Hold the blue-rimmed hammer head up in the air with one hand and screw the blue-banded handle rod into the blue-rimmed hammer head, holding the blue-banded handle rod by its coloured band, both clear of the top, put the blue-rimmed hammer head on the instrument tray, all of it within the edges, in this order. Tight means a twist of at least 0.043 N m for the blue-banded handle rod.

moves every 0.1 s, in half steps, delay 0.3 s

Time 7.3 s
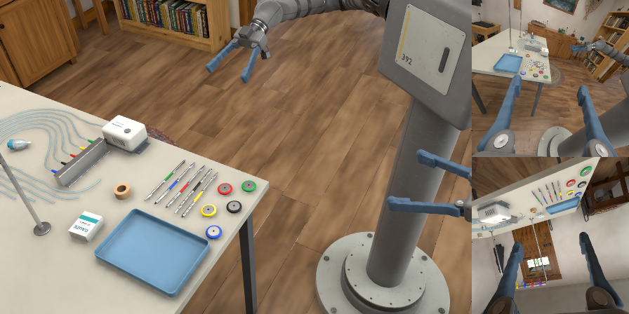C543 R483679533445538426578491438124e589663626 L577662402426528562561488578124e674704393

hold
Le517490493
Le544472479
Le565454467
Le574442463
Le575436461
Le572430462
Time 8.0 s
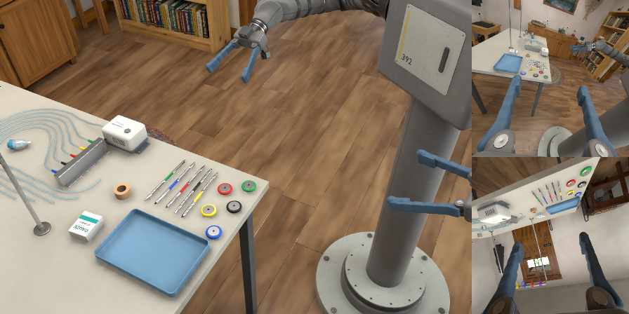C543 R483679533445538425578491438124e589663626 L577662402427528562561488578124e676702391

Le570426463
Le565420463
Le559418462
Le553414464
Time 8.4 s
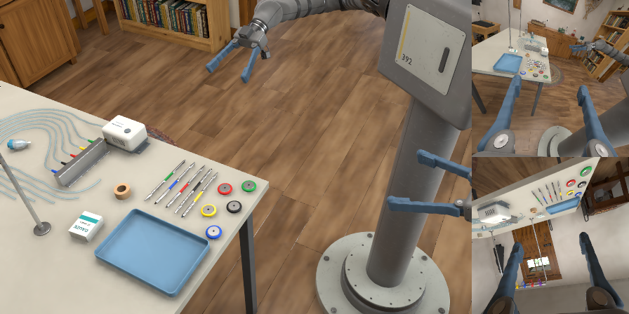C543 R483679533445538425578491438124e589663626 L577662402427529562561488578124e689692385

Le546414465
Le541412467
Le535412470
Le529414472
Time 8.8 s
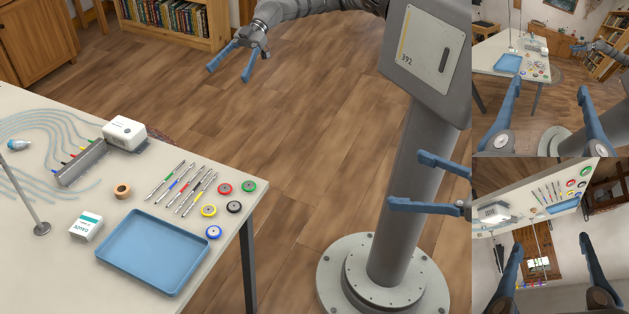C543 R483679533445538425578491438124e589663626 L577662402427528562561488578124e699678378

Le522416473
Le517420475
Re502518492
Re504538482 Le504468491
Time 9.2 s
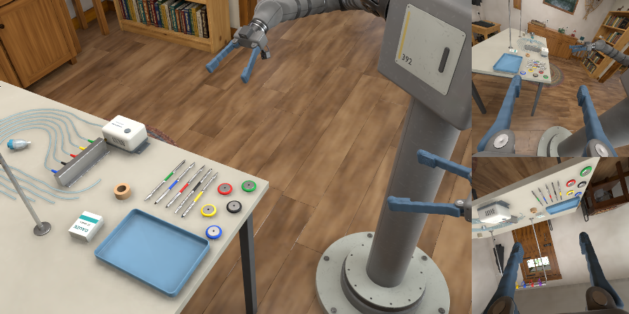C543 R483679533445538425578491438124e589663626 L577662402427528562561488578124e705663372

Re507556472
Re506564465
R499502497500500500460e502560465 L497500501500500500460
R495508493504500497460e487536476 L477496506502496505460e486518493
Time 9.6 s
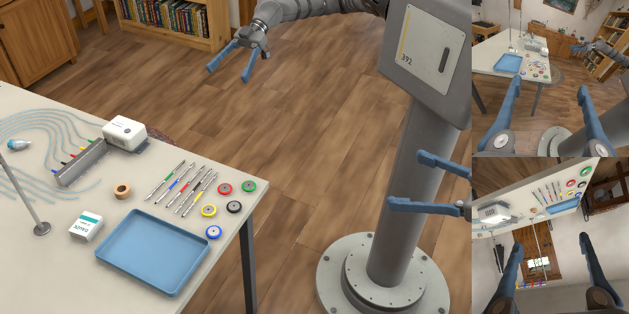C543 R483679533445538426578491438124e590666625 L577662402426528562561488578124e707652369

R487514485507498495460 L449492513505490509460e469522482
R479524474513498491500 L412486519508484515460e444512459
R474532467519496489460 L389484526510480521460e424490438
R474532467519498489460 L395484524510480521473e420476436
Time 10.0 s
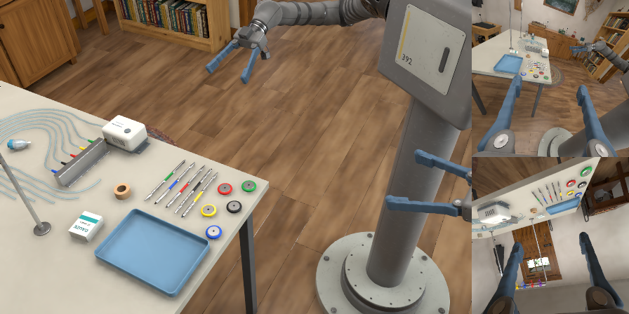C543 R483680532445539426578491438123e590675619 L575661403425527561560489579113e707652369

R477528473516498490460 L410486520509482518500
R481524475512498493460 L426488515508484515500
R482522478512498493475 L431490513506484514500
R482520478512498493500 L438492512505486512500
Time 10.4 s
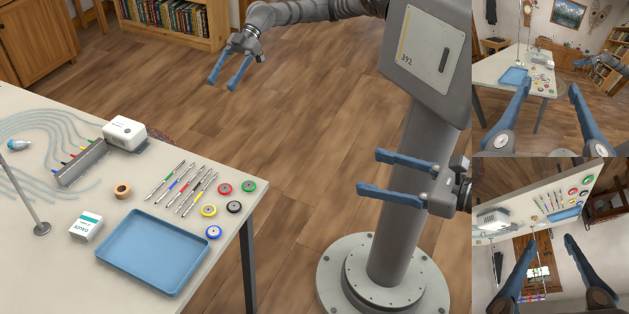C543 R479684528449548429579492439061e580671621 L559659406419517555555490583084e696652360

R485518481512498495500 L444492510504488511500
R486518482510498494500 L449494508505490509500
R487518485509498495500 L451494509505490509500
R486516484509498495500 L453492510505490509500
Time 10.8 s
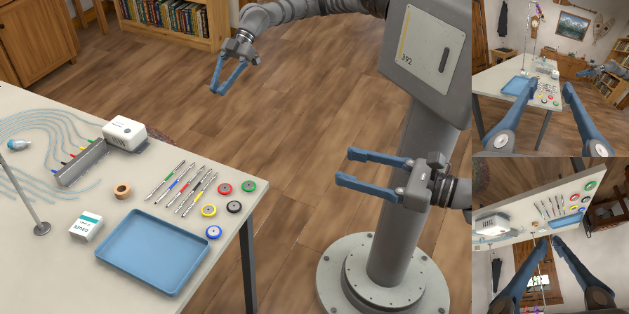C543 R475689523453556432579493439012e570665621 L546657409413507548547491588057e684649352

R485518481510498494500 L448492510506488510500
R481524475513498491500 L430494515507486512500
R477530471516498490500e433484474 L412496519506482514500
R470536465520498487500e427508458 L394502526507478512500
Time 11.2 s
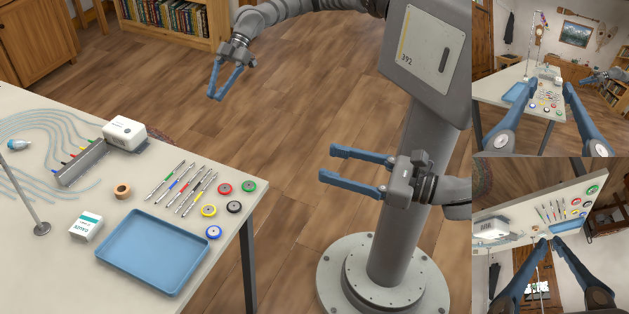C543 R473692520455561435580494440012e563660621 L538656411410501543543491590057e673648348

R466540461522496486500e423530440 L381512533508472511500
R462542455525496486500 L377532537506468505500
R461544452527496486500 L380552541505464498500
R462544450527496486500 L390572542504462488500e364600578
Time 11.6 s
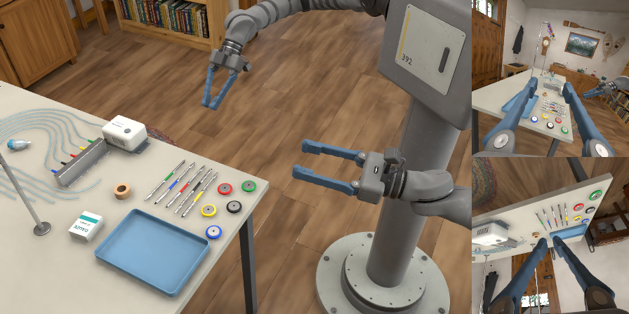C543 R469697515460570441580495440012e552657617 L523655414406491533534490594057e657656347

R461544452527496486500 L402590541503460479500e379602592
R461544452526496484500 L418606540503460472500
R461542452526496484500 L432616538501462467500
R464542451528496485500 L442620536500464464500
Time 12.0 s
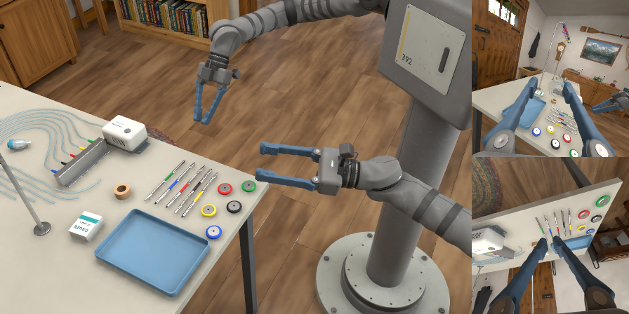C543 R463705507468581451581497442012e539664604 L503663420401491513514487598057e632672355

R464542451527496486500 L448622533501466462500
R462546450527496486500 L453622532501466462500
R459548448525496486500 L455622533501466462500
R457548447524496487500 L455620533501466462500
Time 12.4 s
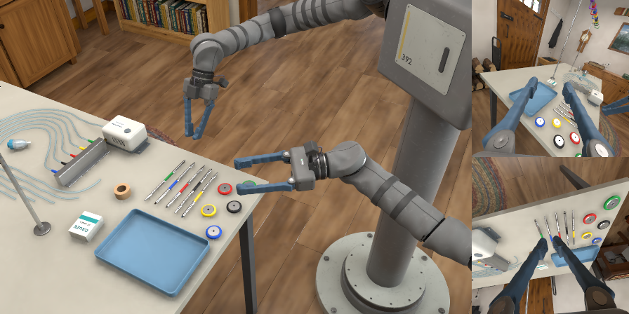C543 R456712499477590464583498444012e526666587 L491682426401509492491486599057e616686371

R458548446521496488500e453478383 L455622532501466462500
R459546448518496491500e461474389 L462620523501466462500
R462540455514498494500 L469618514501468462500
R468532464512498495500 L479602503502472470500
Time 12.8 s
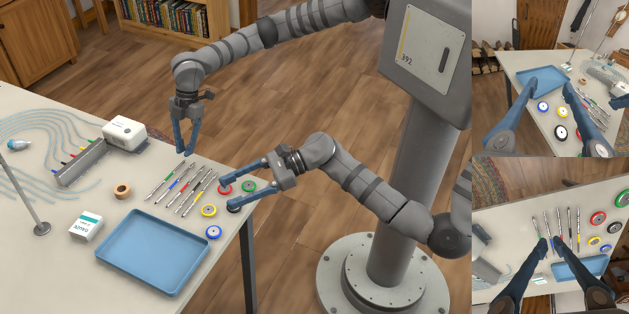C543 R449721490486596477584499446012e516664568 L482703432408529473469490595057e604695391

R479524474510500498500 L488578496501478476500
R486514482 L496550496501486485500
L497524496
hold
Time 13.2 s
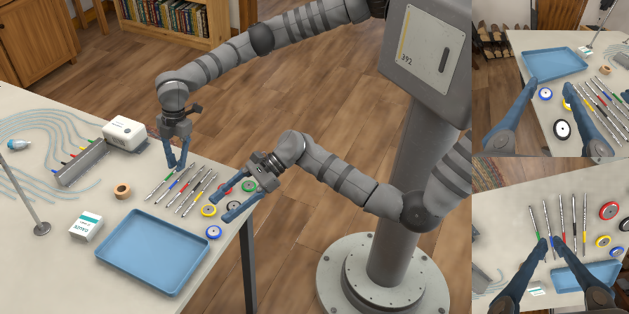C543 R443727483492598485585499447012e511660550 L477721434422546458452498588057e595698410

R500500500500500500500
R500500500
hold
hold
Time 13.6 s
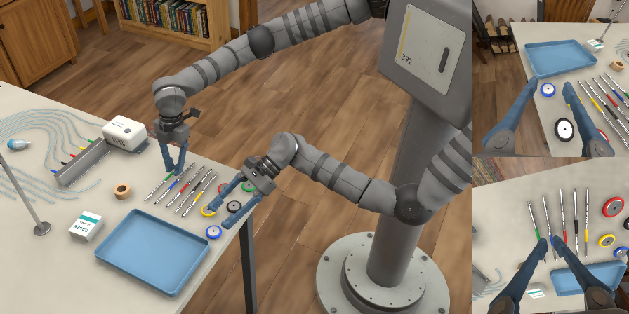C543 R442729481491599487585500447012e510659545 L477726433426550455448500585057e593698415

R493514488 L488510492
R486526475 L477522484
R481536466 L469532478
R482538469 L470536479
R488536479 L480534486
R495532488 L490530493
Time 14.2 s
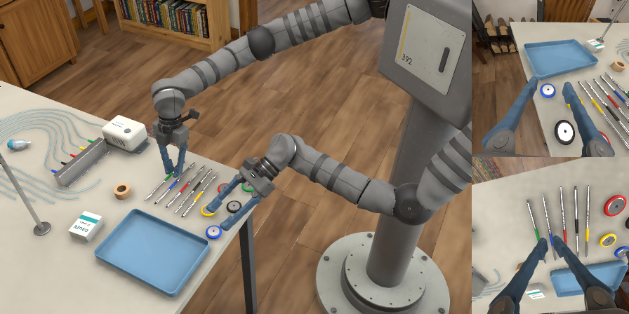C543 R441730480492599487585500447012e510660542 L475727432426550455448500585057e592697415

R497526496 L496526498
R498522499 L500522500
hold
R500508500
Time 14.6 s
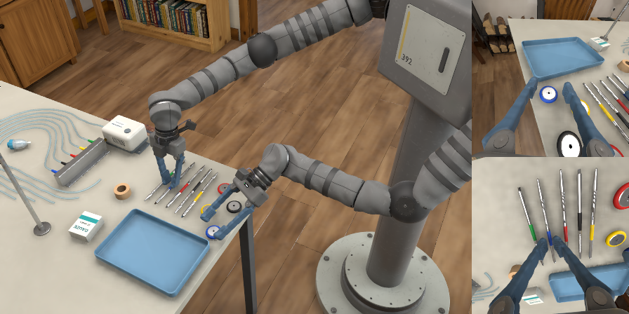C543 R439736476492599487585500447012e511660533 L471732430426550455448500585057e590696415

L500502500
hold
hold
R500508500500500500494 L500502500500500500460
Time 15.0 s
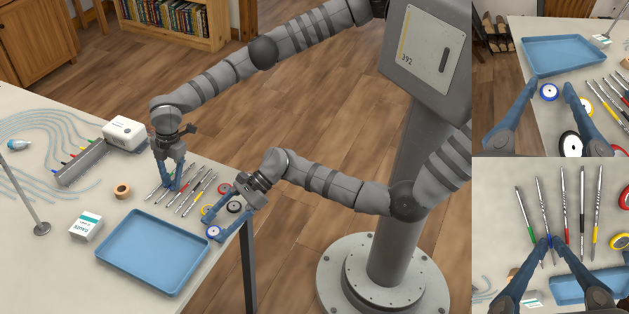C543 R439739475492599487585500447012e511661532 L471736430426550455448500585057e590696416

R500510500500500500494 L500504500500500500460
R500510500500500500494 L500504500500500500460
hold
L500502500500500500460
R502510501500500500493 L500502500500500500490
L500502500500500500490
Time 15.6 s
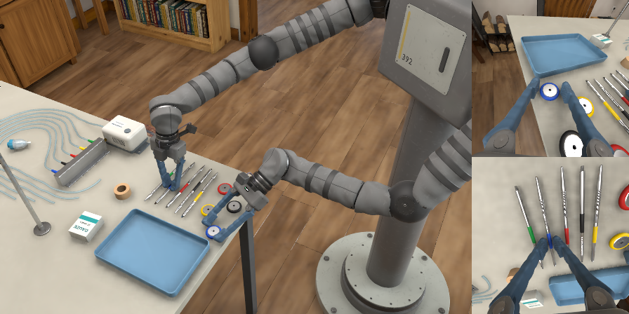C543 R439739475492599487585500447012e511661531 L471736430426550455448500585043e590696416

L500502500501500498490
hold
hold
L500502500500500500500
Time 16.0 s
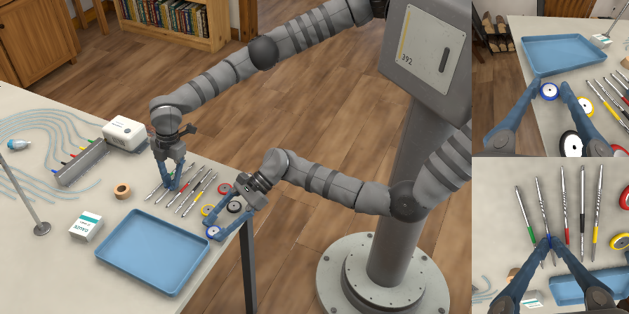C543 R439739475491599487585500447005e511661531 L471736430426550455448500585043e590696416

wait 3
R502486501 L500494500
R502458501 L500484500
R502424501499500497500 L498470499
R503400499498504495500 L498460499
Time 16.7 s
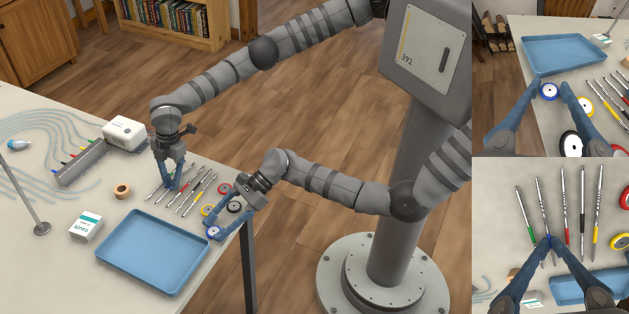C543 R439739475491599487585500447005e511661531 L471736430426550455448500585043e590696416

R510406498496512485500 L498454499
R520422496496522476500 L501448503500502500500
R525444494493528470500 L502446505500504500500
R528460494493532465500 L501450512500510500500
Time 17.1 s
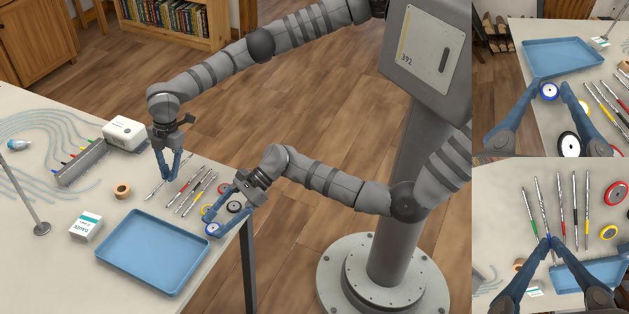C543 R439729475492599486584499446005e510657536 L471732429426550455448500585043e590696415

R528470494493534465500 L502460519499514502500
R529474492493534465500 L502470523500518500500
R529474492493532465500 L504482524500522500500
R528474494493532465500 L503486526500522500500e505490462
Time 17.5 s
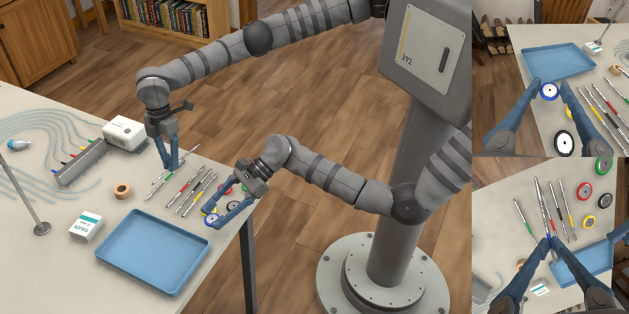C543 R443718475507598482572483433005e508650534 L471723431425550458451500587043e590695413

R529474492493532465500 L504490529500524500500
R528474494492534467500 L504490529500522500500
R529474492492534467500 L504492529500524500500
R528472494493532465500 L505492527500522500500
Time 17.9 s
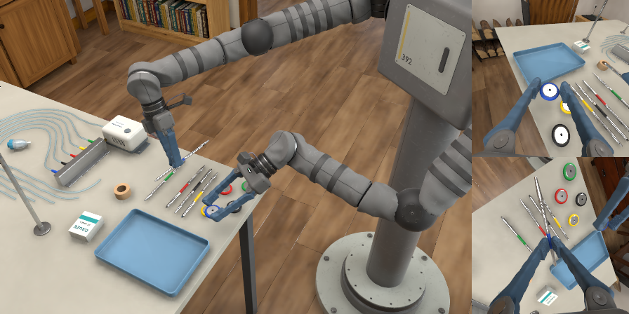C543 R448713473523594475553467422005e507646528 L472720435420550467462500592043e591694408

R528474494493532465500 L505490527500524500500
R529474492493532465500 L505492527500524500500
R528474494493534465500 L504492529500524500500
R526472493491534464500 L506492529500522500500
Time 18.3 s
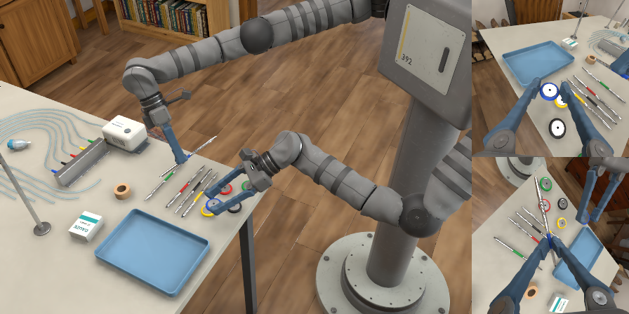C543 R452709472535587465529455416005e507644525 L472718440416550478474500597043e592693403

R526472493491532464500 L506490529500522500500
R526472493490532466500 L505490527500522500500
R526472493490532466500 L505492527501524498500
R527474495493534465500 L506492529500524500500
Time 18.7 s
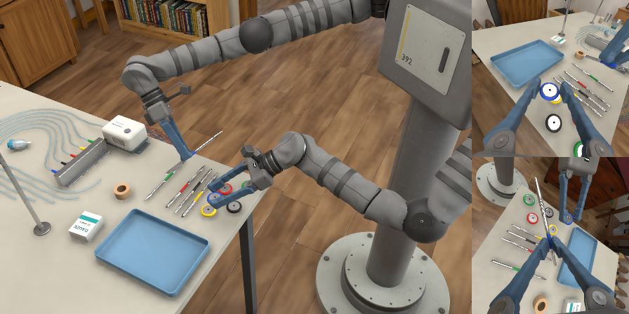C543 R457705471544577454502448415005e507644526 L473717445414550489488501599043e592691398

R525472494491534464500 L505490527500524500500
R526472493491534464500 L506492528502522501500
R526472493490532466500e524564552 L506492528502522501500
R523472494490532466500 L505492527500522500500
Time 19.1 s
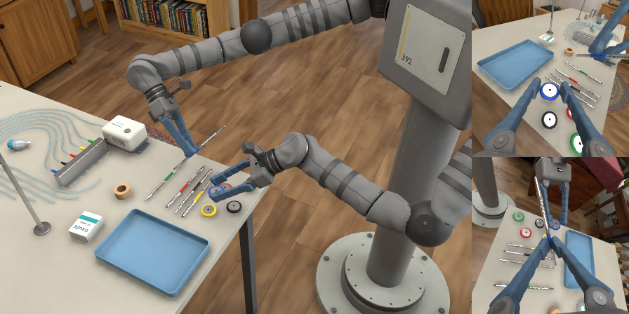C543 R461700469548566442476446419005e507651536 L474715449413550500501501600043e592688393

R523474494490534466500 L505492527501524498500
R523474494491534464500 L506490529501524498500
R523474494491534464500 L506490528500524500500
R524472492491532464500 L506490528500522500500
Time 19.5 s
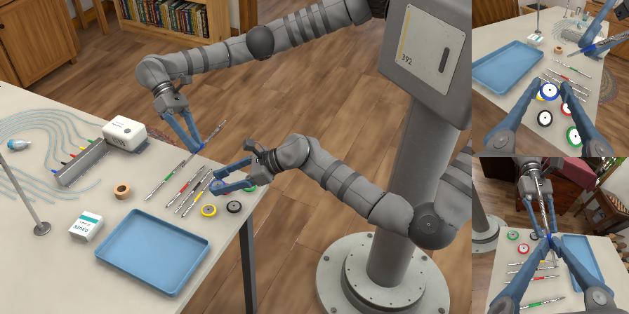C543 R465696468547553430451450429005e511661545 L475714454414550512514500599043e592684389

R521472493491532464500 L506492525500522500500
R521472493491534464500 L506492525500520500500
R521472493490534466500 L504494520500518500500
R522474495490534466500 L504494515500514500500
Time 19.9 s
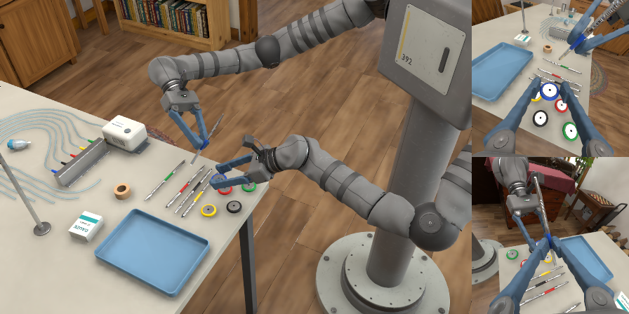C543 R469691467542541419428459443005e517672552 L476712459417550523527500596043e590680385

R522474495490532466500e563572500 L504496511500510500500
R523474494491532464500 L503496508500508500500
R521478493491532464500
R520488492492532467500
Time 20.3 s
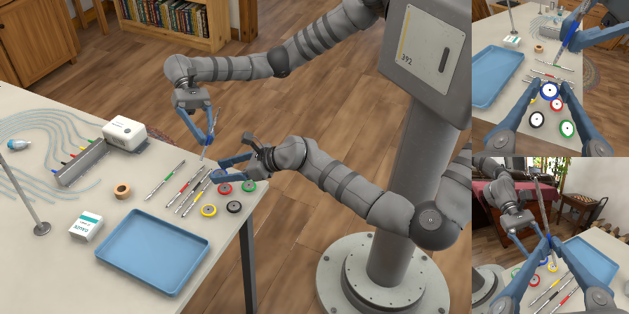C543 R473687466531530410412473461005e526684556 L476711462419550531536500593043e588676383

R517508488492526471500
R516528486493522479500
R512538484495516484500
R510538485496512489500
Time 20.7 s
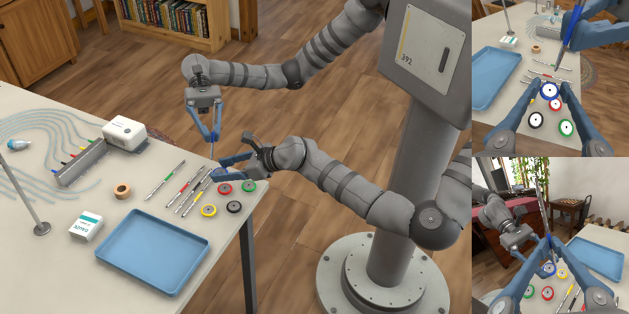C543 R476683464519520404403490479005e537695555 L477711463420550533539500592043e588674382

R507526490499506493500
hold
hold
hold
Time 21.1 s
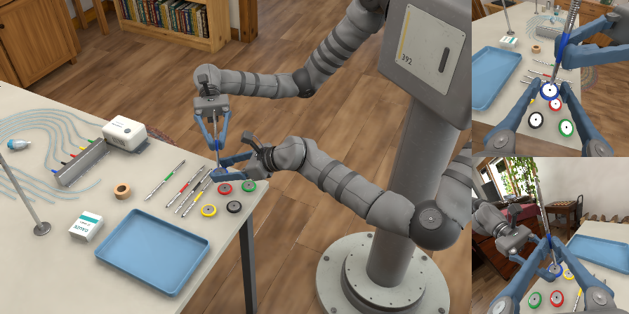C543 R478689462511516402401499488005e546702552 L477711463420550533539500592043e588674382

hold
R502504501
R503508499
hold
hold
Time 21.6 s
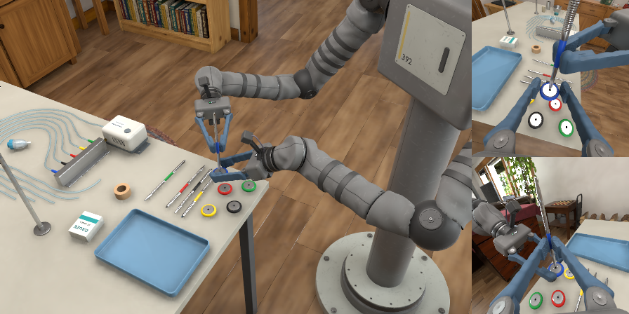C543 R479690462511516402401500489005e547703552 L477711463420550533539500592043e588674382

R500502500
hold
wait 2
R499500502498500499500
R496502503497500496500
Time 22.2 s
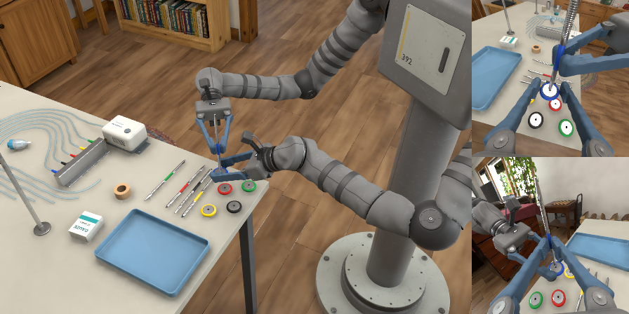C543 R479692462511516402401500489005e548704552 L477711463420550533539500592043e588674382

R496504503
hold
R500504500
R500504500
hold
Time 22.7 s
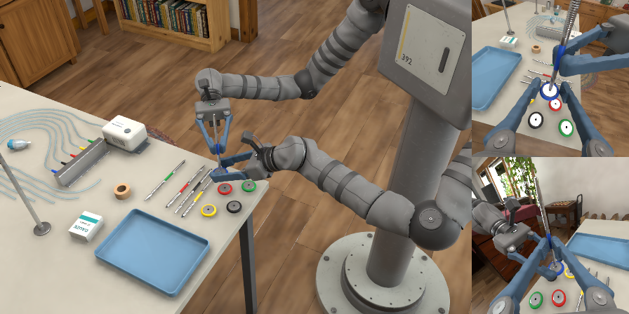C543 R479692462511515402401501489005e548704552 L477711463420550533539500592043e588674382

R500502500
hold
hold
hold
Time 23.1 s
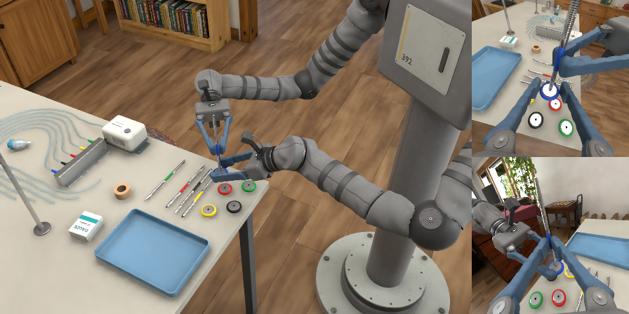C543 R479692462511515402401502489005e548704551 L477711463420550533539500592043e588674382

R500502500
hold
hold
R500502500
hold
hold
hold
R500502500500500500516
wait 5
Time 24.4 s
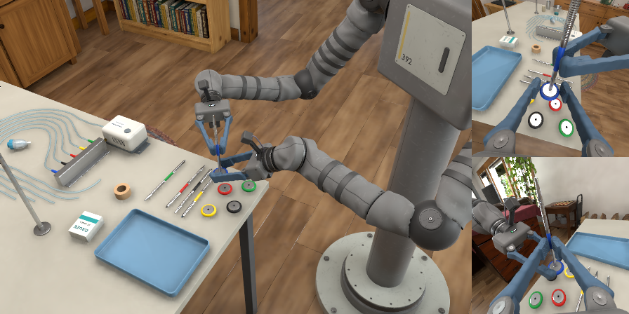C543 R479693462511515402401501489005e548704552 L477711463420550533539500592043e588674382

R500500500504498502500
R500500500508496506500
R500498500517492511500
R503498499526486515500
R502498501533484519500
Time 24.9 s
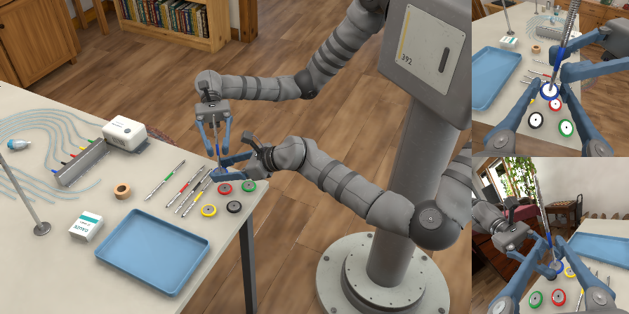C543 R479693462511515402401501489022e548704552 L477711463420550533539500592043e588674382

R500500500537482520500
R500498500537482520500e439448515
R500498500537482520500
R500498500537482520500
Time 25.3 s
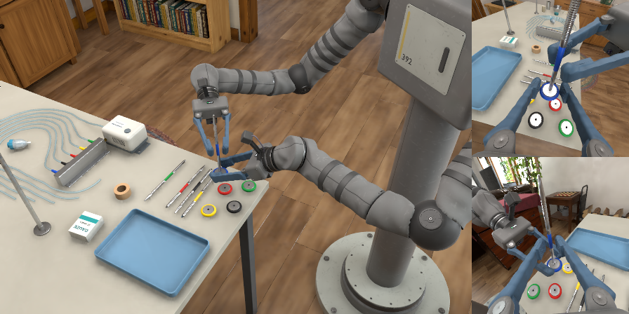C543 R479693462515526405401497483022e542699555 L477711463420550533539500592043e588674382

R501498503538480519500
R499500502538480519500
R499500502539482521500 L500500500
R499498502539482521500
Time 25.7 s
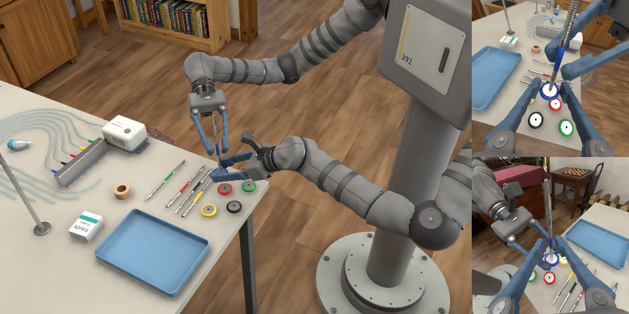C543 R479693462521550416405489470022e532690557 L477711463420550533539500592043e588674382

R502498501537482520500
R499498502537480520500
R499498502537480520500
R499498502537480520500
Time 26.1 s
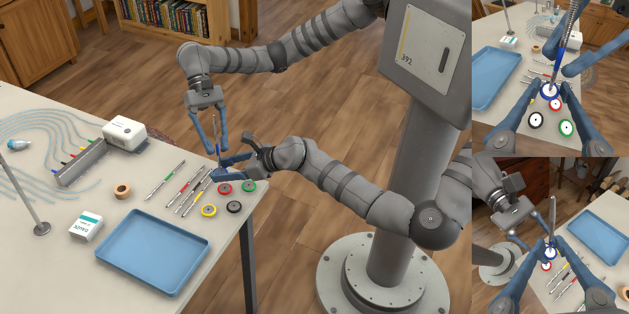C543 R479693462522567429410486459022e523679558 L477711463420550533539500592043e588674382

R499498502539482521500
R499498502539482521500
R500496500537482520500
R500496500537482520500e469422469
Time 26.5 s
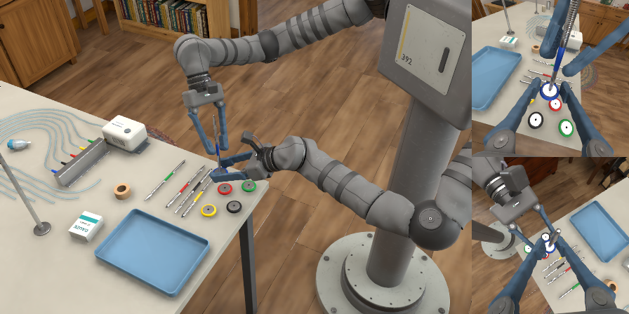C543 R479692462520584450418486444022e515668555 L477711463420550533539500592043e588674382

R500496500537482520500e469416469
R499496502537482520500e473418464
R499498502535482519500e479426461
R499498502528486516500e485440466
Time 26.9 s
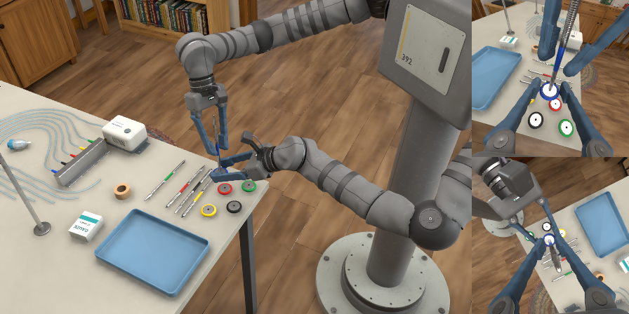C543 R479692462514594469425489434022e509656550 L477711463420550533539500592043e588674382

R499498502517492511500
R499498502509496504500
hold
hold
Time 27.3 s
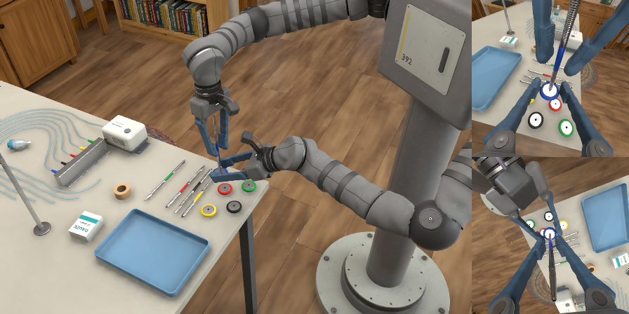C543 R479692462503600492434496425022e506644544 L477711463420550533539500592043e588674382

hold
R500500500504498502500
R500500500506490505500e497478492
R500500500506454505500e494464495
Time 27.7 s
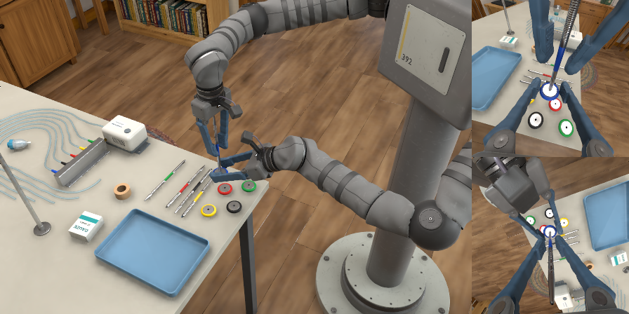C543 R479691462501600496436498423022e505641542 L477711463420550533539500592043e588674382

R500500500504414504500
R500500500504384502500
R500500500502372501500
R500498500500370500500
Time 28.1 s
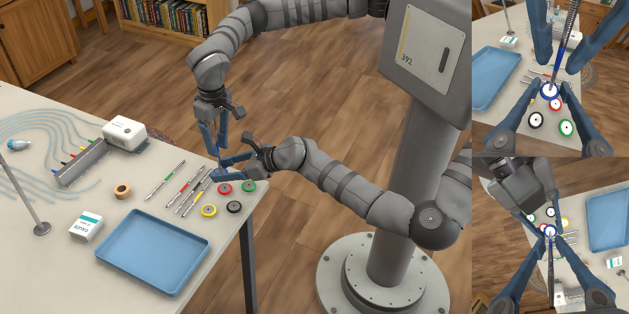C543 R479691462499600499448499415022e505638542 L477711463420550533539500592043e588674382

R500498500500368500500
R500498500500368500500
R500500500501368503500
R500500500502368501500e499480502
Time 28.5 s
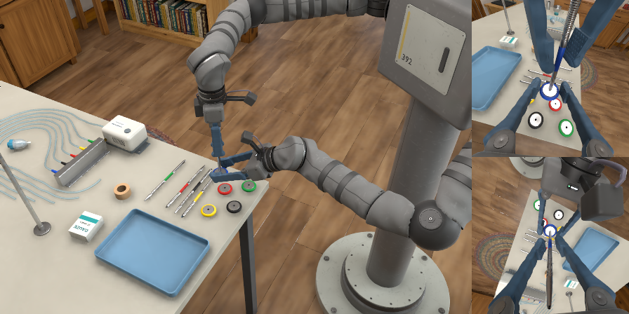C543 R479691462499600500518500402022e504632542 L477711463420550533539500592043e588674382

R500500500500368500500
R500500500500368500500
R500500500500368500500
R500500500502368501500
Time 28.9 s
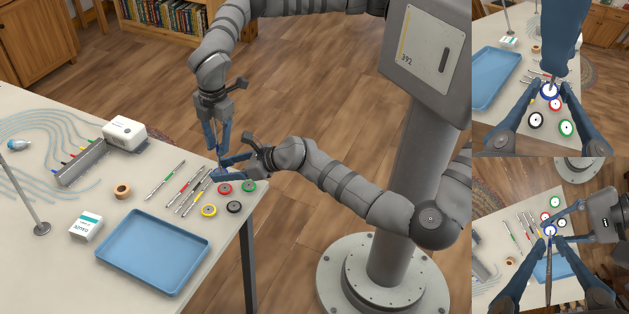C543 R479691462499600500581501442022e504627542 L477711463420550533539500592043e588674382

R500500500502368501500
R500500500502368501500
R500500500500368500500
R500500500500368500500
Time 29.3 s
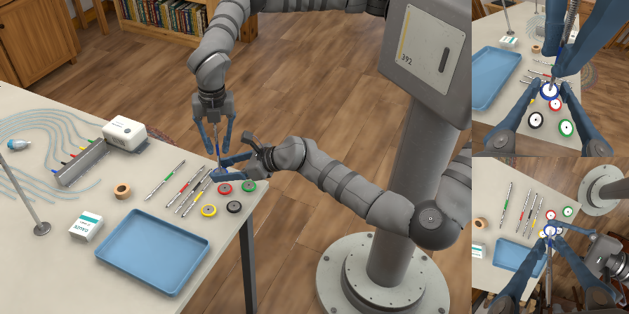C543 R479691462499600499600501506022e504623542 L477711463420550533539500592043e588674382

R500498500500368500500
R500498500502368501500
R500500500502368501500
R500500500502368501500e501488498
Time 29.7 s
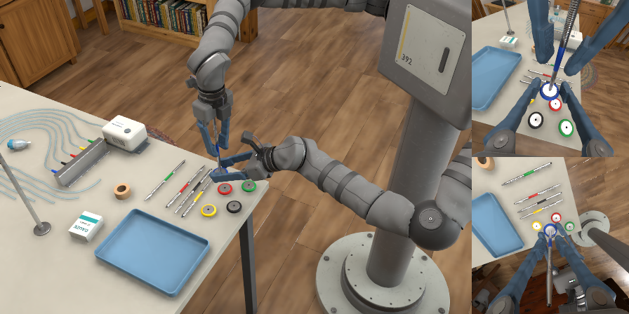C543 R479691462499600499560501580022e504619542 L477711463420550533539500592043e588674382

R500500500500374500500
R500500500500410500500
R500500500500452500500
hold
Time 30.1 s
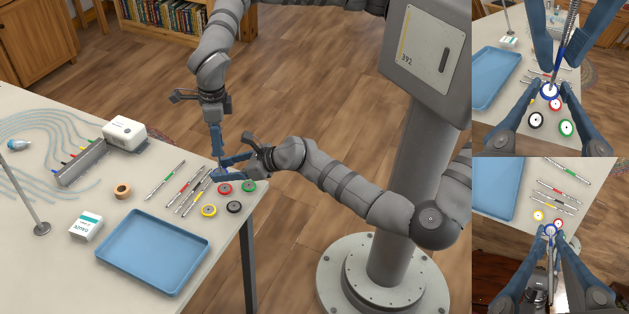C543 R479691462499600499497501600022e504615542 L477711463420550533539500592043e588674382

hold
hold
hold
R497500501
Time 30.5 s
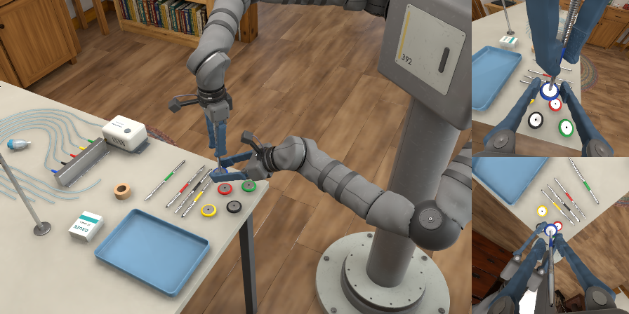C543 R479691462500600499459501591022e504615542 L477711463420550533539500592043e588674382

hold
hold
R499500502
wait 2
R500500500500500500478
hold
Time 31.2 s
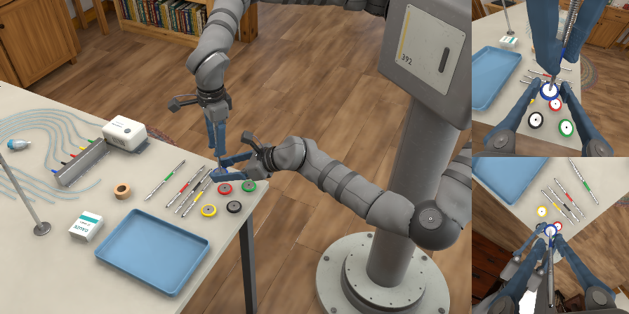C543 R478691462500600499459501591022e504615542 L477711463420550533539500592043e588674382

hold
hold
hold
hold
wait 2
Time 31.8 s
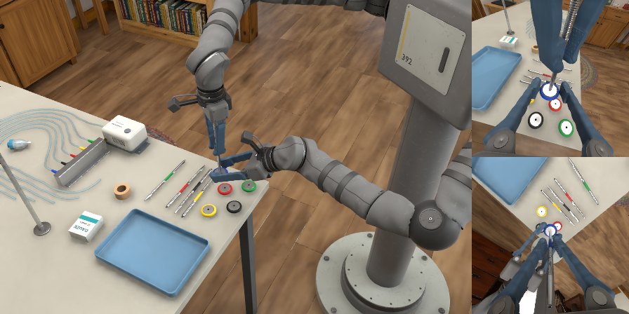C543 R478691463500600499459501591007e504615542 L477711463420550533539500592043e588674382

R500500500500524500500
R500500500500566500500
R500500500500606500500
R500500500498628499500
R500500500498636499500
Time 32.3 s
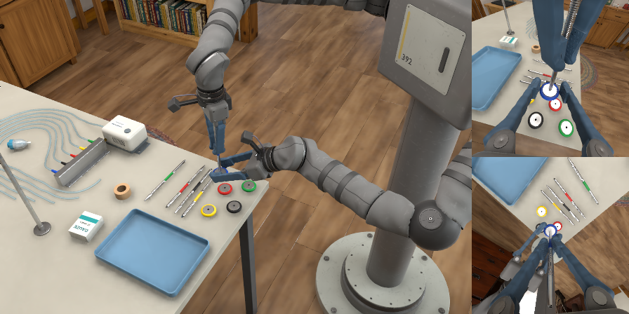C543 R478691463500600499461501592006e504615542 L477711463420550533539500592043e588674382

R500500500498640499500
R500500500498616499500
R500500500498572499500
hold
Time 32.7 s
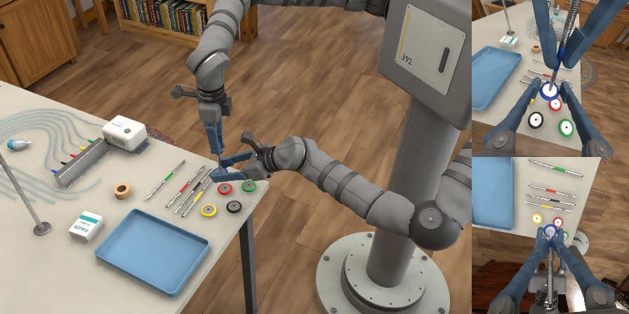C543 R478691463499600499517501599006e504617542 L477711463420550533539500592043e588674382

R500500500500510500500
hold
hold
L500500500500500500510
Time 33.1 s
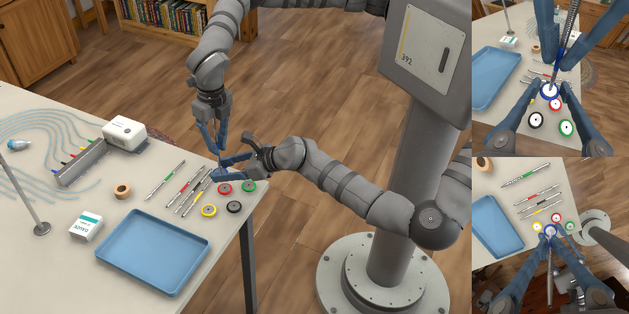C543 R478692463499600499571501571006e504619542 L477711463420550533539500592043e588674382

L500500500500500500508
hold
hold
hold
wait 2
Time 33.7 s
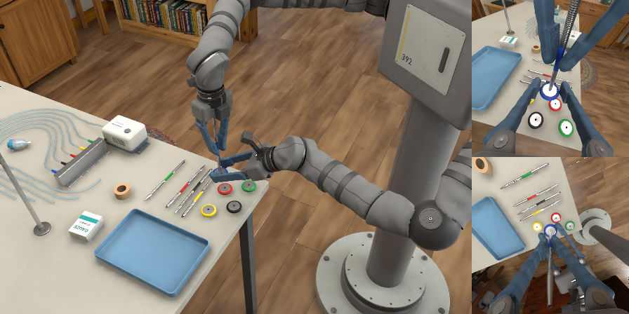C543 R478692463499600499571501570006e504619542 L477711463420550533539500592043e588674382

L500502500
L500506500
hold
hold
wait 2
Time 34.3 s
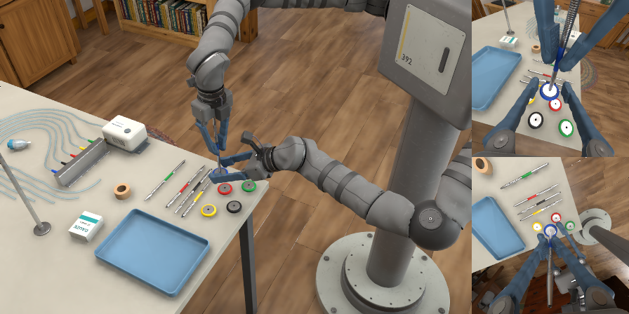C543 R478692463499600499571501570006e504619542 L477711463420550533539500592051e588674382

L500500500500500500460
L500500500500500500460
L500500500500500500460
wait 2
L500500500500500500460
L500500500500500500490
L500500500500500500490
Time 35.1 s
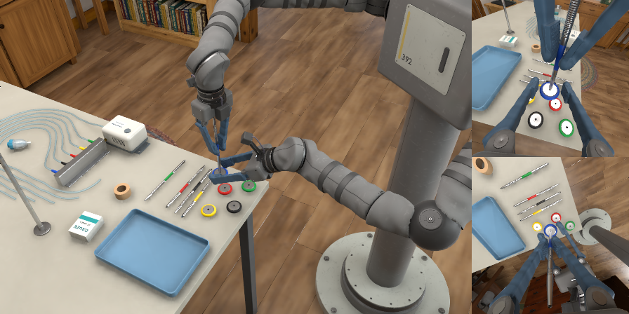C543 R478692463499600499571501570006e504619542 L477712463420550533539500592048e588675382

L500500500500500500490
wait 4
R500498500500544500500
R500498500500588500500e499520502
R500500500498622499500
R500500500498634499500
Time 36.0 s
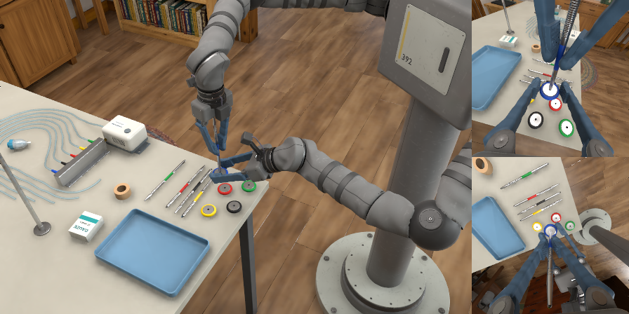C543 R478692463499600499572501569006e504619542 L477712463420550533539500592043e588675382

R500500500498636499500
R500498500498638499500
R500500500500638500500
R500500500500638500500
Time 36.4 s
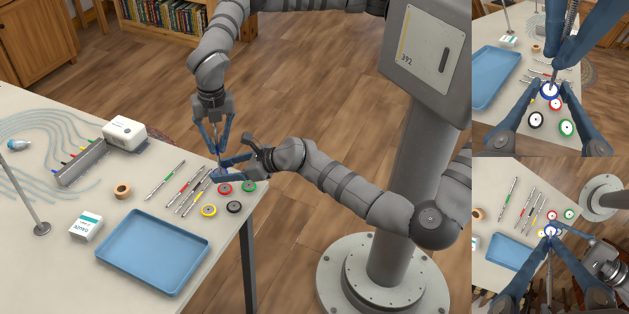C543 R478692463499600499600501509006e504623543 L476712463420550533539500592043e588674382

R500500500498636499500
R500500500498636499500
R500500500498636499500e501534498
R500500500498638499500e502536496
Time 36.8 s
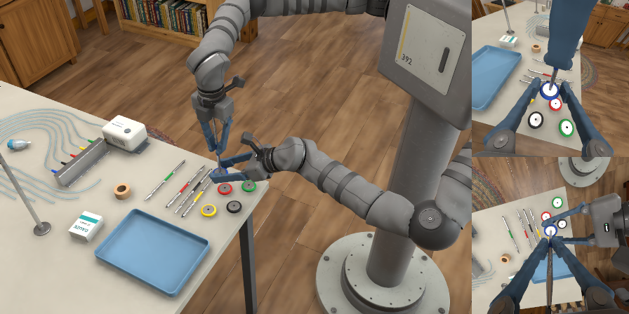C543 R478692463499600500575500434006e504626543 L476712463420550533539500592043e588674382

R500500500498638499500e503536495
R500500500498638499500e503532495
R500500500499638497500e504532493
R500500500499638497500e504532493
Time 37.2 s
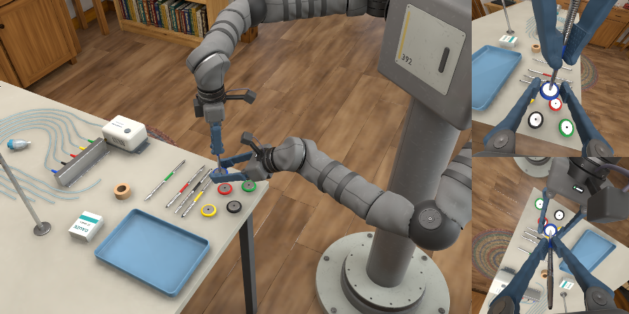C543 R478692463499600499506499400006e504632543 L477712463420550533539500592043e588674382

R500500500499636497500e503520495
R500500500500636500500e502512496
R500500500500636500500e501504498
R500500500500638500500e500500500
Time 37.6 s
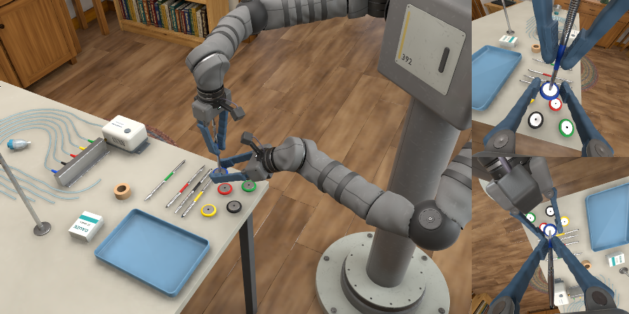C543 R478692463499600499440499420006e504637542 L477712463420550533539500592043e588674382

R500500500498638499500e500506500
R500500500498630499500
R502500501498592499500
R502500501498550499500
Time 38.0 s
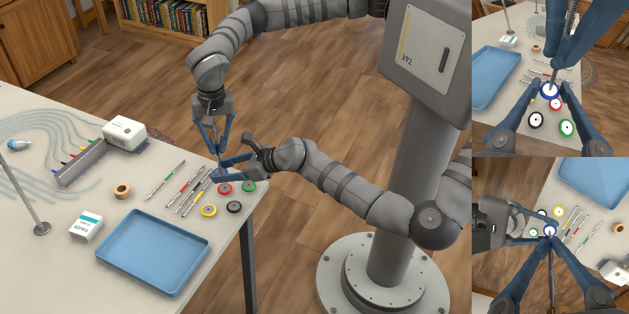C543 R478692463499600500401499487006e505639541 L477712463420550533539501592043e588675382

hold
R500500500
hold
hold
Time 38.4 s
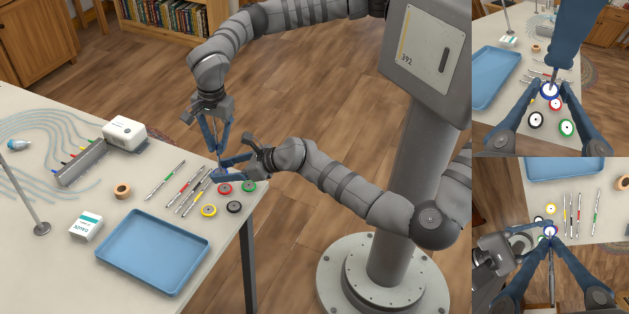C543 R478692463499600499411500546006e505641541 L477712463420550533539501592043e588675382

R500500500500500500510
hold
hold
hold
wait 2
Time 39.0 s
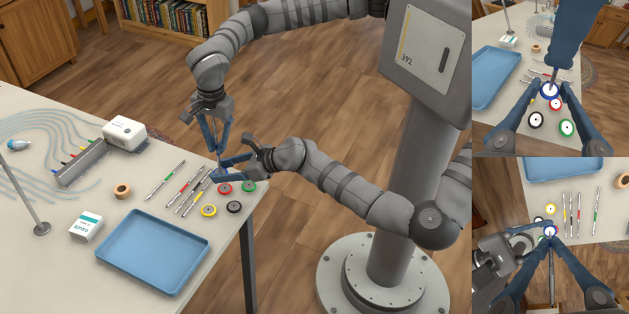C543 R478692463499600499412500547006e505641541 L477712463420550533539501592043e588675382

R500500500500476500500
R500500500502434501500
R500498500502394501500
R500498500502372501500
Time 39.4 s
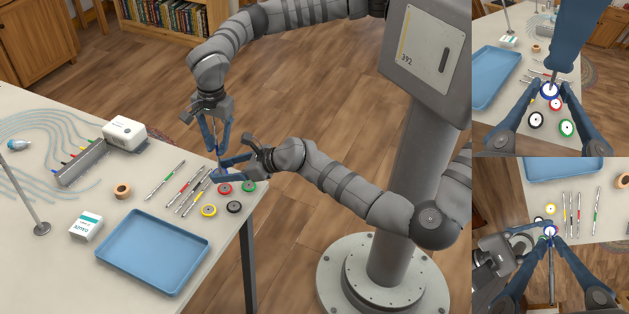C543 R478692463499600499411500546016e505641541 L476712463420550533539500592043e588675382

R500498500502364501500
R500500500502362501500
R500500500502362501500
R500500500500362500500
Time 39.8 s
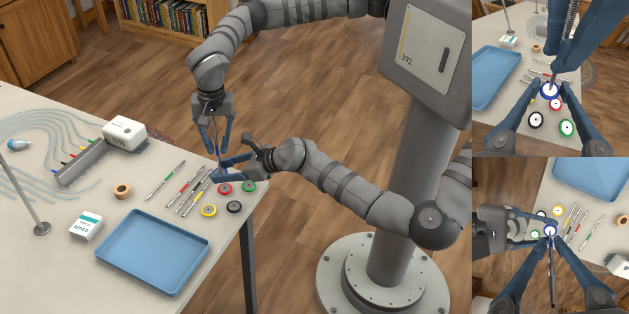C543 R478692463499600500401499489016e504637542 L476712463420550533539500592043e588675382

R500500500500362500500
R500500500500362500500
R500500500502362501500
R500498500502362501500
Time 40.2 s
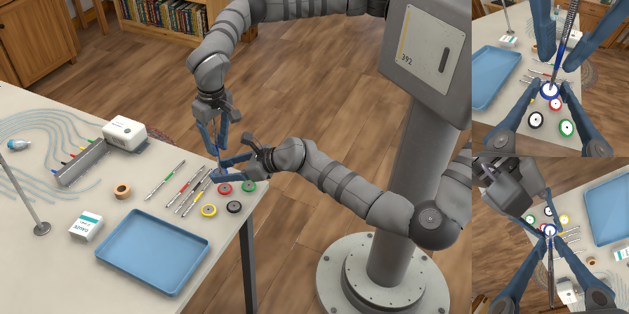C543 R478692462499600500431499427016e504631542 L476712463420550533539500592043e588675382

R500500500502362501500
R500500500500362500500e501482503
R502500501500362500500
R500500500500362500500
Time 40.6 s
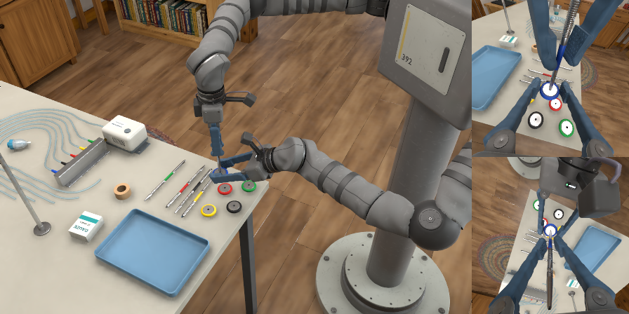C543 R478692463499600500515500401016e504626542 L476712463420550533539500592043e588675382

R500500500501362503500
R500500500502362501500
R500498500502362501500
R500498500500362500500
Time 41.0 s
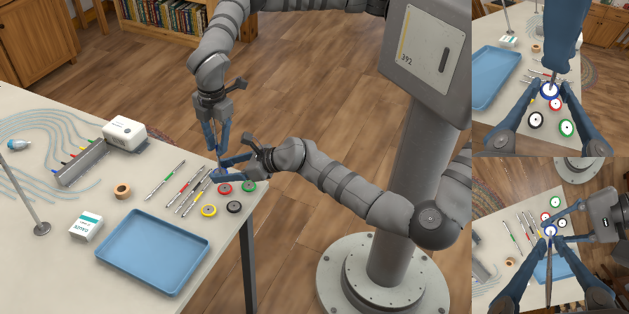C543 R478692463499600500575500434016e504622542 L476712463420550533539500592043e588675382

R500498500500362500500
R500500500500362500500
R500500500502362501500
R500500500502362501500
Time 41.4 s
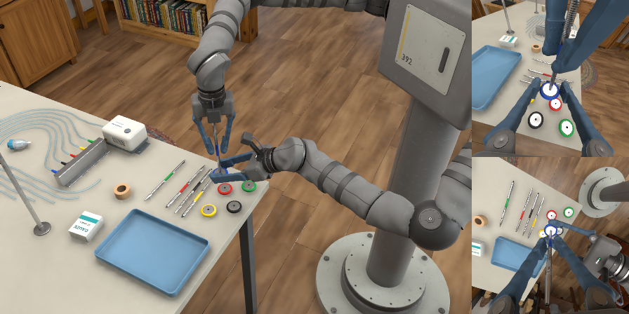C543 R478692463499600499598501519016e504618542 L477712463420550533539500592043e588675382

R500500500502362501500
R500500500502362501500
R500500500502386501500
R500500500500428500500
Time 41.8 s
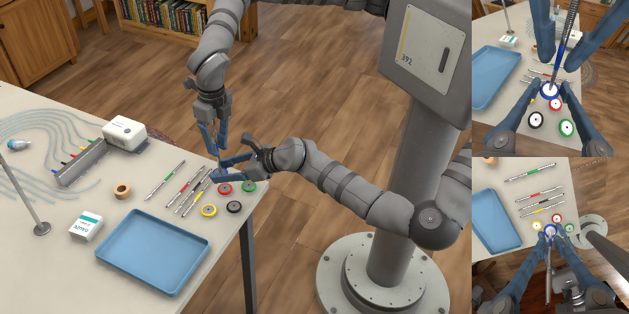C543 R478692463499600499554501584016e504615542 L476712463420550533539500592043e588675382

hold
hold
hold
hold
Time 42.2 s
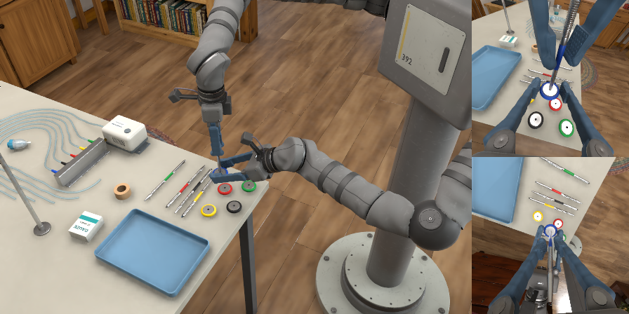C543 R478692462499600499498501600016e505612541 L477712463420550533539500592043e588675382

R500500500500500500483
hold
hold
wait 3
R500500500500508500500
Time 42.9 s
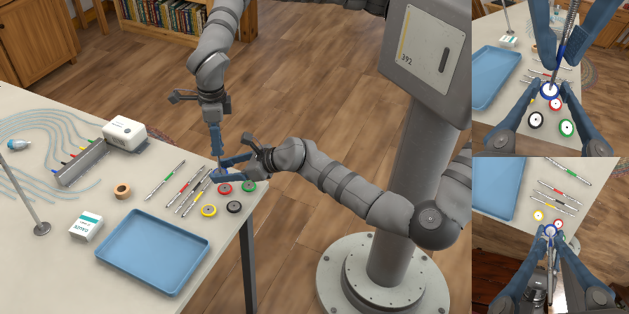C543 R478692462499600499495501600014e505612541 L476712463420550533539500592043e588675382

R500500500500544500500
R500500500500586500500
R500500500500616500500e497520505
R500500500498630499500
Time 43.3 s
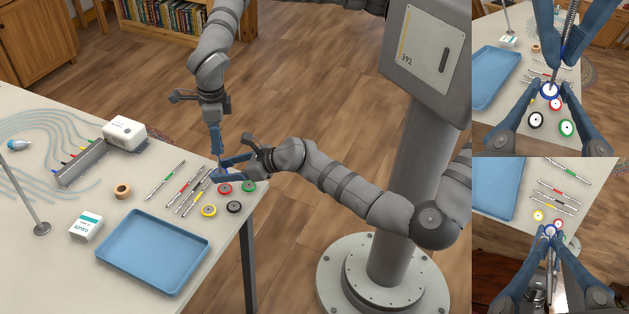C543 R478692463499600499496501600006e505612541 L476712463420550533539500592043e588675382

R500500500498634499500
R500500500498636499500
R500500500498636499500
R499500502498634499500
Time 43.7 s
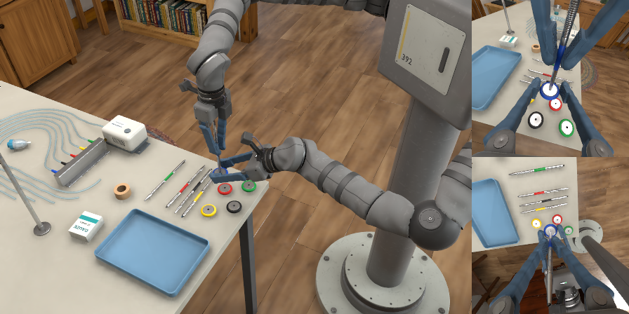C543 R478692462499600499559501581006e504615541 L477712463420550533539501592043e588674382

R499500502498634499500
R500500500498634499500
R500500500498636499500
R500500500498636499500
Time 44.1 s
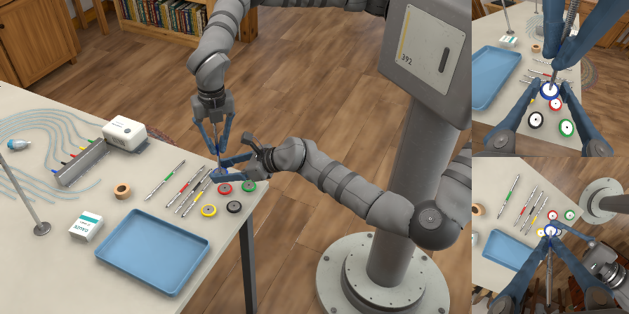C543 R478692463499600499599501515006e504618542 L477712463420550533539501592043e588675382

R500500500500636500500
R502500501500636500500
R502500501498634499500
R502500501498634499500e499532502
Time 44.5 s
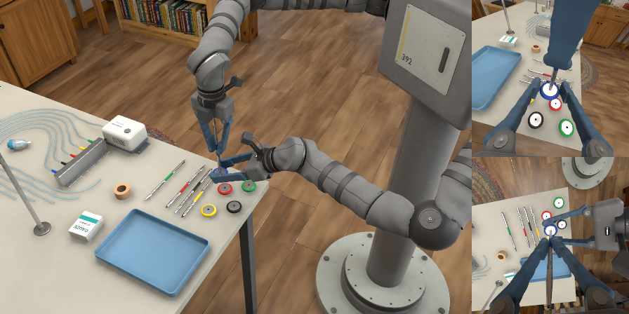C543 R478692463499600499580500440006e504621543 L477712463420550533539501592043e588675382

R500500500499634497500
R500500500499636497500
R500500500498636499500
R500500500498636499500
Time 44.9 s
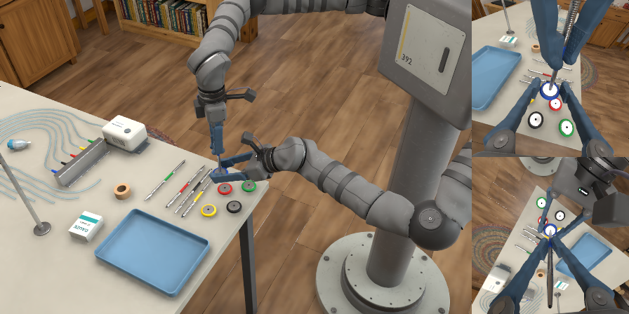C543 R478692463499600499514500401006e504625543 L477712463420550533539501592043e588675382

R500500500498634499500
R500500500498634499500
R500500500498634499500
R500500500499636497500
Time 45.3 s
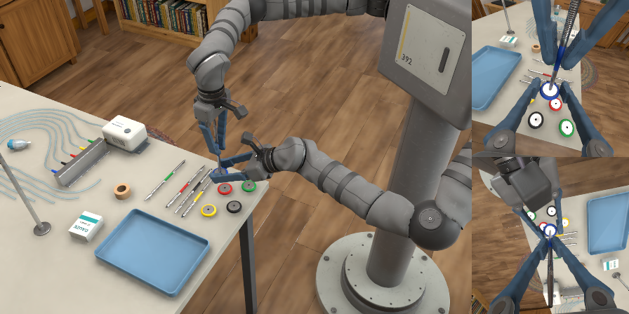C543 R478692463499600499440499420006e504630543 L477712463420550533539501592043e588674382

R500500500499636497500
R500502500499636497500
R500500500498634499500e506540492
R500500500500628500500
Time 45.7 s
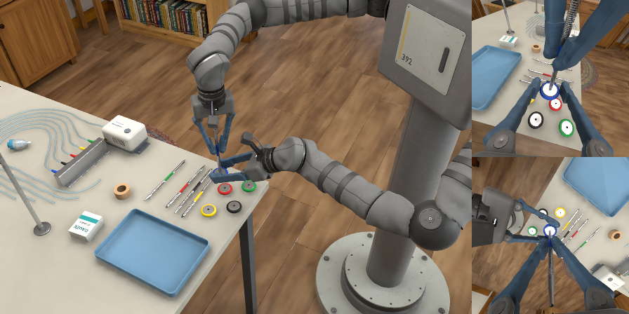C543 R478692463499600499401499487006e504635542 L477712463420550533539500592043e588674382

R500500500500592500500
hold
hold
hold
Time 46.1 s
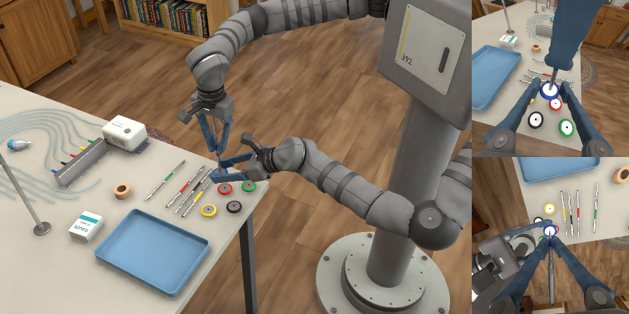C543 R478692463499600499419500559006e505641541 L476712463420550533539500592043e588674382

hold
hold
R501500498500500500510
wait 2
R500500500
hold
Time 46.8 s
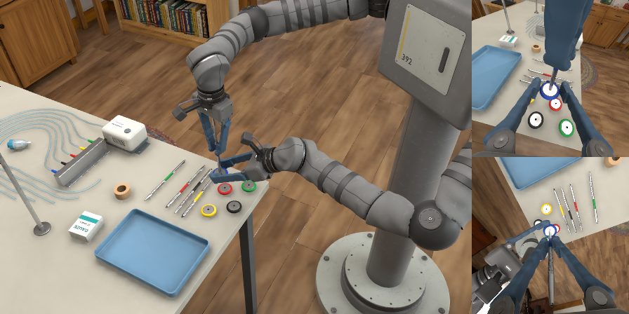C543 R478692463499600500428500569006e505643540 L476712463420550533539500592043e588674382

hold
R500500500500476500500
R500500500500436500500
R500500500500398500500
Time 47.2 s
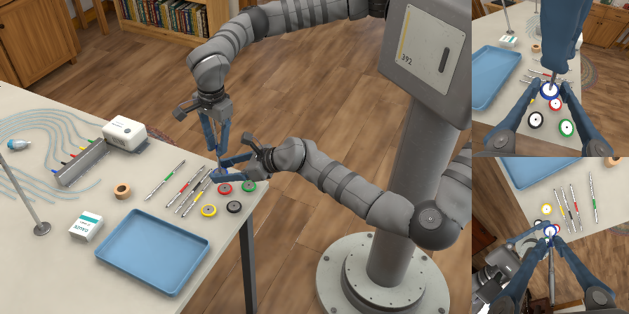C543 R478692463499600500428500569016e505643540 L477712463420550533539500592043e588675382

R500500500502376501500
R500500500502368501500
R500500500502366501500
R500500500500366500500
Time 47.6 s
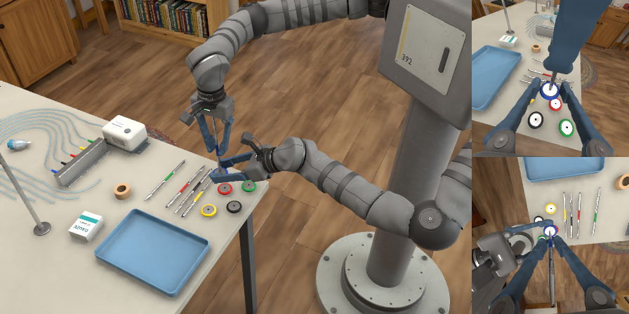C543 R478692463499600499407500537016e505640541 L477712463420550533539500592043e588675382

R500500500500366500500
R500498500500366500500
R499500502502366501500
R499500502502366501500
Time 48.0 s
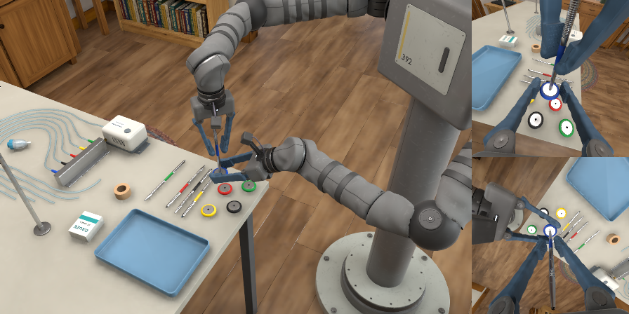C543 R478692462499600500408499461016e504634542 L476712463420550533539500592043e588675382

R500500500500366500500
R500500500500366500500
R500500500500366500500
R500498500499366502500e501480503
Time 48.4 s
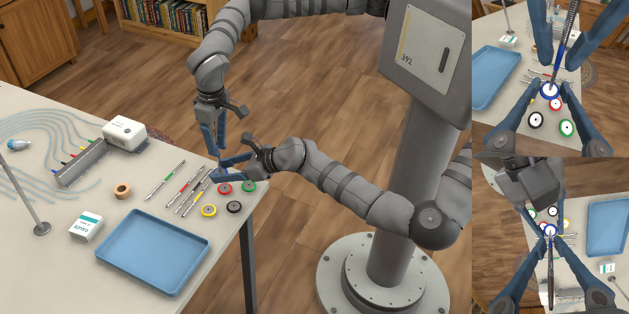C543 R478692463499600500463500407016e504629542 L476712463420550533539500592043e588675382

R500498500501366503500e501482503
R500500500501364503500
R500500500502364501500
R500500500502366501500
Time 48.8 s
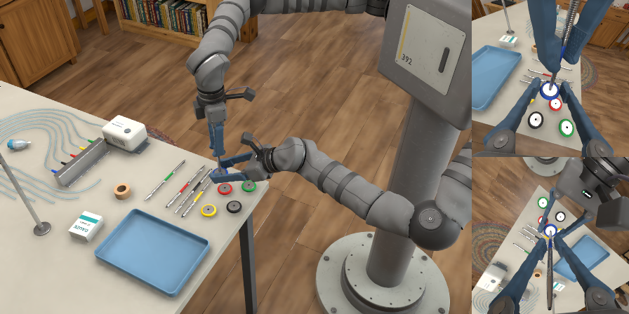C543 R478692463499600499539500408016e504624542 L477712463420550533539500592043e588675382

R500498500502366501500
R500500500500366500500
R500500500502366501500
R500500500502366501500
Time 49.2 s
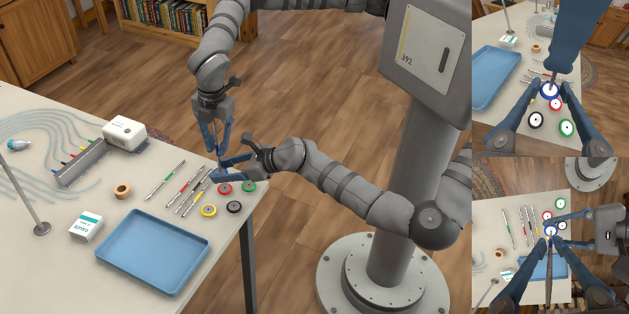C543 R478692463499600500593501462016e504621542 L476712463420550533539500592043e588675382

R501500498502366501500
R500500500502366501500
R500500500502366501500
R500500500502366501500
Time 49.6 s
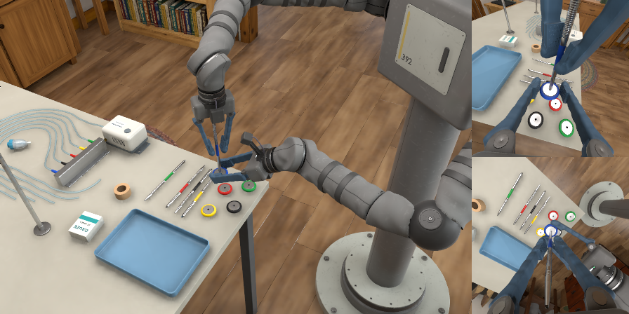C543 R478692463499600499592502539016e504617542 L476712463420550533539500592043e588675382

R500500500502366501500
R502500501501388498500
R500498500500430500500
hold
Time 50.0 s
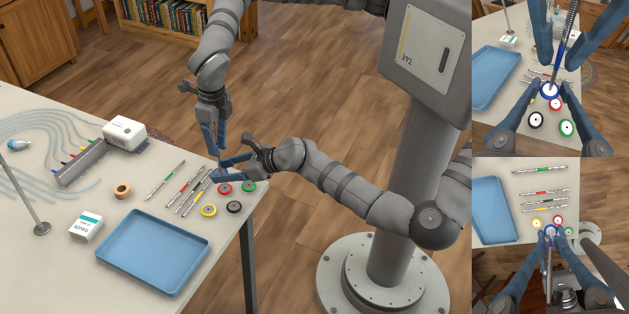C543 R478692462499600499538501593016e504614541 L477712463420550533539500592043e588675382

R500500500
hold
hold
R500500500500500500483
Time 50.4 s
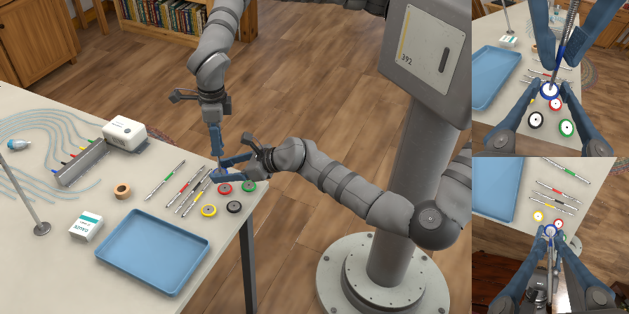C543 R478692462499600499499501600016e505612541 L477712463420550533539500592043e588675382

hold
R500500500
hold
R500500500500508500500
R500500500501544498500
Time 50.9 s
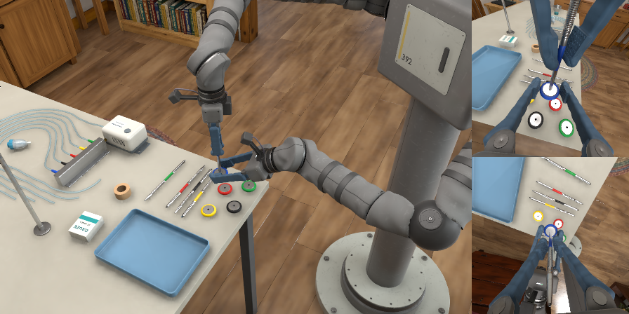C543 R478692463499600499498501600007e505612541 L476712463420550533539500592043e588675382

R500500500501586498500
R500500500500616500500e498520504
R500500500498630499500
R500500500498634499500
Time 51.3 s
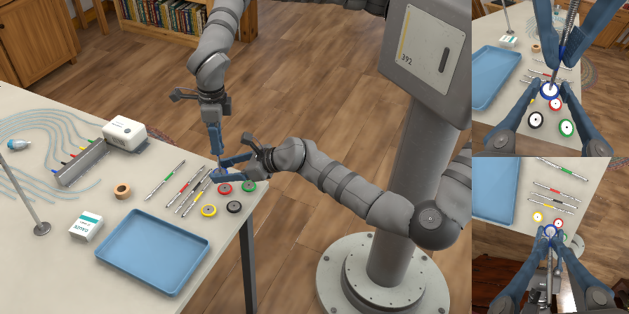C543 R478692463499600499505501600006e505612541 L477712463420550533539500592043e588674382

R500500500498634499500
R500500500498634499500
R500500500498634499500
R500502500498636499500
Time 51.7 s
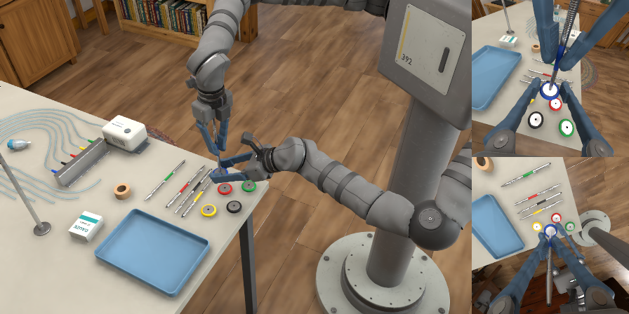C543 R478692463499600499569501572006e504615542 L477712463420550533539501592043e588675382

R500500500498636499500
R500500500498636499500
R502500501500636500500
R502500501500634500500
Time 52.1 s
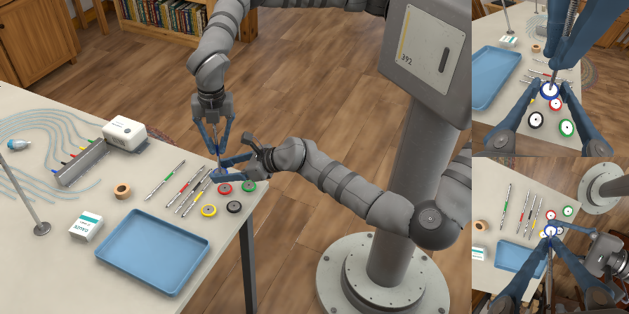C543 R478692462499600499600501492006e504618542 L477712463420550533539501592043e588675382

R502502501498634499500
R500502500498634499500
R500500500498636499500
R500500500499636497500e501532498
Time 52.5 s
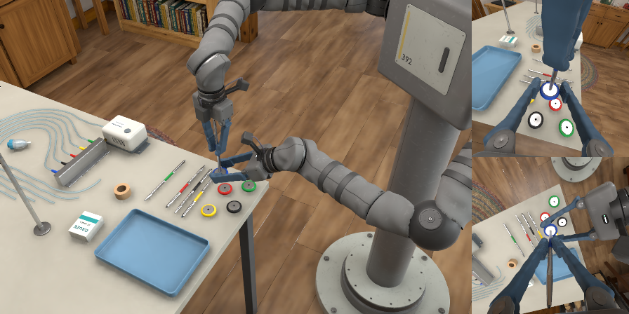C543 R478692463499600500565501424006e504622542 L477712463420550533539501592043e588675382

R500500500498636499500
R500502500498636499500
R500502500498634499500
R500500500498634499500
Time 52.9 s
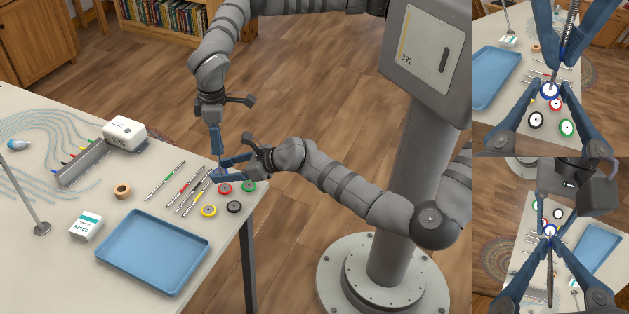C543 R478692463499600500492499400006e504626543 L477712463420550533539501592043e588675382

R500500500499634497500
R500500500499636497500
R500502500499636497500
R500502500498636499500
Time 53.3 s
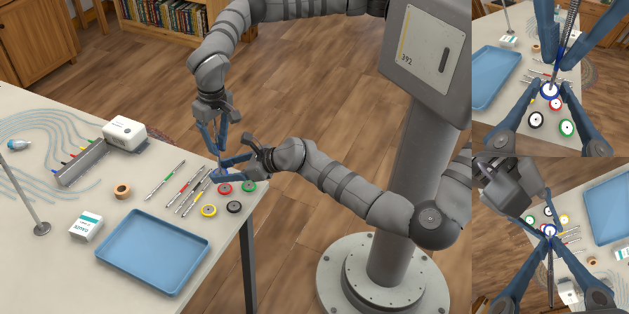C543 R478692463499600499430499428006e504631543 L476712463420550533539500592043e588674382

R500502500498634499500
R500500500498634499500
R500500500498628499500e506538492
R500500500500592500500
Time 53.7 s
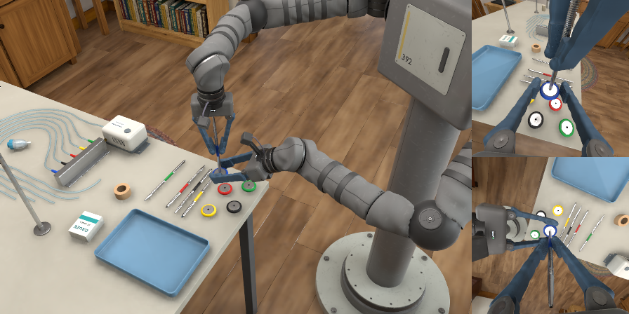C543 R478692463499600499400500509006e504636542 L476712463420550533539500592043e588674382

R500500500500550500500
hold
hold
hold
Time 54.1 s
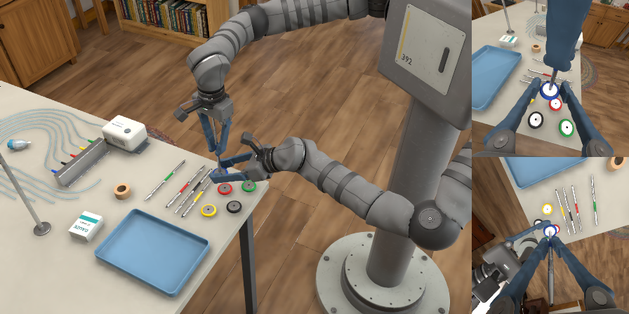C543 R478692463499600499427500568006e505642541 L476712463420550533539500592043e588674382

hold
R500500500500500500510
hold
hold
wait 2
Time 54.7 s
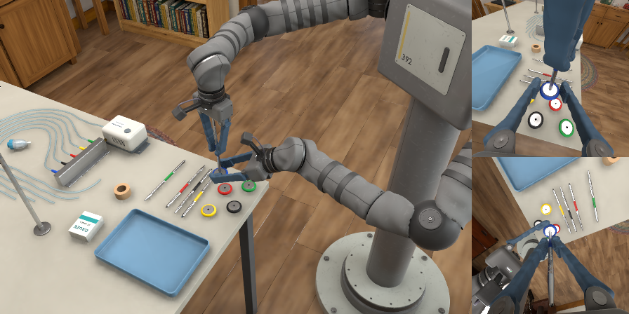C543 R478692463499600499430500571006e505642541 L476712463420550533539500592043e588674382

hold
R500500500500476500500
R500500500500434500500
R500500500502396501500
R500500500502374501500
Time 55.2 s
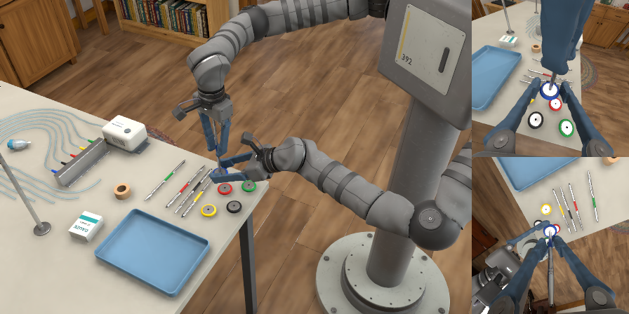C543 R478692463499600499429500571016e505642541 L476712463420550533539500592043e588675382

R500500500502368501500
R500500500502366501500
R500500500502366501500
R502500501502364501500
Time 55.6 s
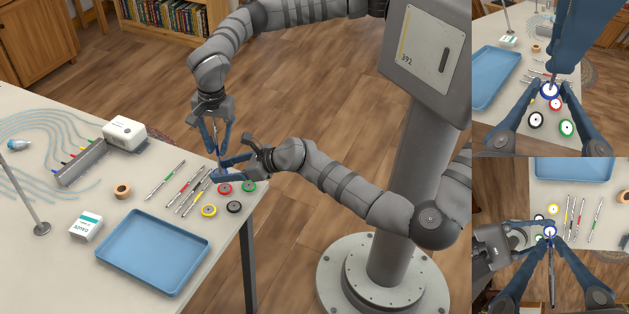C543 R478692463499600499405499530016e505639541 L477712463420550533539500592043e588675382

R500500500500364500500
R500500500500364500500
R500500500502364501500
R500500500502364501500
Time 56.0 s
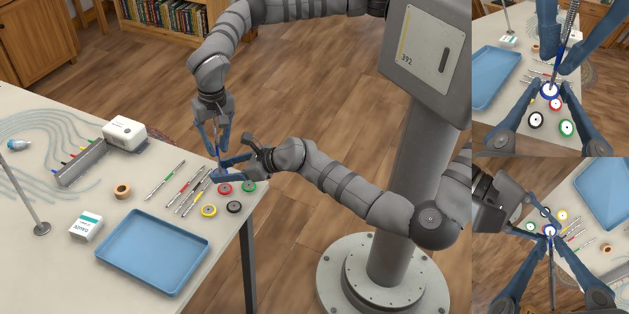C543 R478692463499600500417499445016e504633542 L476712463420550533539500592043e588675382

R500500500502366501500
R500500500502366501500e500480500
R500498500500366500500
R502500501500364500500
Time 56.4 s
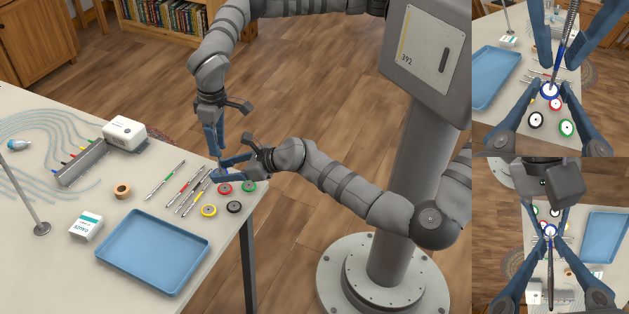C543 R478692463499600500481500402016e504627542 L477712463420550533539500592043e588675382

R500500500500364500500
R500500500502364501500
R500500500502364501500
R500498500501364503500
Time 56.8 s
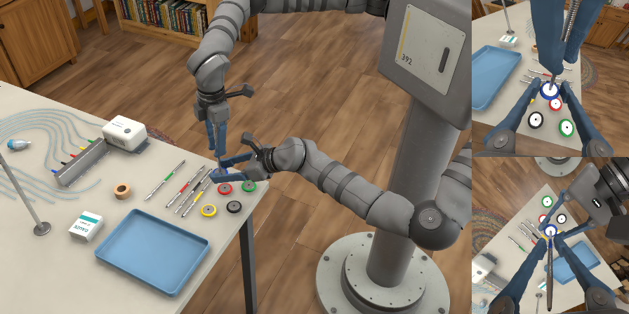C543 R478693463499600500547500412016e504624542 L476712463420550533539500592043e588675382

R500500500500364500500
R500498500500366500500
R500500500502366501500
R500500500502366501500
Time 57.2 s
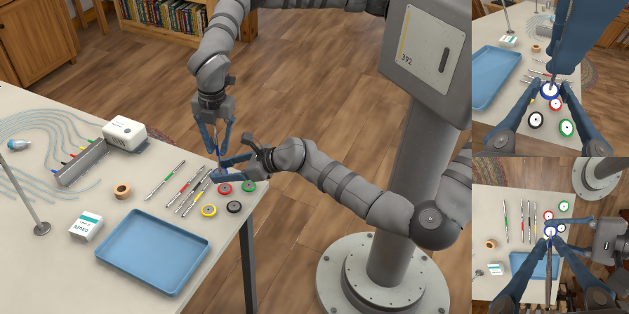C543 R478693463499600500596501472016e504620542 L476712463420550533539500592043e588675382

R500500500502364501500
R499500502502364501500
R500498500500364500500
R500500500500364500500
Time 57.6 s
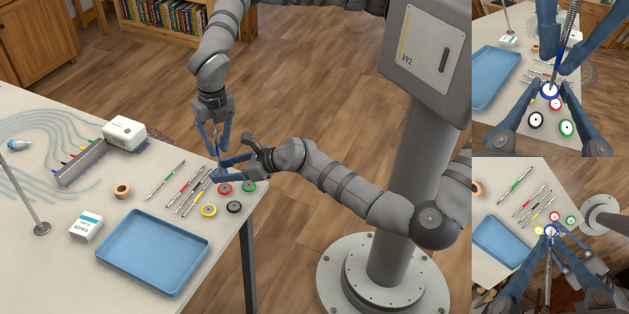C543 R478692463499600500582501557016e504616542 L477712463420550533539500592043e588675382

R500500500500388500500
R500500500502430501500
hold
hold
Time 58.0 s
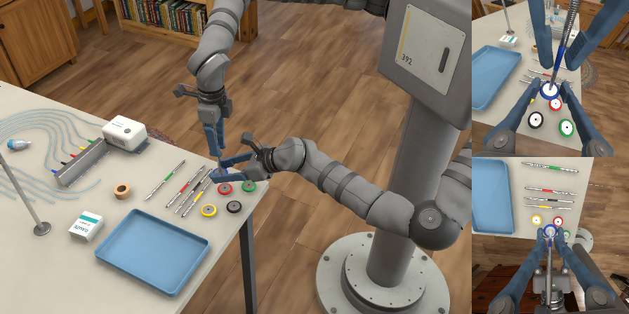C543 R478692463499600499527501596016e505613541 L477712463420550533539500592043e588675382

hold
hold
R500500500500500500483
hold
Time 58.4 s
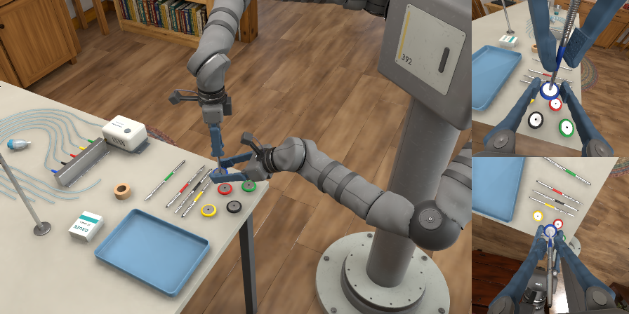C543 R478692463499600499497500600016e505612541 L476712463420550533539500592043e588675382

hold
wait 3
R500500500500508500500
R500500500498544499500
R500500500498586499500
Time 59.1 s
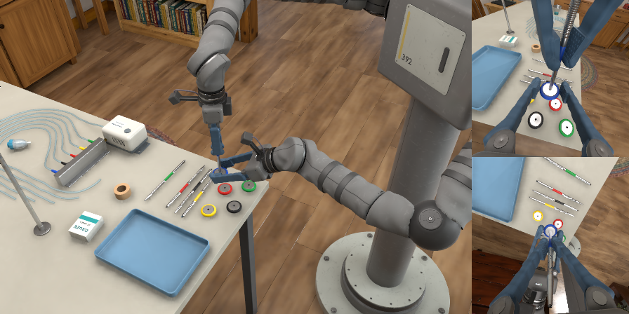C543 R478692463499600499497501600006e505612541 L476712463420550533539500592043e588675382

R500500500498616499500e497520505
R500500500498630499500e497524505
R500500500498634499500
R500500500498636499500
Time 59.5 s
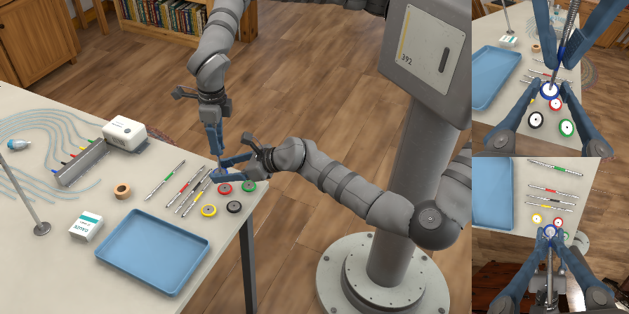C543 R478692463499600499526501596006e505612541 L477712463420550533539501592043e588674382

R500500500498634499500
R500500500498634499500
R500500500498634499500
R500500500498636499500
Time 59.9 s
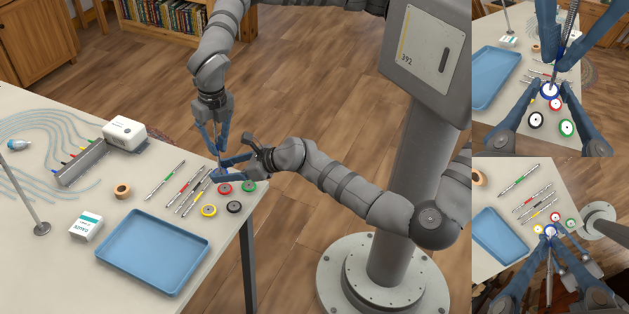C543 R478692463499600499586501550006e504616542 L477712463420550533539501592043e588675382

R500500500498636499500
R500502500498636499500
R500500500498636499500
R500500500498634499500
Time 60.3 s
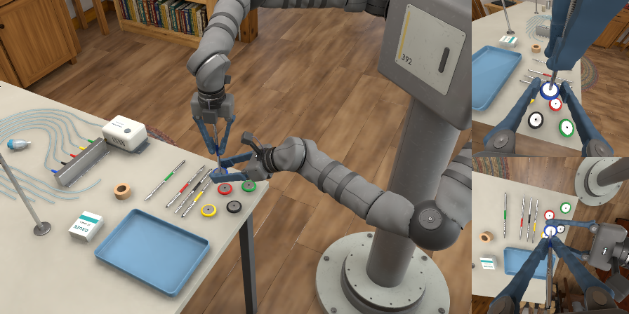C543 R478692462499600499597501474006e504619542 L477712463420550533539501592043e588675382

R502500501499634497500
R502500501499634497500
R500502500501636498500e501532498
R500500500500636500500
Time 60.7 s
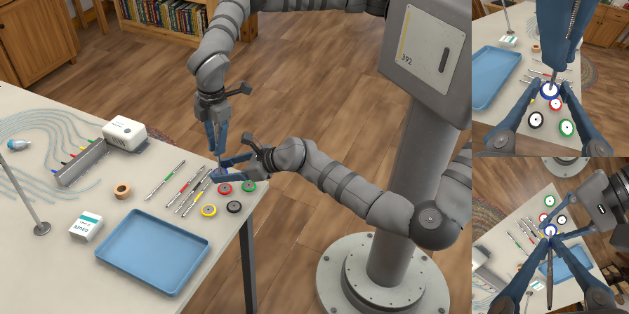C543 R478693463499600499550500413006e504623543 L477712463420550533539501592043e588675382

R500502500500636500500
R500500500498634499500
R500500500498634499500
R500500500498636499500
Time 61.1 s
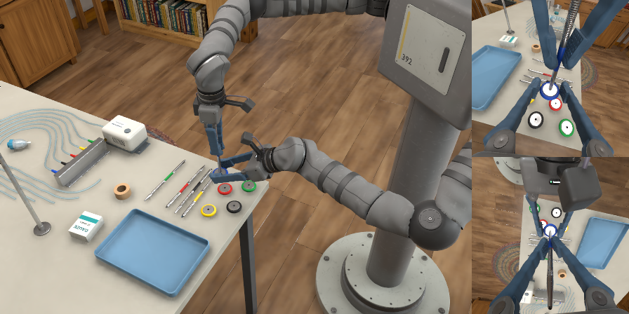C543 R478693463499600500474499404006e504627542 L476712463420550533539501592043e588675382

R500500500498636499500
R500502500498636499500
R500502500498634499500
R500502500498634499500
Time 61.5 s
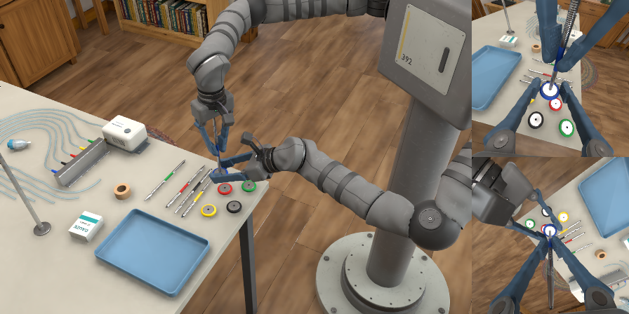C543 R478693463499600500413499451006e504632542 L476712463420550533539500592043e588674382

R500500500498634499500
R500500500498628499500
R500500500498592499500
hold
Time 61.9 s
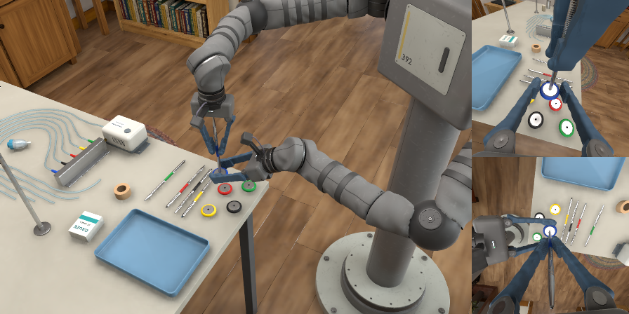C543 R478693463499600499404499527006e504637542 L476712463420550533539500592043e588674382

hold
hold
R501500498500502500500
hold
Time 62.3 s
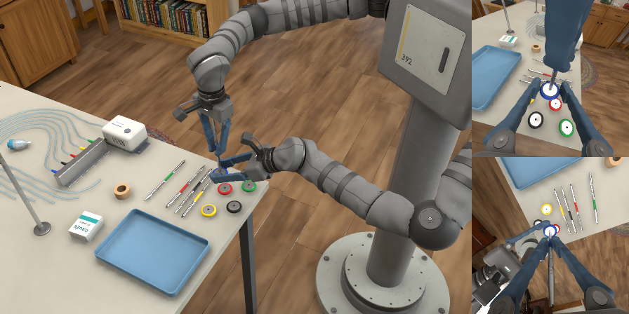C543 R478693463499600499428500569006e505641541 L476712463420550533539500592043e588674382

hold
hold
R500500500500500500510
hold
hold
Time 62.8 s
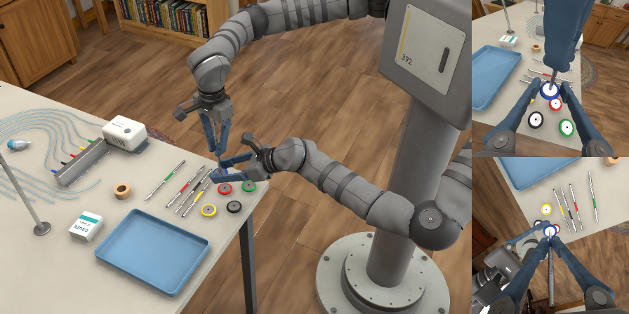C543 R478693463499600499429500570006e505641541 L477712463420550533539500592043e588675382

hold
hold
hold
R500500500500476500500
R500500500500434500500
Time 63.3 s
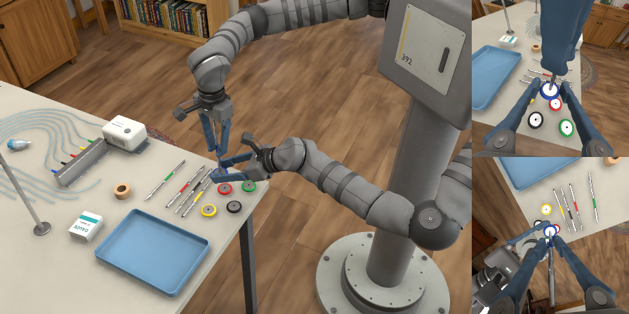C543 R478693463499600499429500570016e505641541 L477712463420550533539500592043e588675382

R500500500500396500500
R500500500502374501500e496474504
R500500500502368501500
R500500500502366501500
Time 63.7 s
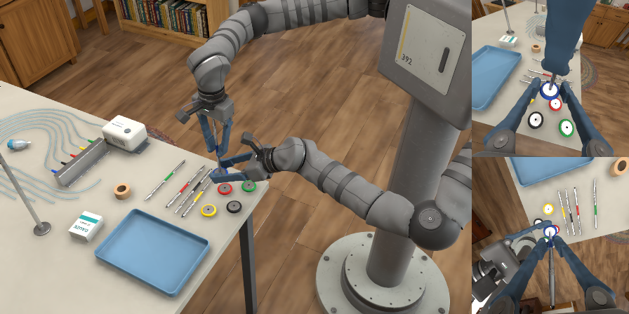C543 R478693463499600499416500554016e505640541 L476712463420550533539500592043e588675382

R499500502502364501500
R499500502502364501500
R500500500502364501500
R500498500502364501500
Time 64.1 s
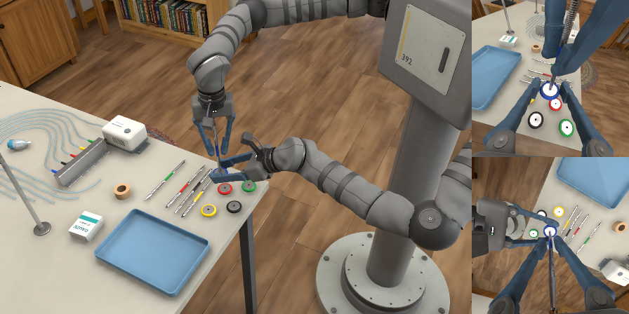C543 R478693462499600500402499480016e504636542 L476712463420550533539500592043e588675382

R500500500502364501500
R500500500500364500500
R500500500500366500500
R500500500500366500500
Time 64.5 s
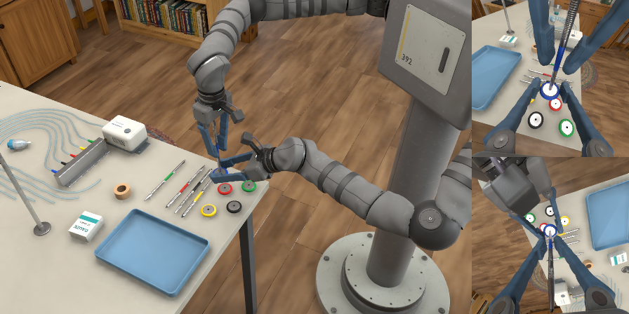C543 R478693463499600500446499416016e504630542 L476712463420550533539500592043e588675382

R500498500502364501500
R500500500502364501500
R500498500502364501500
R500500500500364500500
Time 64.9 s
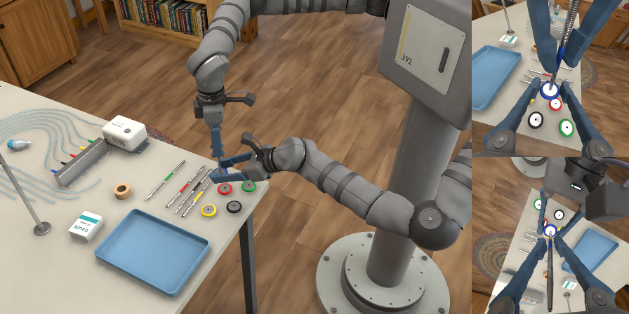C543 R478693463499600499521500402016e504625542 L476712463420550533539500592043e588675382

R500500500500364500500
R502500501500364500500e502486501
R500500500502366501500
R500500500502366501500
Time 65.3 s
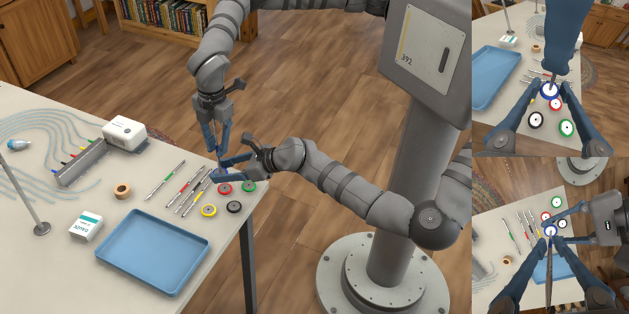C543 R478693463499600500585501447016e504621542 L476712463420550533539500592043e588675382

R500500500502364501500
R500500500500364500500
R500498500500364500500
R500500500500364500500
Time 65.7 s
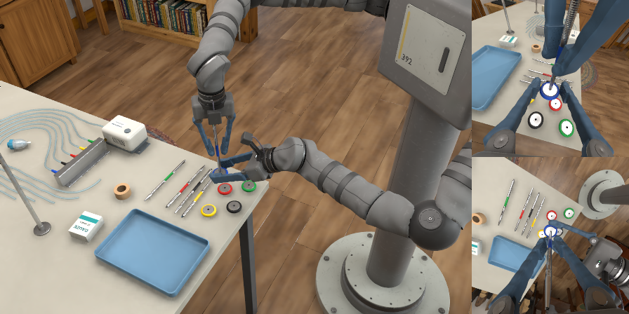C543 R478693463499600500599501513016e504618542 L476712463420550533539500592043e588675382

R500498500502364501500
R500500500502364501500
R500500500502388501500
R500500500500430500500
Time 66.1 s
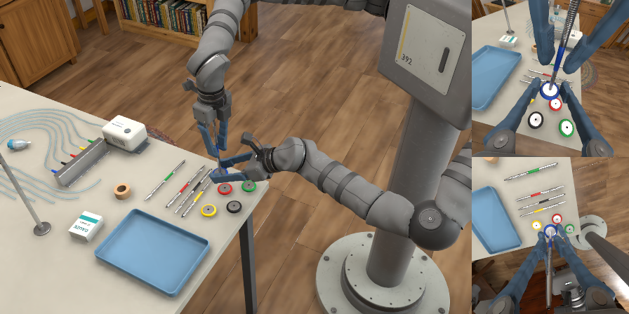C543 R478693463499600499552501585016e504614541 L477712463420550533539500592043e588675382

hold
hold
hold
hold
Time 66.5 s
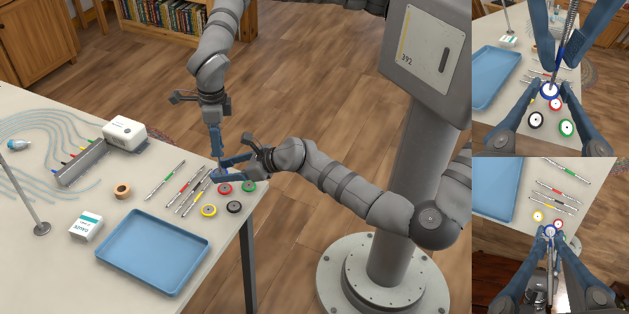C543 R478693463499600499496501600016e505612541 L477712463420550533539500592043e588675382

R500500500500500500483
hold
hold
hold
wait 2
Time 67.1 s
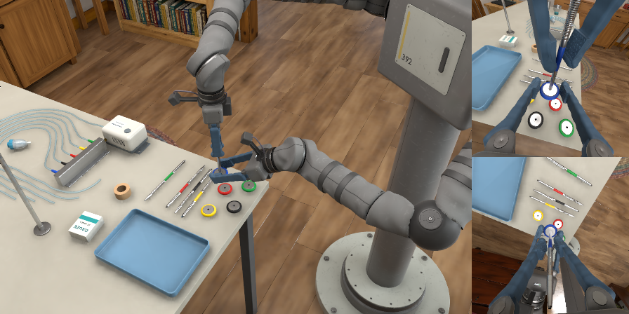C543 R478693463499600499494501600016e505612541 L476712463420550533539500592043e588675382

R500500500500508500500
R500500500500544500500
R500500500500586500500
R500500500498616499500
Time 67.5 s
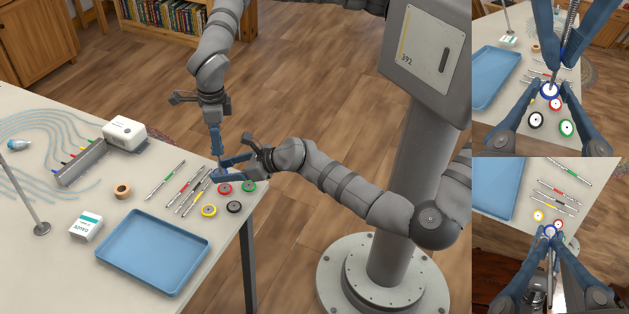C543 R478693463499600499494501600006e505612541 L477712463420550533539500592043e588675382

R500500500498630499500
R500500500498634499500
R500500500498636499500e497524505
R500500500498636499500
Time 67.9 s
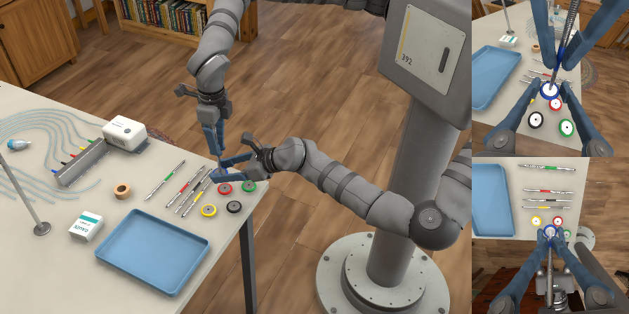C543 R478693463499600499542501591006e505613541 L477712463420550533539501592043e588675382

R500500500498634499500
R500500500498634499500
R500500500498634499500
R500500500500636500500
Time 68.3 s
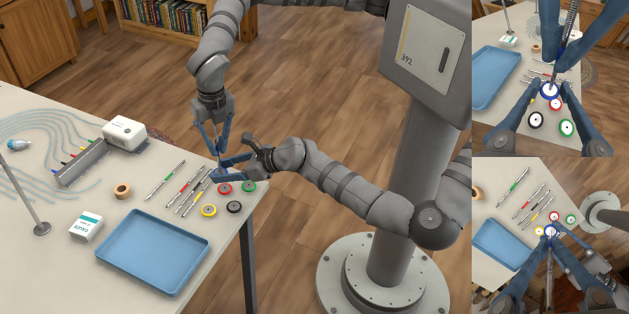C543 R478693463499600499594501534006e504616542 L477712463420550533539501592043e588674382

R500500500500636500500
R500500500498636499500
R500500500498636499500
R502502501498636499500
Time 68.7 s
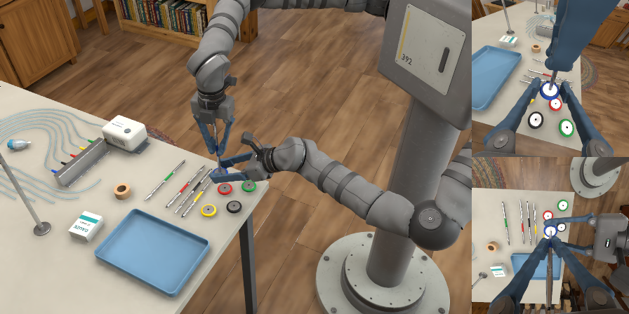C543 R478693463499600500591501458006e504620542 L477712463420550533539501592043e588675382

R500500500498634499500
R500500500498634499500
R500500500498634499500e500532500
R500502500499636497500
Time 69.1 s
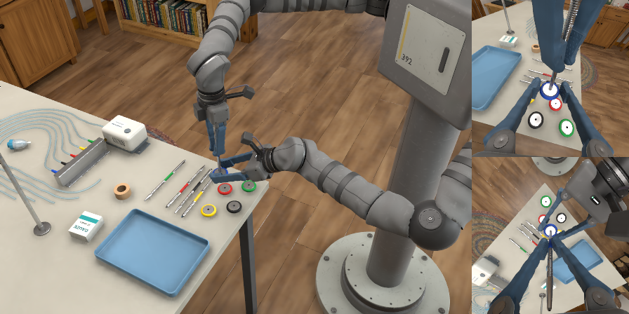C543 R478693463499600499534500406006e504623543 L477712463420550533539501592043e588674382

R500502500499636497500
R500502500499636497500
R500500500500634500500 L500498500
R500500500500634500500
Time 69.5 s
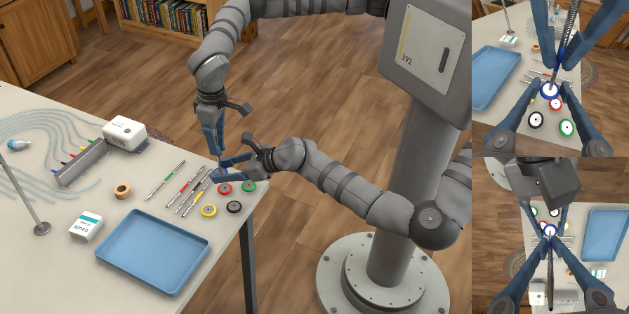C543 R478693463499600499457499410006e504628543 L477712463420550533539500592043e588674382

R500500500498634499500
R500502500498636499500
R500502500498636499500
R500502500498636499500
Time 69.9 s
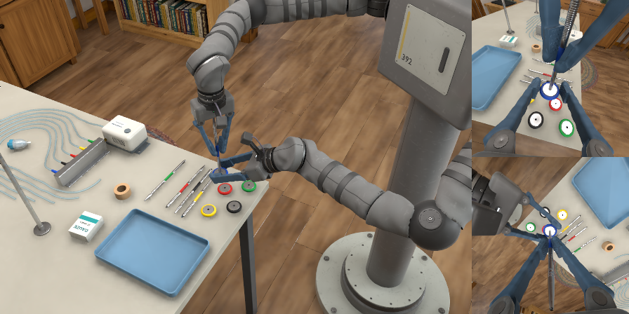C543 R478693463499600500406499466006e504633542 L477712463420550533539500592043e588674382

R500500500498628499500
R500500500498590499500
R500502500500548500500
R501502498500518500500
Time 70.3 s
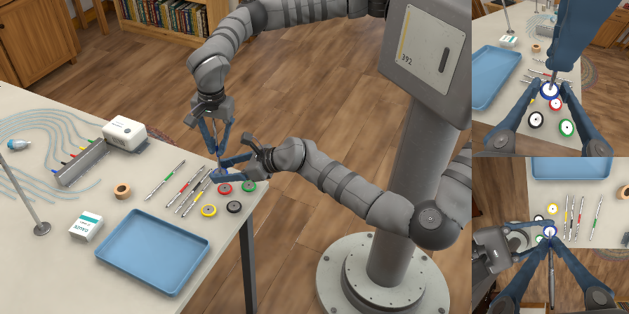C543 R478693463499600499410499543006e505638542 L476712463420550533539500592043e588674382

hold
hold
hold
R500500500500500500510
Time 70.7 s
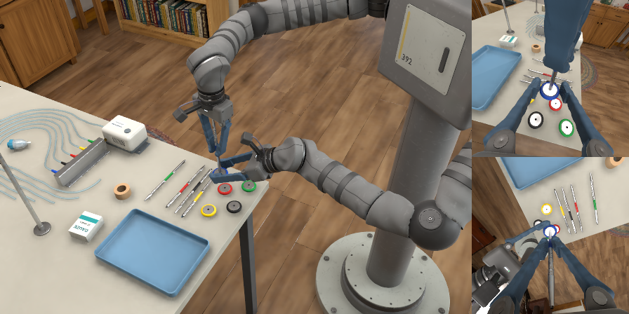C543 R478693463499600499427500568006e505641541 L476712463420550533539500592043e588674382

hold
hold
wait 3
R500500500500476500500
R502500501500434500500e499490502
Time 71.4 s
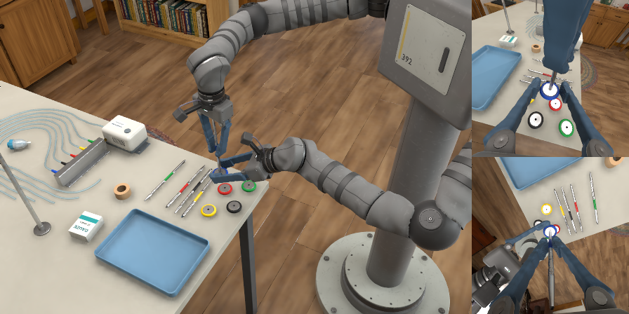C543 R478693463499600499427500569016e505641541 L477712463420550533539500592043e588674382

R500500500500396500500
R500498500502374501500
R500500500502368501500
R500500500502366501500
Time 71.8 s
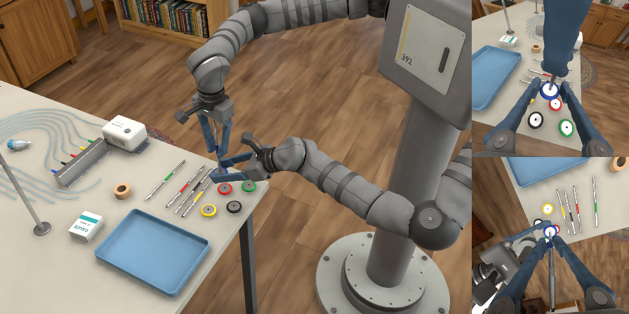C543 R478693463499600499419500558016e505640541 L477712463420550533539500592043e588674382

R499500502502366501500
R499498502500364500500
R500500500500364500500
R500500500500364500500
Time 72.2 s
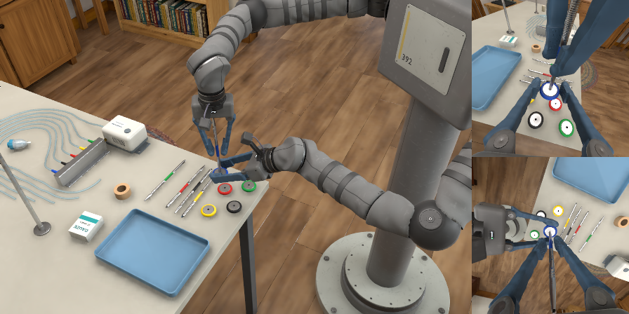C543 R478693462499600500400499497016e504635542 L477712463420550533539500592043e588674382

R500500500502364501500
R500500500501366503500
R500498500501366503500
R500500500500364500500
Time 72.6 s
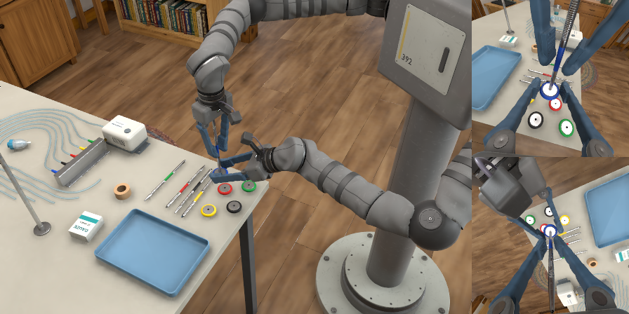C543 R478693463500600500439499421016e504630542 L477712463420550533539500592043e588674382

R500498500500364500500
R500500500502364501500
R500500500502366501500
R500500500502364501500e501484498
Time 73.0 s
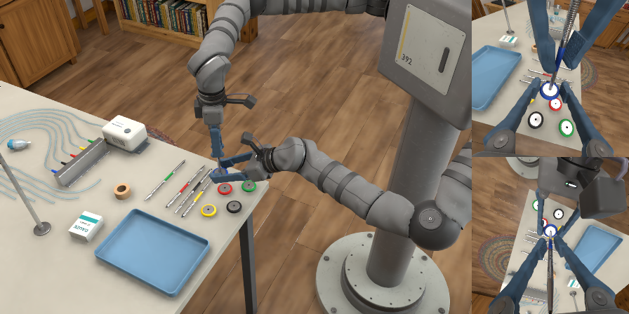C543 R478693463499600500503500400016e504625543 L477712463420550533539500592043e588674382

R500500500500364500500
R500500500500364500500
R500498500500366500500
R500498500502366501500
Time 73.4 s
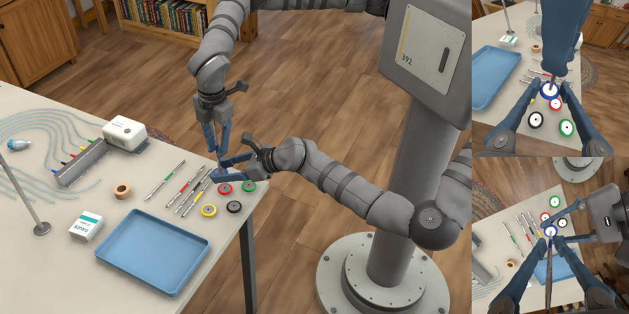C543 R478693463499600500580501440016e504621542 L477712463420550533539500592043e588674382

R500500500502366501500
R500500500502364501500
R500500500500364500500
R500500500500364500500
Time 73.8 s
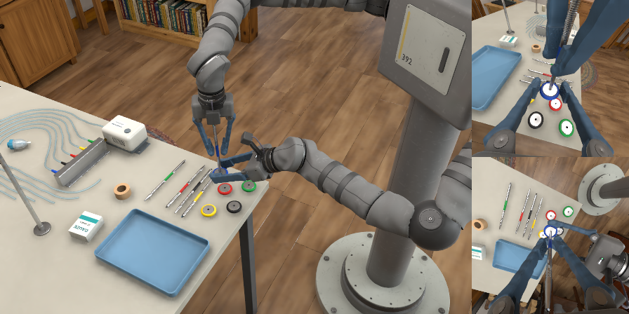C543 R478693463499600499599501514016e504618542 L477712463420550533539500592043e588674382

R500500500500364500500
R500500500502364501500
R500500500502388501500
R500500500500430500500
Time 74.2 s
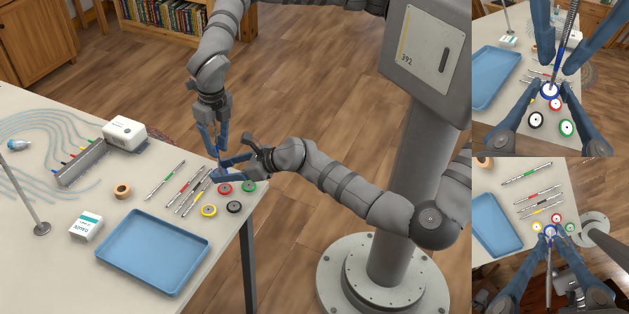C543 R478693463499600499567501574016e504614541 L477712463420550533539500592043e588674382

R500500500
hold
hold
hold
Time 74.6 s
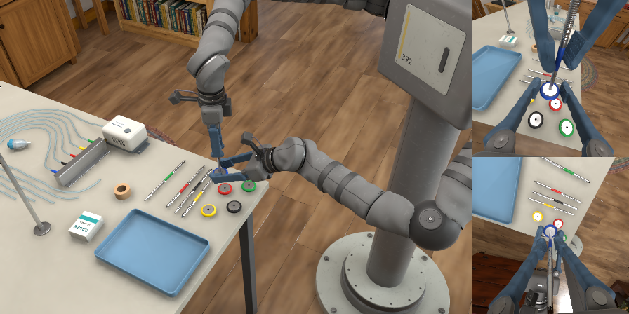C543 R478693463499600499497501600016e505612541 L477712463420550533539500592043e588674382

R500500500500500500483
hold
hold
hold
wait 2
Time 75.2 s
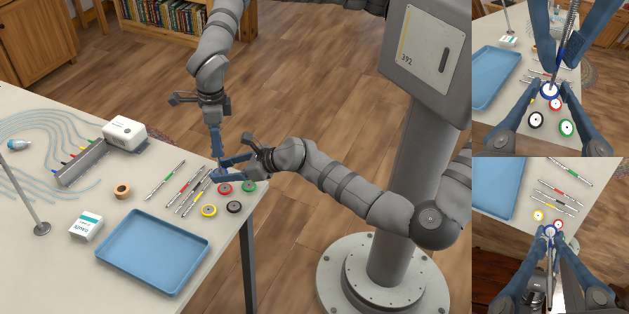C543 R478693463500600499493501600016e505612541 L477712463420550533539500592043e588674382

R500500500500508500500
R500500500500544500500
R500500500500586500500
R500500500500616500500
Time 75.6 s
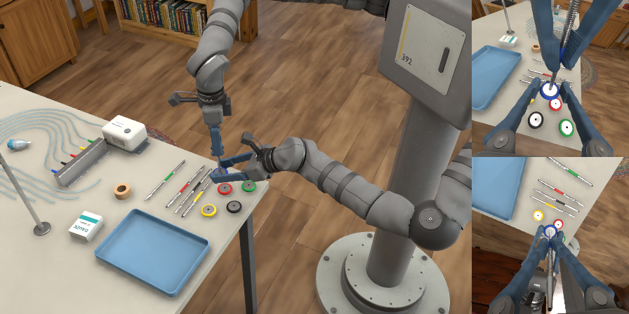C543 R478693463500600499493501600006e505612541 L477712463420550533539500592043e588674382

R500500500498630499500
R500500500498634499500
R500500500498636499500
R500500500498636499500e497524505
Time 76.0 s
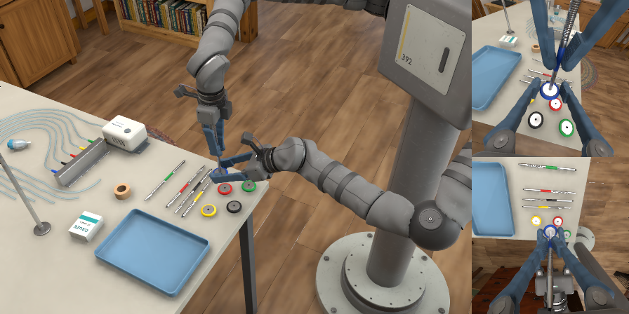C543 R478693463499600499540501591006e505613541 L477712463420550533539500592043e588674382

R500500500498636499500e497526505
R500500500498634499500
R500500500500634500500
R500500500500634500500
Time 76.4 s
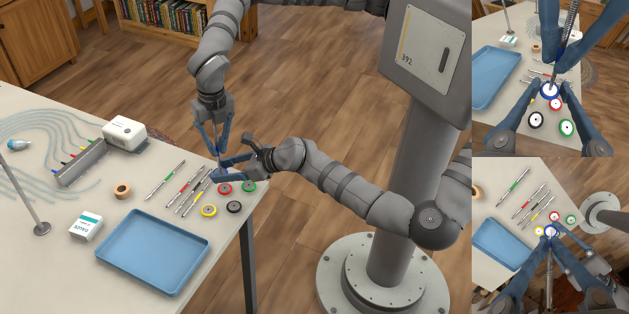C543 R478693463499600499593501536006e504616542 L477712463420550533539500592043e588674382

R500500500498636499500
R500500500498636499500
R500500500498636499500
R500500500498634499500
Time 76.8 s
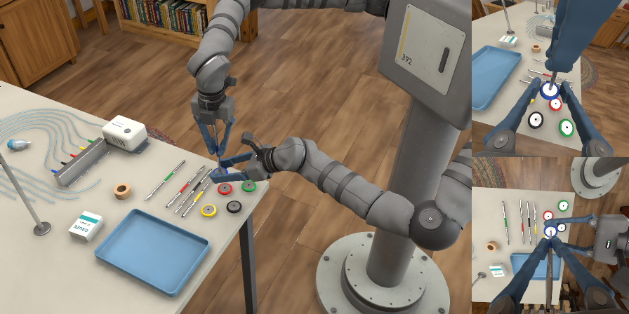C543 R478693463499600500591501459006e504620542 L477712463420550533539500592043e588674382

R500500500498634499500
R502500501498636499500
R500502500499636497500
R500500500499636497500
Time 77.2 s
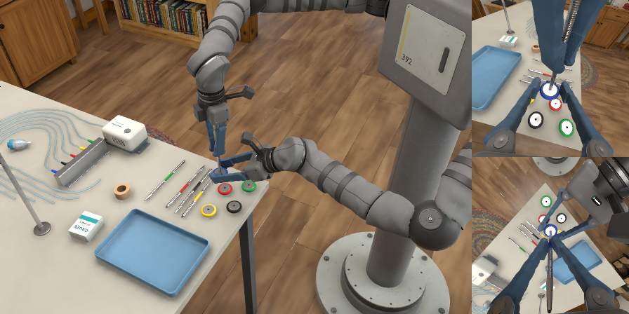C543 R478693463499600499535500406006e504623542 L477712463420550533539500592043e588674382

R500500500499634497500e502534496
R500500500500634500500
R503502499500634500500
R501502498498636499500
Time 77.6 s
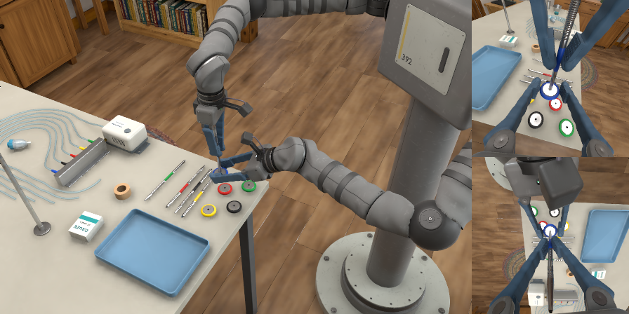C543 R478693463499600499458499409006e504627543 L477712463420550533539500592043e588674382

R500500500498636499500
R500500500498636499500
R500500500498634499500
R500500500498634499500
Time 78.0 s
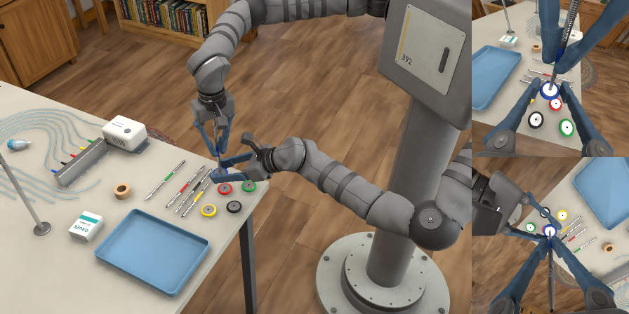C543 R478693463499600499406499465006e504633542 L477712463420550533539500592043e588674382

R500502500499628497500
R500500500499592497500
hold
R500500500500518500500
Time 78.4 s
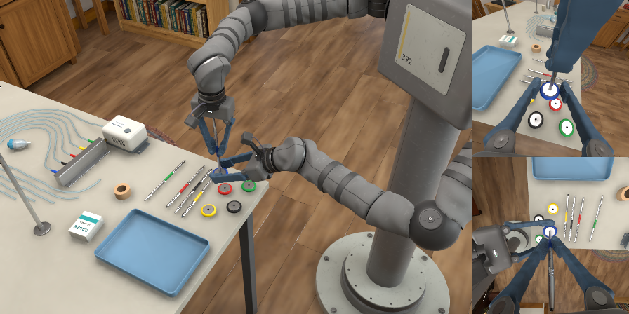C543 R478693463499600499409499542006e505638542 L477712463420550533539500592043e588674382

hold
hold
hold
R500500500500500500510
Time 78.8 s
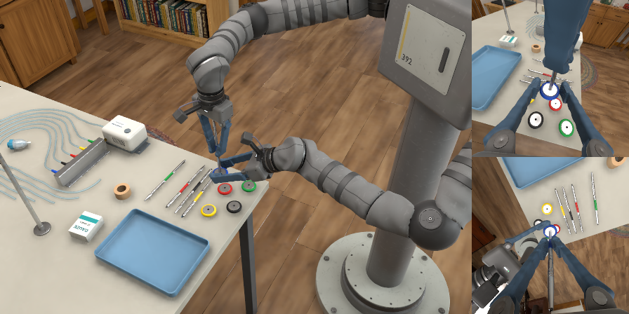C543 R478693463500600499426500567006e505641541 L477712463420550533539500592043e588674382

hold
hold
hold
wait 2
R500500500500476500500
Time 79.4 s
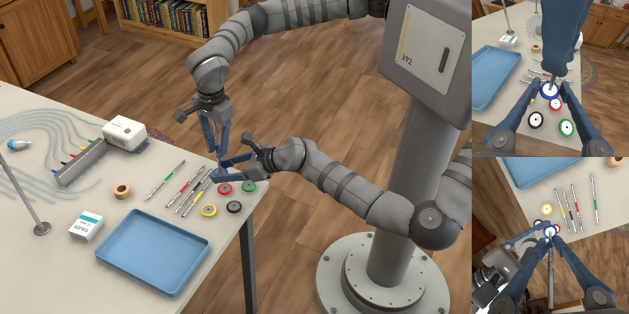C543 R478693463500600499426500568016e505641541 L477712463420550533539500592043e588674382

R500500500500434500500
R500500500501396503500
R500500500501376503500
R500500500502368501500
R500500500500366500500
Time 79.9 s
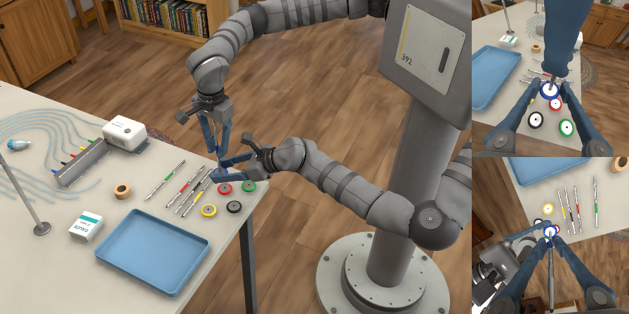C543 R478694463500600499418500557016e505640541 L477712463420550533539500592043e588674382

R500500500500366500500
R500500500500366500500
R500498500502364501500
R500500500502364501500
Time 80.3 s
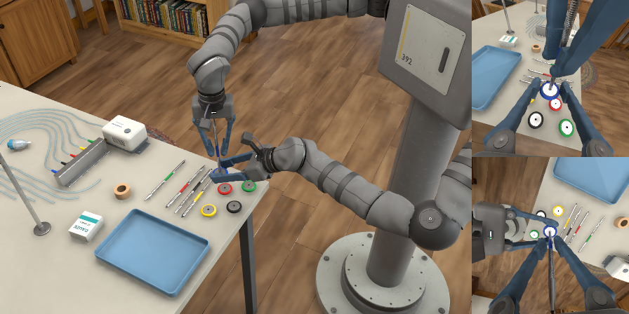C543 R478694462499600500401499487016e504634542 L477712463420550533539500592043e588674382

R500498500502364501500
R500500500502366501500e499480502
R500500500499366502500
R500500500500366500500
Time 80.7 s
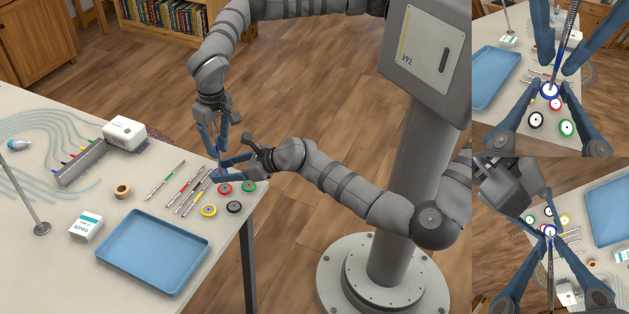C543 R478693463499600500440499420016e504629542 L477712463420550533539500592043e588674382

R500498500500364500500
R500500500502364501500
R500500500501364503500
R500500500502366501500
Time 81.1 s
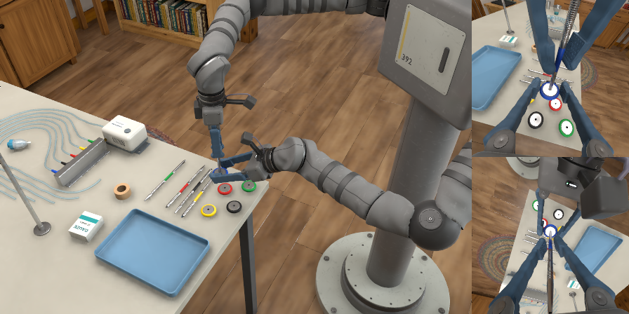C543 R478694463499600500504500400016e504625542 L477712463420550533539500592043e588674382

R500500500502366501500
R500500500500366500500
R500500500500366500500
R500498500500364500500
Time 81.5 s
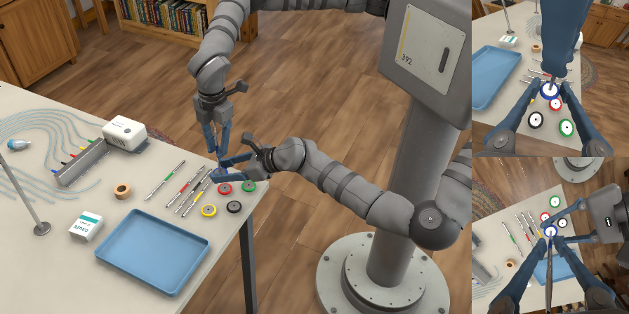C543 R478694463499600500580501440016e504621542 L477712463420550533539500592043e588674382

R500500500502364501500
R500498500502364501500
R499500502502366501500
R500500500500366500500
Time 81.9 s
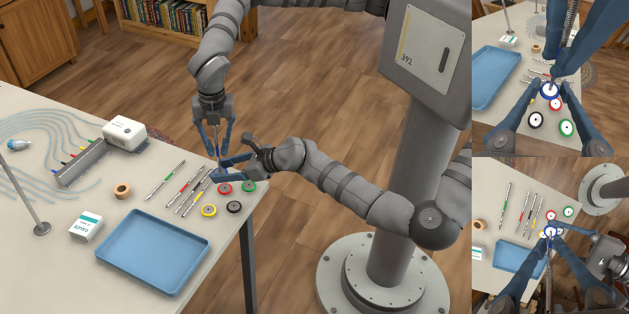C543 R478694463499600499599501514016e504617542 L477712463420550533539500592043e588674382

R500500500500366500500
R500500500502364501500
R500500500502388501500
R500500500502430501500
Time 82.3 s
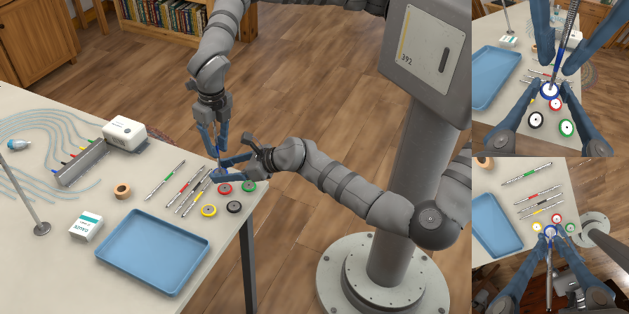C543 R478693463499600499560501580016e504614541 L477712463420550533539500592043e588674382

hold
hold
hold
hold
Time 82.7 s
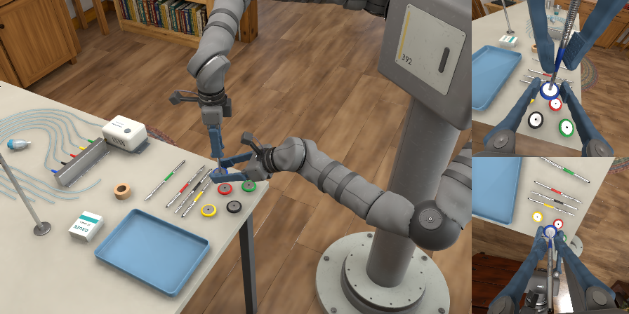C543 R478694463499600499498501600016e505612541 L477712463420550533539500592043e588674382

R500500500500500500483
hold
hold
hold
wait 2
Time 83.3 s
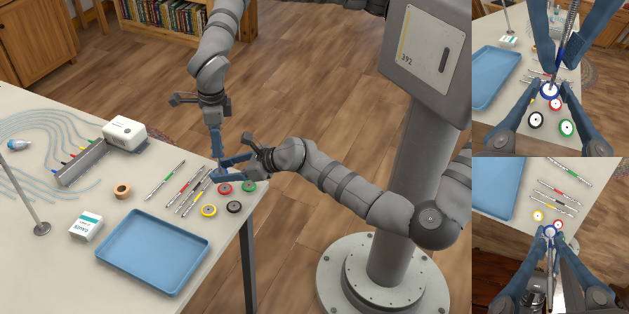C543 R478694463499600500494500600016e505612540 L477712463420550533539500592043e588674382

R500498500500508500500
R500500500498544499500
R500500500498586499500
R500500500498616499500
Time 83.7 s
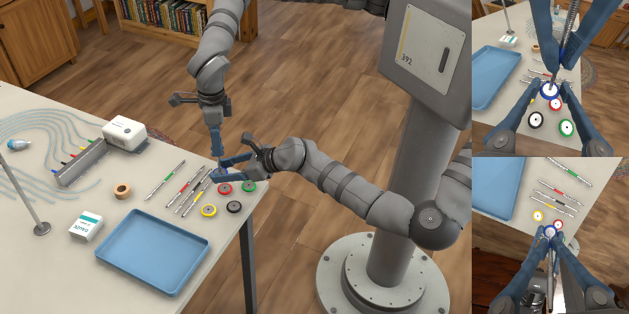C543 R478694463499600500494500600006e505612540 L477712463420550533539500592043e588674382

R500500500498630499500e497522505
R500500500498634499500
R500500500498634499500
R500500500498634499500
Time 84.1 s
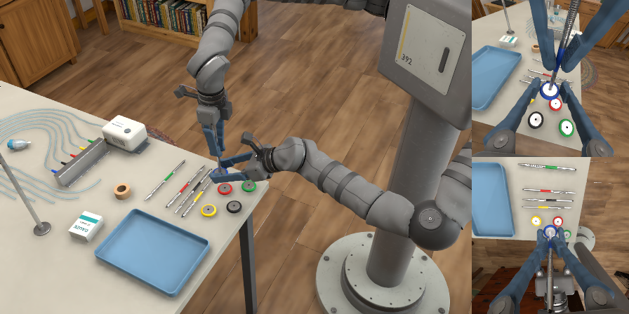C543 R478694463499600499541501591006e505613541 L477712463420550533539500592043e588674382

R500500500498634499500
R500500500498636499500
R500500500498636499500
R500500500500636500500
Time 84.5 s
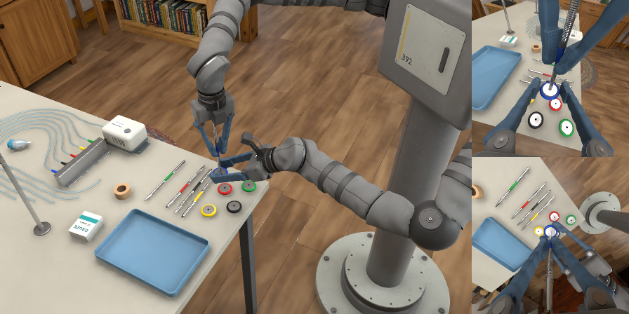C543 R478694463499600499593501536006e504616542 L477712463420550533539500592043e588674382

R500500500500636500500
R500500500498636499500
R500500500498634499500
R500500500498634499500
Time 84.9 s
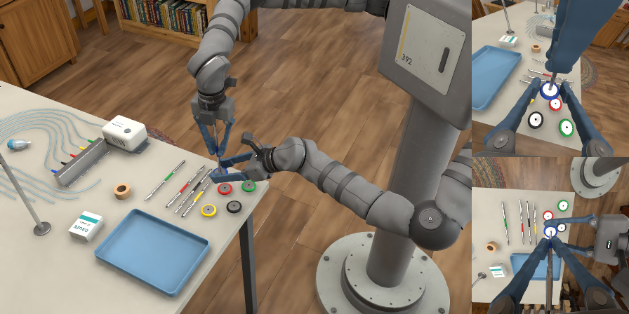C543 R478694463499600499591501459006e504619542 L477712463420550533539500592043e588674382

R500500500498634499500
R500500500498636499500e500530500
R500500500498636499500e500532500
R500500500499636497500e501532498
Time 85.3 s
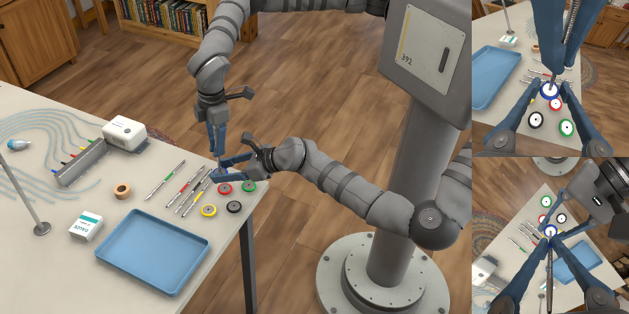C543 R478694463499600499535500406006e504623543 L477712463420550533539500592043e588674382

R500500500499634497500
R501500498498634499500
R501500498498634499500
R503500499498636499500
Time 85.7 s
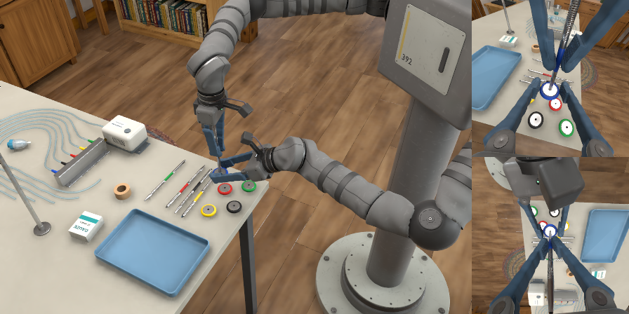C543 R478694463499600499458499409006e504628543 L477712463420550533539500592043e588674382

R500500500499636497500
R500500500499636497500
R500500500499636497500
R500500500500636500500
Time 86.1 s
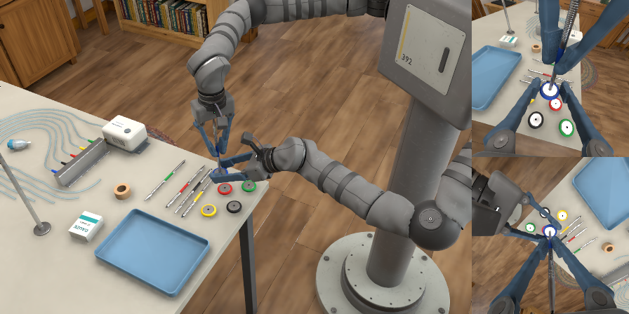C543 R478694463499600499406499466006e504633543 L477712463420550533539500592043e588674382

R500500500500628500500
R500500500500590500500
R500502500500550500500
R500500500500518500500
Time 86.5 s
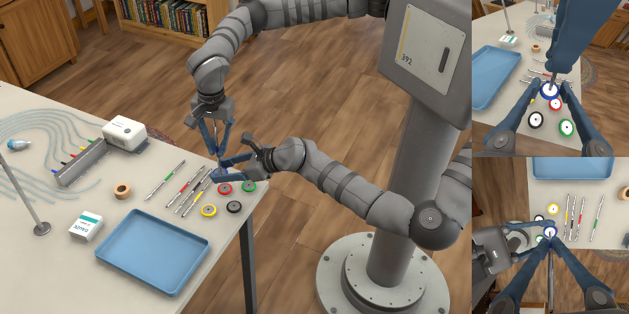C543 R478694463499600499409500542006e504638542 L477712463420550534539500592043e588674382

R500500500
hold
hold
R500500500500500500524
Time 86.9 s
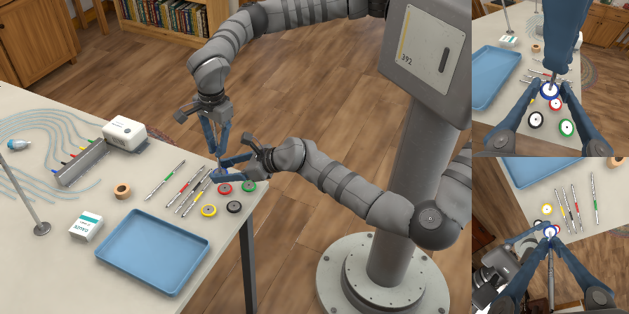C543 R478694463499600499426500568006e505640541 L477712463420550533539500592043e588674382

hold
hold
hold
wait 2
R509494509
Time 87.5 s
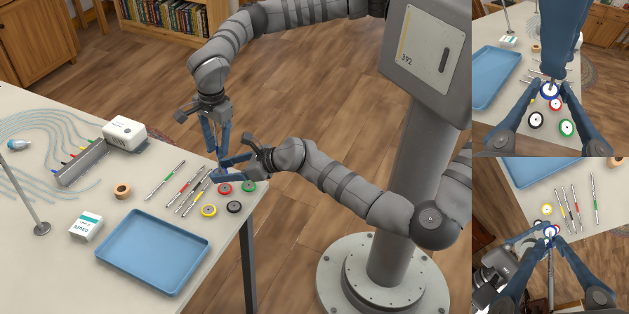C543 R478694463499600499426500568030e505640541 L477712463420550533539500592043e588674382

R523482525
R536470545498498504500
R542460565496492512500
R534462570494488522500
R520470568493482532500
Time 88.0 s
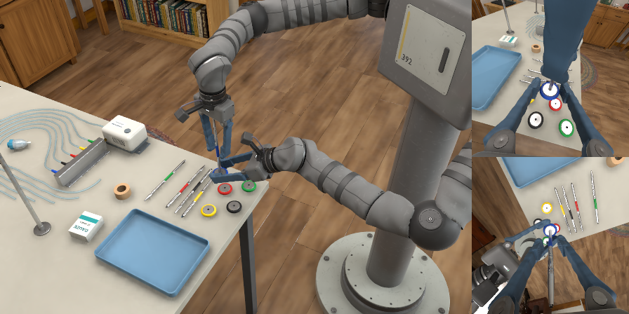C543 R480693464499600499426500568030e505640543 L477712463420550533539500592043e588674382

R508480560493480537500 L494502490500498500500
R502482555492478539500 L482504473
R501484552490476538500 L464508451500496500500
R499482551490476539500 L447512427500494500500
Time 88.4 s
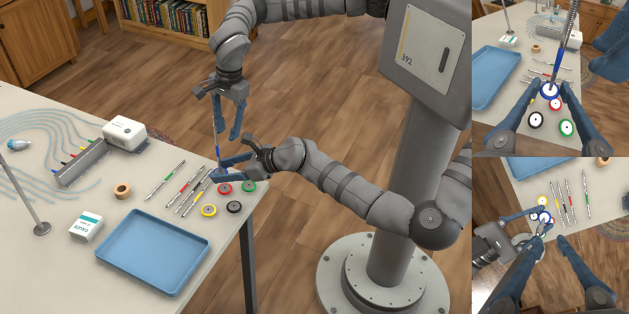C543 R485687475488599496423493563030e506639558 L477712463420550533539500592043e588674382

R499482551491478540500 L434516412500490500500e488478492
R499484551492478539500 L430518403501490498500e487474496
R500484545492480534500 L429518400500490500500e481472497
R500488536494484526500e539512566 L428516398500490500500e477466502
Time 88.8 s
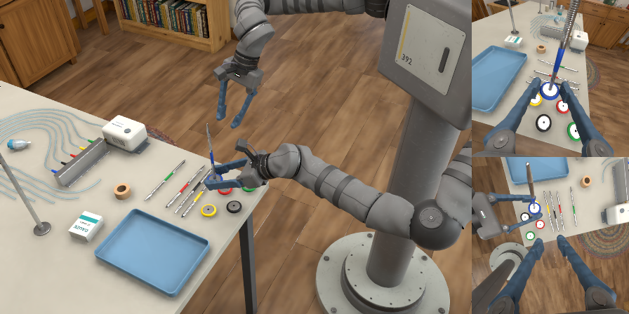C543 R485684484467593487418478553030e510639574 L472713456420550532537500593043e587672381

R500490522496490518500 L427520399500490500500
L429526400500490500500
L431530404500492500500
L440536415500492500500
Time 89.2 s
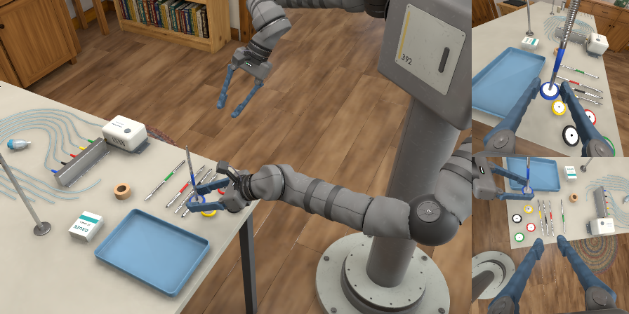C543 R485681491450584478419464545030e517640588 L460716440418550528532500595043e584667381

L448538425
L457532439498494499500
L465518449
L477502466
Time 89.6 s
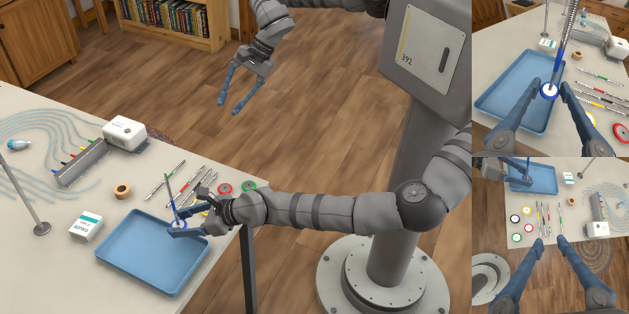C543 R485680493447582476419461544030e519641591 L448722424417550524528499596043e577659384

L487496480
hold
hold
hold
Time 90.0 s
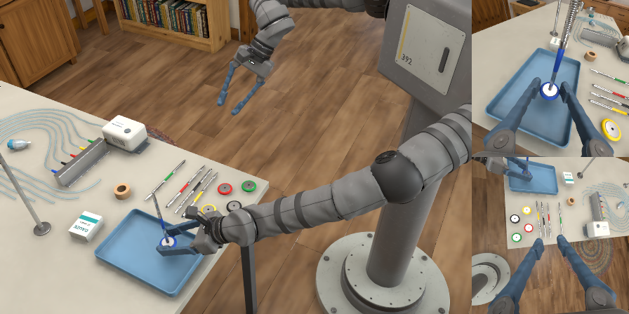C543 R485681493447582476419461544030e519641591 L443726416417550523526499597043e567649393

L500516500
L500532500501500503500
L499542502
L500540500
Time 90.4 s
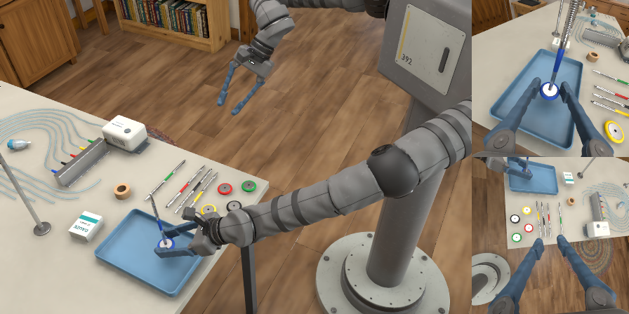C543 R485681493447582476419461544030e519641591 L442726414417551522525500597043e567648395

L500530500
L500522500e503526517
L500516500e503522513
L500510500e503516508
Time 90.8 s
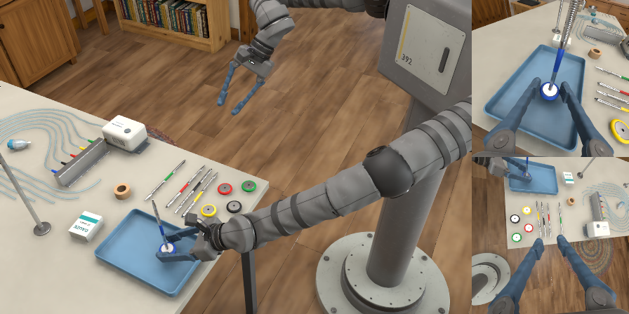C543 R485681493447582476419461544030e519641591 L442731414416550522525499597043e566653399

L500508500e501510507
Le500506504
hold
hold
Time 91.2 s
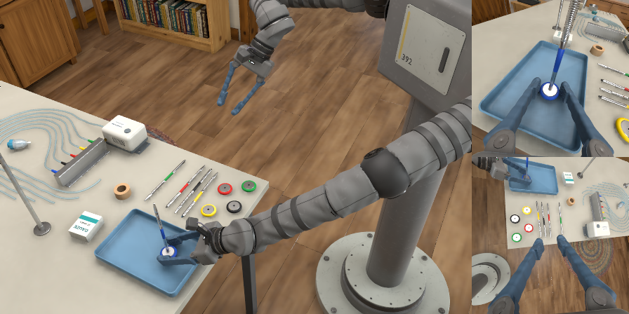C543 R485681493447582476419461544030e519641591 L442735414416550522525500597043e566656401

hold
L502500501
hold
hold
hold
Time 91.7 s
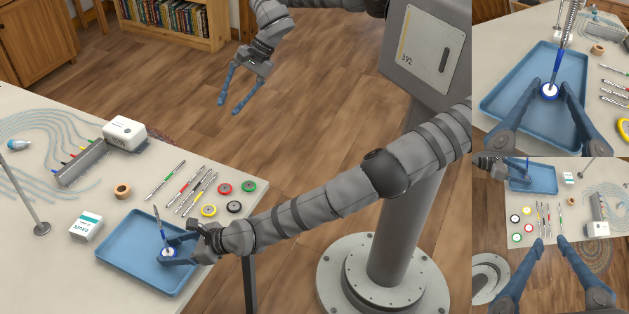C543 R485680493447582476419461544030e519641591 L442735414416550522525500597043e566657402

L500500500500500500517
hold
hold
hold
hold
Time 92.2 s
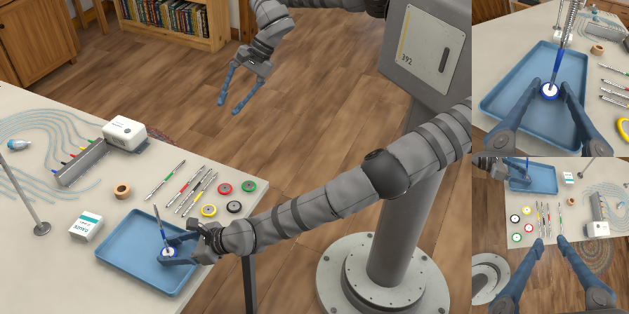C543 R485681493447582476419461544030e519641591 L442735414416550522525500597043e567657401

L500500500
L501498498
L508484497
L516466495501500498500
L529446492500500496500
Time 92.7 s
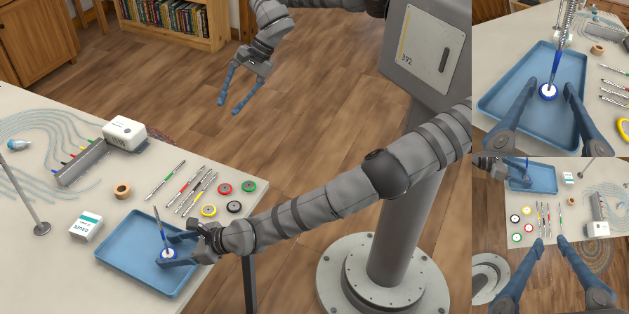C543 R485681493447582476419461544030e519641591 L442735414416550522525500597060e567657401

L540436491497500492500
L563426486496502485500e549438388
L583418481494502477500
L597416474494502472500
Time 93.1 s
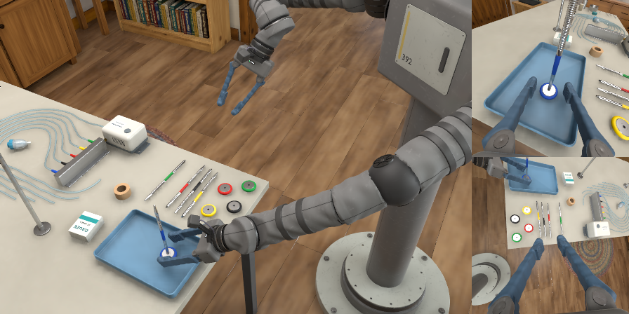C543 R485681493447582476419461544030e519641591 L444731413416551521524499597060e569654393

L604424475493502470500
L591440478494502472500
L571458483494500477500e522408469
L545478491496500485500
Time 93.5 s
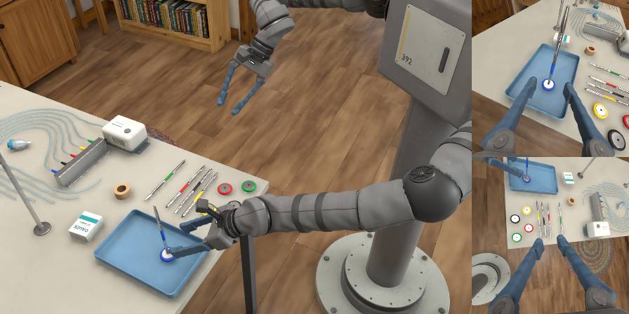C543 R485681493447582476419461544030e519641591 L455717410422560520525500597060e578642375

hold
hold
hold
hold
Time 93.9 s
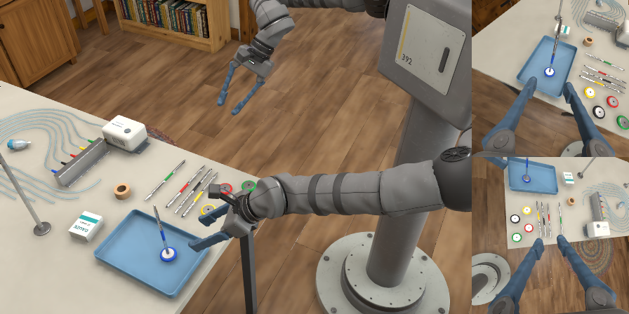C543 R485681493447582476419461544030e519641591 L468708408430569517525501597060e583626367

hold
hold
hold
hold
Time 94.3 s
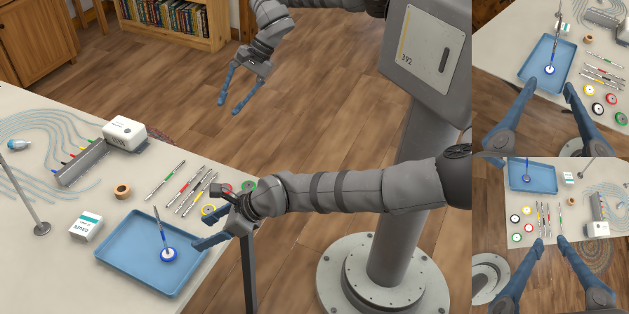C543 R485681493447582476419461544030e519641591 L469708407431571517525500597060e583625367

hold
hold
hold
hold
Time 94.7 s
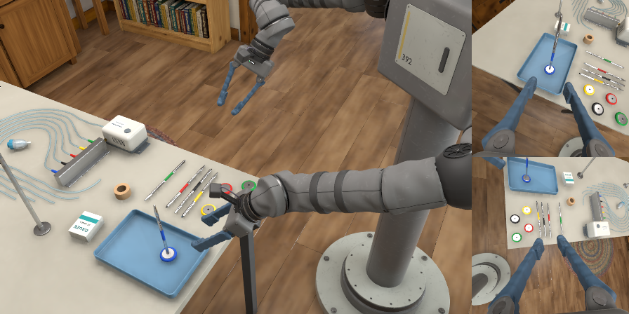C543 R485681493447582476419461544030e519641591 L469708407431571517525500597060e583625367

hold
hold
hold
hold
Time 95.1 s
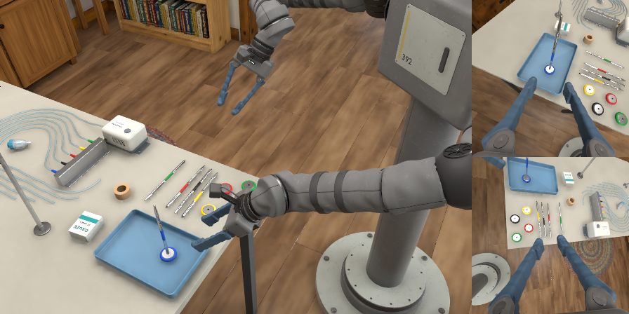C543 R485681493447582476419461544030e519641591 L469708407431571517525500597060e583625367

done
